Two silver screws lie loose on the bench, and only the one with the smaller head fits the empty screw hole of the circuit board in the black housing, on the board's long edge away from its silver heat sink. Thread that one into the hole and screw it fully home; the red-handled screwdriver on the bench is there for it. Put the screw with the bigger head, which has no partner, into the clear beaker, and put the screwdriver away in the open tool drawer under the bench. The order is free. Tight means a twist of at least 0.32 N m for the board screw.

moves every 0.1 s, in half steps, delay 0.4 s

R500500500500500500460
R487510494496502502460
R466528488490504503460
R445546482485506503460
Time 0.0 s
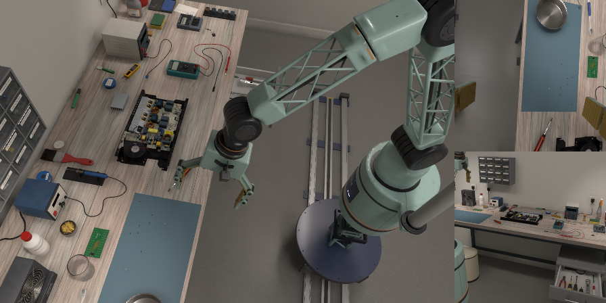C558 R503760367477596486405481525176e616611402

R433558475479510504460
R426560471475510506460
R420562472473510509460
R422562473474512510460
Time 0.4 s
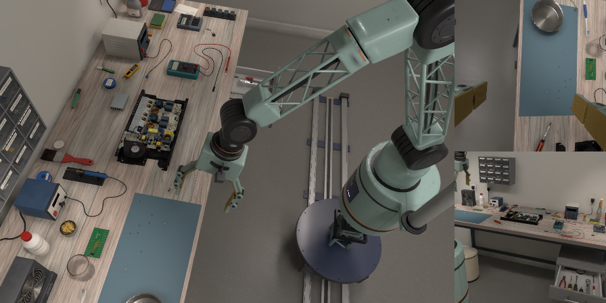C558 R498764366476595482406481528140e613613402

R423560472474512510460
R423560472475510509460
R422560473475510509460
R423560472474512510469
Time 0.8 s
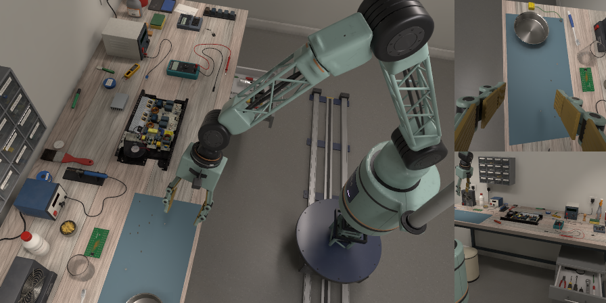C558 R482777360471590468409484538083e596622402

R423560472474512510500
R422560473474512510500
R426562471474512510500
R428566471473512512500
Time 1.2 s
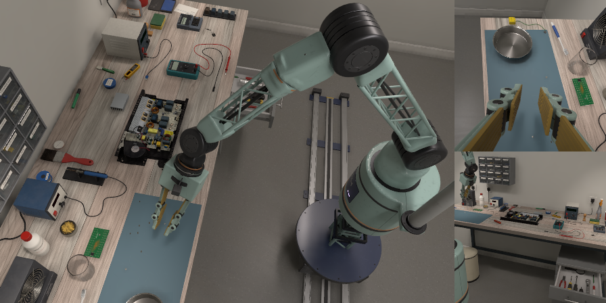C558 R465791354465583456412488547025e579635402

R432572469473512512500
R440578470474512510500
R451582469477512510500
R463574473483510509500
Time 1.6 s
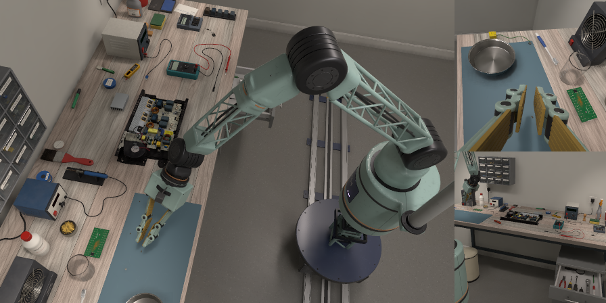C558 R450804348458573446417494556016e563651403

R473562479491506505500
R486538486
hold
hold
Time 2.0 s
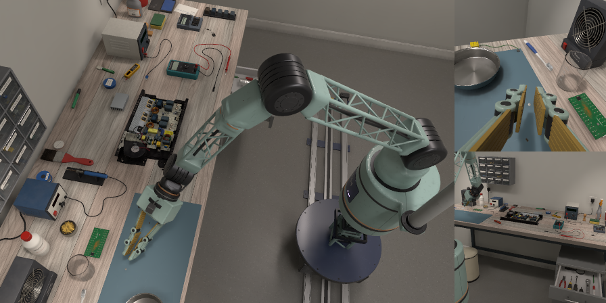C558 R438822341451561438422500562016e548671402

hold
R500504497
R497516495
R492530491
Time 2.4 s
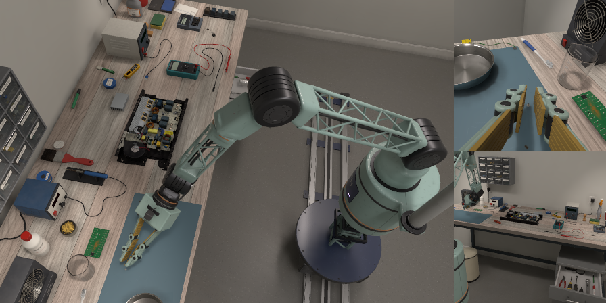C558 R435828339449559437423500563016e543681400

R489536488
R490530490
R497516495
hold
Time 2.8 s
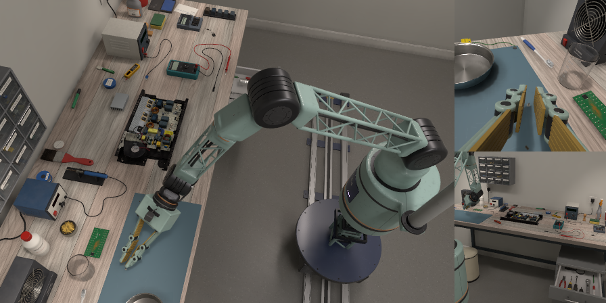C558 R434831338449559437423500563016e543682399

hold
hold
hold
R498504499
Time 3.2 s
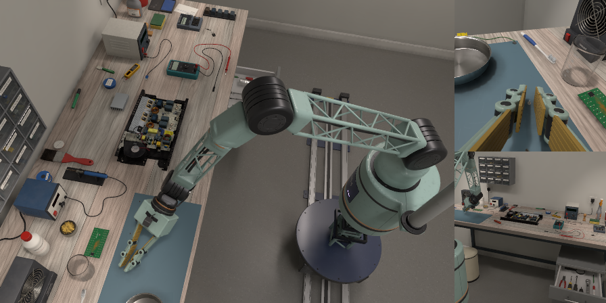C558 R433836336449559437423500563016e540687398

R495508496
R495510496
R495510496
R495508496
R495510496
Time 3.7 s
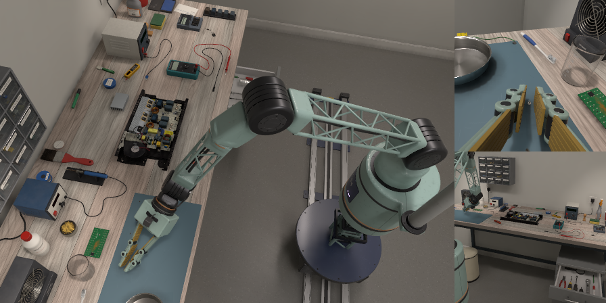C558 R433836336449559437423500563016e540687398

R495508496
R495510496
R495510496
R497510498
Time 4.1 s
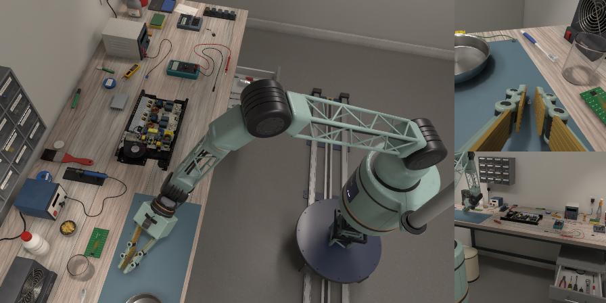C558 R432838335449559437423500563016e539690397

R502500501
hold
hold
hold
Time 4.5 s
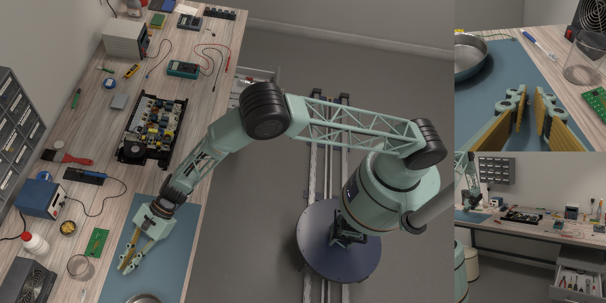C558 R431840334449559437423500563015e538692397

hold
hold
R500502500500500500492
hold
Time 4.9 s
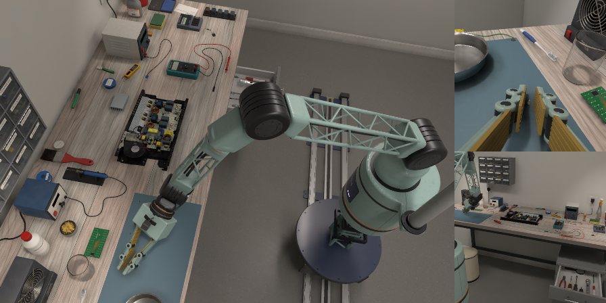C558 R431840334449559437423500563016e538691397

hold
hold
hold
hold
hold
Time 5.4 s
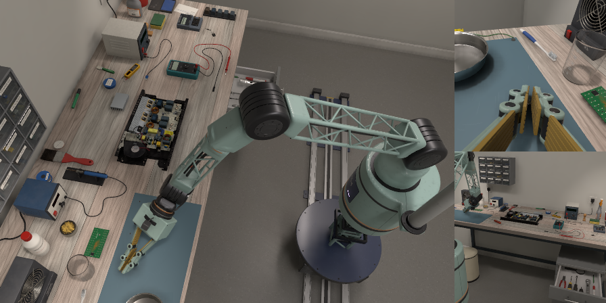C558 R431840335449559437423500563006e538691397

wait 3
R500472500
R499442502
R493414505502502497500
R483408509507506495500
R466408517507506495500
R450416524507506495500
R431436532506508492500
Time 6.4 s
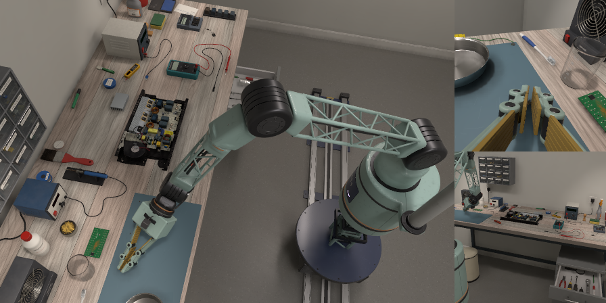C558 R431834335448558437423500564007e540687397

R421448529507508495500
R411468509505508497500
R411482483504508498500
R426494467503506500500
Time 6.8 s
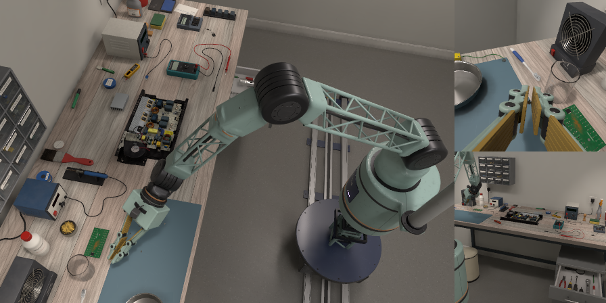C558 R424815338448563442426500567007e547674398

R449502465502504501500
R473504476500504503500
hold
hold
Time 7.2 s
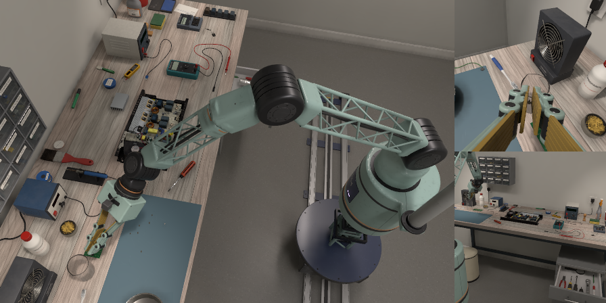C558 R406807341449568447429501570007e544680398

hold
R500502497
hold
R497508495
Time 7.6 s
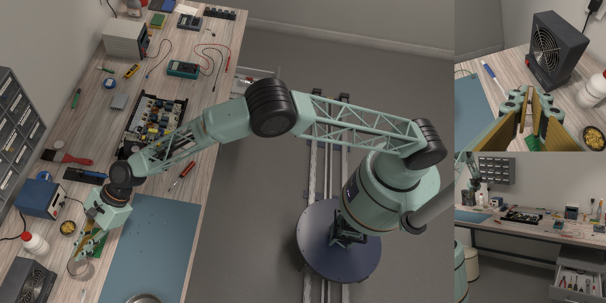C558 R399807336448569449430500572007e541686395

R493520489
R485534483
R482544481
R481544482
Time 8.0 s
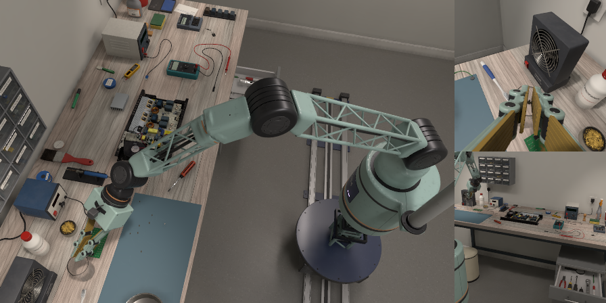C558 R399807336448568449430500572007e541685395

R484536488
R489526491
R495520493
R495514496499500502507
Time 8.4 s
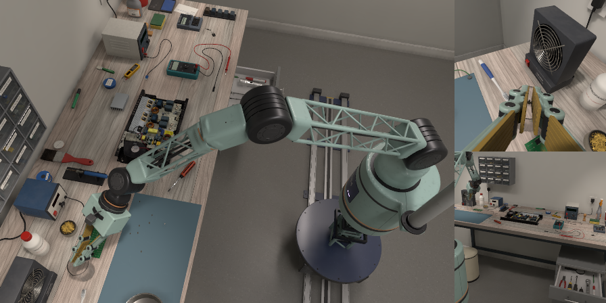C558 R397814333448569449430500572007e539692393

hold
hold
hold
hold
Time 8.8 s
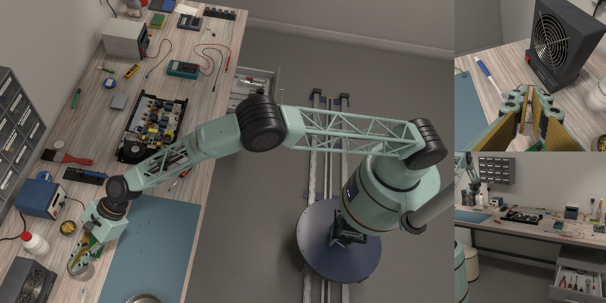C558 R394820331448569449430500572007e536699391

hold
hold
hold
hold
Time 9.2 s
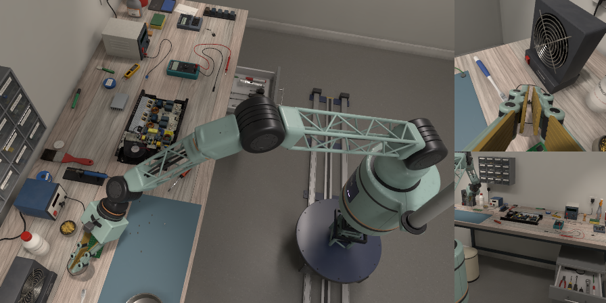C558 R394821330448568449430500572007e536700391

hold
hold
hold
hold
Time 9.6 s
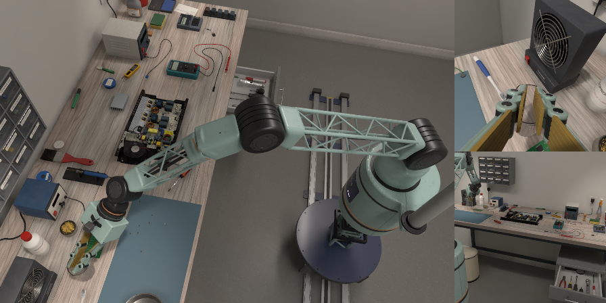C558 R394821330448568449430500572014e536700391

hold
hold
hold
R513474510
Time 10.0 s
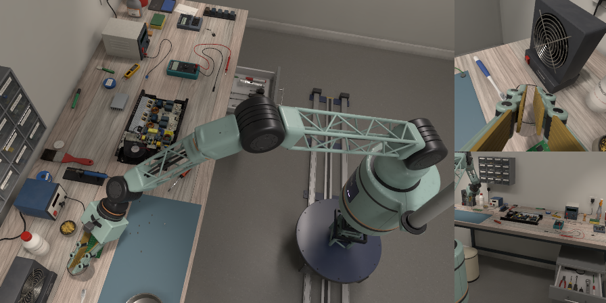C558 R394821330448568449430500572014e536700391

R527448521
R547434540
R564448551500498500500
R579468558497496500500
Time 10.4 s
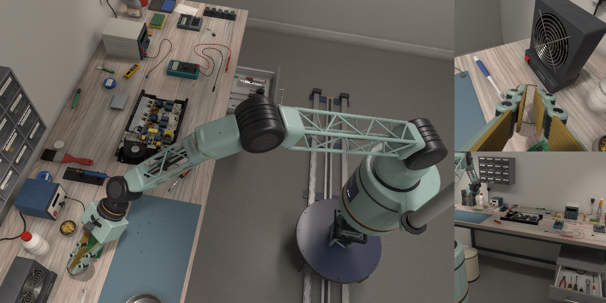C558 R394821330448568449430500572014e536700391

R588486560497494500500
R590504564498494499500
R592510561497494498500
R592512561497494498500
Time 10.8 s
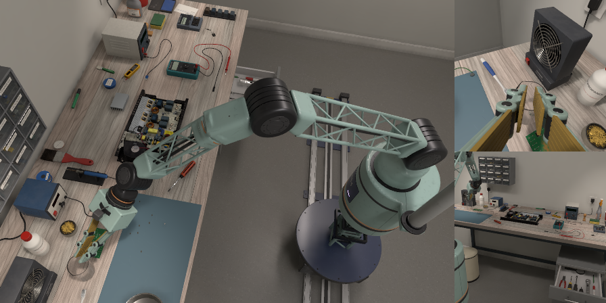C558 R403810338446567449431499572014e542683396

R591514559497492498500
R592512561498492499500
R591512559498494499500
R590512561497494498500
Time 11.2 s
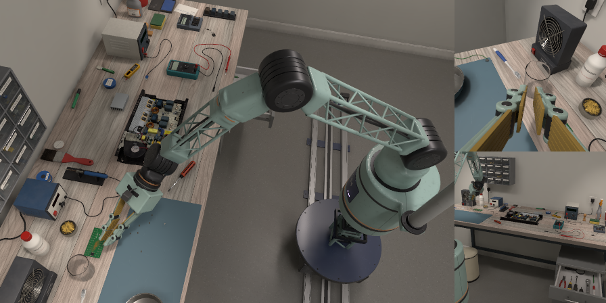C558 R422808352445564446429499571014e550669405

R590514561496492499500
R588524560496492499500
R581540552
R563568537497492498500
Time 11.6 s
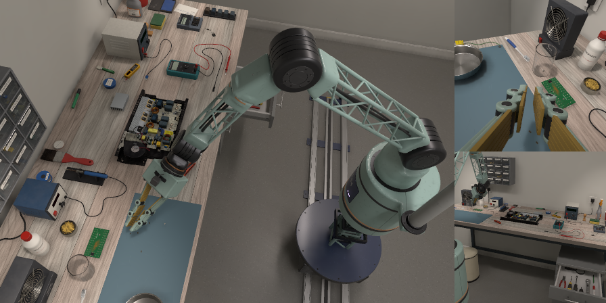C558 R442810365445562444428498569014e555661414

R538590520496492499500
R515590504
R504566495
R501534496
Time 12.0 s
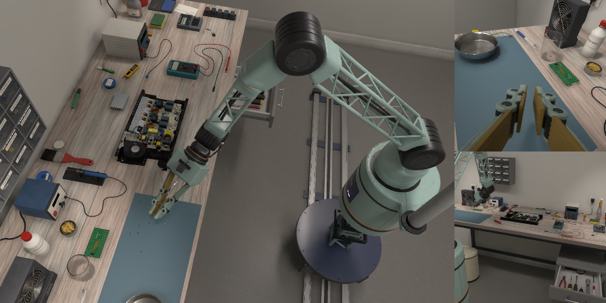C558 R460815378446560441426499567014e557658425

R501514498
hold
R500500500
R498502499
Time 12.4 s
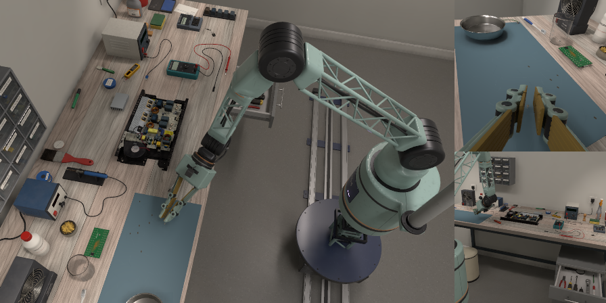C558 R465832380448558438424500565014e548671429

R497508498
R493518492
R492522491
R492522491
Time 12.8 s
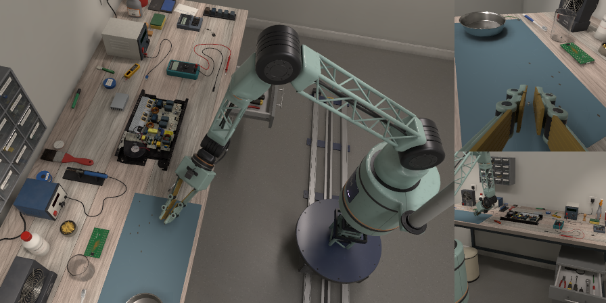C558 R465834380448559438424500564014e547672429

R494516495
R497510498
hold
hold
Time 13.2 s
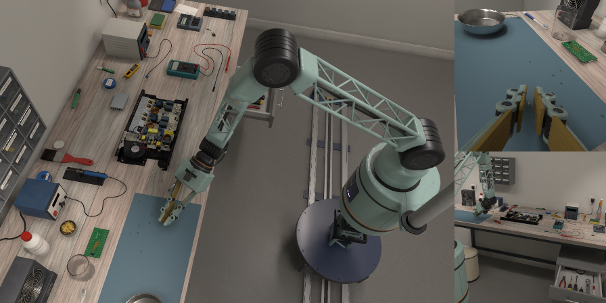C558 R464837379448559438423501564014e545675428

hold
R500500497
R500500497502500501493
hold
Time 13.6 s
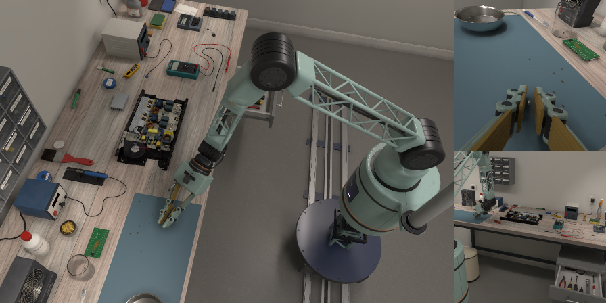C558 R463839378448559438424500564014e544677428

R500500500
hold
hold
hold
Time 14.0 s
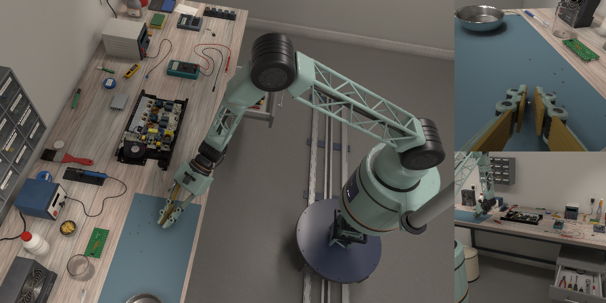C558 R463839378448559439424500564011e544677427

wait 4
R499472502
R499444507498498499500
R502426527500492500500
R497430552500490500500
R496452579498488499500
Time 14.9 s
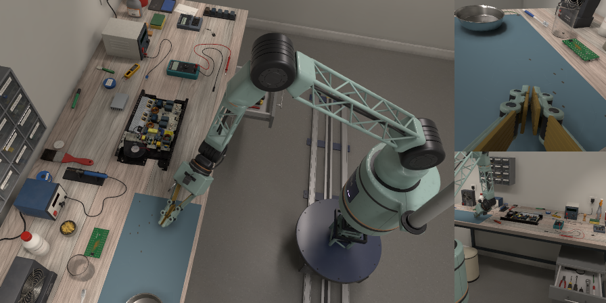C558 R463839378448559439424500564005e544677427

R498476596498488499500
R495496603498488499500
R498500603497488500500
R498500603499488502500
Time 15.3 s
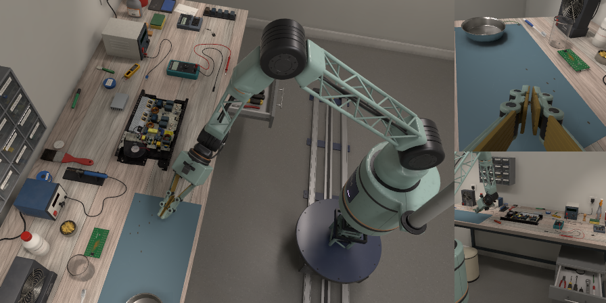C558 R463826383450559437421499562005e551667432

R498502603500490500500
R496500602500490500500
R496500602500490500500
R496500602500490500500
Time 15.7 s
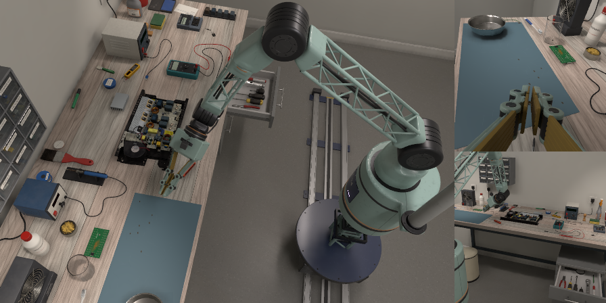C558 R462822405456559432416500554005e553668449

R496500602500490500500
R494502600500490500500
R497500600500490500500
R496502602500492503500
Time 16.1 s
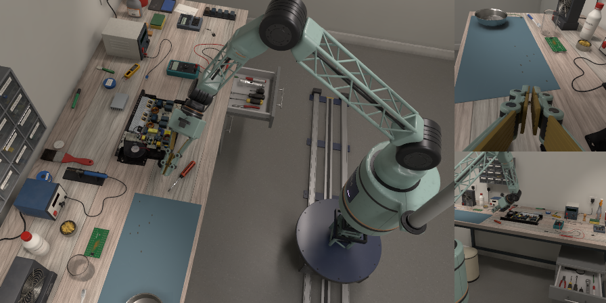C558 R462822427462559429412500547005e554674466

R496502602500492503500
R496502602500490500500
R496502602500490500500
R496506599499492502500
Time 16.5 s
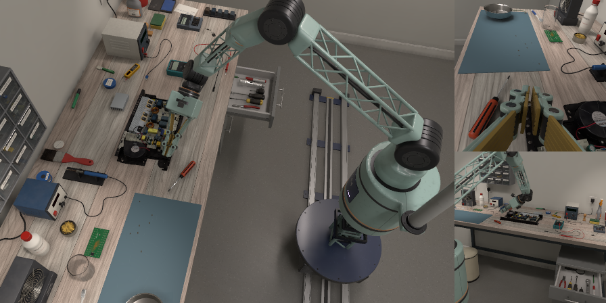C558 R461822449469559426408501539005e555681480

R495512593499492502500
R491526562499494502500
R490538528499496502500
R493528505
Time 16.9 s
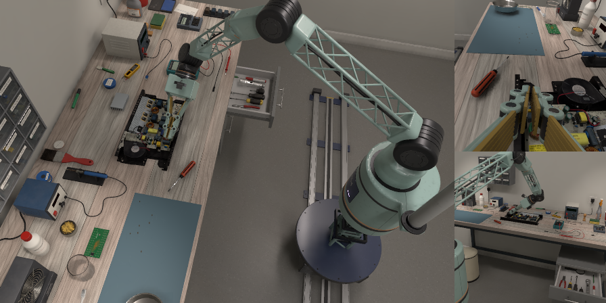C558 R461823472475559423405501532005e557692493

hold
hold
hold
R498510496
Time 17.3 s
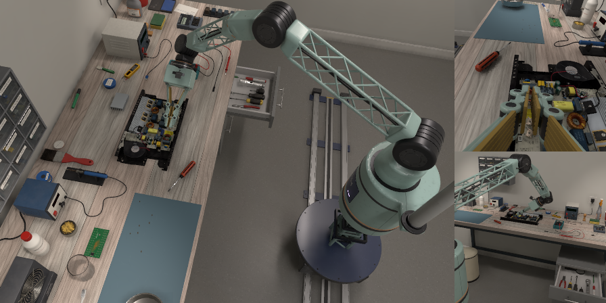C558 R460827487480558421403501526005e556706502

R497518495
R494526495
R495528496
R500524497
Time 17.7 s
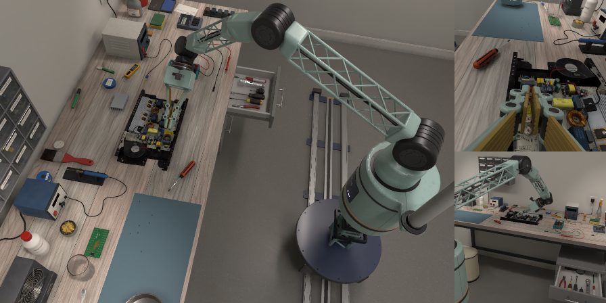C558 R459829487479558422404501527005e555707502

R501518498
R500508500
R499504502
R500502500
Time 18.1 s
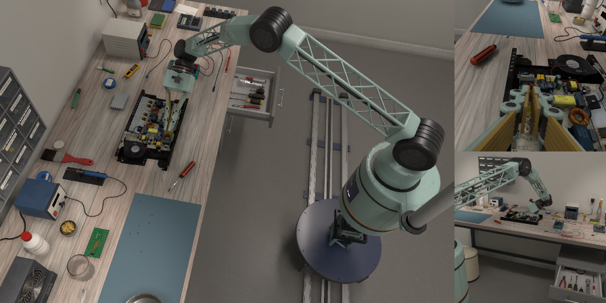C558 R458834486479558422404501526005e554711502

hold
hold
R500500500500500500506
hold
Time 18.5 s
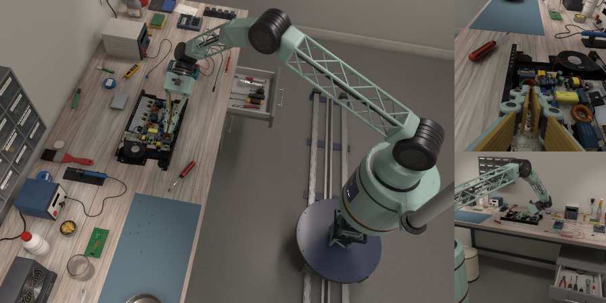C558 R458836486479558421404501527005e554713503

hold
hold
hold
hold
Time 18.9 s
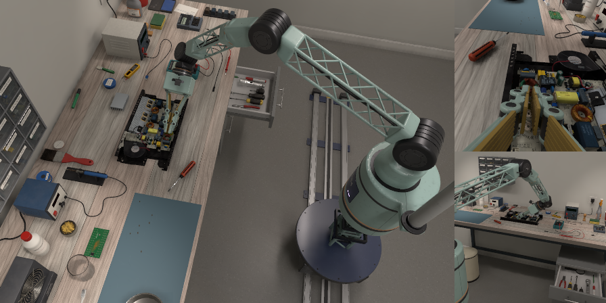C558 R459836486479558422404500527006e554712503

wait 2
R503474500500500500540
R508446496500502500540
R520434478502510501540
R528440456503520500540
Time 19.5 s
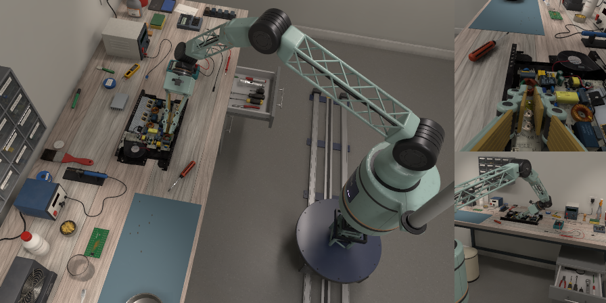C558 R459836486479558422404500527012e554712503

R538456433501526498533
R543474420500528500500
R544490412498526499500
R544492410500526497500
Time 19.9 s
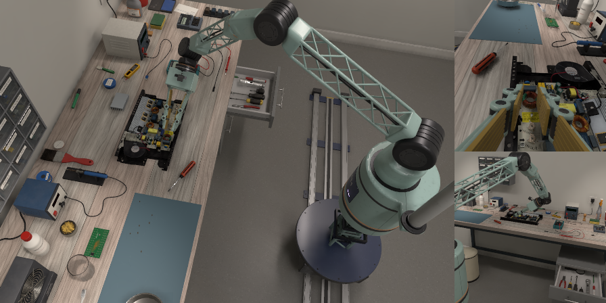C558 R461826482473558423405500532033e557701501

R543498411500526497500
R544502410500526497500
R543518414498526499500
R539532419498524499500
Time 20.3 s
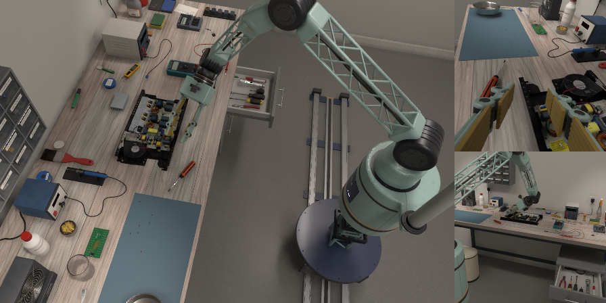C558 R470821465456557431415499553059e564677491

R528546443500516497500
R514550473
R505536491
hold
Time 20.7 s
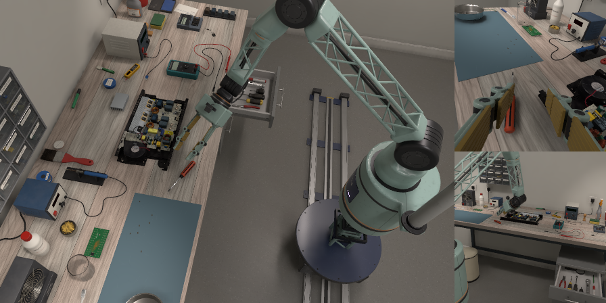C558 R480823446442557442429499571059e566664478

R500500500
hold
hold
hold
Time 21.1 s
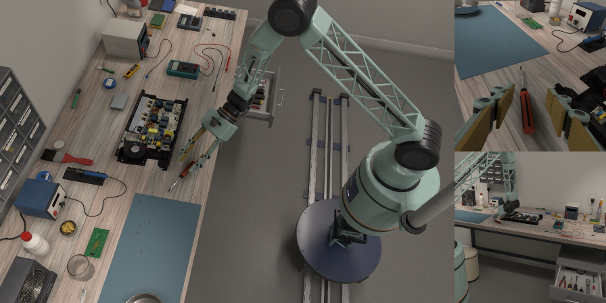C558 R483831440439558445433500574059e561668474

R495512496
R491526493499500502500
R490532490
R495530493
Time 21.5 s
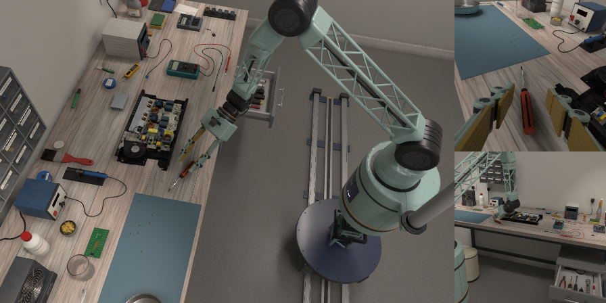C558 R483831440440558445432500574059e561668474

R497524498500500500500
R499518502
R500508500
hold
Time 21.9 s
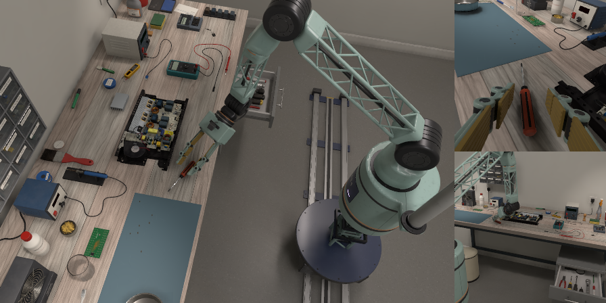C558 R481837438440557444432500573059e558673474

hold
R500500500500500500460
R500500500500500500460
R500500500500500500460
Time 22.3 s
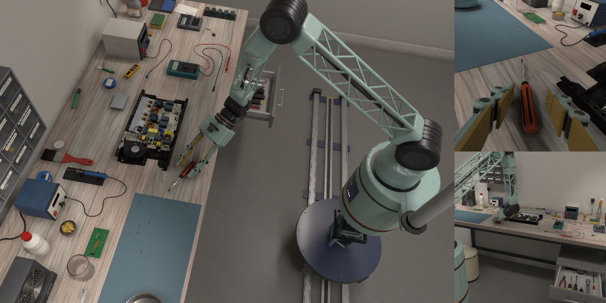C558 R481840438440557444432500573059e556676475

hold
R500500500500500500460
R500500500500500500465
hold
hold
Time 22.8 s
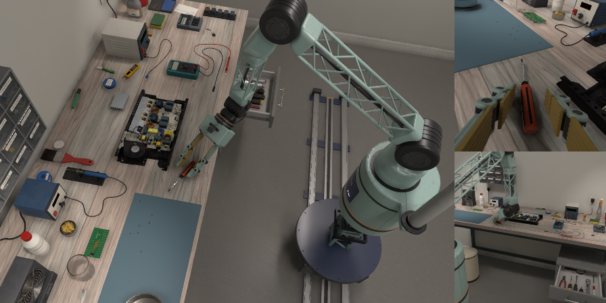C558 R481840438440557444432500573049e556676475

hold
hold
hold
hold
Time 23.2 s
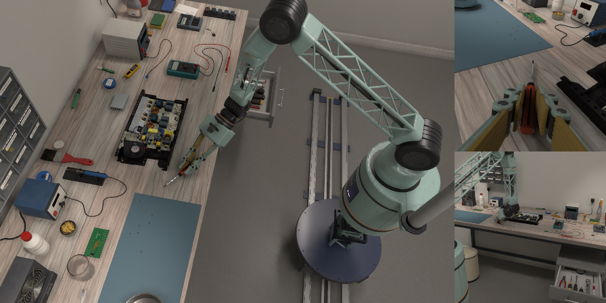C558 R481840438440557444432500573021e556676475

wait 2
R512492502500504500500
R526484503500510500500
R545484505500520500500
R557496505500526500500
R556506504500524500500
R545510505500518500500
R524512501500510497500
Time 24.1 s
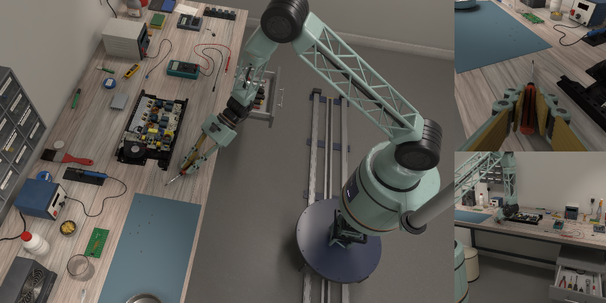C558 R484838438438557446435500576021e557674474

R507510501498502499513
R500508500
hold
hold
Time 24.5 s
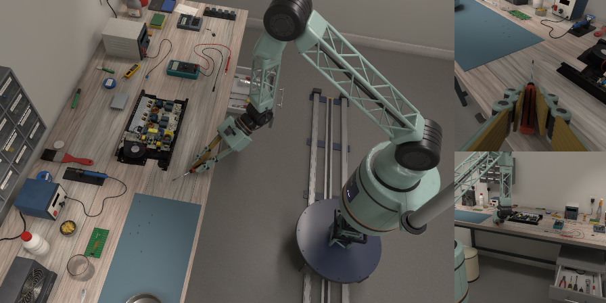C558 R495838440429557459449499586021e558672473

hold
hold
R501500498499500502500
R500502497494500511500
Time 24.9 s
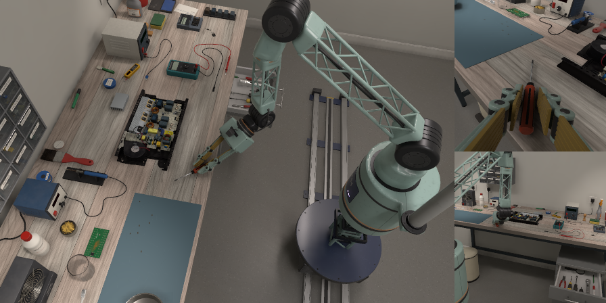C558 R496840440429557459450500587034e557674474

R498504499488500521500
R499506502482500532500
R500506503477500538500
R500508500476500540500
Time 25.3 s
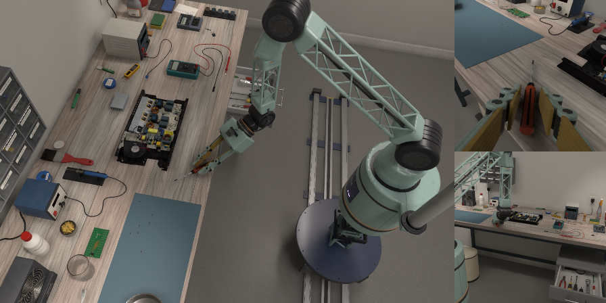C558 R496840440429557459450500587034e557674474

R500508500476500540500
R502508501479500537500
R500508503482500532500
R500504503487500523500
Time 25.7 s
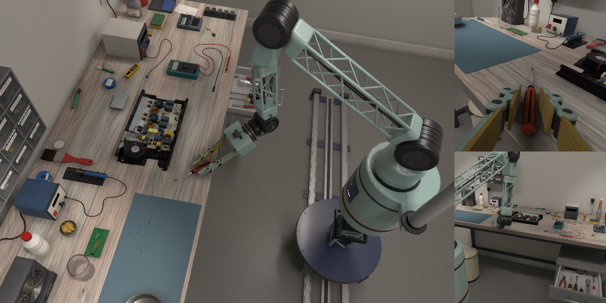C558 R496841439419537454450500587034e552692484

hold
hold
R501500498500500500466
hold
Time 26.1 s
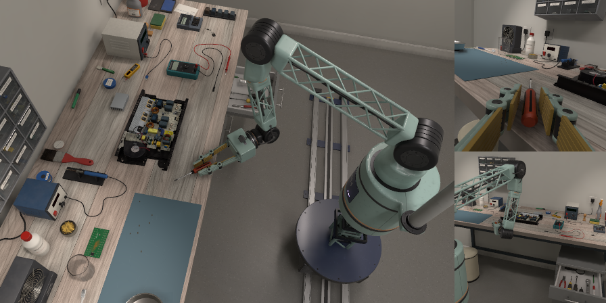C558 R496842439414511451450500587034e546718493

hold
hold
hold
hold
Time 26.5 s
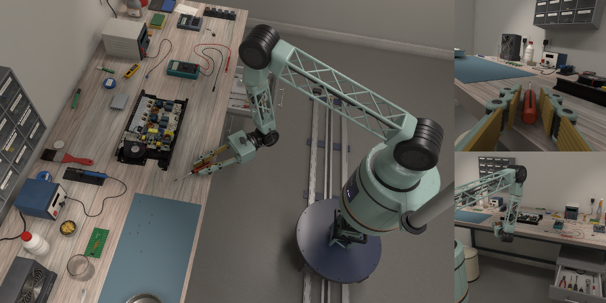C558 R496843440413506450450500587034e546723494

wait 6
R500470500
R499440502502498501500
R496424502514486501500
R493426505526474503500
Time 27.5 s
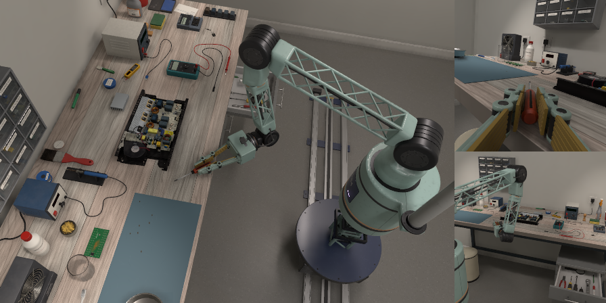C558 R496842439413506450450500587021e546723494

R493432509536460506500
R490440515545454505500
R483446522546454503500
R478450528546456503500
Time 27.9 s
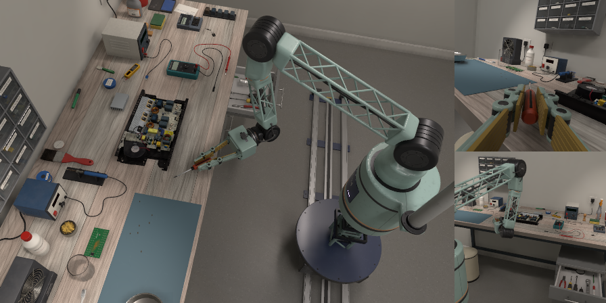C558 R495832440415507448448496585021e549710493

R470454535547458505500
R467458538549458506500
R463464540549458506500
R462470541546458506500
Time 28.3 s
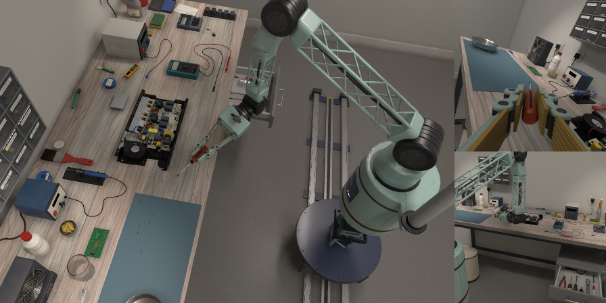C558 R493819442434522428425472560021e562684495

R462476541546458506500
R463478540546460506500
R462478539548458507500
R460478540548458507500
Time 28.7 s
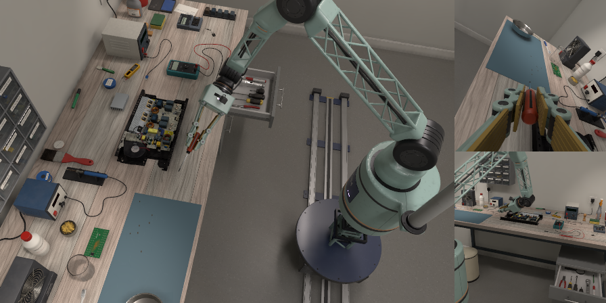C558 R486810450459546422413454519021e569667488

R459478542548458507500
R461480543548456507500
R462482541548456507500
R460484540548456507500
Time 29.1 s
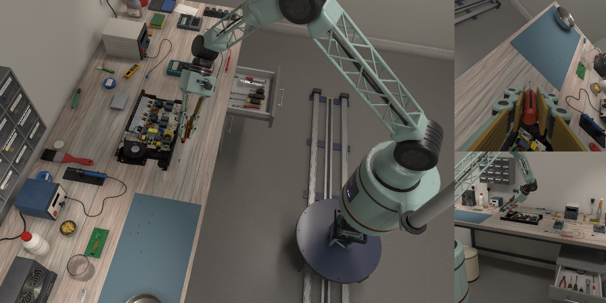C558 R479804460481570431417452474021e569662479

R460486540549456506500
R462492541549456506500
R462508541548456507500
R465526538543462506500
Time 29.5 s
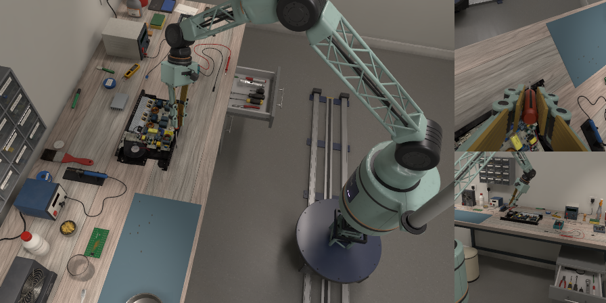C558 R470799470496589455435464433021e565661469

R474546526527476504500
R488554511
R498540503
R502516497
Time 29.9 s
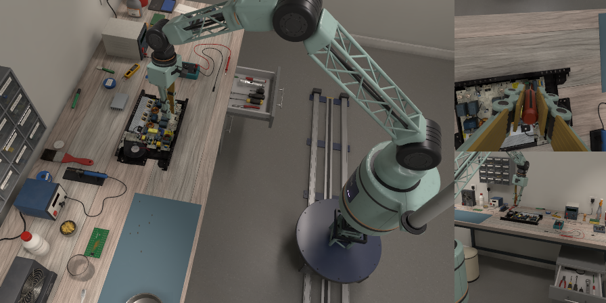C558 R461797480501599487463489408021e561661459

R504502495500500500500
hold
R501504498
R503506500500488500500
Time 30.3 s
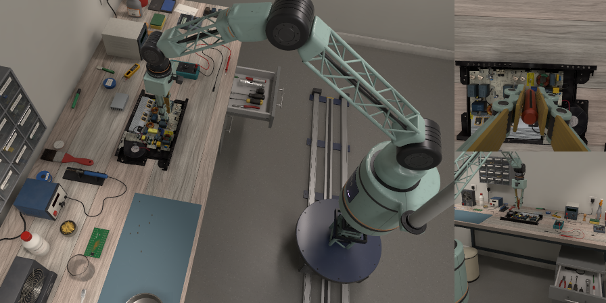C558 R457806485500600499473500404021e557665456

R501510498500478500500
R502512497500474500500
R502510497500476500500
R504504498500484500500
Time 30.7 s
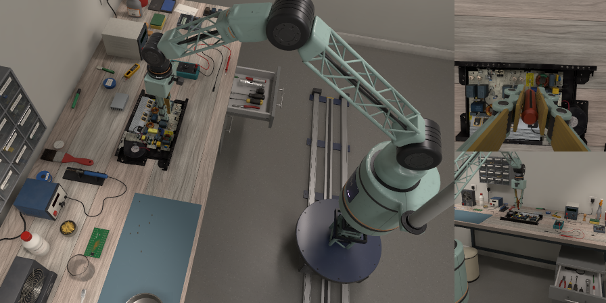C558 R457806484500600500473500404021e557665455

hold
R500500500
hold
hold
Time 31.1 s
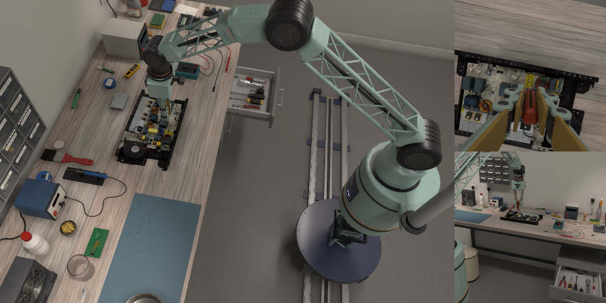C558 R458808484500600500490500400021e556666455

R497500500
R497502500
R497504500
hold
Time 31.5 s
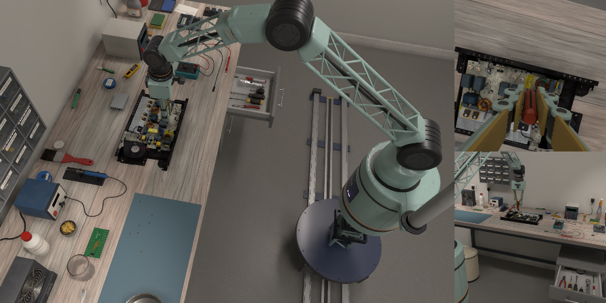C558 R458808484500600500493500400021e556666455

R500502500
hold
R500504500
hold
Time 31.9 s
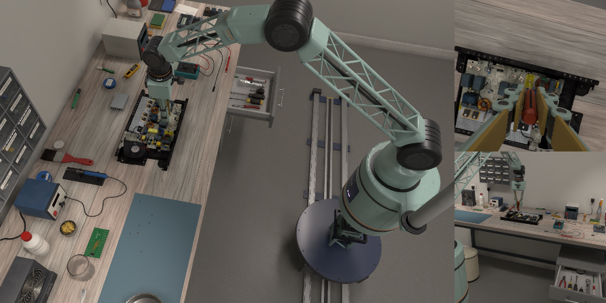C558 R457809484501600500493500400021e556666456

hold
R500498500
R500494500500506500500
R500492500500532500500
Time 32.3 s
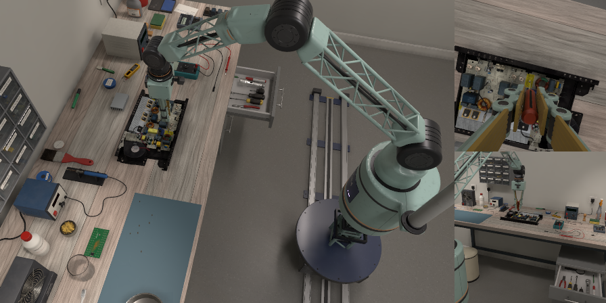C558 R457809484500600500493500400021e556666456

R500494500500556500500
R500500500500542500500
R500504500500516500500
R500504500500502500500
R500502500
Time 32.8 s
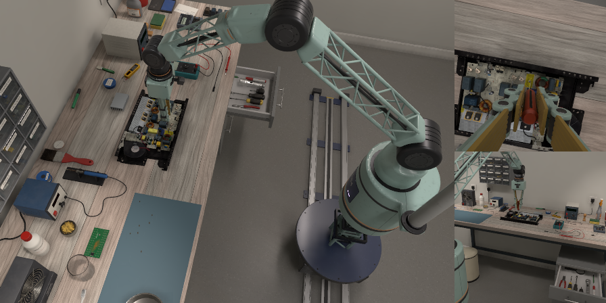C558 R457808484500600500482500402021e556666455

hold
hold
R499500502
R499502502
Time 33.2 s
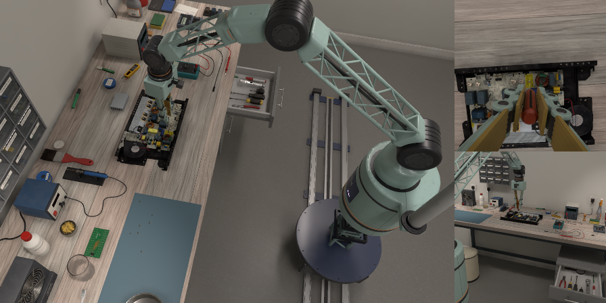C558 R457808484500600500464500407021e556666456

hold
R500502500
R500504500
R500504500500502500500
R503504500500512500500
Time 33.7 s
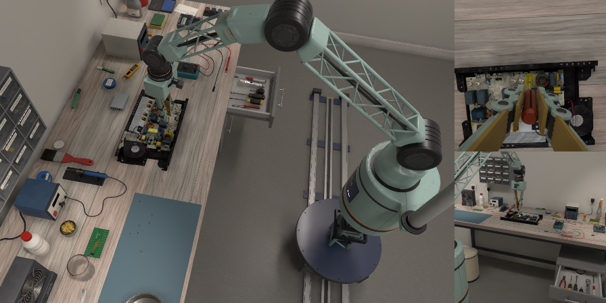C558 R457809484500600500464500407021e556666456

R503504500500516500500
R500504500500492500500
R500504500500468497500
R500504500500482497500
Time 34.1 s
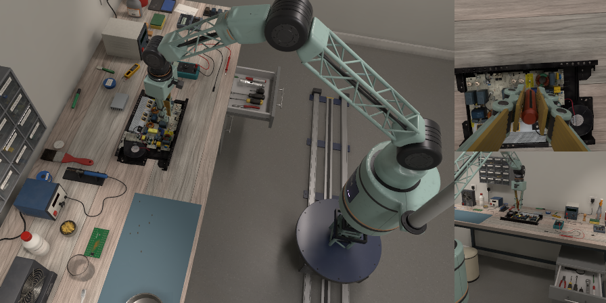C558 R457809484500600500462500407021e556666456

R500504500500508500500
R500504500500514500500
hold
hold
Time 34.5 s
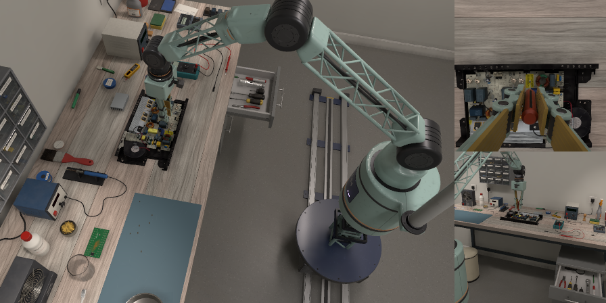C558 R457809484500600500470500405021e556666456

hold
hold
hold
R500498500
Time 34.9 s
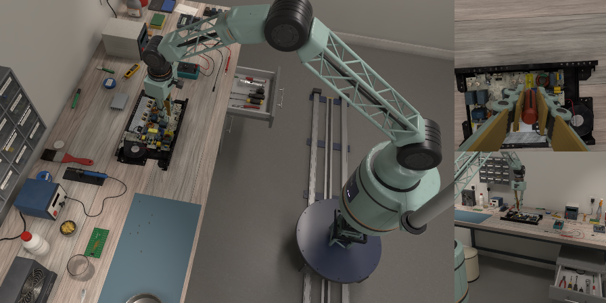C558 R457809484500600500464500407021e556666456

R500492500
hold
hold
R500502500
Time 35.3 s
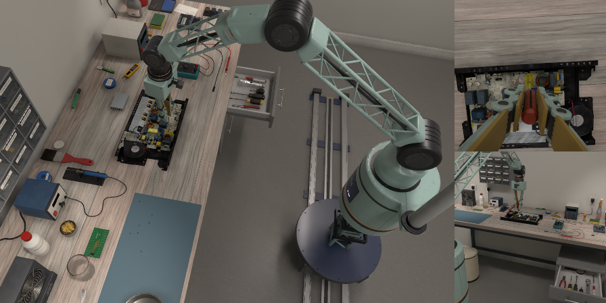C558 R457809484500600500464500407021e556666456

R501502498
R500502500
R500502500
hold
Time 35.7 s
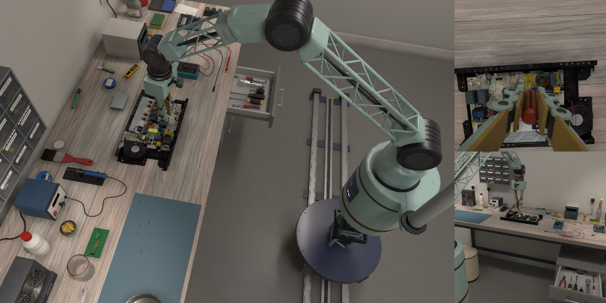C558 R457808484501600499464500407021e556666456

hold
R500500500
hold
hold
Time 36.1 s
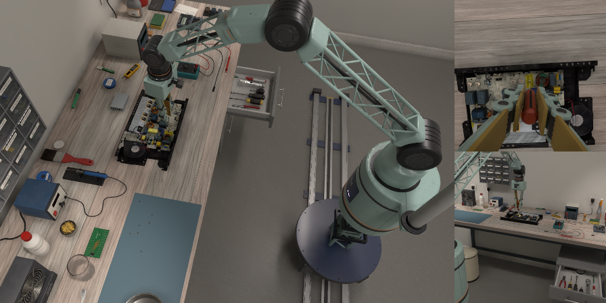C558 R457808484501600499464500407021e556666456

hold
R503502500
hold
R500502500
R500504500
R500504500500502500500
R500504500500510500500
R500504500500516500500
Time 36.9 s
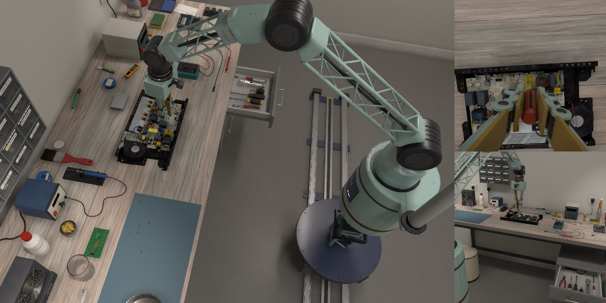C558 R458809484500600500464500407021e556666456

R500504500500492500500
R500504500500468500500
R500504500500484500500
R500504500500510500500
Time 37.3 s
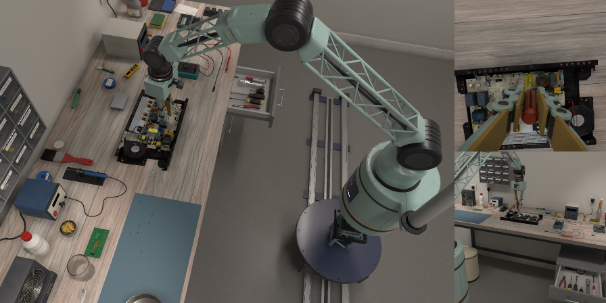C558 R458809484500600500461500408021e556666456

R500504500500512500500
hold
hold
R500498500
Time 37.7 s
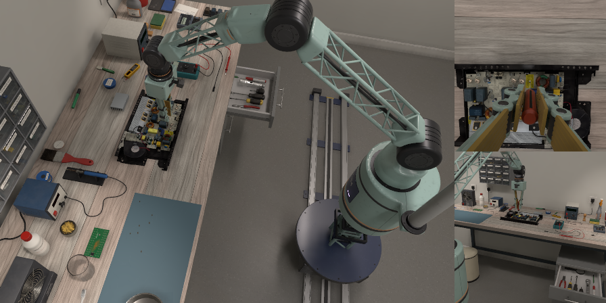C558 R458809484501600500469500405021e556666456

R500492500
R500492500500502500500
hold
hold
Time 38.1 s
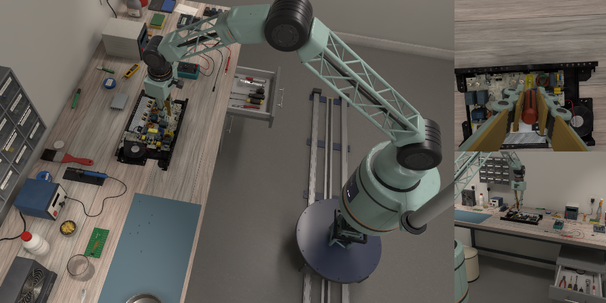C558 R458809484501600500464500407021e556666456

R500502500
R500502500
R500504500
hold
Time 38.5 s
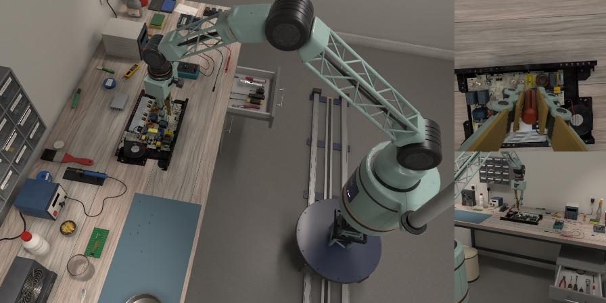C558 R458808484500600500463500407021e556666456

hold
hold
hold
R501500498
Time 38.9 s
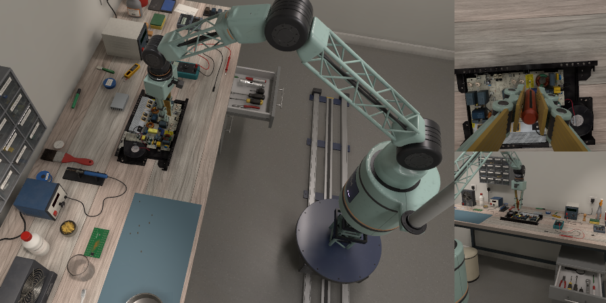C558 R458808484501600500463500407021e556666456

hold
R500502500
hold
R500504500500502500500
R500502500500512500500
R500502500500516500500
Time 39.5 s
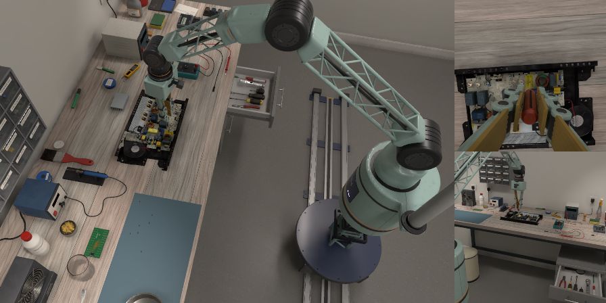C558 R458808484500600500463500407021e556666456

R500502500500492500500
R500502500500468500500
R500502500500482500500
R500502500500508500500
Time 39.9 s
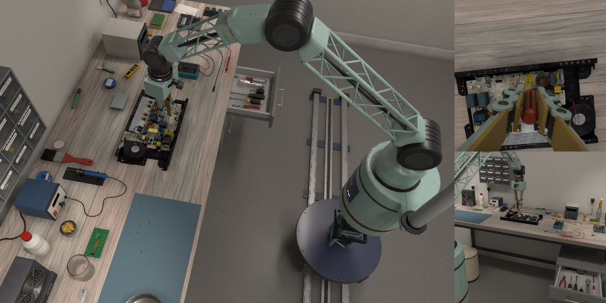C558 R458809484500600500458500409021e556666456

R500502500500514500500
hold
hold
R500496500
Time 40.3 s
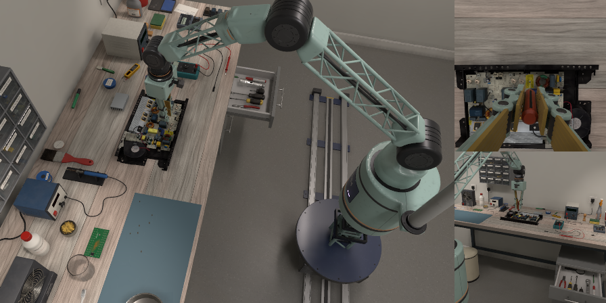C558 R458809484500600500468500405021e556666456

R500490500
R500490500
R500496500500498500500
R500502500
R500504500
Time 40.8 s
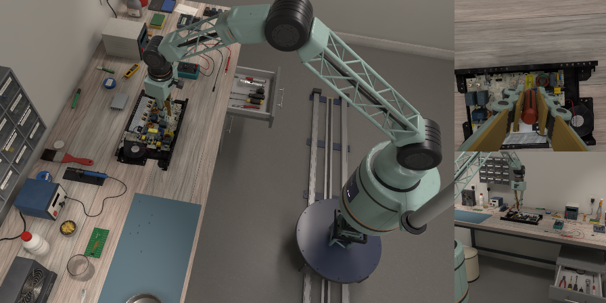C558 R458809484500600500463500407021e556666456

hold
R500502500
hold
hold
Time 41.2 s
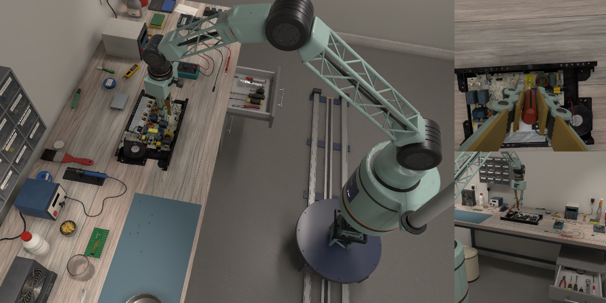C558 R458808484501600500464500407021e556666456

R498502499
R498504499
hold
R500502500
R500502500
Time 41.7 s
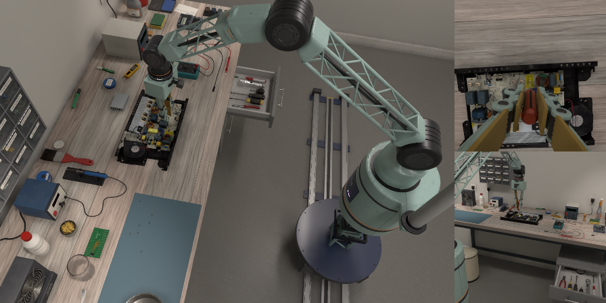C558 R458808484500600500464500407021e556666456

R500504500500502500500
R500504500500512500500
R500504500500516500500
R500504500500492500500
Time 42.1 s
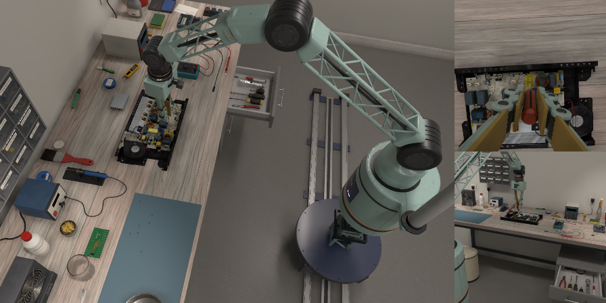C558 R458809484501600500464500407021e556666456

R500504500500468500500
R500504500500482500500
R500504500500508500500
R502504501500514500500
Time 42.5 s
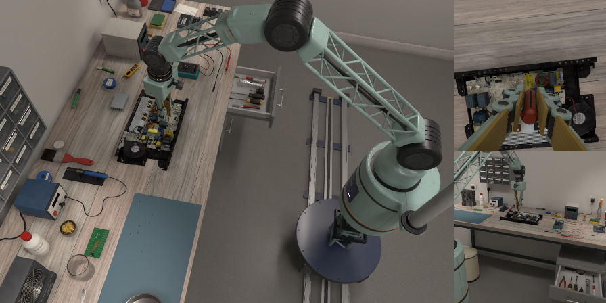C558 R457809484500600500458500409021e556666456

hold
hold
R500504500
R500502500
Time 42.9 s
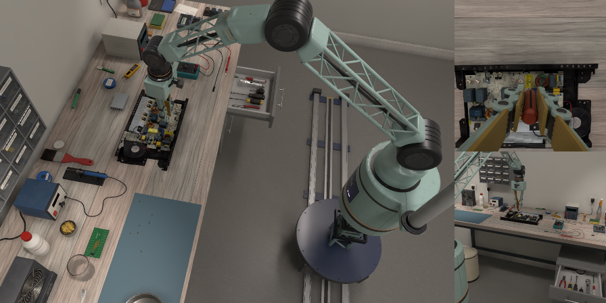C558 R457809484500600499466500406021e556666456

R500498500
R500492500
hold
R500494500
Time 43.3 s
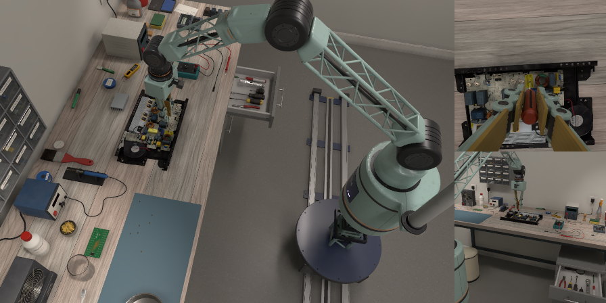C558 R458809484500600499464499407021e556666456

R500502500
hold
R500504500
R500502500
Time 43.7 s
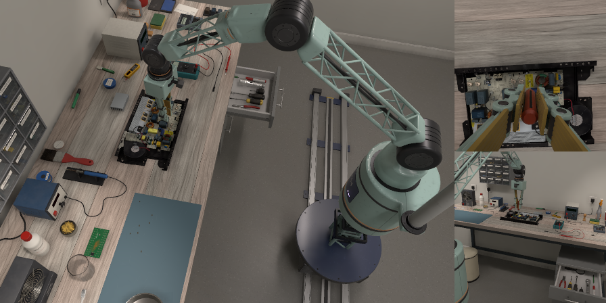C558 R458808484500600499464500407021e556666456

hold
hold
R500500500
hold
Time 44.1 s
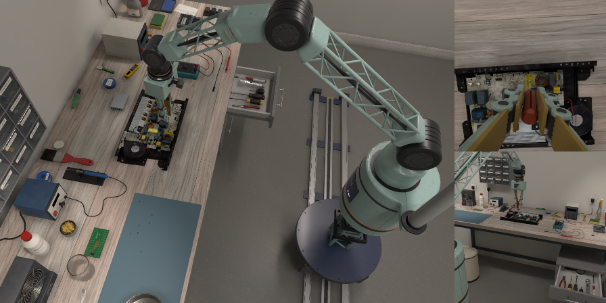C558 R458808484500600499464500407021e556666456

R502502501
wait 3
R497498500
hold
hold
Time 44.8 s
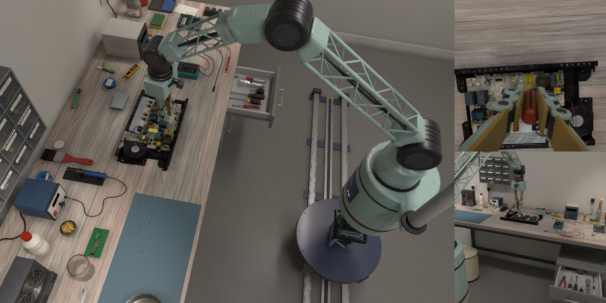C558 R458809484500600499464500407021e556666456

hold
R503500500
R503502500
hold
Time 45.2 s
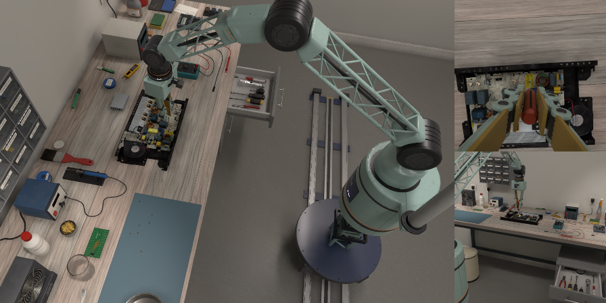C558 R457808484501600499464500407021e556666456

hold
hold
hold
hold
hold
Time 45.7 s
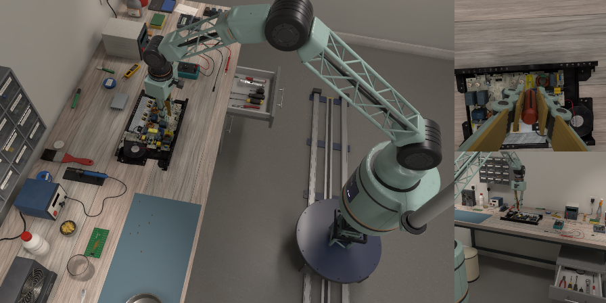C558 R458809484500600499464500407021e556666456

R497500500
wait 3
R500502500
R500502500500502500500
R500502500500512500500
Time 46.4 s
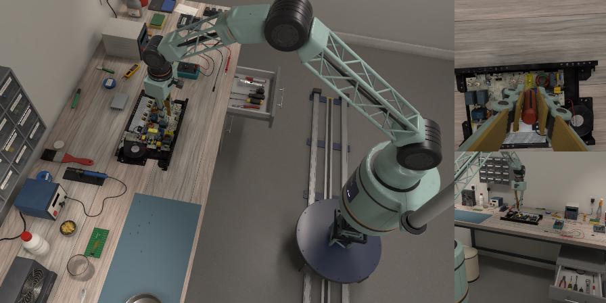C558 R457809484501600499464500407021e556667456

R500502500500516500500
R500502500500492500500
R500502500500468500500
R500500500500482500500
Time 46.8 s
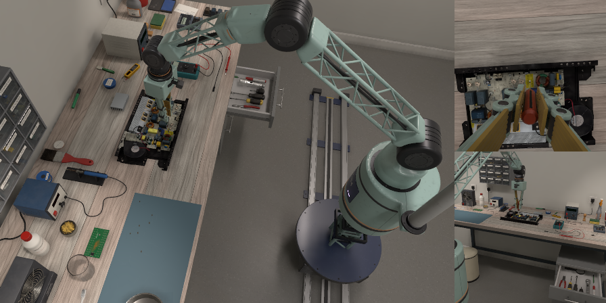C558 R457809484500600499463500407021e556667456

R500500500500510500500
R500500500500514500500
hold
hold
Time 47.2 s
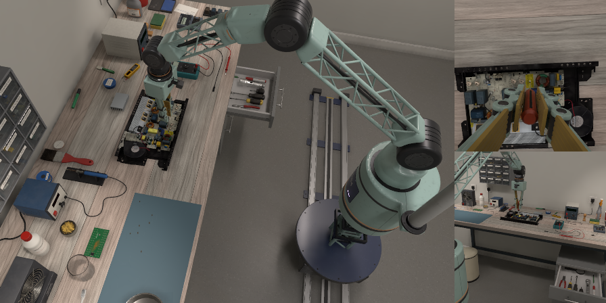C558 R457809484501600499468500405021e556667456

hold
hold
R500500503498496499500
R499502504496492499500
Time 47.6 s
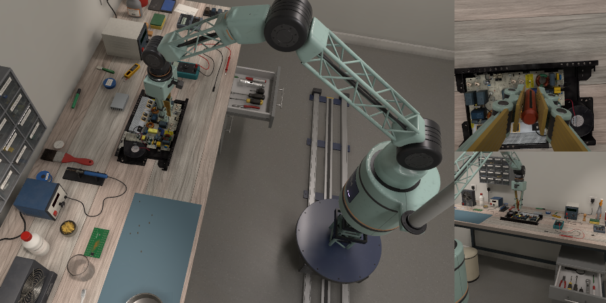C558 R457809484501600499464500407021e556667456

R497502508491490498500
R497502510490490497500
R496502512488488496500
R497502510488486496500
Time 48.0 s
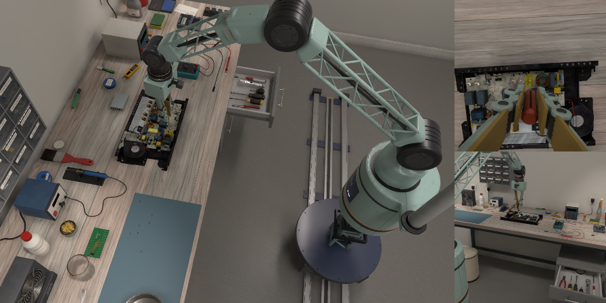C558 R457809484501600499465499406021e556667456

R495504509488486496500
R495504509488486496500
R495504509490486497500
R497504508490488497500
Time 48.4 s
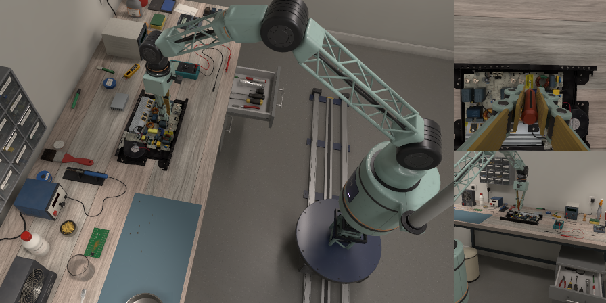C558 R457809486504600493472494404021e554671460

R499504504491490498500
R499502502494492498500
R501502498496496499500
R502502497498498499500
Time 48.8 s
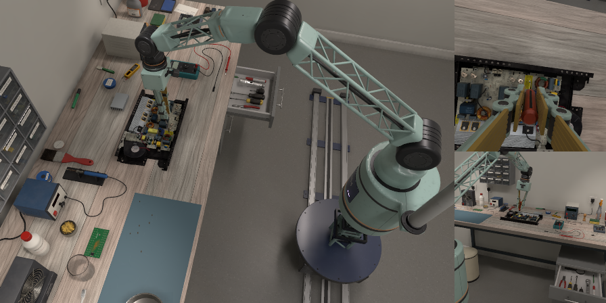C558 R456810488508599485483486402021e551679465

R502502497
R504502495
R504502495
R504502495
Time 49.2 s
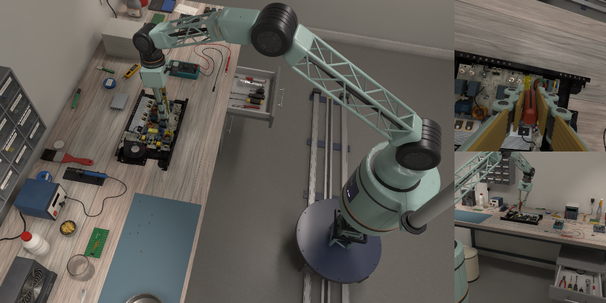C558 R456810488510597480488481402021e549683468

R504502495
R505502494
R505502494
hold
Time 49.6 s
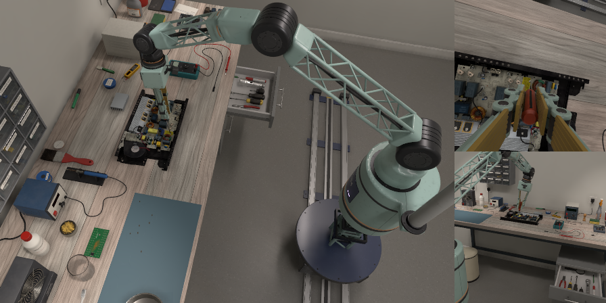C558 R456810488511597480489482402021e550682467

R502502497
R504502495
R505502494
hold
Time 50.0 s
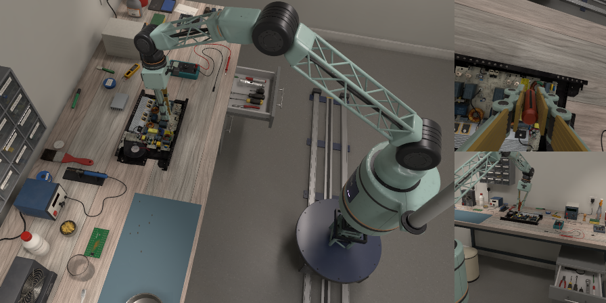C558 R457810487511597480489482402021e550681467

R501502496
R501502496
hold
hold
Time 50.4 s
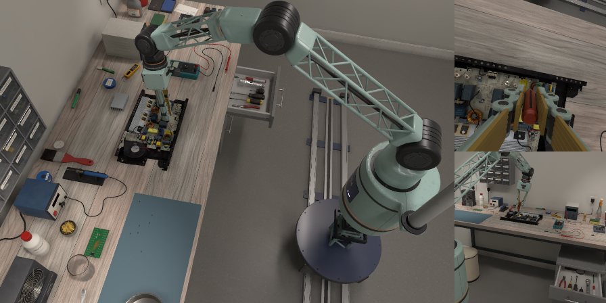C558 R458810486510598480489482402021e551680466

hold
R501502498
hold
R501502498
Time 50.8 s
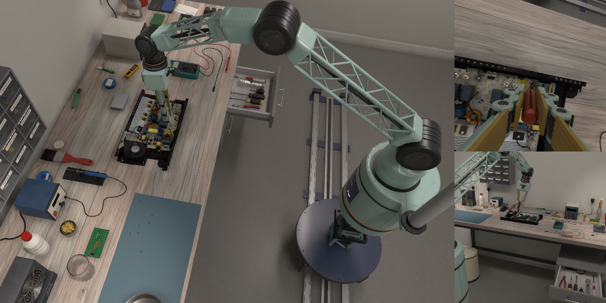C558 R458810485511598481489482402021e551679466

hold
R501502498
R502502497
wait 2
R501502498
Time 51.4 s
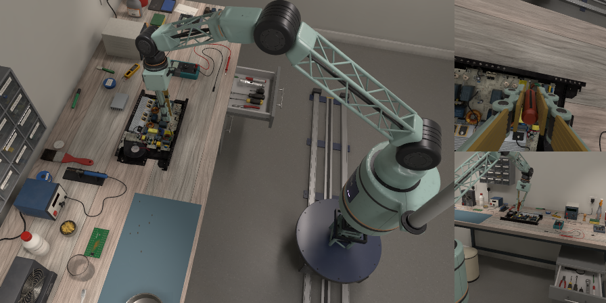C558 R458810485510598481489482402021e551679466

hold
R502502497
hold
hold
hold
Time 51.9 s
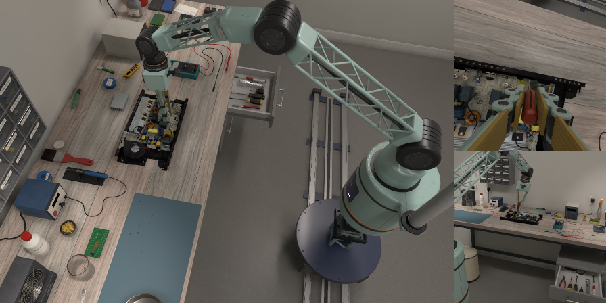C558 R459810485511598480489482402021e551679466

hold
R501494496503500502500
R505488491506500505500
R507486485514500508500
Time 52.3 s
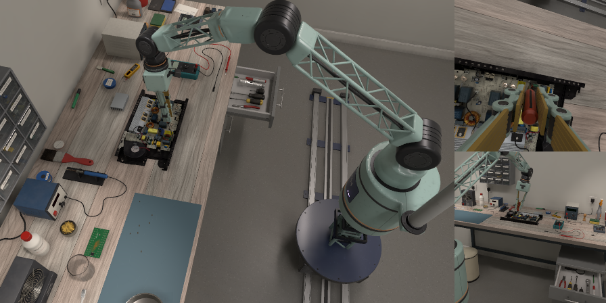C558 R459810484511597480489482402021e551678465

R509492482520500511500
R512496479523500510500
R511498480521500509500
R507500485515500507500
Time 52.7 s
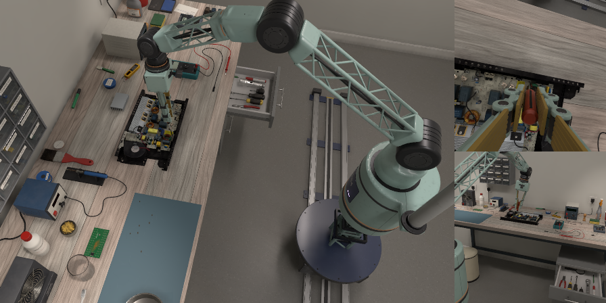C558 R460809483508598483489484402021e552676464

R505502491508500503500
hold
hold
hold
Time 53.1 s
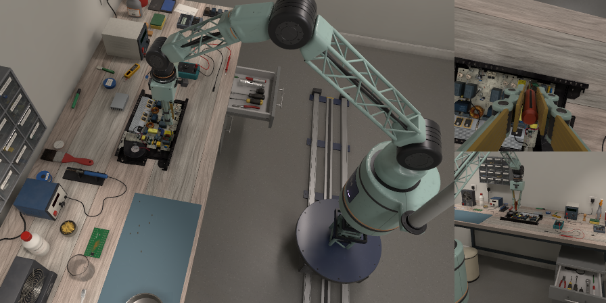C558 R462808479501600498489498401021e558663455

hold
R502502501500506500500
R502504501500512500500
R500504500
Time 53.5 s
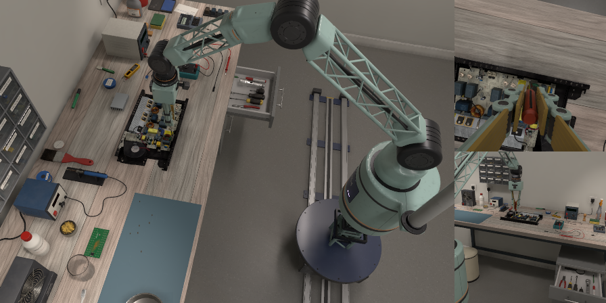C558 R462809478500600500489500401021e559661452

R500504500500504500500
R500502500502510501500
R500502500502514501500
R500502500500494500500
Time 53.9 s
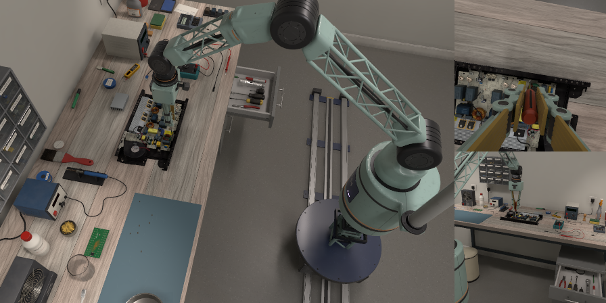C558 R462809478500600499484499401021e559661453

R500500500500476500500
R501500498500494500500
R501500498500520500500
R500500500501504498500
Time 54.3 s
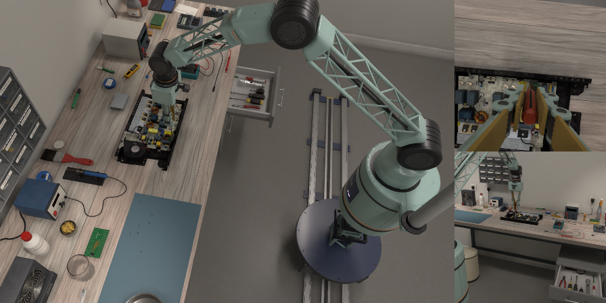C558 R462810478499600500479500402021e559661452

R499500502500480497500
R499500502498496499500
R500500500500520500500
R501500498502508501500
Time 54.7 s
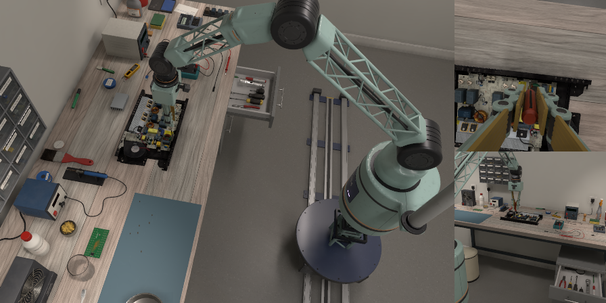C558 R462810478499600500480500402021e559661452

R501502498502484501500
R502502501500488500500
R499502502498504499500
hold
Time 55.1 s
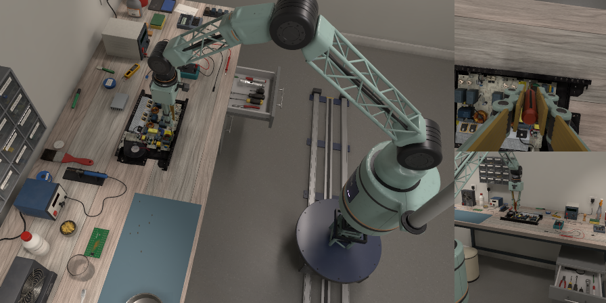C558 R462810478500600500479500402021e558662453

R500502500
hold
hold
R500504500500534500500
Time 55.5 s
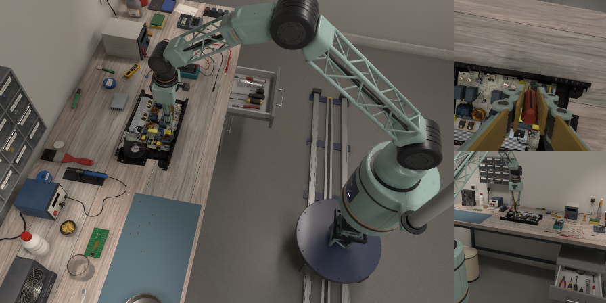C558 R462810478500600500484500401021e558662452

R500504500501568498500
R502506501501580498500
R502508501500580500500
R502508501498582499500
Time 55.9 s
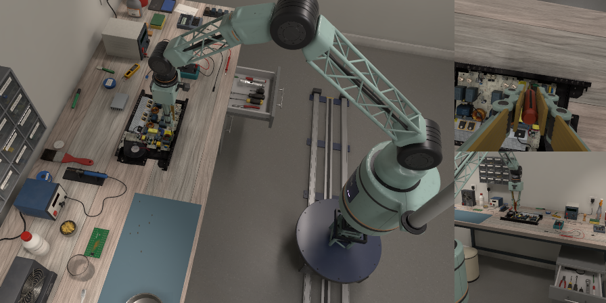C558 R462810478500600500481500402021e559661452

R502508501498582499500
R502508501500582497500
R502508501501582498500
R500508500500582497500
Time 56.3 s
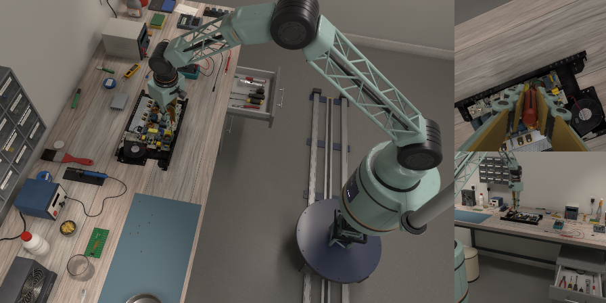C558 R462810478499600500430500429021e559661452

R500508500498582499500
R501508498498582499500
R501508498500582500500
R501508498500582500500
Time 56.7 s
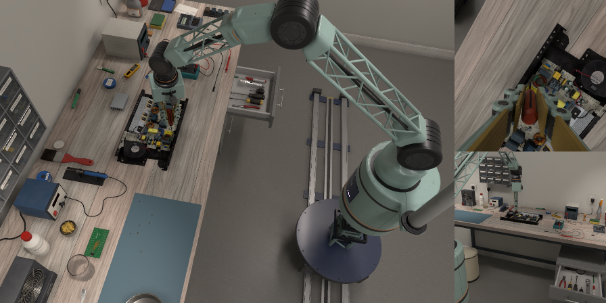C558 R462810479500600500402500481021e559661452

R500508500498582499500
R500508500497582500500
R500508500497584500500
R501508498500582500500
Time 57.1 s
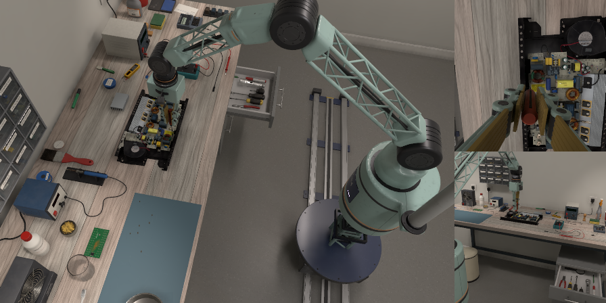C558 R463810479500600500409500541021e558662453

R500508500500582500500
R498508499500580500500
R500508500499556502500
hold
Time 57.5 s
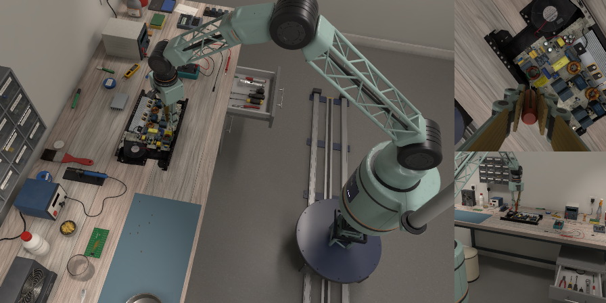C558 R463810479500600500448500586021e558662453

hold
R498508499500502500500
hold
hold
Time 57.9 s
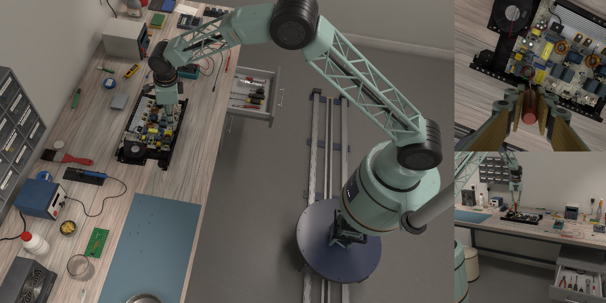C558 R463810479500600500492500600021e558662453

R500506500499492502500
R500502500499480502500
R500498500500480500500
R500492500500488500500
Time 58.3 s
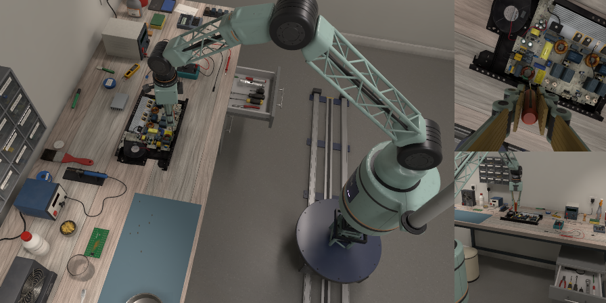C558 R463810479501600500492500600021e558662453

R500492500500492500500
R500494500500494500500
R500500500500474500500
R500500500500442500500
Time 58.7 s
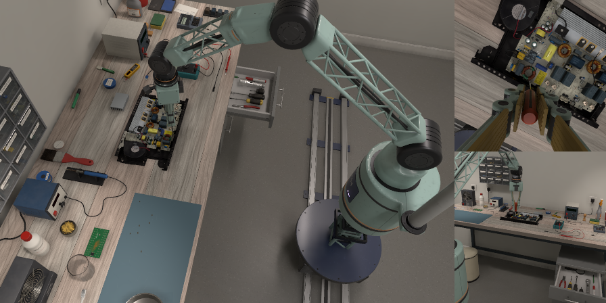C558 R463810479500600500480500598021e558662453

R500500500499424502500
R500500500499422502500
R500500500500422500500
R500500500500422500500
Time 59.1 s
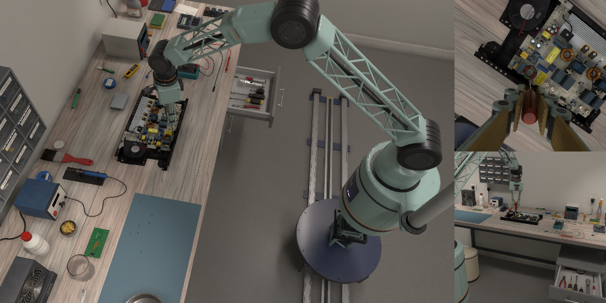C558 R463809479500600500465500594021e559661453

R500500500500422500500
R500498500500422500500
R500500500500422500500
R500500500500422500500
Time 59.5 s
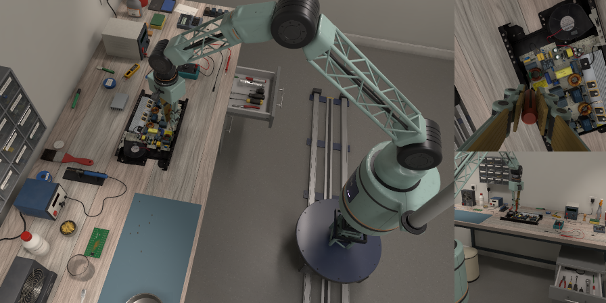C558 R463809478500600499418500557021e559661453

R500500500500422500500
R500500500500422500500
R500500500500422500500
R500500500500420500500
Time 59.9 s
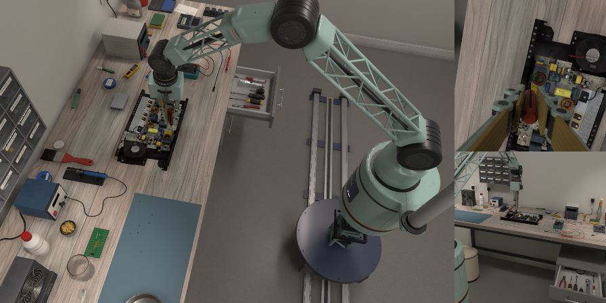C558 R463809478500600499400500501021e559661453

R500498500499418502500
R500500500499418502500
R500500500500418500500
R500500500500418500500
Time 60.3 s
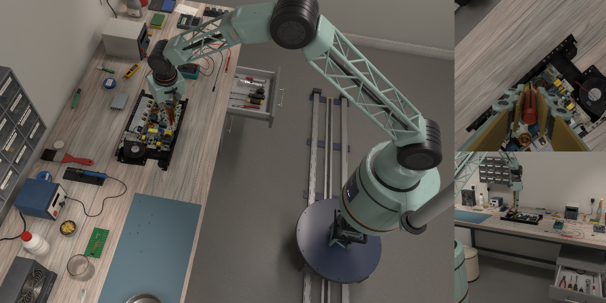C558 R463809479501600499417500444021e559661453

R500500500500420500500
R500500500500422500500
R500500500502420501500
R500500500500420503500
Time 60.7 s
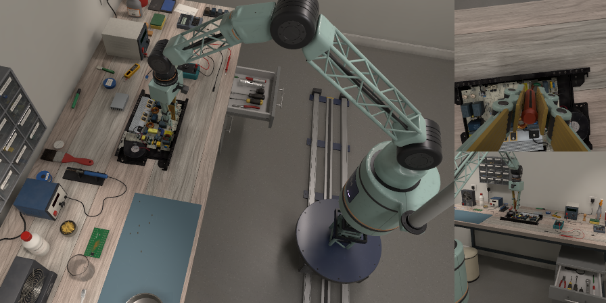C558 R463809478501600499466499406021e559661453

R501498498499422502500
R500500500500422500500
R500500500500422500500
R500500500500422500500
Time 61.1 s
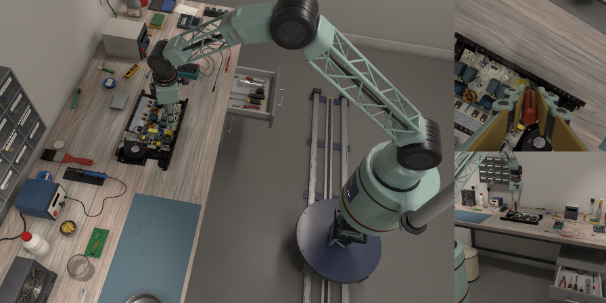C558 R463809478500600500526500404021e559661453

R500500500500422500500
R500502500500420500500
R500502500500420500500
R500500500499422502500
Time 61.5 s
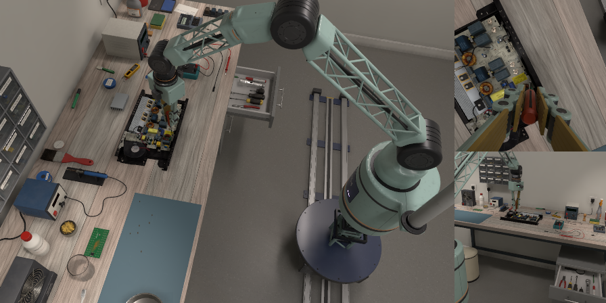C558 R463809478500600500576500435021e559661453

R500500500499424502500
R502500501500444500500
R500500500500476500500
hold
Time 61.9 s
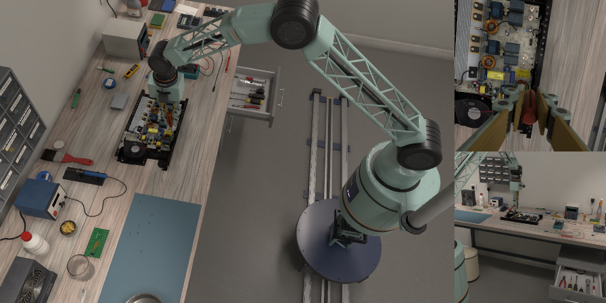C558 R463809478500600500600500490021e559661453

hold
hold
R502502501
hold
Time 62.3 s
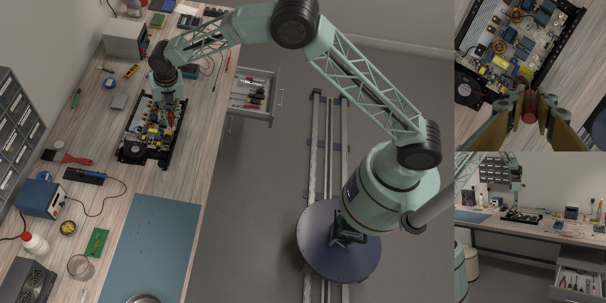C558 R463809478500600499597500523021e559661453

R500504500500502500500
R500502500500510500500
R498502499500514500500
R500502500500494500500
R500500500500476500500
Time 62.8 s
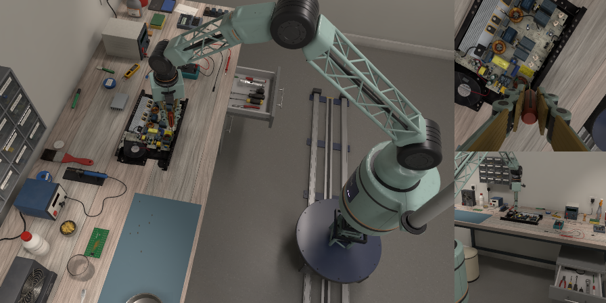C558 R463809479500600499598500522021e559661453

R500498500500496500500
R502500501500520500500
R502500501500504500500
R502500501500480500500
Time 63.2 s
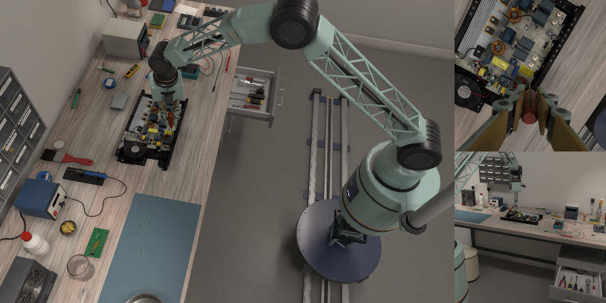C558 R463810478500600499597500523021e559662453

R499500502501496498500
R498500499501520498500
R498500499501506498500
R500502500502484501500
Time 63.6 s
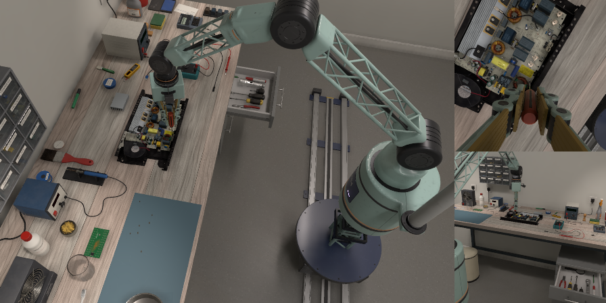C558 R463810479500600499597501523021e559661453

hold
R502502501500502500500
R500502500500508500500
hold
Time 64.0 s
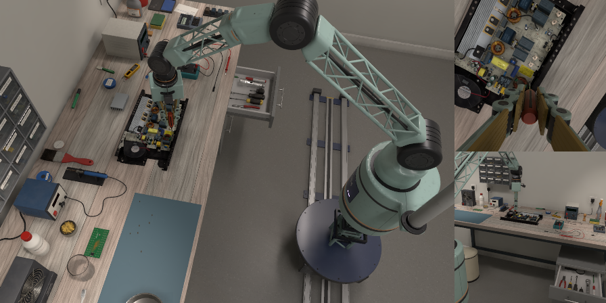C558 R463810478500600500598500522021e558662453

hold
hold
R500502500500534500500
R500504500500568500500
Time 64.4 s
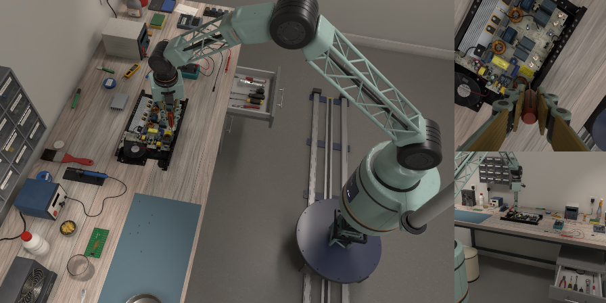C558 R463810479500600499598500522021e558662453

R499506502500580500500
R499506502500584500500
R499508502500584500500
R500508500500584500500
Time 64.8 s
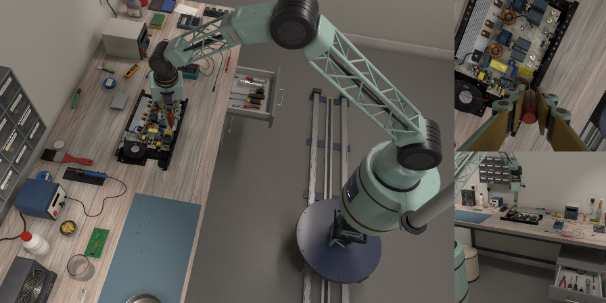C558 R463810478500600500600500505021e559661453

R500508500500584500500
R500508500501584498500
R500508500501584498500
R500508500500584500500
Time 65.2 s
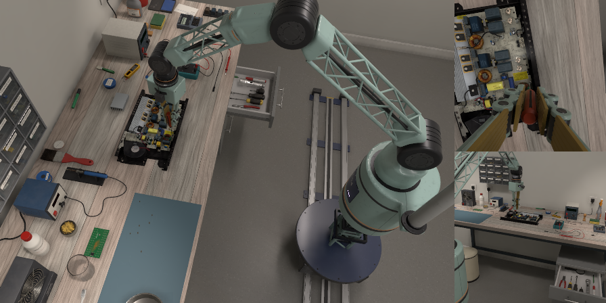C558 R463810478500600499584500446021e558662453

R502508501500584500500
R502508501500584500500
R500508500500584500500
R500508500500584500500
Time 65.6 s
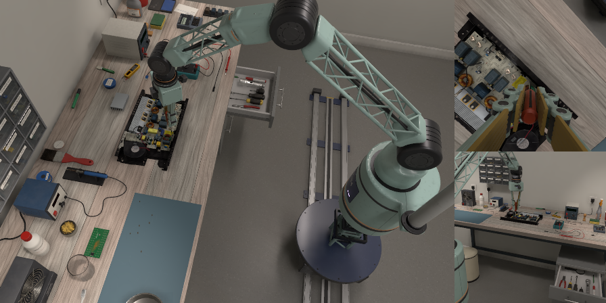C558 R462810478500600500537500407021e558662453

R500508500500584500500
R500508500498584499500
R500508500498584499500
R500508500498584499500
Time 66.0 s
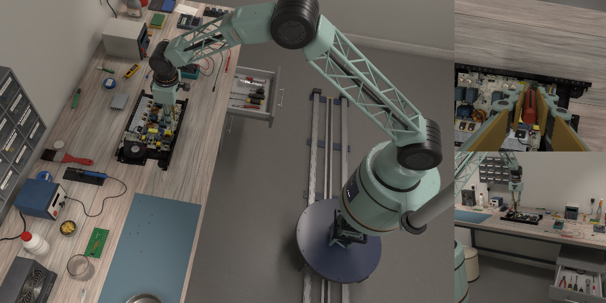C558 R463810478499600500476499403021e559661453

R500508500500584500500
R500508500500584500500
R500508500498584499500
R500508500498584499500
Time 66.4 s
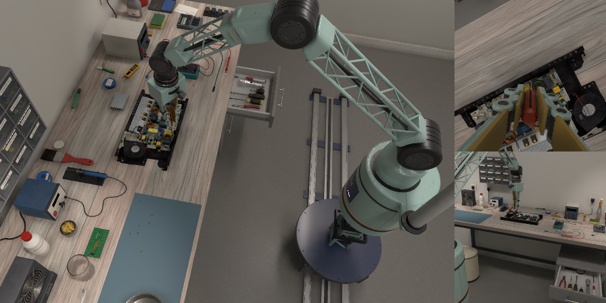C558 R463810479499600499424499435021e559661453

R500508500500584500500
R500508500500584500500
R498508499500584500500
R498508499500584500500
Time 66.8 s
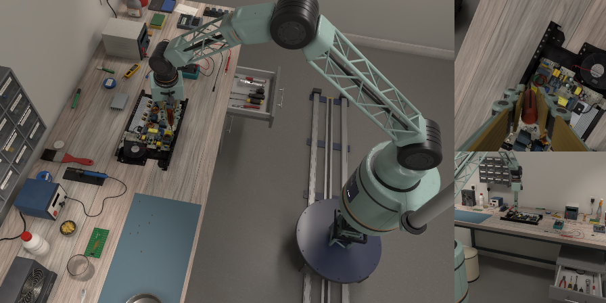C558 R463810479500600500400500492021e559662453

R500508500500584500500
R500508500499584502500
R500508500499584502500
R500508500499584502500
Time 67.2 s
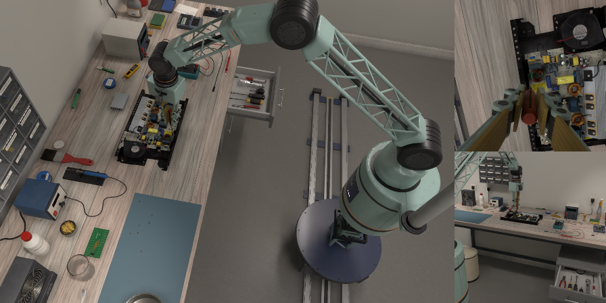C558 R463810479500600500414500552021e558662453

R500508500500582500500
R498508499500556500500
hold
hold
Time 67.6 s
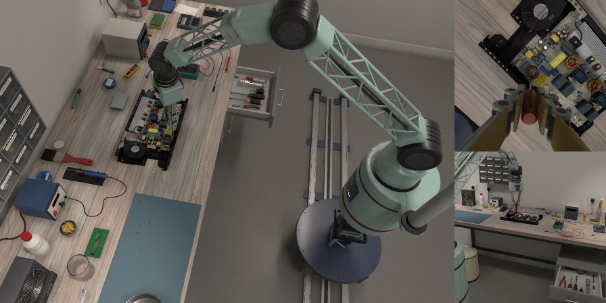C558 R463810479500600500461500592021e558662453

R500508500
hold
R500504500499492502500
R500500500500480500500
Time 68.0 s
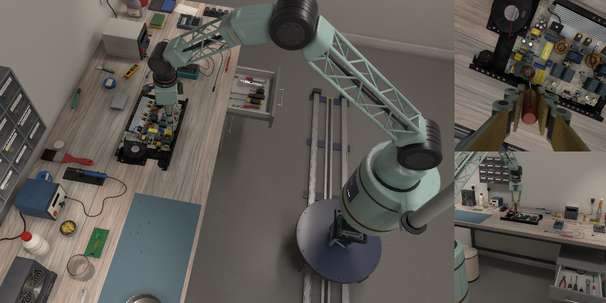C558 R463810478500600500491500600021e558662453

R500496500500480500500
R500492500500488500500
R500492500500492500500
R500496500500492500500
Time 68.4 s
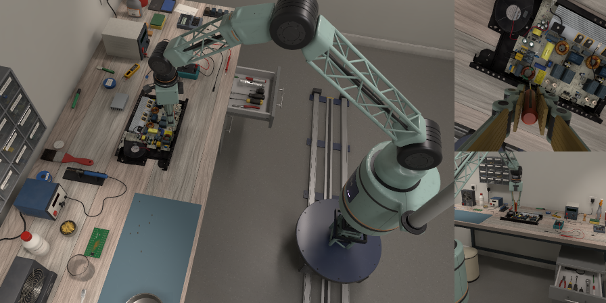C558 R463810479500600500487500599021e558662453

R500500500500470500500
R500500500499440502500
R498500499499424502500
R500500500500422500500
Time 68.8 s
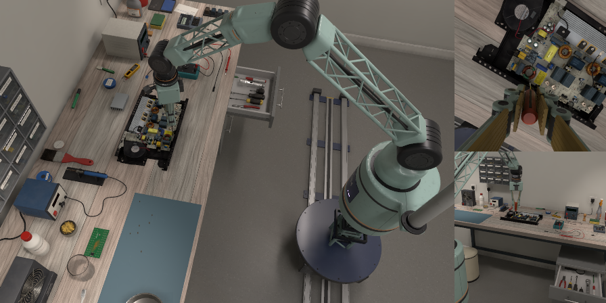C558 R463809479500600500477500597021e559661453

R500500500500422500500
R500500500498422499500
R500500500498422499500
R500500500500422500500
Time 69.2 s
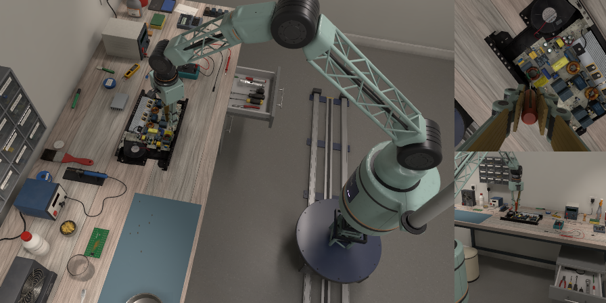C558 R463809478500600499437500578021e559661453

R500498500500420500500
R500498500500418500500
R500500500500418500500
R500500500500420500500
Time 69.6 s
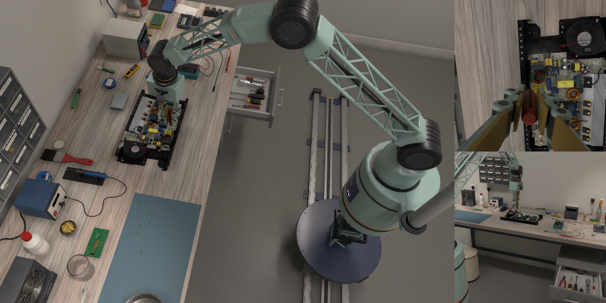C558 R463809478501600499404501528021e559662453

R500500500500418500500
R500500500500418500500
R501500498500418500500
R501498498500418500500
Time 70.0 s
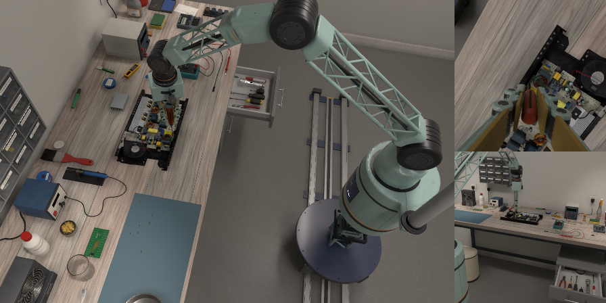C558 R463809478501600499406501467021e558662453

R500500500500418500500
R499500502498420499500
R500500500498418499500
R500500500500418500500
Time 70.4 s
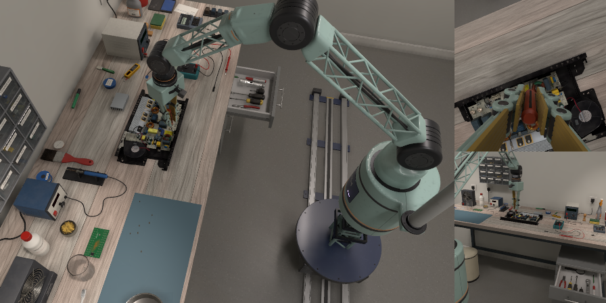C558 R463809478501600500443501418021e558662452

R500500500500418500500
R500500500500418500500
R500500500500418500500
R500498500500420500500
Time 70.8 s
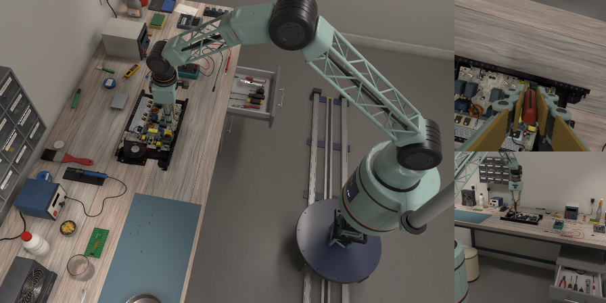C558 R463809478502600500502500400021e558662452

R500500500500420500500
R500502500500422500500
R500500500499422502500
R500500500499422502500
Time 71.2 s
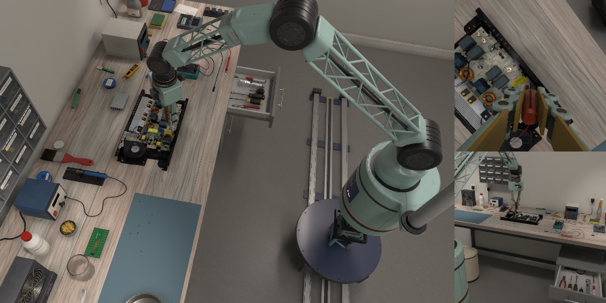C558 R463809478501600501560500420021e558662452

R502500501498420499500
R500502500498420499500
R500500500500432500500
R500500500500462500500
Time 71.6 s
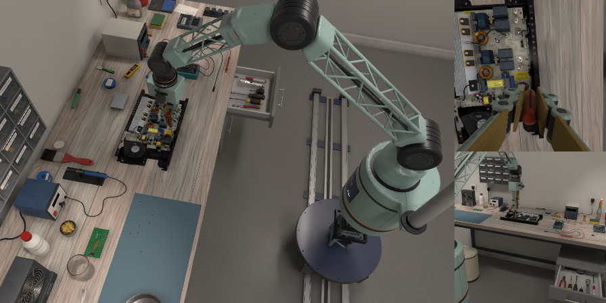C558 R463809478500600501595500468021e559661452

hold
hold
R500500500500500500500
hold
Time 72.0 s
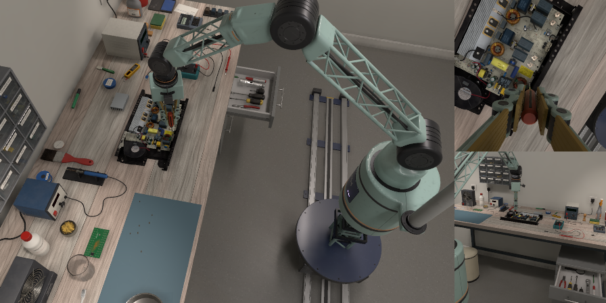C558 R463809478500600501598500521021e559661452

hold
R501500498
R500502497500498500500
hold
R500502500500502500500
R500502500500512500500
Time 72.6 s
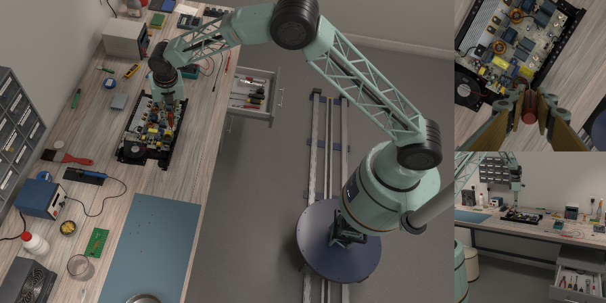C558 R463809478500600501597500523021e559661452

hold
R498500499500488500500
R500500500500478500500
R503500500500502500500
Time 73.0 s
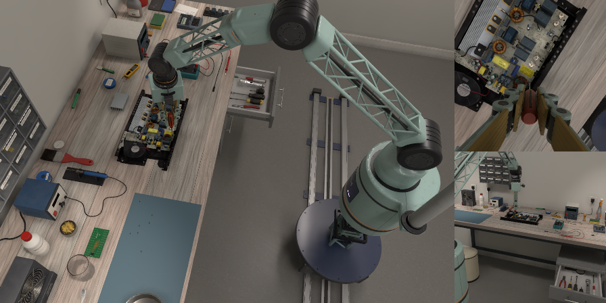C558 R463810478500600501598500522021e558661452

R502500501500518500500
R500500500500498500500
R499500502500482500500
R499500502500502500500
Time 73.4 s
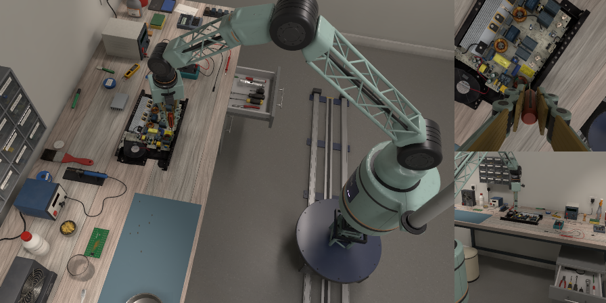C558 R463810478500600501596499527021e558662452

R500500500500520500500
R500502500502502501500
R500502500502482501500
R500500500500490500500
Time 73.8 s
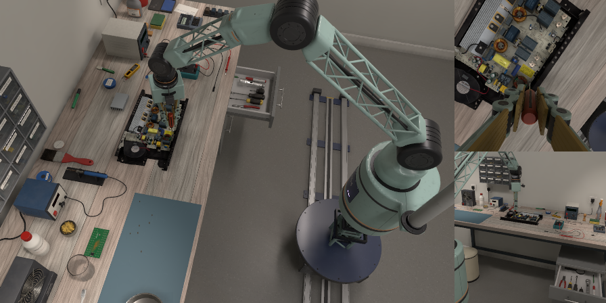C558 R463810478500600501596500527021e558661452

R499500502500504500500
R500500500500506500500
hold
hold
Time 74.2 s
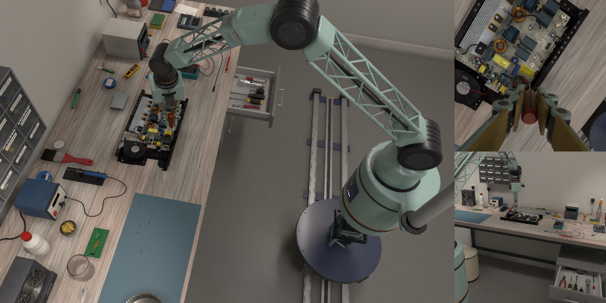C558 R463810478500600501596500527021e558661452

R500502500500534500500
R500504500500570500500
R499504502500582500500
R500506500500582500500
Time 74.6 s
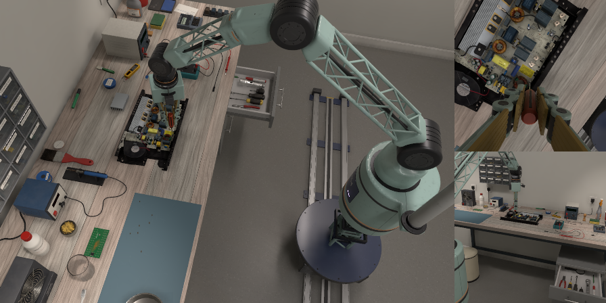C558 R463810478500600501597500524021e558661452

R500506500502584501500
R500508500502584501500
R500508500500584500500
R499508502500584500500
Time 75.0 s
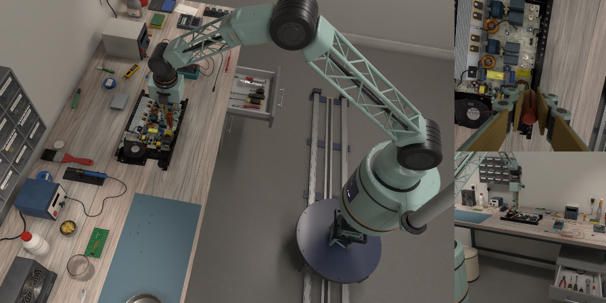C558 R463810478500600500597500476021e558662452

R500508500500584500500
R500508500500584500500
R502508501500582500500
R502508501500584500500
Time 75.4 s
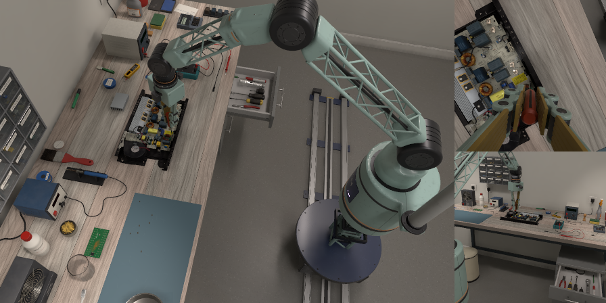C558 R462810478500600501565500424021e558662452

R503508500502584501500
R501508498500584500500
R500508500500584500500
R500508500498584499500
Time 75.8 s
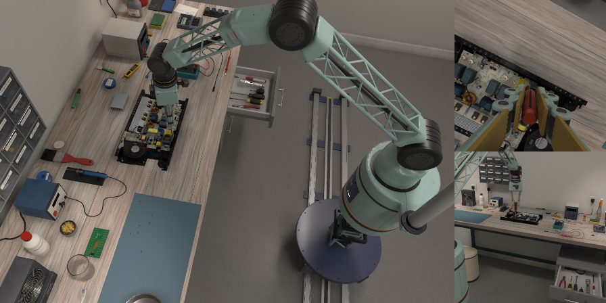C558 R462810478500600500508500400021e558662452

R500508500500584500500
R501508498500584500500
R501508498499584502500
R501508498499584502500
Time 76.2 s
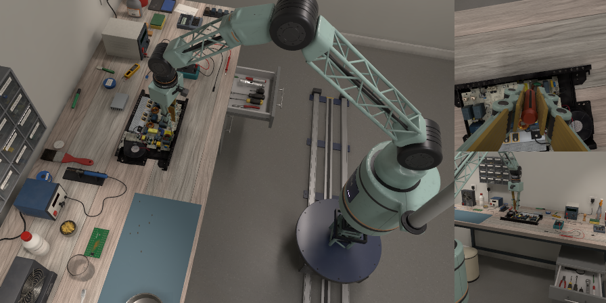C558 R462810478500600501448501414021e558662452

R501508498499584502500
R500508500497582500500
R500508500497584500500
R500508500499584502500
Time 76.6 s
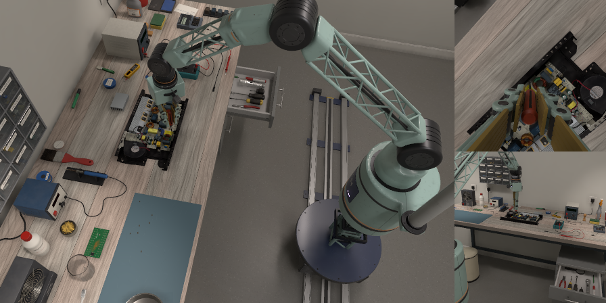C558 R462810478500600501408500461021e558662452

R501508498500584500500
R498508499500584500500
R500508500499584502500
R500508500499584502500
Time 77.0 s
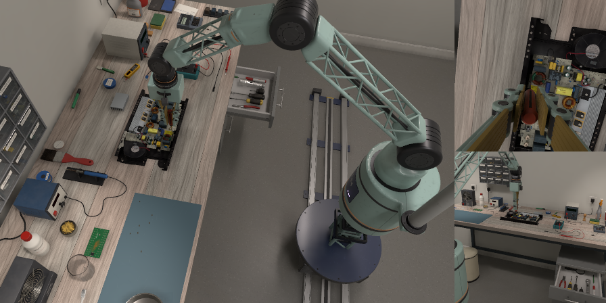C558 R462810478500600500402500522021e558662452

R501508498499584502500
R500508500499582502500
R501508498500580503500
R500508500499556502500
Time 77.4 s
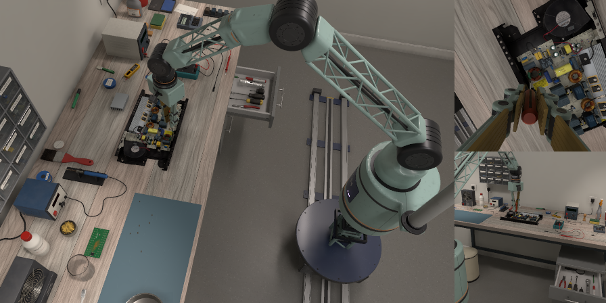C558 R462810478500600501434499575021e558662452

R498508499500524500500
hold
R500506500499502502500
hold
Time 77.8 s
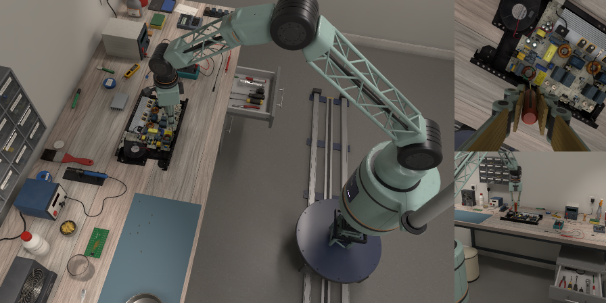C558 R463810478499600501486499599021e558661452

hold
R498504499500492500500
R500500497500480500500
R501496498500478500500
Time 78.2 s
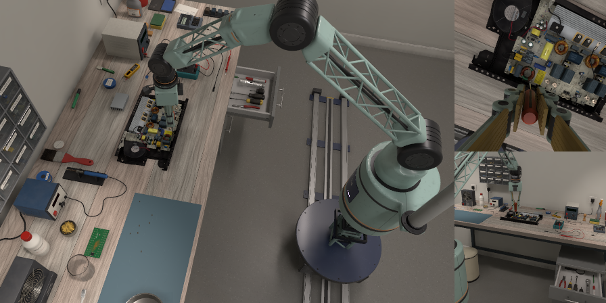C558 R463810478500600501491499600021e558662452

R500492500499486502500
R500492500499492502500
R500496500498494499500
R500500500498474499500
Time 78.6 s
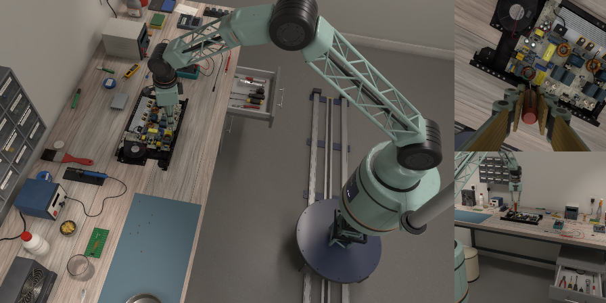C558 R462810478500600501482499598021e558662452

R500500500500442497500
R500500500500424500500
R500500500500422500500
R502500501500420500500
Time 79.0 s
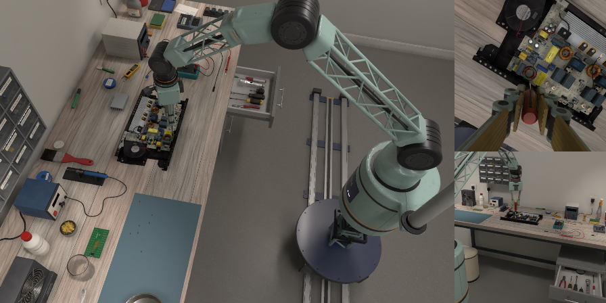C558 R462809478500600500474500596021e559661452

R500500500501418498500
R502500501500418497500
R500500500500418497500
R500500500500418500500
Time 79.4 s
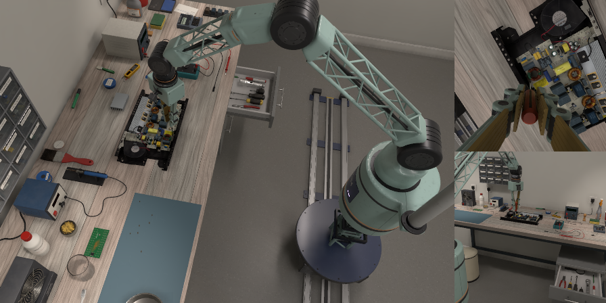C558 R462809478500600500426500568021e559661452

R500498500500418500500
R500498500500418500500
R500500500500420497500
R500500500500420497500
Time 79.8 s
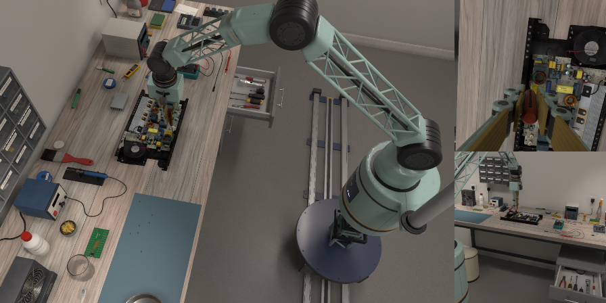C558 R463809478501600501401501511021e558662452

R500500500501418498500
R500500500500418500500
R500500500500418500500
R500500500500418500500
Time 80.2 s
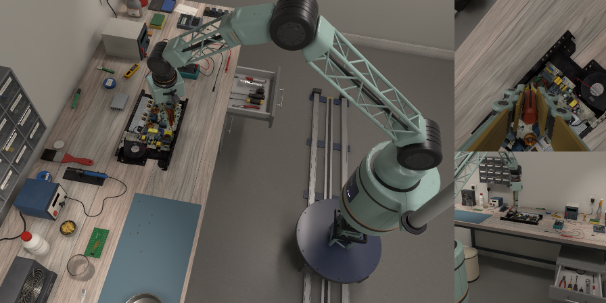C558 R463809478501600501413502451021e558662452

R500500500500418500500
R500498500501420498500
R500500500500422497500
R500500500500422497500
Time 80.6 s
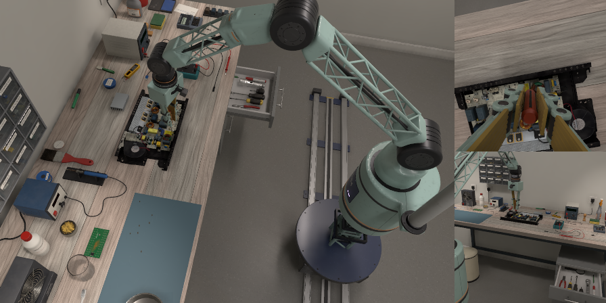C558 R463809478501600502458502409021e558661451

R500500500500420500500
R500500500500422500500
R500500500500422500500
R500500500498420499500
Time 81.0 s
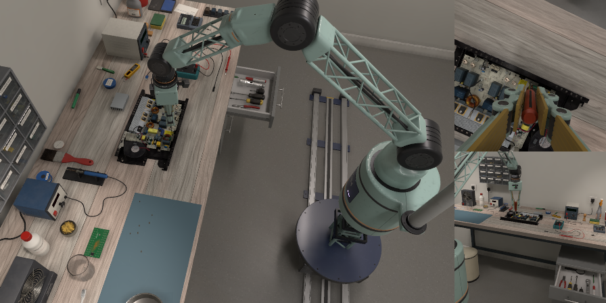C558 R463809478501600502518502402021e558661451

R500500500500420497500
R500500500500422500500
R500502500500422500500
R500500500500422500500
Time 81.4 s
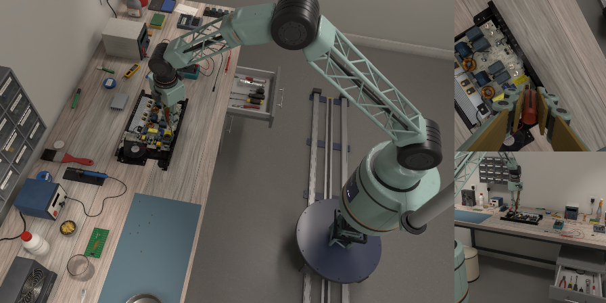C558 R463809478500600502571502430021e559661451

R500502500501422498500
R500500500501428498500
R500498500500458500500
R500500500500486500500
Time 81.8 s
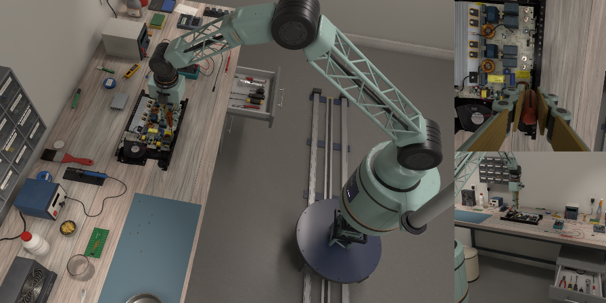C558 R463809478499600502598501482021e559661451

hold
hold
R501502498498502499500
R504502498
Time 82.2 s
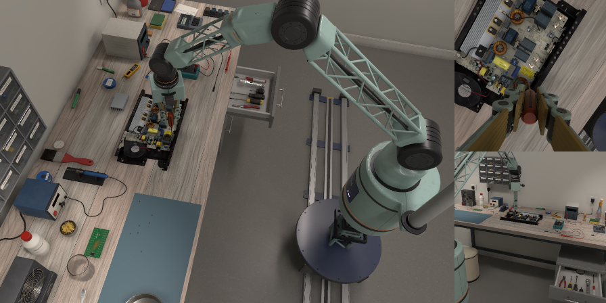C558 R463809478499600502597501523021e559660451

R504504498500502500500
R501502498
R498502499500510500500
R500502500500514500500
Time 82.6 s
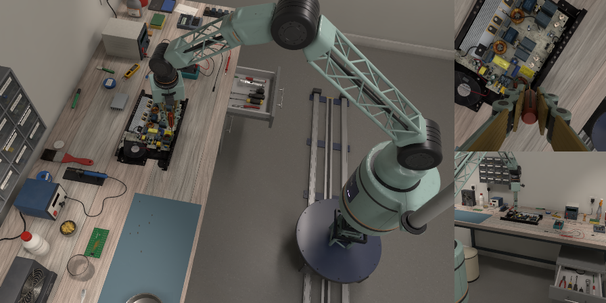C558 R463810478500600502597500523021e559661451

R500502500500494500500
R501502498500476500500
R500502500500494500500
R503502500500518500500
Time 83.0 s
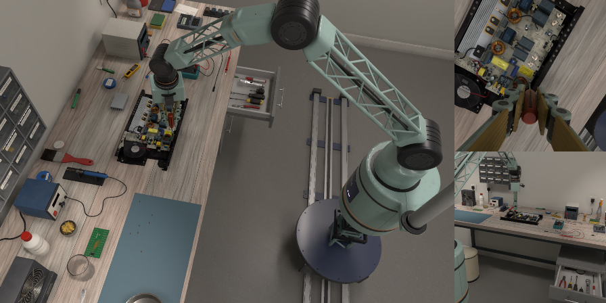C558 R463810478500600502598500518021e559661451

R502502501500504500500
R499502502498482499500
R499502502498496499500
R500502500500520500500
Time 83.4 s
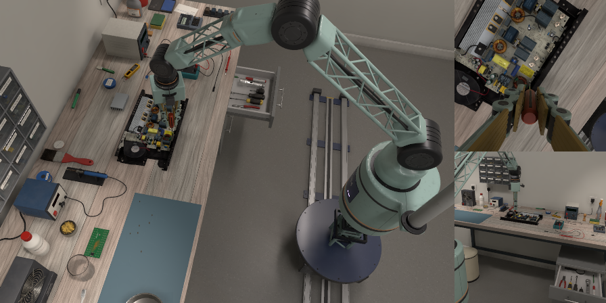C558 R463810478499600502597500522021e559660451

R501502498502508501500
R500504500500484500500
R500504500500488500500
R500504500500504500500
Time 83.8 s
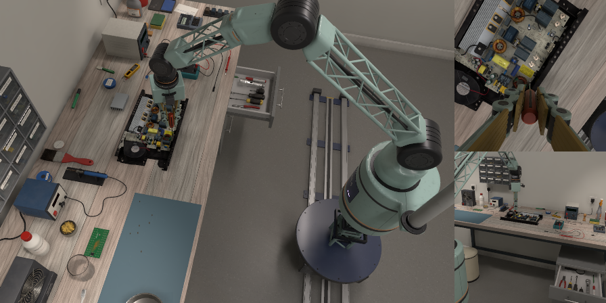C558 R463810478500600501597500522021e559661452

hold
hold
R500498500
R500494500
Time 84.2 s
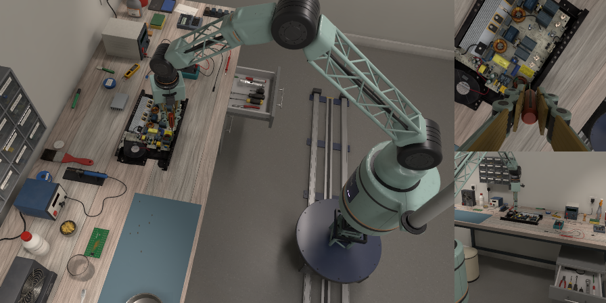C558 R463810478499600502597501525021e559660451

R500492500
hold
hold
R499502502
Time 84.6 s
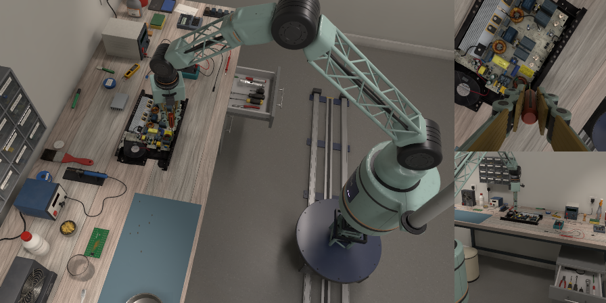C558 R463810478499600502597501523021e559660451

hold
R500502500
R500502500
hold
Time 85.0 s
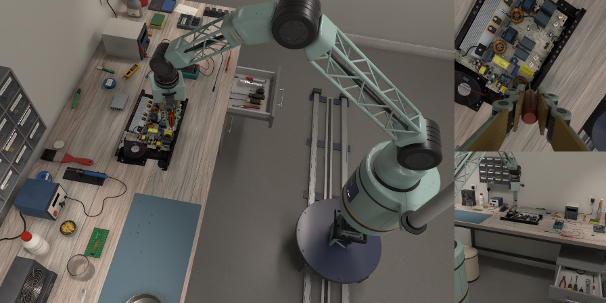C558 R463809478499600502597500523021e559660451

hold
hold
hold
hold
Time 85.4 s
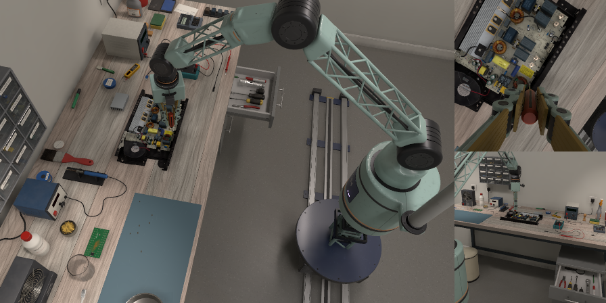C558 R463810478499600502597500523021e559660451

R501502498
R501504498500502500500
R500502500500510500500
R500500500500514500500
R500500500500494500500
R500500500500474500500
R500500500500494500500
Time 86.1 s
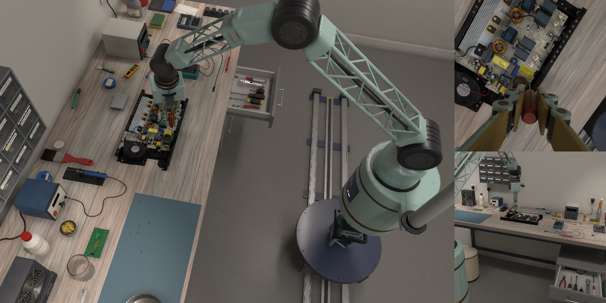C558 R463810478499600502597500523021e559660451

R499500502500522500500
R500500500500504500500
R498500499500478500500
R501498498500496500500
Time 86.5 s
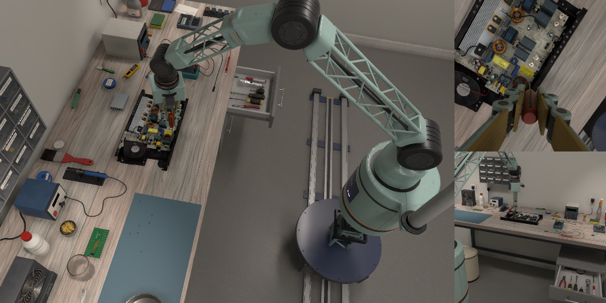C558 R463810478499600502596500527021e559660451

R501498498500524500500
R500500500500508500500
R500502500498482499500
R500504500498486499500
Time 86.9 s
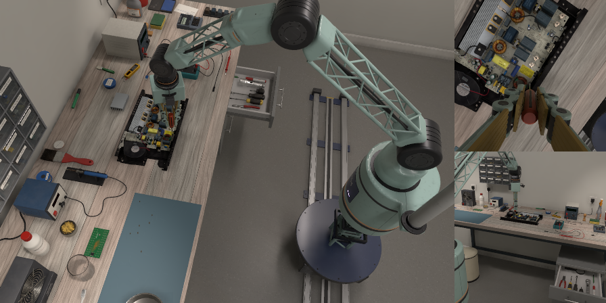C558 R463810478499600502596500527021e559661451

R500502500500504500500
hold
hold
hold
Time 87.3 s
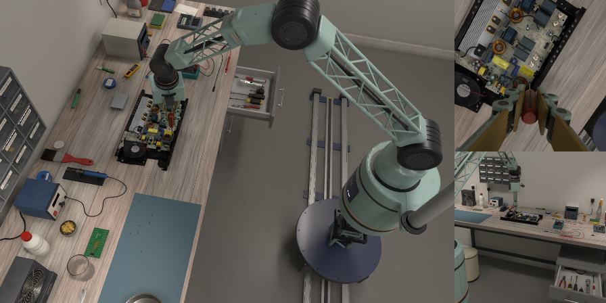C558 R463810478499600502597500525021e559661451

R500502500499534502500
R500502500499570502500
R500504500499582502500
R500506500499582502500
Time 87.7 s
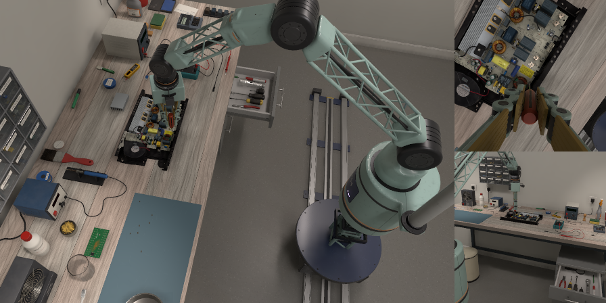C558 R463810478499600502597500523021e559661451

R500506500499582502500
R500506500499582502500
R500506500499582502500
R500506500500584503500
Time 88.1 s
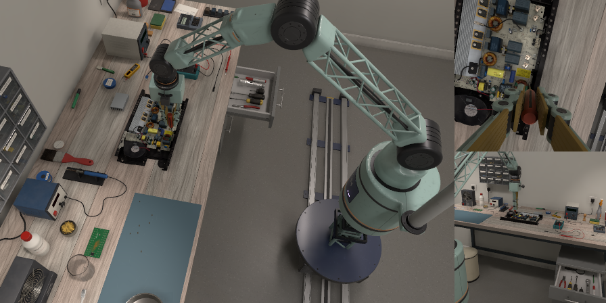C558 R463810478499600502598501483021e559661451

R500506500500584503500
R499506502499584502500
R499506502499584502500
R499506502499582502500
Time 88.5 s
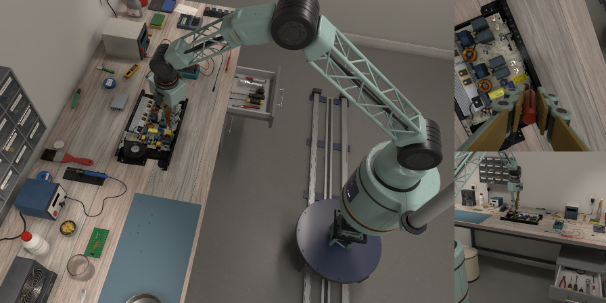C558 R463810478499600502571502429021e559661451

R500506500502582501500
R500506500502584501500
R500506500502584501500
R502506501499582502500
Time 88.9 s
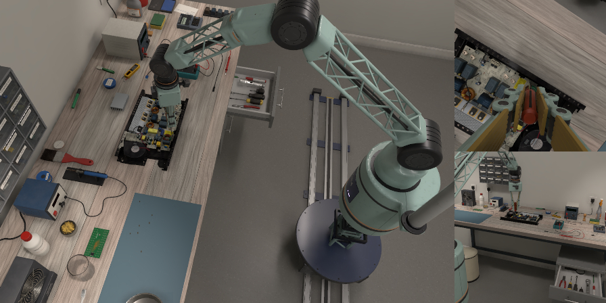C558 R463810478499600501516502401021e559661451

R502506501499582502500
R502506501500584500500
R500506500500584500500
R500506500500584500500
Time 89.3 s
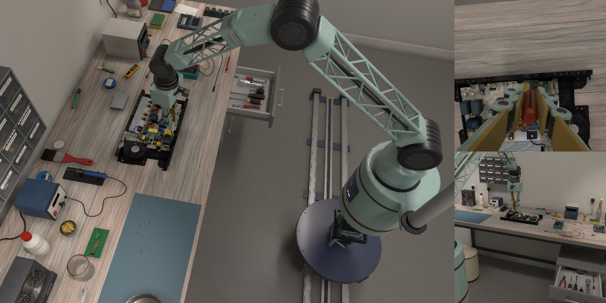C558 R463810478499600502455502411021e559661451

R500506500499582502500
R500506500499582502500
R500506500500584500500
R501506498500584500500
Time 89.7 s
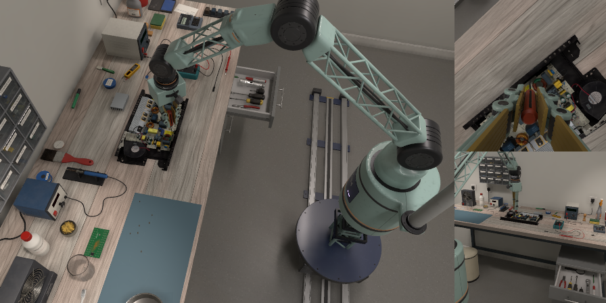C558 R463811478499600502412500453021e559661451

R501506498499582502500
R500506500499584502500
R500506500499584502500
R500506500499582502500
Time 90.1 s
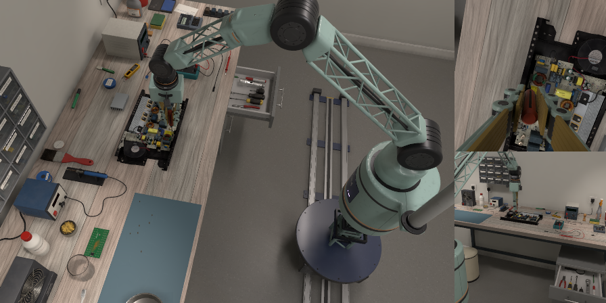C558 R463811478500600502401499513021e558661451

R500506500499582502500
R500506500499584502500
R500506500499582502500
R500506500499554502500
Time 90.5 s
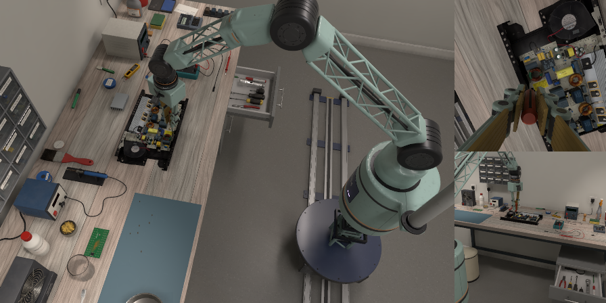C558 R463811478500600502427499569021e558661451

R500506500500522500500
R500506500500506500500
hold
hold
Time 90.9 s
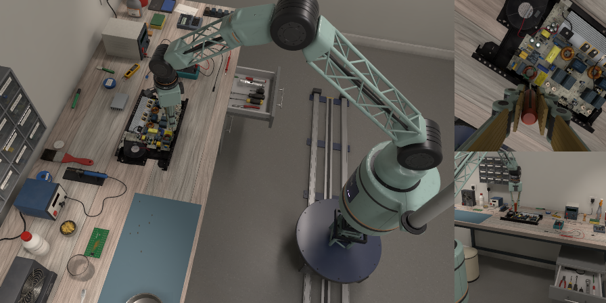C558 R463811478499600502480498598021e558661451

R500504500500490500500
R500500500500478500500
R498496499500478500500
R500492500500486500500
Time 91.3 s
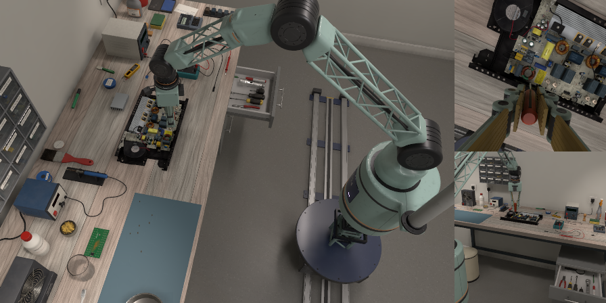C558 R463811478500600502490498599021e558661451

R500490500500494500500
R500494500500494500500
R500500500500472500500
R500500500501440498500
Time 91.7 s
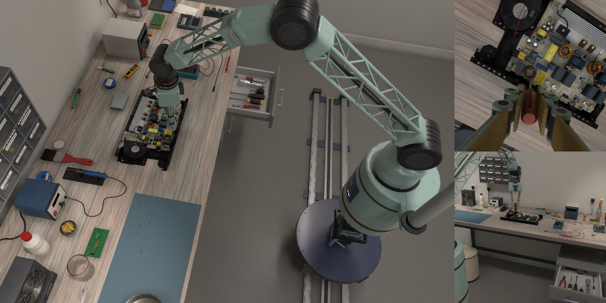C558 R463811478500600502478498598021e559661451

R500500500501422498500
R498500499500420497500
R500500500500422497500
R500500500501422498500
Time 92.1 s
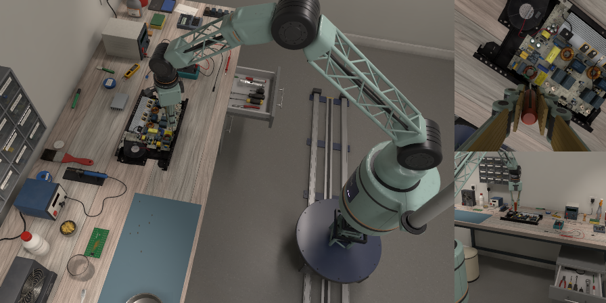C558 R463809478499600502467498595021e559660451

R500500500500422500500
R498498499500422500500
R500500500500420497500
R501500498500420497500
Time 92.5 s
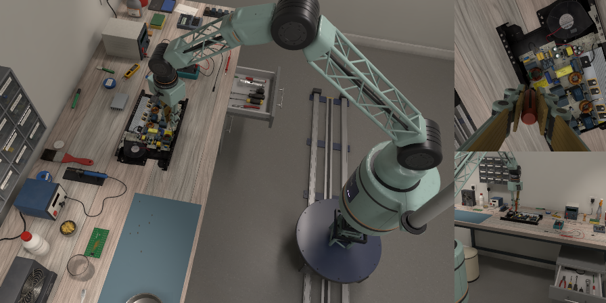C558 R463809478500600502420499560021e559661451

R500500500501422498500
R500500500501422498500
R500500500501422498500
R500500500501420498500
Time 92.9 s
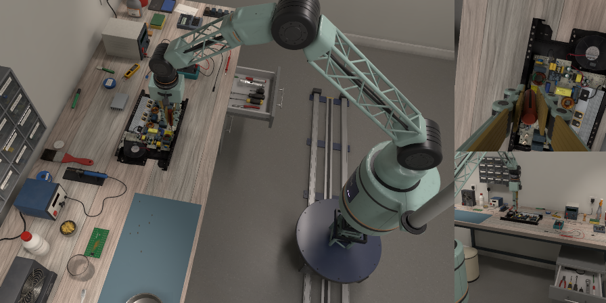C558 R463809478500600502400499504021e559660451

R500498500498422499500
R500498500498422499500
R500502500500422497500
R500500500501420498500
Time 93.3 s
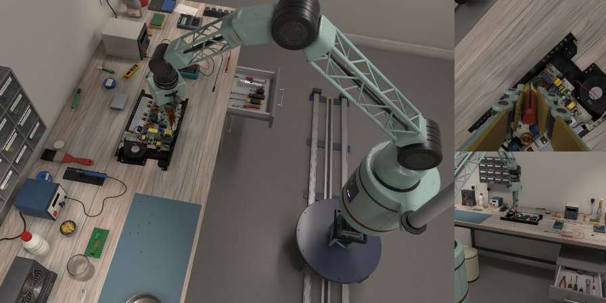C558 R463809478500600502416501447021e559660451

R500500500501420498500
R500498500500422500500
R500500500500422500500
R502500501501422498500
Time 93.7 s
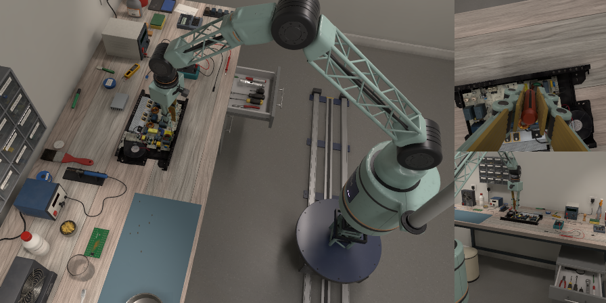C558 R463809478500600502460501408021e559660451

R500500500501420498500
R500500500501420498500
R500500500501422498500
R500500500500422497500
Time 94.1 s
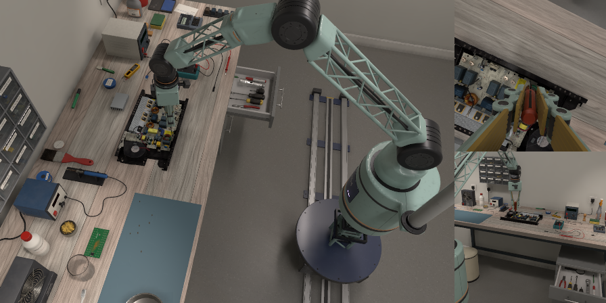C558 R463809478499600502520502402021e559660451

R500500500500422497500
R500502500500422500500
R500500500500420500500
R500500500500420500500
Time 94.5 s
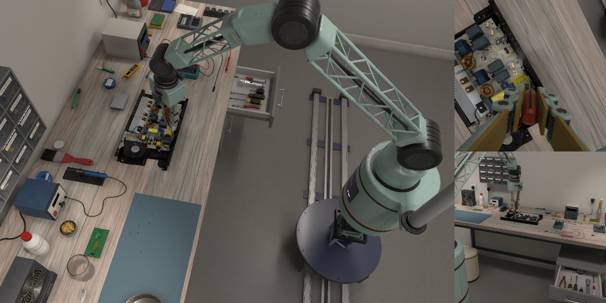C558 R463809478499600502572502431021e559660451

R500500500501422498500
R500500500501442498500
R500500500
R500500500500494500500
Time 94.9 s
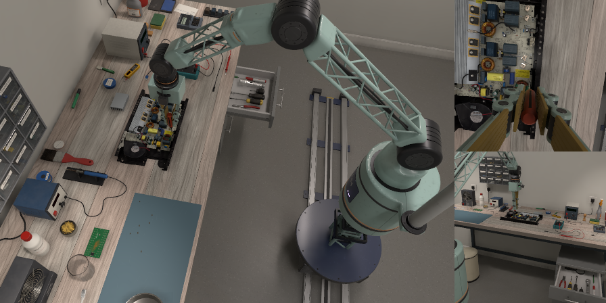C558 R463810478499600502599501484021e559660451

hold
hold
hold
R501504498498502499500
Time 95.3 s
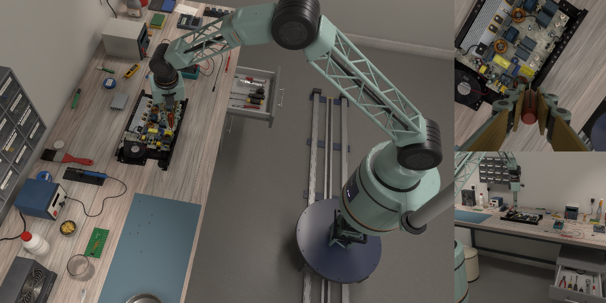C558 R463810478499600502597500525021e559660451

R501506498498504499500
hold
R500502500500502500500
R499502502502510501500
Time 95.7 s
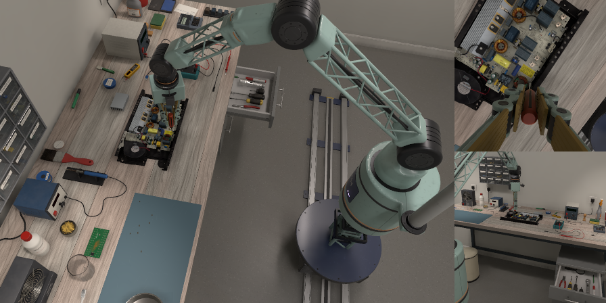C558 R463810477499600502597500526021e559660451

R499502502502512501500
R500502500500494500500
R501502498500476500500
R501502498500496500500
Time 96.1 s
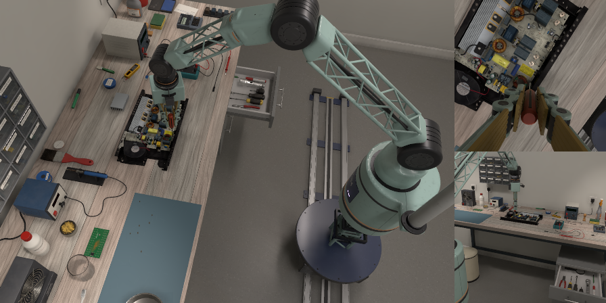C558 R463810477500600501597500523021e559661451

R503502500500520500500
R502502501500504500500
R500502503500480500500
R499502502501496498500
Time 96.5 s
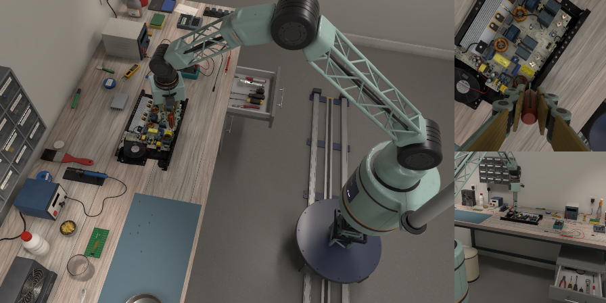C558 R463810477499600502596500528021e559661451

R497502500501520498500
R500504500500508500500
R500504500500484500500
R500504500500488500500
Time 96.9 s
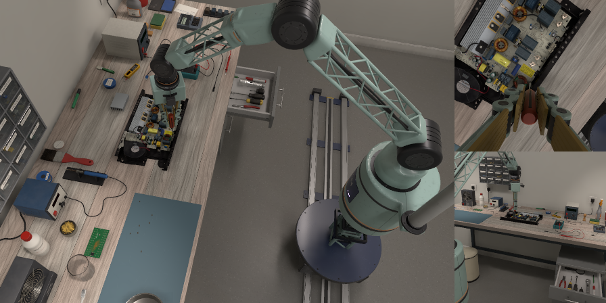C558 R463810478499600501596501528021e559660451

R500504500500504500500
hold
hold
hold
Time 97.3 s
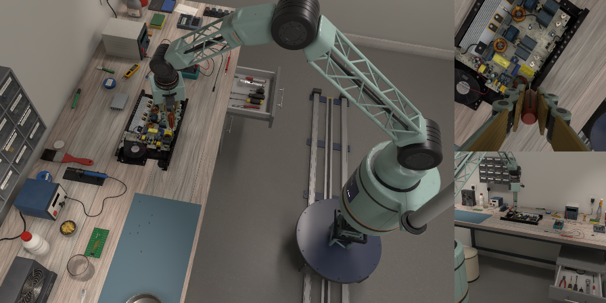C558 R463810478499600501596500527021e559661451

R500498500
R500494500
R500494500
R500496500
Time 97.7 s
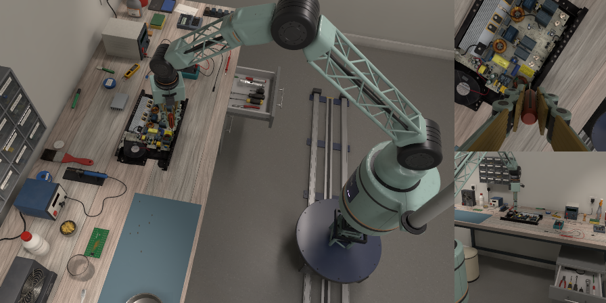C558 R463810478499600501597500524021e559661451

hold
R498500499
R498502499
R500504500
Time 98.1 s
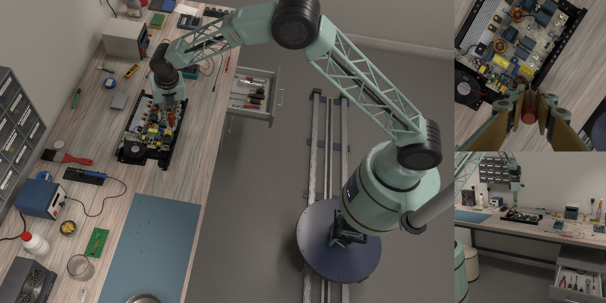C558 R463810478499600502597500524021e559660451

hold
hold
hold
R499500502
hold
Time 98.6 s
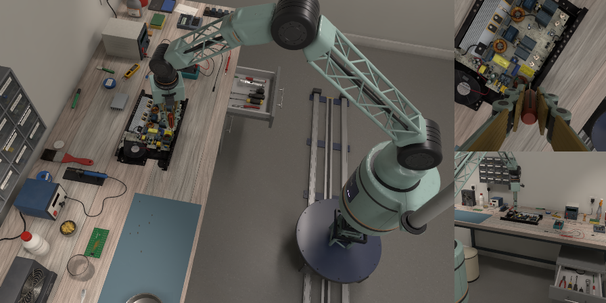C558 R463810477499600502597500524021e559661451

R499502502
R500502500500502500500
R500502500500510500500
R501500498500514500500
R500500500500494500500
R500500500500474500500
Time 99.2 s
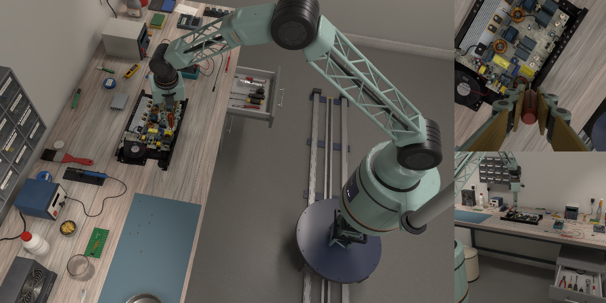C558 R463810478499600501597500524021e559661451

R499500502500494500500
R499500502500522500500
R500500500500504500500
R501500498500478500500
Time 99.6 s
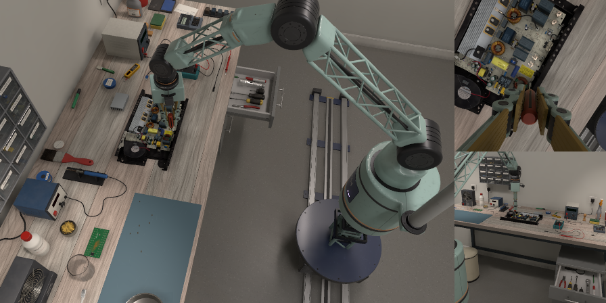C558 R463810478499600502598500522021e559661451

R501500498500496500500
R500500500500522500500
R500502500500508500500
R500502500500484500500
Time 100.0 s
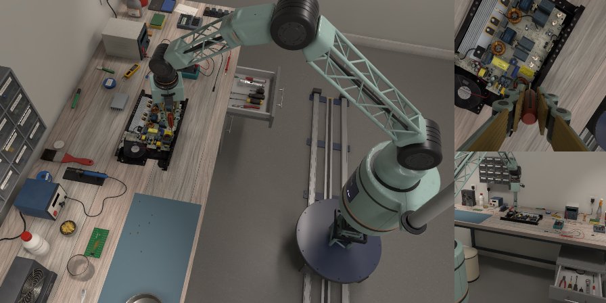C558 R463810478499600502598500522021e559661451

R500504500500488500500
R500504500500502500500
R500502500500506500500
hold
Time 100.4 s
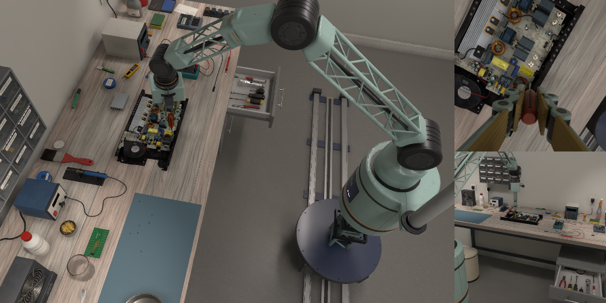C558 R463810478499600502598500521021e559661451

hold
R500498500
R500492500
R500492500
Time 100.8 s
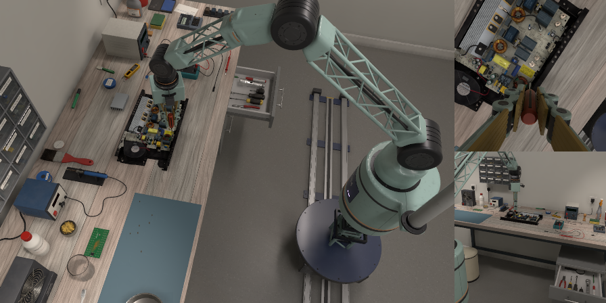C558 R463810478499600502597500524021e559661451

hold
hold
R500502500
hold
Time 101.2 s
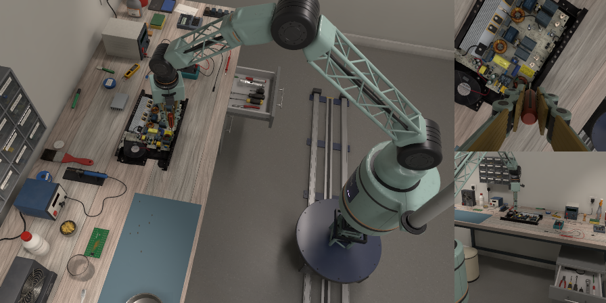C558 R463809478499600502597500524021e559661451

R500502500
hold
hold
R501502498
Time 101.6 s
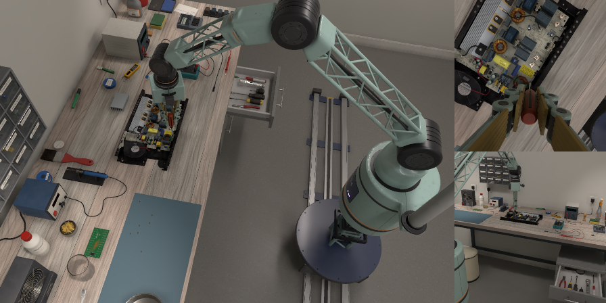C558 R463810478499600502597500524021e559660451

R501504498
hold
R502502501500502500500
R502502501500512500500
R500502500500516500500
R499502502501492498500
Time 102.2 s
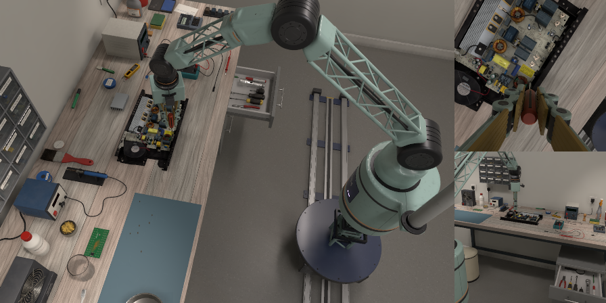C558 R463810477499600502597500524021e559661451

R498502499501470498500
R500502500500494500500
R501502498499524502500
R501502498500504500500
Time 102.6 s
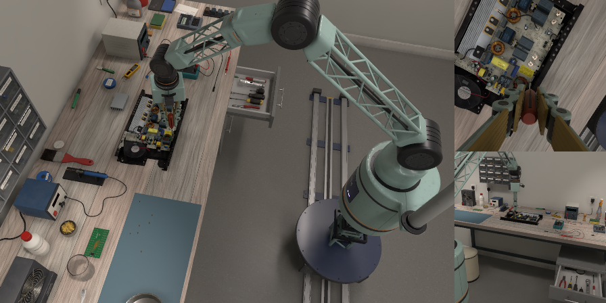C558 R463810478499600502599501517021e559661451

R500502500500474500500
R500502500500494500500
R499502502500526500500
R500502500500512500500
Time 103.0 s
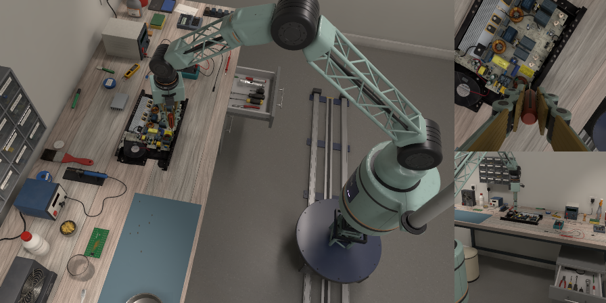C558 R463810478499600502598500519021e559661451

R500504500500482500500
R500504500500484500500
R500504500500502500500
hold
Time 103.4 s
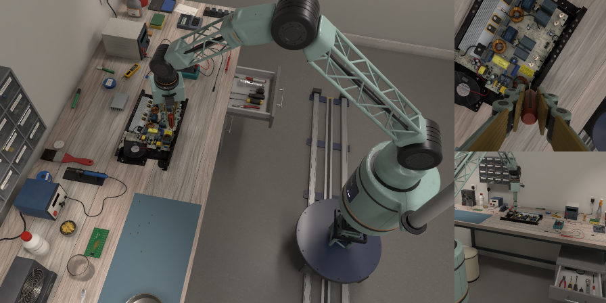C558 R463810478499600502598500519021e559661451

R500504500
hold
hold
R500498500
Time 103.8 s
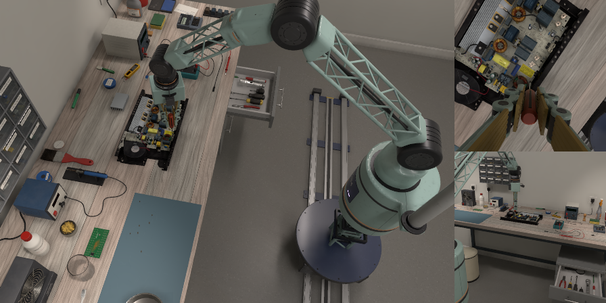C558 R463810478500600502597500525021e559661451

R500494500
R500492500
hold
R500500500
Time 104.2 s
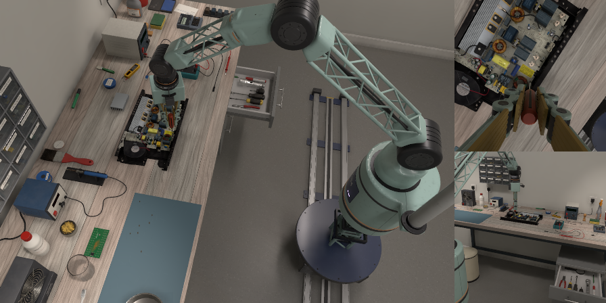C558 R463810478499600502597500524021e559661451

R498502499
R497502500
R500502500
R500502500
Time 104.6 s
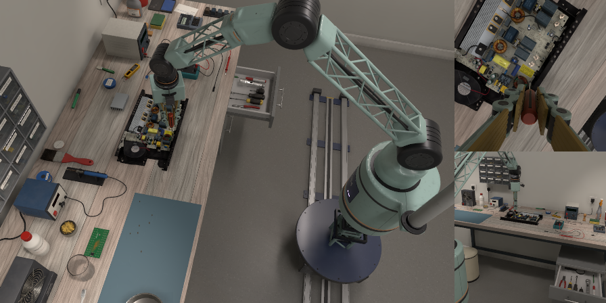C558 R463809478499600502597500524021e559660451

R500500500
hold
hold
R500500500
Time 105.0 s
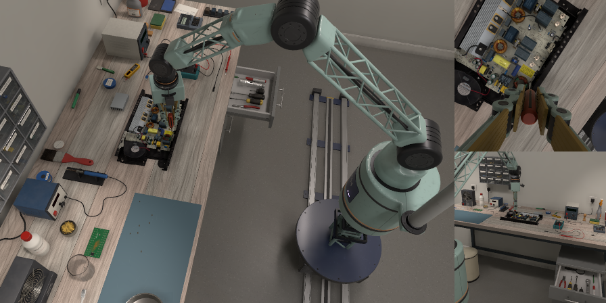C558 R463810477499600502597500524021e559661451

R500502500
hold
R500502500500502500500
R500502500500512500500
R500502500500518500500
R501502498500492500500
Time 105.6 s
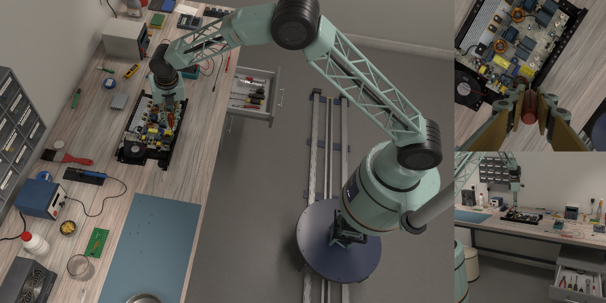C558 R463810478499600502597500524021e559661451

R501502498500468500500
R502502501500494500500
R502502501498526499500
R499502502498506499500
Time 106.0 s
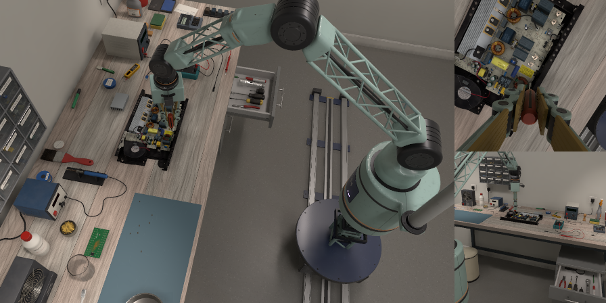C558 R463810478499600502599500517021e559661451

R499500502501474498500
R500498500500494500500
R500498500500528500500
R500500500500512500500
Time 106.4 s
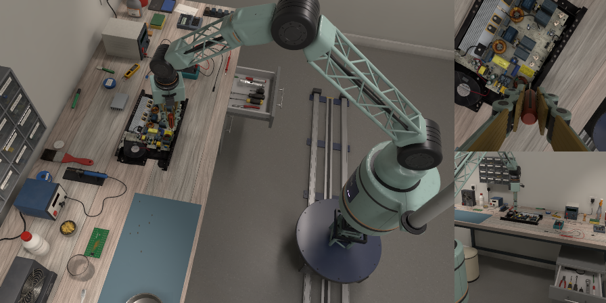C558 R463810477499600502598501519021e559661451

R500504500500482500500
R501502498500484500500
R500502500500502500500
hold
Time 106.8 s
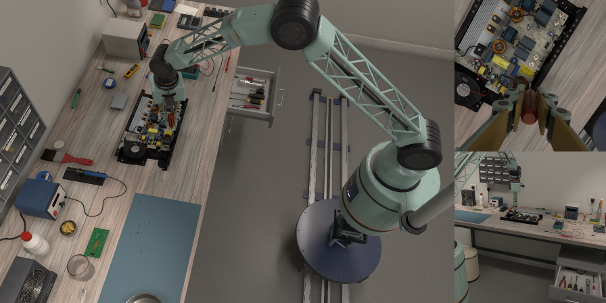C558 R463810478499600501598500519021e559661451

hold
R500502500500534500500
R500504500500570500500
R500506500500582500500
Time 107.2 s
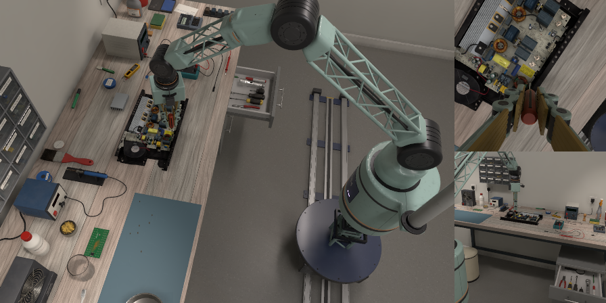C558 R463811478499600502597500525021e559661451

R500506500499582502500
R502508501499584502500
R502508501499584502500
R500508500500584500500
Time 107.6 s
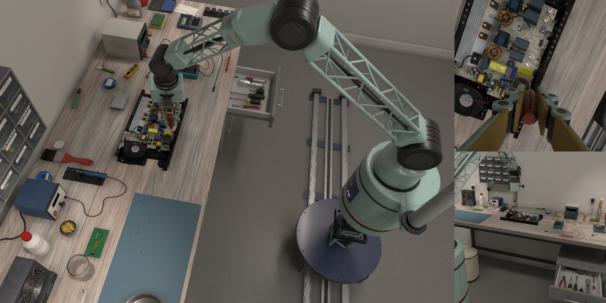C558 R463811478499600502600501499021e558661451

R500508500500584500500
R500508500500584500500
R502508501499584502500
R502508501499584502500
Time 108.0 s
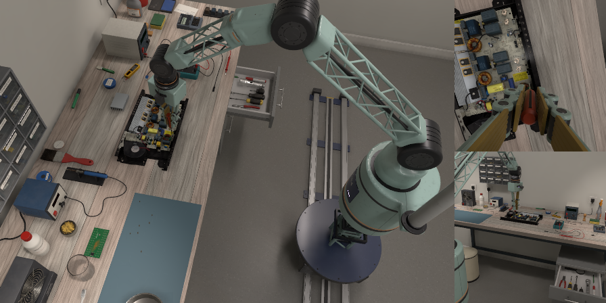C558 R463811478499600501581502441021e559661451

R500508500500582500500
R500508500500584500500
R500508500500584500500
R502508501499584502500
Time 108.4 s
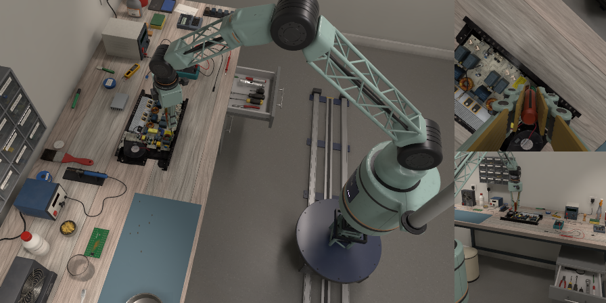C558 R463811478499600502531502405021e559661451

R500508500499584502500
R501508498499584502500
R501508498500582500500
R500508500499584502500
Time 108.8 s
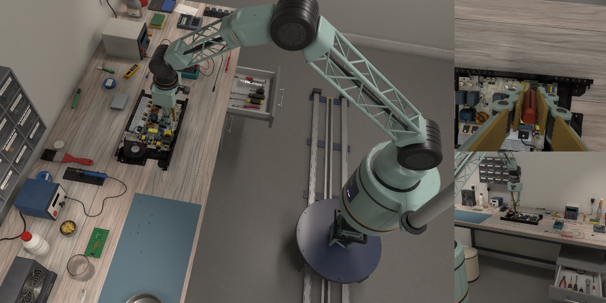C558 R463811478499600502470502405021e558661451

R500508500499584502500
R500508500499584502500
R500508500499584502500
R500508500499584502500
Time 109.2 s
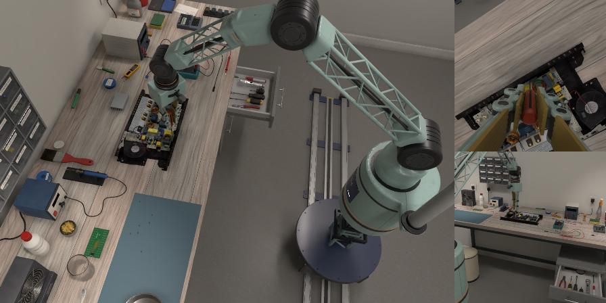C558 R463811478499600502420501440021e558661451

R501508498499584502500
R500508500499584502500
R500508500499582502500
R500508500499584502500
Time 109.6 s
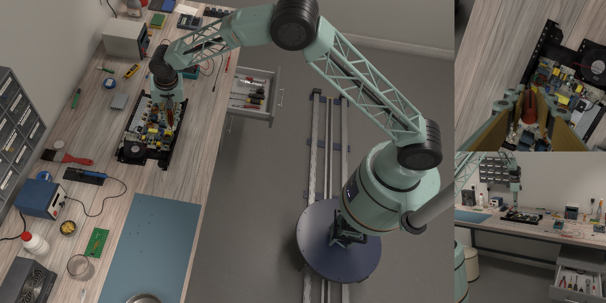C558 R463811478500600502400500498021e558661451

R500508500499584502500
R500508500499584502500
R500508500499584502500
R498508499499582502500
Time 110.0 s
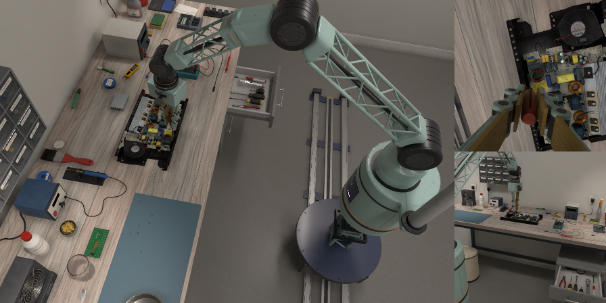C558 R463811478500600502417498556021e558661451

R498508499499556502500
R500508500500522500500
hold
hold
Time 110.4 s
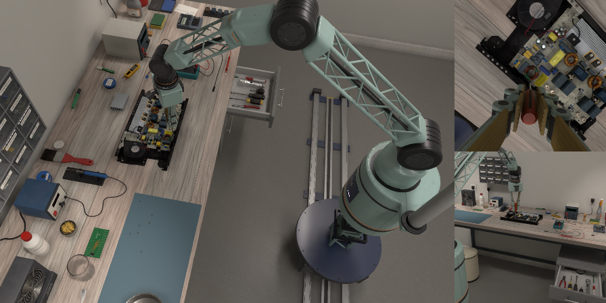C558 R463811478500600502466498594021e558661451

R500504500500488500500
R500500500500478500500
R500496500500480500500
R498492499500488500500
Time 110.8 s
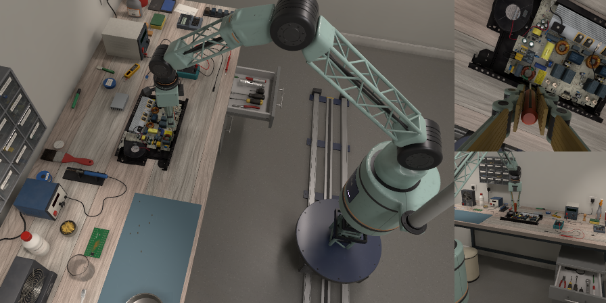C558 R463811478500600502490498599021e558661451

R500492500500494500500
R500496500500490500500
R500500500500464500500
R500500500500436497500
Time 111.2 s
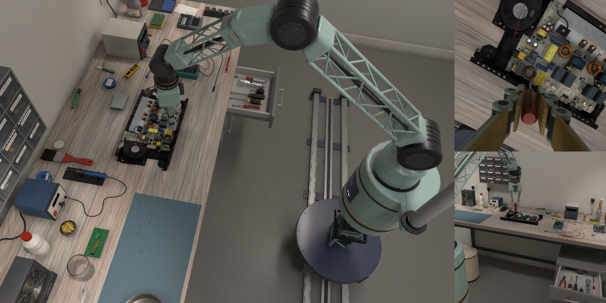C558 R463811478499600502478498598021e559661451

R500500500500424497500
R500500500500422497500
R500498500500422500500
R498498499500422500500
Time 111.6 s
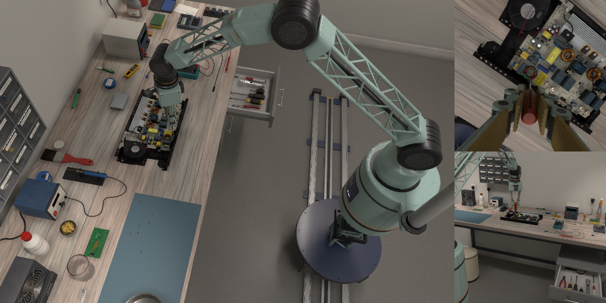C558 R463810478499600502464498593021e559660451

R500500500500422500500
R500502500500420497500
R500500500500420497500
R500500500501420498500
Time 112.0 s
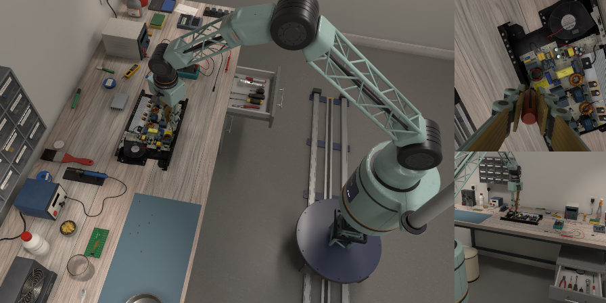C558 R463810478500600502418499558021e559661451

R500500500501418498500
R500498500501418498500
R500500500500418497500
R500500500500418497500
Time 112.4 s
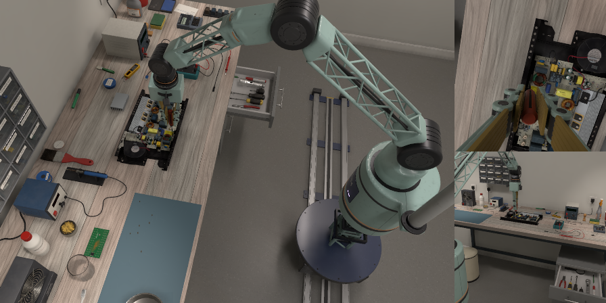C558 R463810478500600501400500501021e559661451

R500500500498418499500
R501498498500418500500
R500498500500420500500
R500500500501420498500
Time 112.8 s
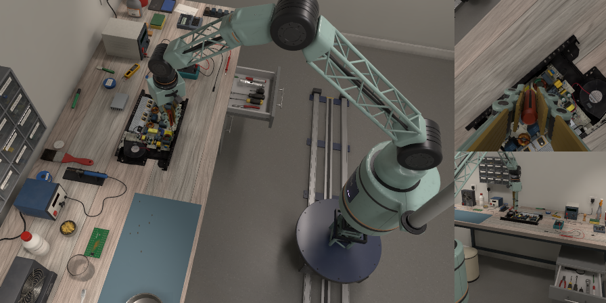C558 R463810478500600502419502442021e558661451

R500502500500418497500
R500500500500418497500
R500500500501420498500
R500500500500420500500
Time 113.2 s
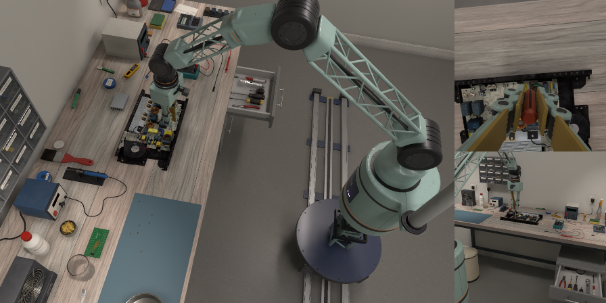C558 R463809477500600502468502405021e559661451

R500498500500420500500
R500500500501422498500
R500502500501422498500
R500502500500420497500
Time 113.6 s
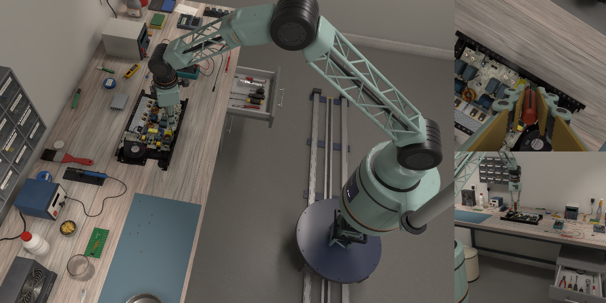C558 R463810478500600502529502404021e558661451

R500500500500420497500
R500500500498422499500
R500500500500422500500
R500500500500422500500
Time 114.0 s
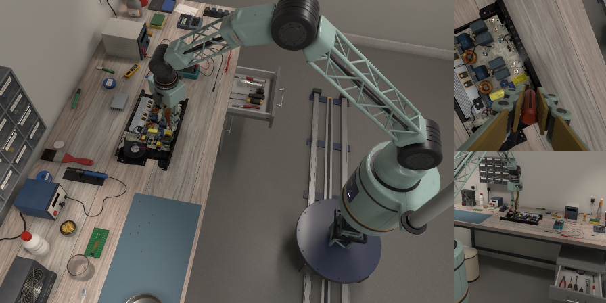C558 R463810478500600503579502438021e559661451

R500500500501434498500
R500500500501464498500
hold
hold
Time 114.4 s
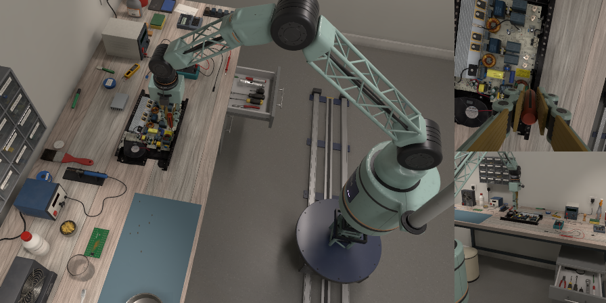C558 R463810478500600502600501494021e559661451

R501502498
R500504497
hold
R500502500
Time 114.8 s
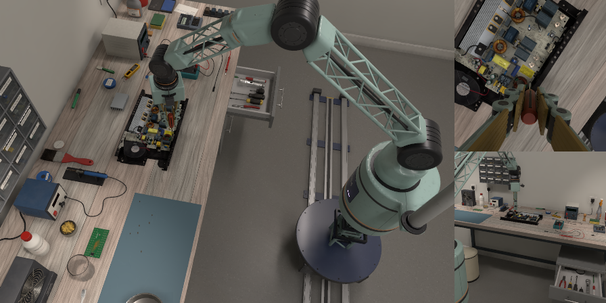C558 R463810478500600503597500525021e559661451

R500500500499508502500
R500500500499512502500
R500500500500494500500
R500500497500476500500
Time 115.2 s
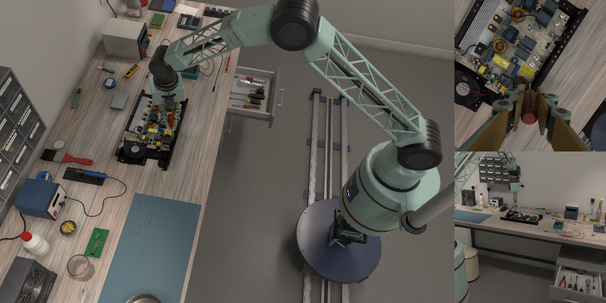C558 R463811477500600503597500524021e558661451

R501500498500496500500
R500500500500520500500
R502500501498504499500
R500500503498480499500
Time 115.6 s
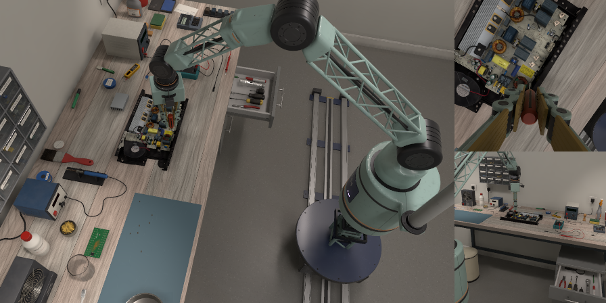C558 R463811477499600503597500526021e558661451

R500500500500496500500
R498500499500520500500
R498500499500508500500
R500502500500484500500
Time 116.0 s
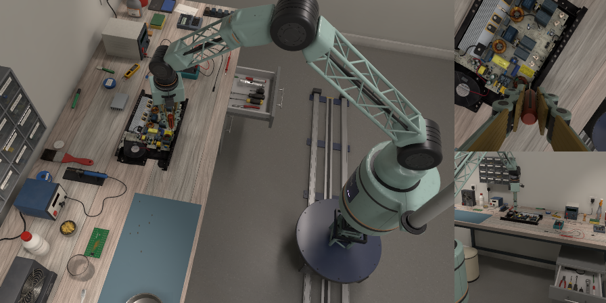C558 R463811477500600502597500526021e558661451

R500502500500488500500
R500502500500502500500
R500502500500506500500
hold
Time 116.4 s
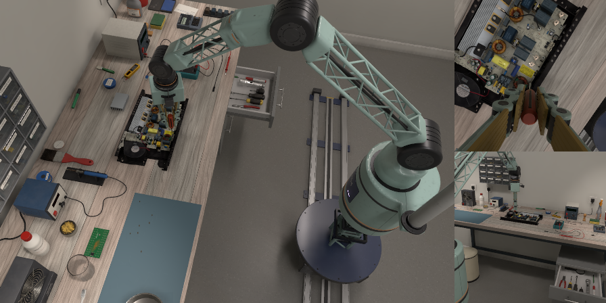C558 R463811477500600502597500524021e558661451

hold
R500502500499534502500
R500504500499568502500
R500506500499580502500
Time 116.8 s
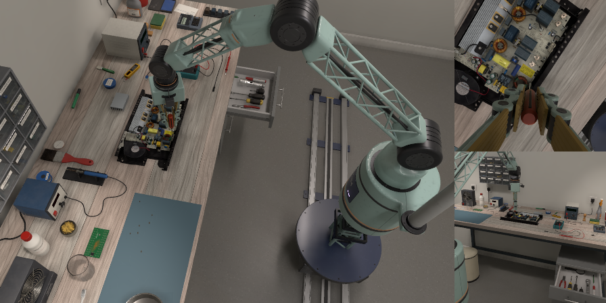C558 R463811477500600502597500525021e558661451

R500508500499582502500
R502508501499582502500
R502508501499582502500
R499508502500584500500
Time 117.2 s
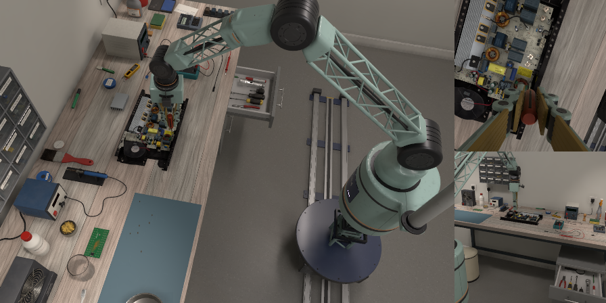C558 R463811477499600502600501493021e558661451

R500508500500582500500
R500508500499582502500
R502508501499582502500
R502508501499584502500
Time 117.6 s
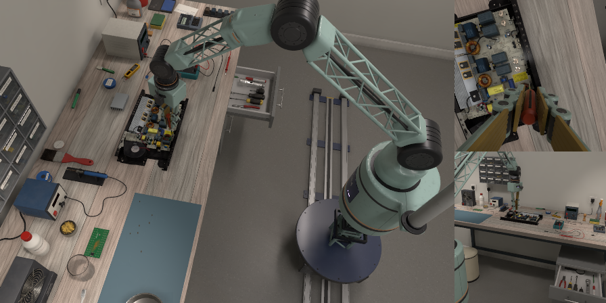C558 R463811477499600502578502437021e559661451

R500508500500584500500
R503508500499582502500
R500508500499582502500
R502508501499584502500
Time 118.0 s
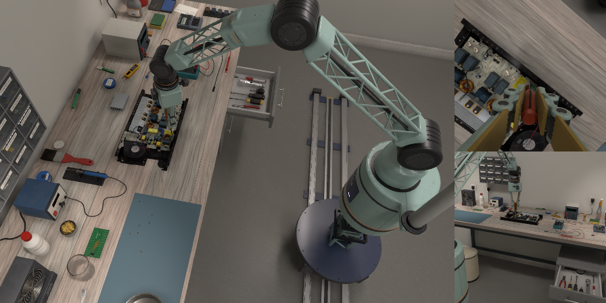C558 R463811478499600502528502404021e558661451

R500508500500582500500
R501508498499582502500
R501508498499584502500
R501508498499584502500
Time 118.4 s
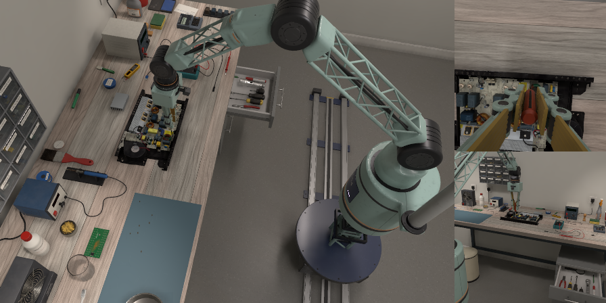C558 R463811478499600503467502406021e558661451

R500508500497582500500
R500508500499582502500
R500508500499582502500
R501508498499578502500
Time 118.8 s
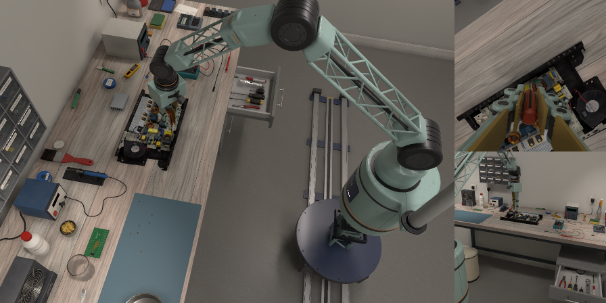C558 R463811478499600503419501442021e558661451

R500506500499550502500
R500506500499516502500
R500504500498494499500
R500504500498484499500
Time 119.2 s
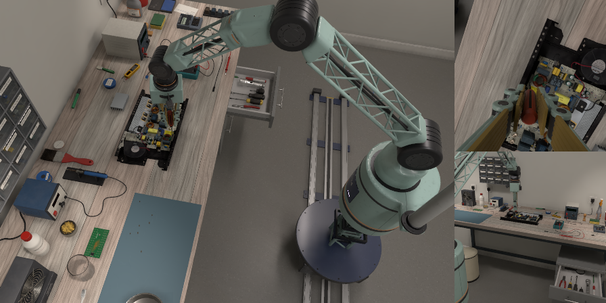C558 R463811478500600503400500498021e558662451

R501504498500488500500
hold
hold
hold
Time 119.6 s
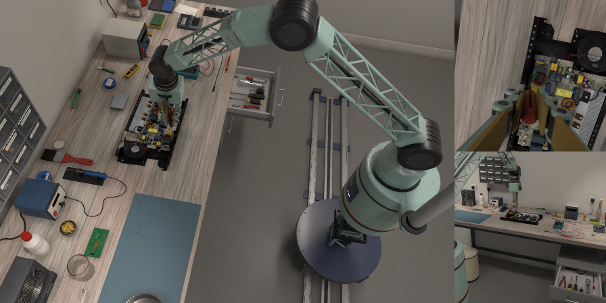C558 R463811478500600503400500508021e558661451

R500504500497506500500
R500504500497512500500
R500504500498516499500
R500504500500516500500
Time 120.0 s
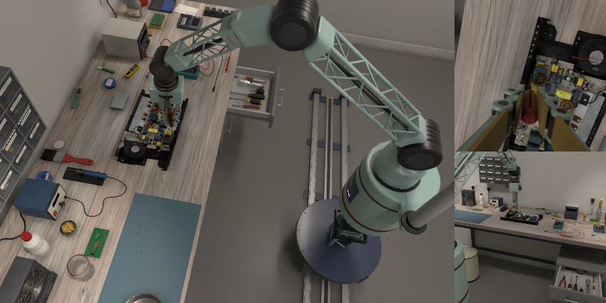C558 R463811477499600503400499505021e558661451

R500504500500516500500
R500504500499516502500
R500504500497512500500
R500504500500510500500
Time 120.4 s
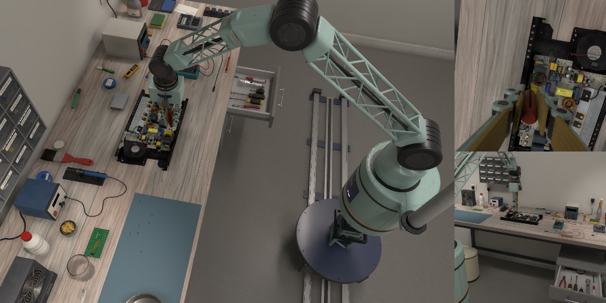C558 R463811478500600503401499513021e558661451

R500504500500508500500
R500504500500506500500
R500504500499506502500
R500504500500508500500
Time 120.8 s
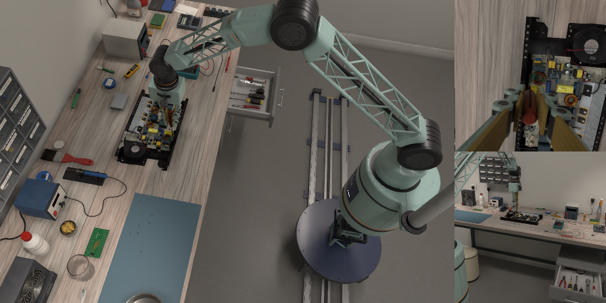C558 R463811478499600502402499522021e558661451

R500504500500508500500
R500504500500506500500
R500504500500506500500
R500504500500506500500
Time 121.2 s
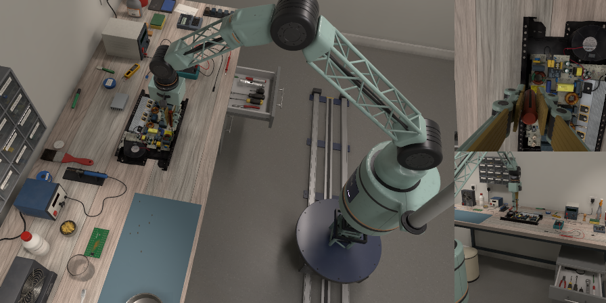C558 R463811478499600502403499526021e558661451

R500504500500506500500
R500504500500508500500
R500504500500512500500
R500504500499516502500
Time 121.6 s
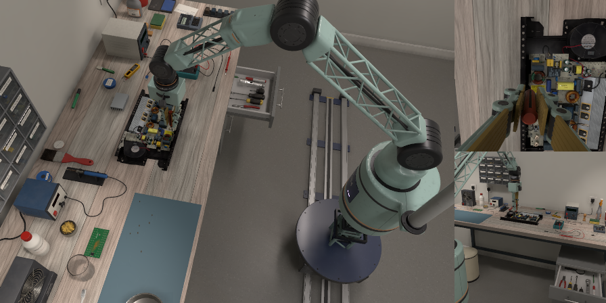C558 R463811478499600503405499530021e558661451

R500504500499518502500
R500504500500518500500
R500500500500496500500
hold
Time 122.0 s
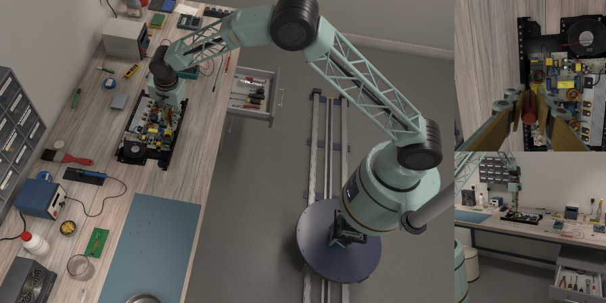C558 R463811478499600503407498536021e558661451

hold
hold
hold
R500500500500504500500
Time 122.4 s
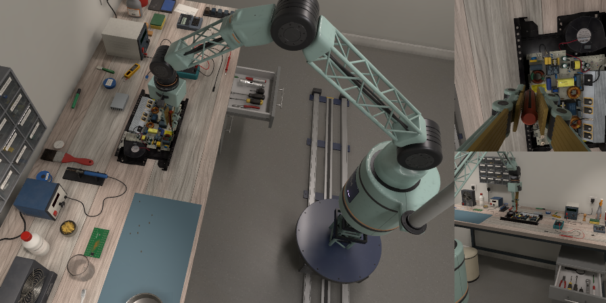C558 R463811478499600503407498538021e559661451

R500502500500506500500
R500502500500508500500
R500502500500508500500
R500502500500506500500
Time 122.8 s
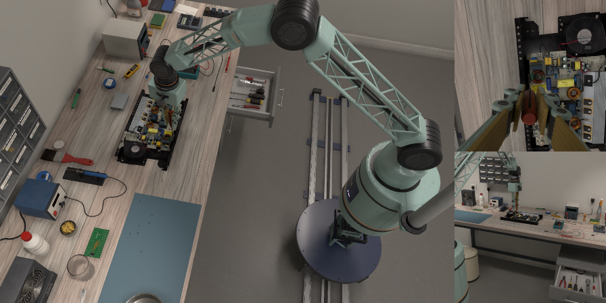C558 R463811478499600503408498538021e559661451

hold
hold
R500500500500488500500
R500498500500474500500
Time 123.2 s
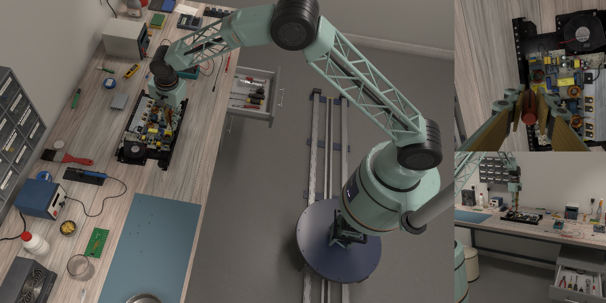C558 R463811478499600503409498542021e559661451

R500494500500482500500
R500492500500494500500
R500490500
R500490500
R500492500
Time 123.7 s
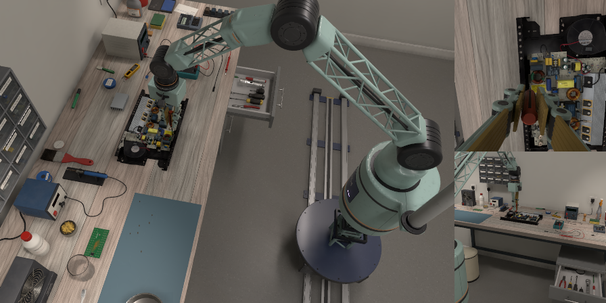C558 R463811478499600503406498533021e559661451

hold
hold
R500506500500504500500
R500514500500508500500
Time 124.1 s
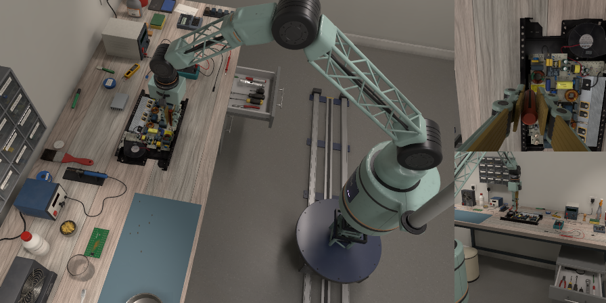C558 R463809478499600503405498530021e559660451

R500514500
R500506500500504500500
R500500500500510500500
R500502500500512500500
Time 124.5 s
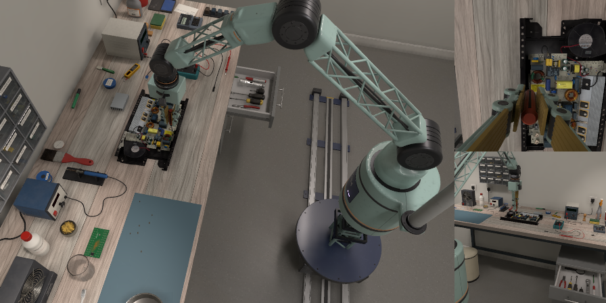C558 R463809478499600502405498532021e559660451

R500502500500494500500
R501500498500476500500
R501498498500494500500
R501498498500520500500
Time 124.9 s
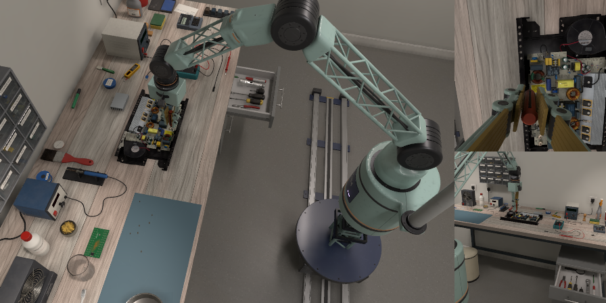C558 R463811478499600503407498537021e559661451

R500500500498504499500
R499500502498480499500
R499500502498496499500
R500500500500520500500
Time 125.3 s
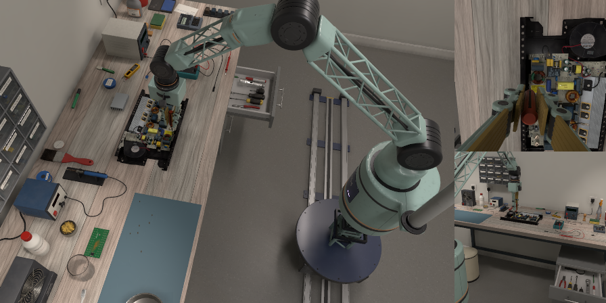C558 R463811477499600503405498532021e559660451

R500502500500508500500
R501502498500484500500
R500502500500488500500
R500502500500502500500
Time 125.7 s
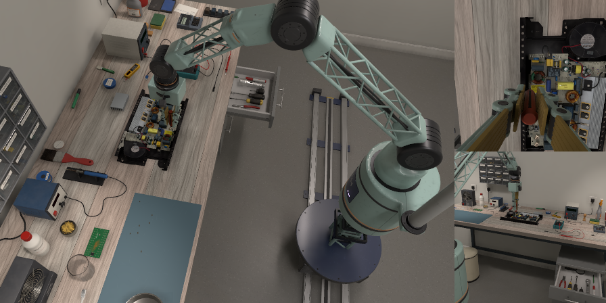C558 R463811478499600502405498532021e559661451

R500502500500506500500
hold
hold
R500502500500506500500
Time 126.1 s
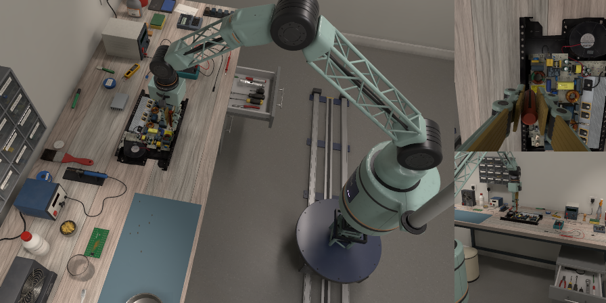C558 R463811478499600502405498531021e559661451

R500502500500514500500
R500504500500516500500
R500504500500514500500
R500504500500514500500
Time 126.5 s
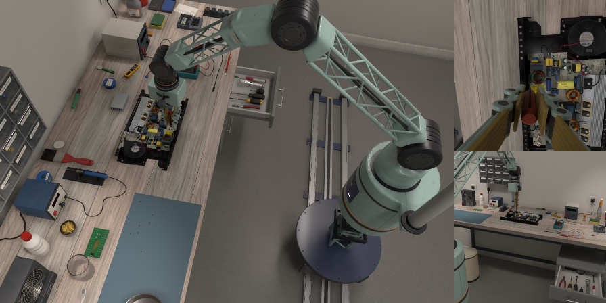C558 R463811478499600503406498534021e559661451

R500504500500516500500
hold
R500504500500506500500
hold
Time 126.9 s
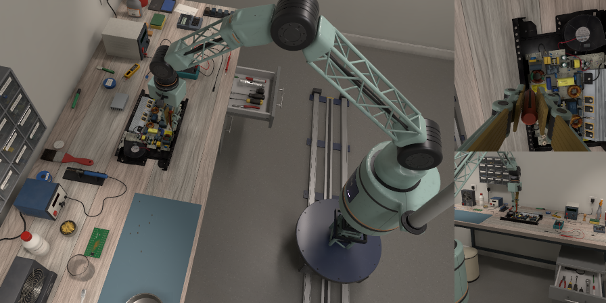C558 R463811478499600503409498542021e558661451

hold
hold
R500504500499500502500
hold
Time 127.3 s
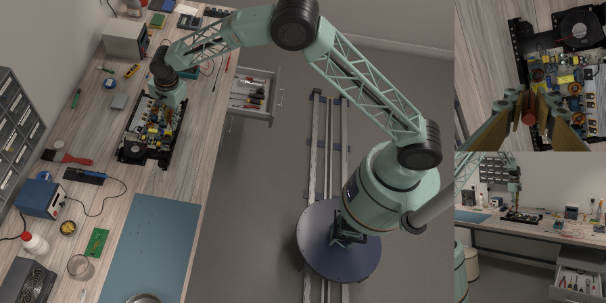C558 R463811478499600503412498548022e558661451

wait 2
R500504500500500500500
R500504500500498500500
hold
R498504499498500499500
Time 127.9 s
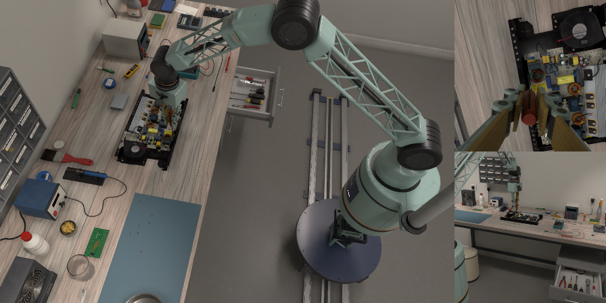C558 R463811478498600503412497547022e559661451

hold
R500504500
R500504500500500500500
R500504500500496500500
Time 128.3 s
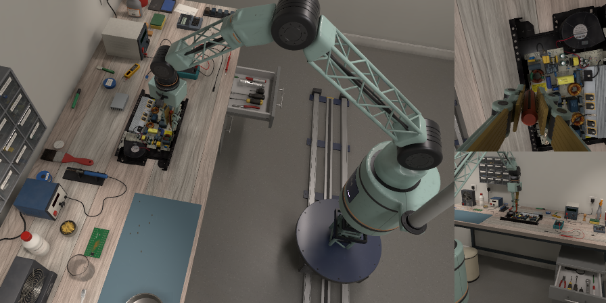C558 R463811478498600503411497546022e559660451

R500502500500492500500
hold
hold
hold
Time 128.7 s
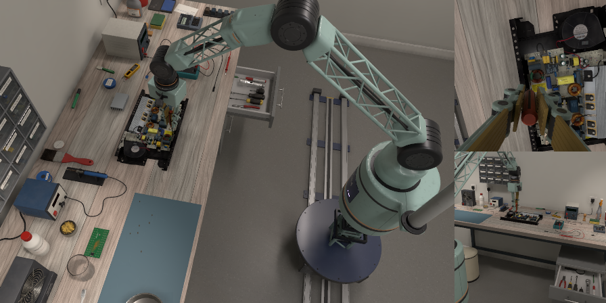C558 R463811478499600503411498545022e559661451

R500496500
R500486500
R502466501
R505446504
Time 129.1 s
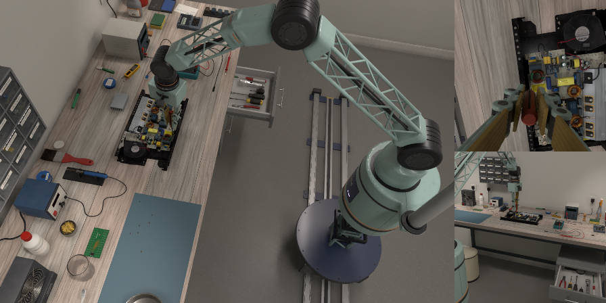C558 R463811478499600503409498542022e559661451

R518426517498506503500
R534416532494512508500
R555428554493516509500
R569454568493516509500
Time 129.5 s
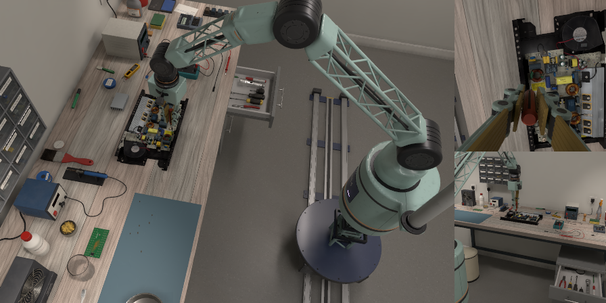C558 R463806478498600503409497542022e560659451

R576480575493516509500
R580492576493518509500
R580500576494518508500
R579500578494516508500
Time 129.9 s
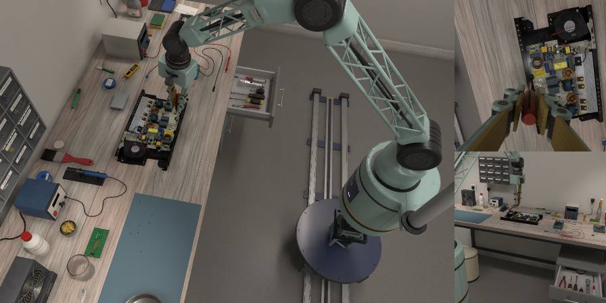C558 R472791486492600500414493550022e572646454

R580500576495516506500
R581500578495516506500
R580502576495516509500
R580500576495516509500
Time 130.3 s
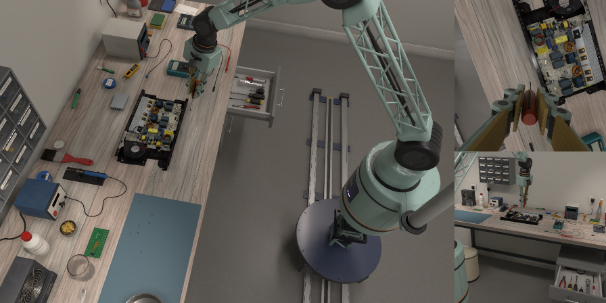C558 R489790503483598496422489562022e587636464

R578500575494518508500
R580502576494518508500
R580502576494516508500
R580502576495516509500
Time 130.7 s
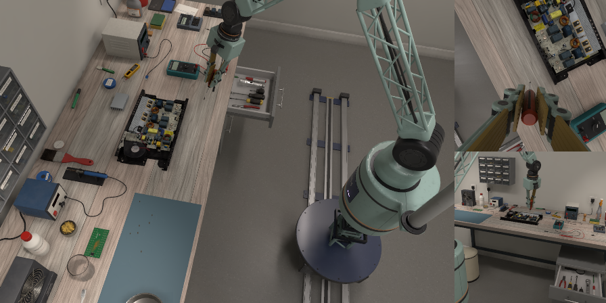C558 R507790519474596494431486571022e600631474

R576506578495516509500
R573512581495516509500
R568520585494518508500
R564526587495518509500
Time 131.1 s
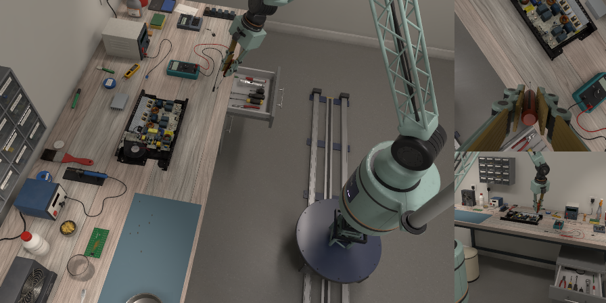C558 R524790536466594493442485580022e612628484

R558532587495516509500
R556536588495518509500
R550542588495518509500
R547546589497518510500
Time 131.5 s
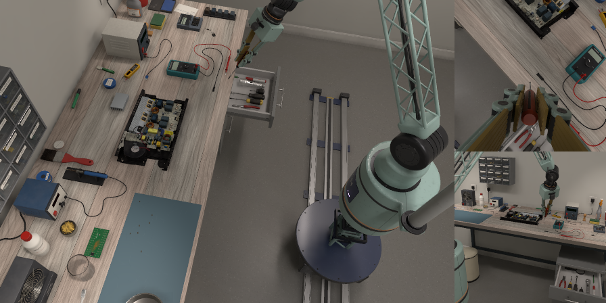C558 R540793554458590493454485587022e623628496

R547546589497518510500
R547544589497518510500
R549544590497518510500
R547546589497518510500
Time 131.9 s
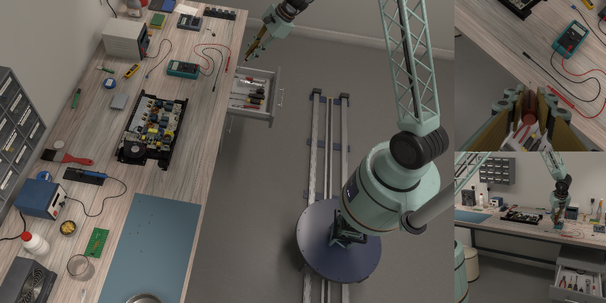C558 R552802573450587494466487593022e630636511

R547546589497518510500
R547548589497520510500
R544552586497520513500
R539560582497520513500
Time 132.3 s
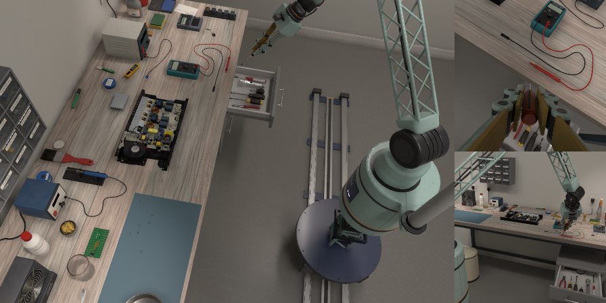C558 R562811592443582497479489597022e637647527

R531572573498518512500
R524584563497518510500
R514596550497520510500
R506602538498520512500
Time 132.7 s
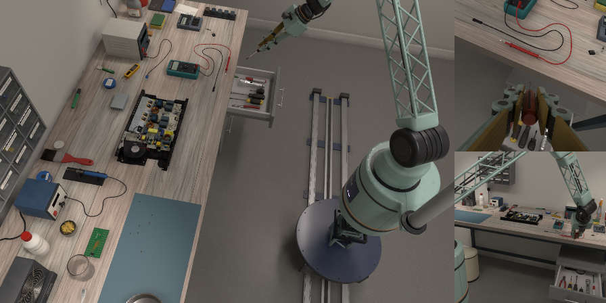C558 R572822611436577501492492599022e645660542

R502606527498520512500
R500608523497520510500
R497610520497514508500
R495606519499508504500
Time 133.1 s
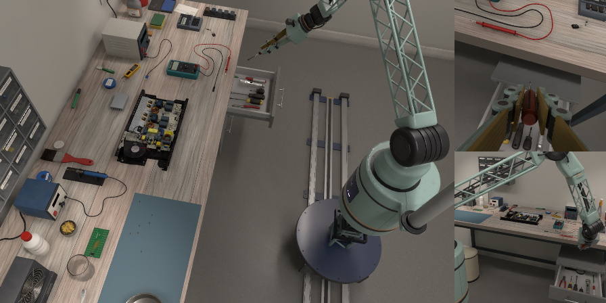C558 R577842624431572506505497600022e650678556

R495588516502506501500
R497564510
R498534503
R497510500
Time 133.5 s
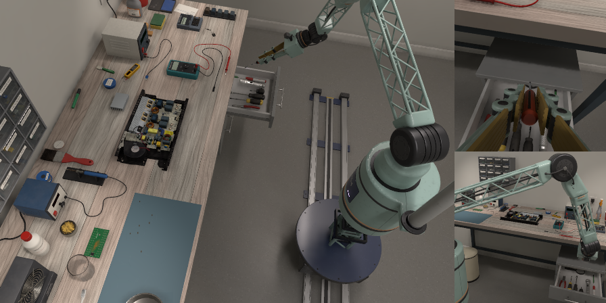C558 R577865630427567511515501599022e651700567

hold
hold
hold
hold
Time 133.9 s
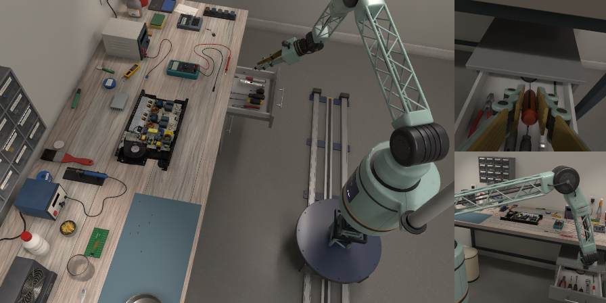C558 R577877632427567513517500598022e650714571

R490526503500500503500
R479556504
R469584506501500506500
R468590508502502507500
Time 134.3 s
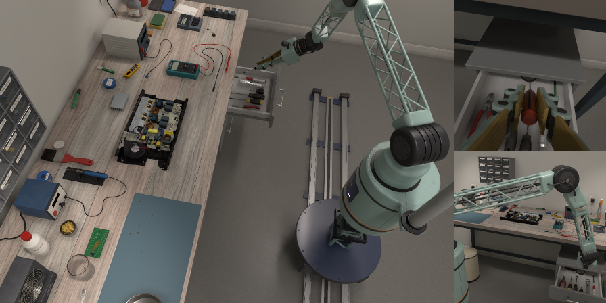C558 R577877632427567513518500598022e650713571

R465590508503504505500
R461580507
R458568508
R457560506
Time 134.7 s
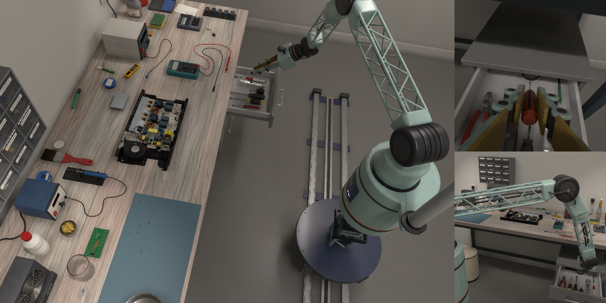C558 R572889633426566511516501599022e647725573

R457554506
R458552508
R465552505
R476548504
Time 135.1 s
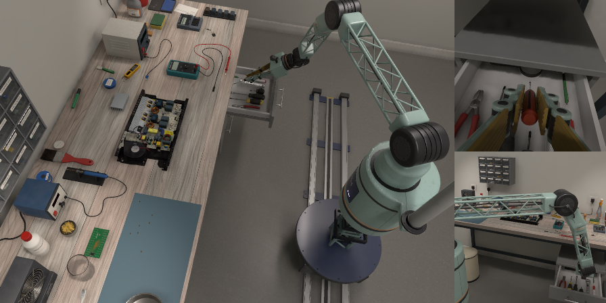C558 R563906634424564512517501599022e642744575

R490542503
R499536502
R504534498502502501500
R504532498
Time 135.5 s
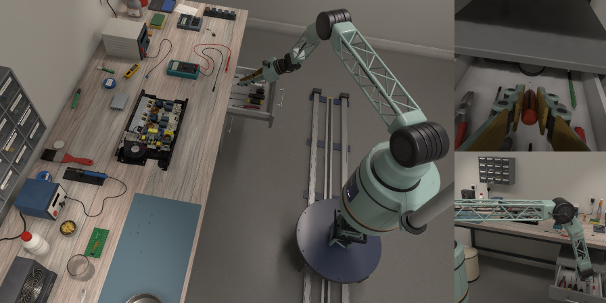C558 R555917636425565512517501599022e636757573

R507530498
R507528498
R506522499
R506516499
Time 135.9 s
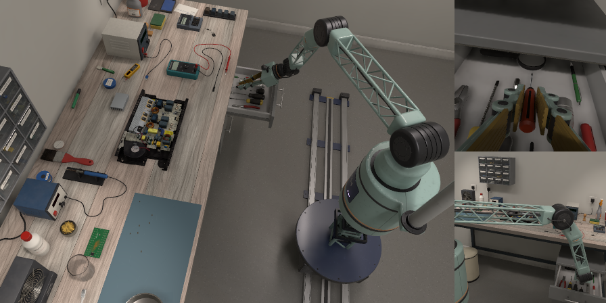C558 R555925636424563514518500598022e636766573

R503508500
hold
hold
R500500500500500497513
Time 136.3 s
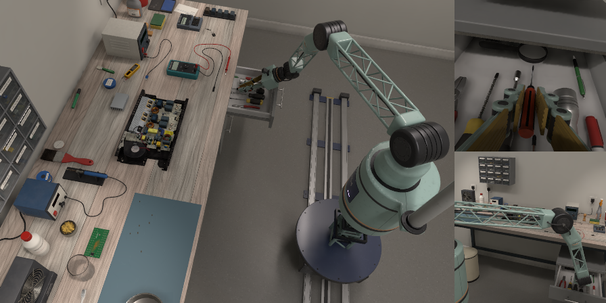C558 R556930636424563514518500598021e636771573

hold
R500502500
hold
hold
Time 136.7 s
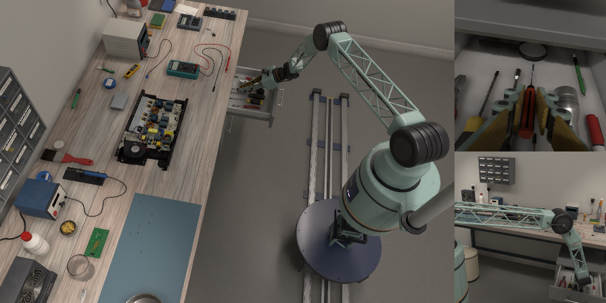C558 R556931636424564514518500598021e636772573

hold
hold
hold
R503490500
R508476499
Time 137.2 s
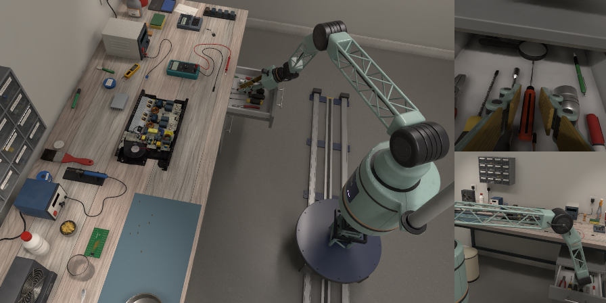C558 R556931636425564514518500598034e636772573

R515460497
R521450496
R524440496499498502540
R529432495499498502540
R535428495498498499540
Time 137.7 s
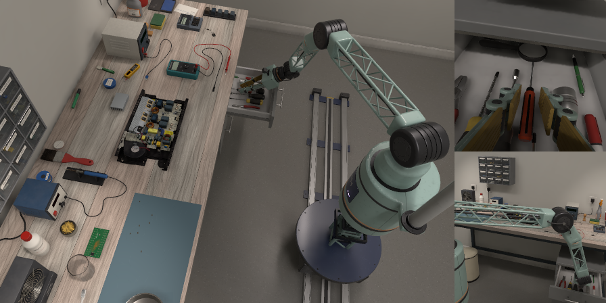C558 R557929636425564514518500598034e637769573

R539420493498498499540
R542418492497498500533
R543416494
R542416492497496500500
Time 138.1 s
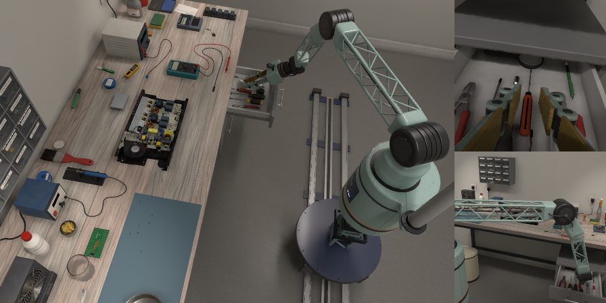C558 R563916634424564515519499598036e640755575

R542418492
R539426493
R531442494
R519464495
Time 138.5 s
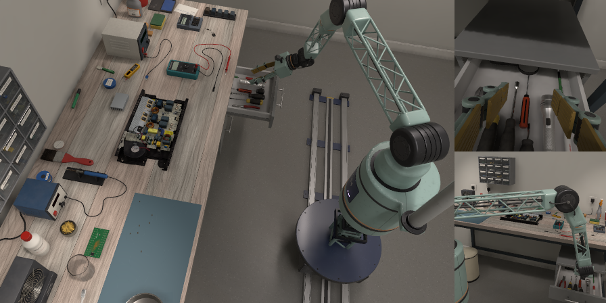C558 R572899633425564516520499598080e646736575

R508484499
hold
hold
hold
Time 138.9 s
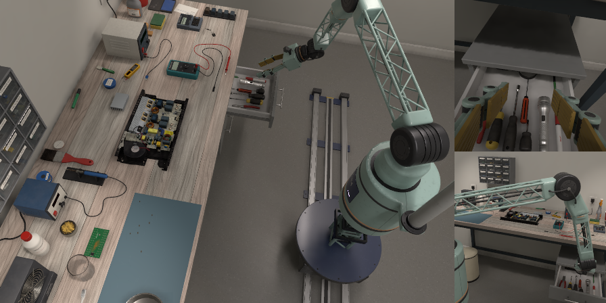C558 R580883631425564515519499598080e653720573

hold
hold
hold
hold
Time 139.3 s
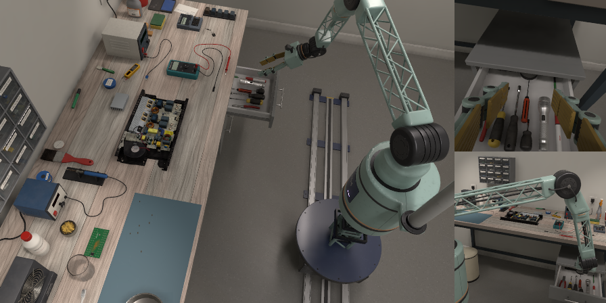C558 R581881631424564514518500598080e654719573

hold
hold
hold
hold
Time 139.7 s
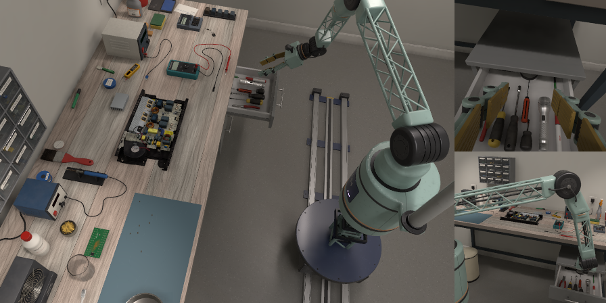C558 R581881631424564514518500598080e654719573

hold
hold
hold
hold
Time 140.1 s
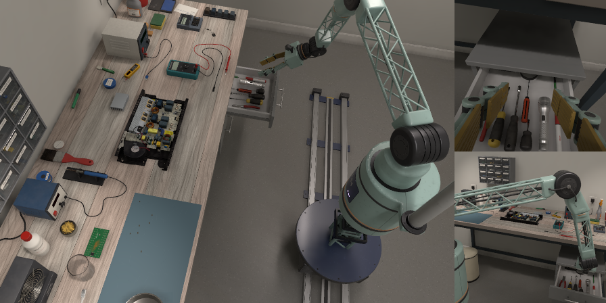C558 R581881631424564514518500598080e654719573

done
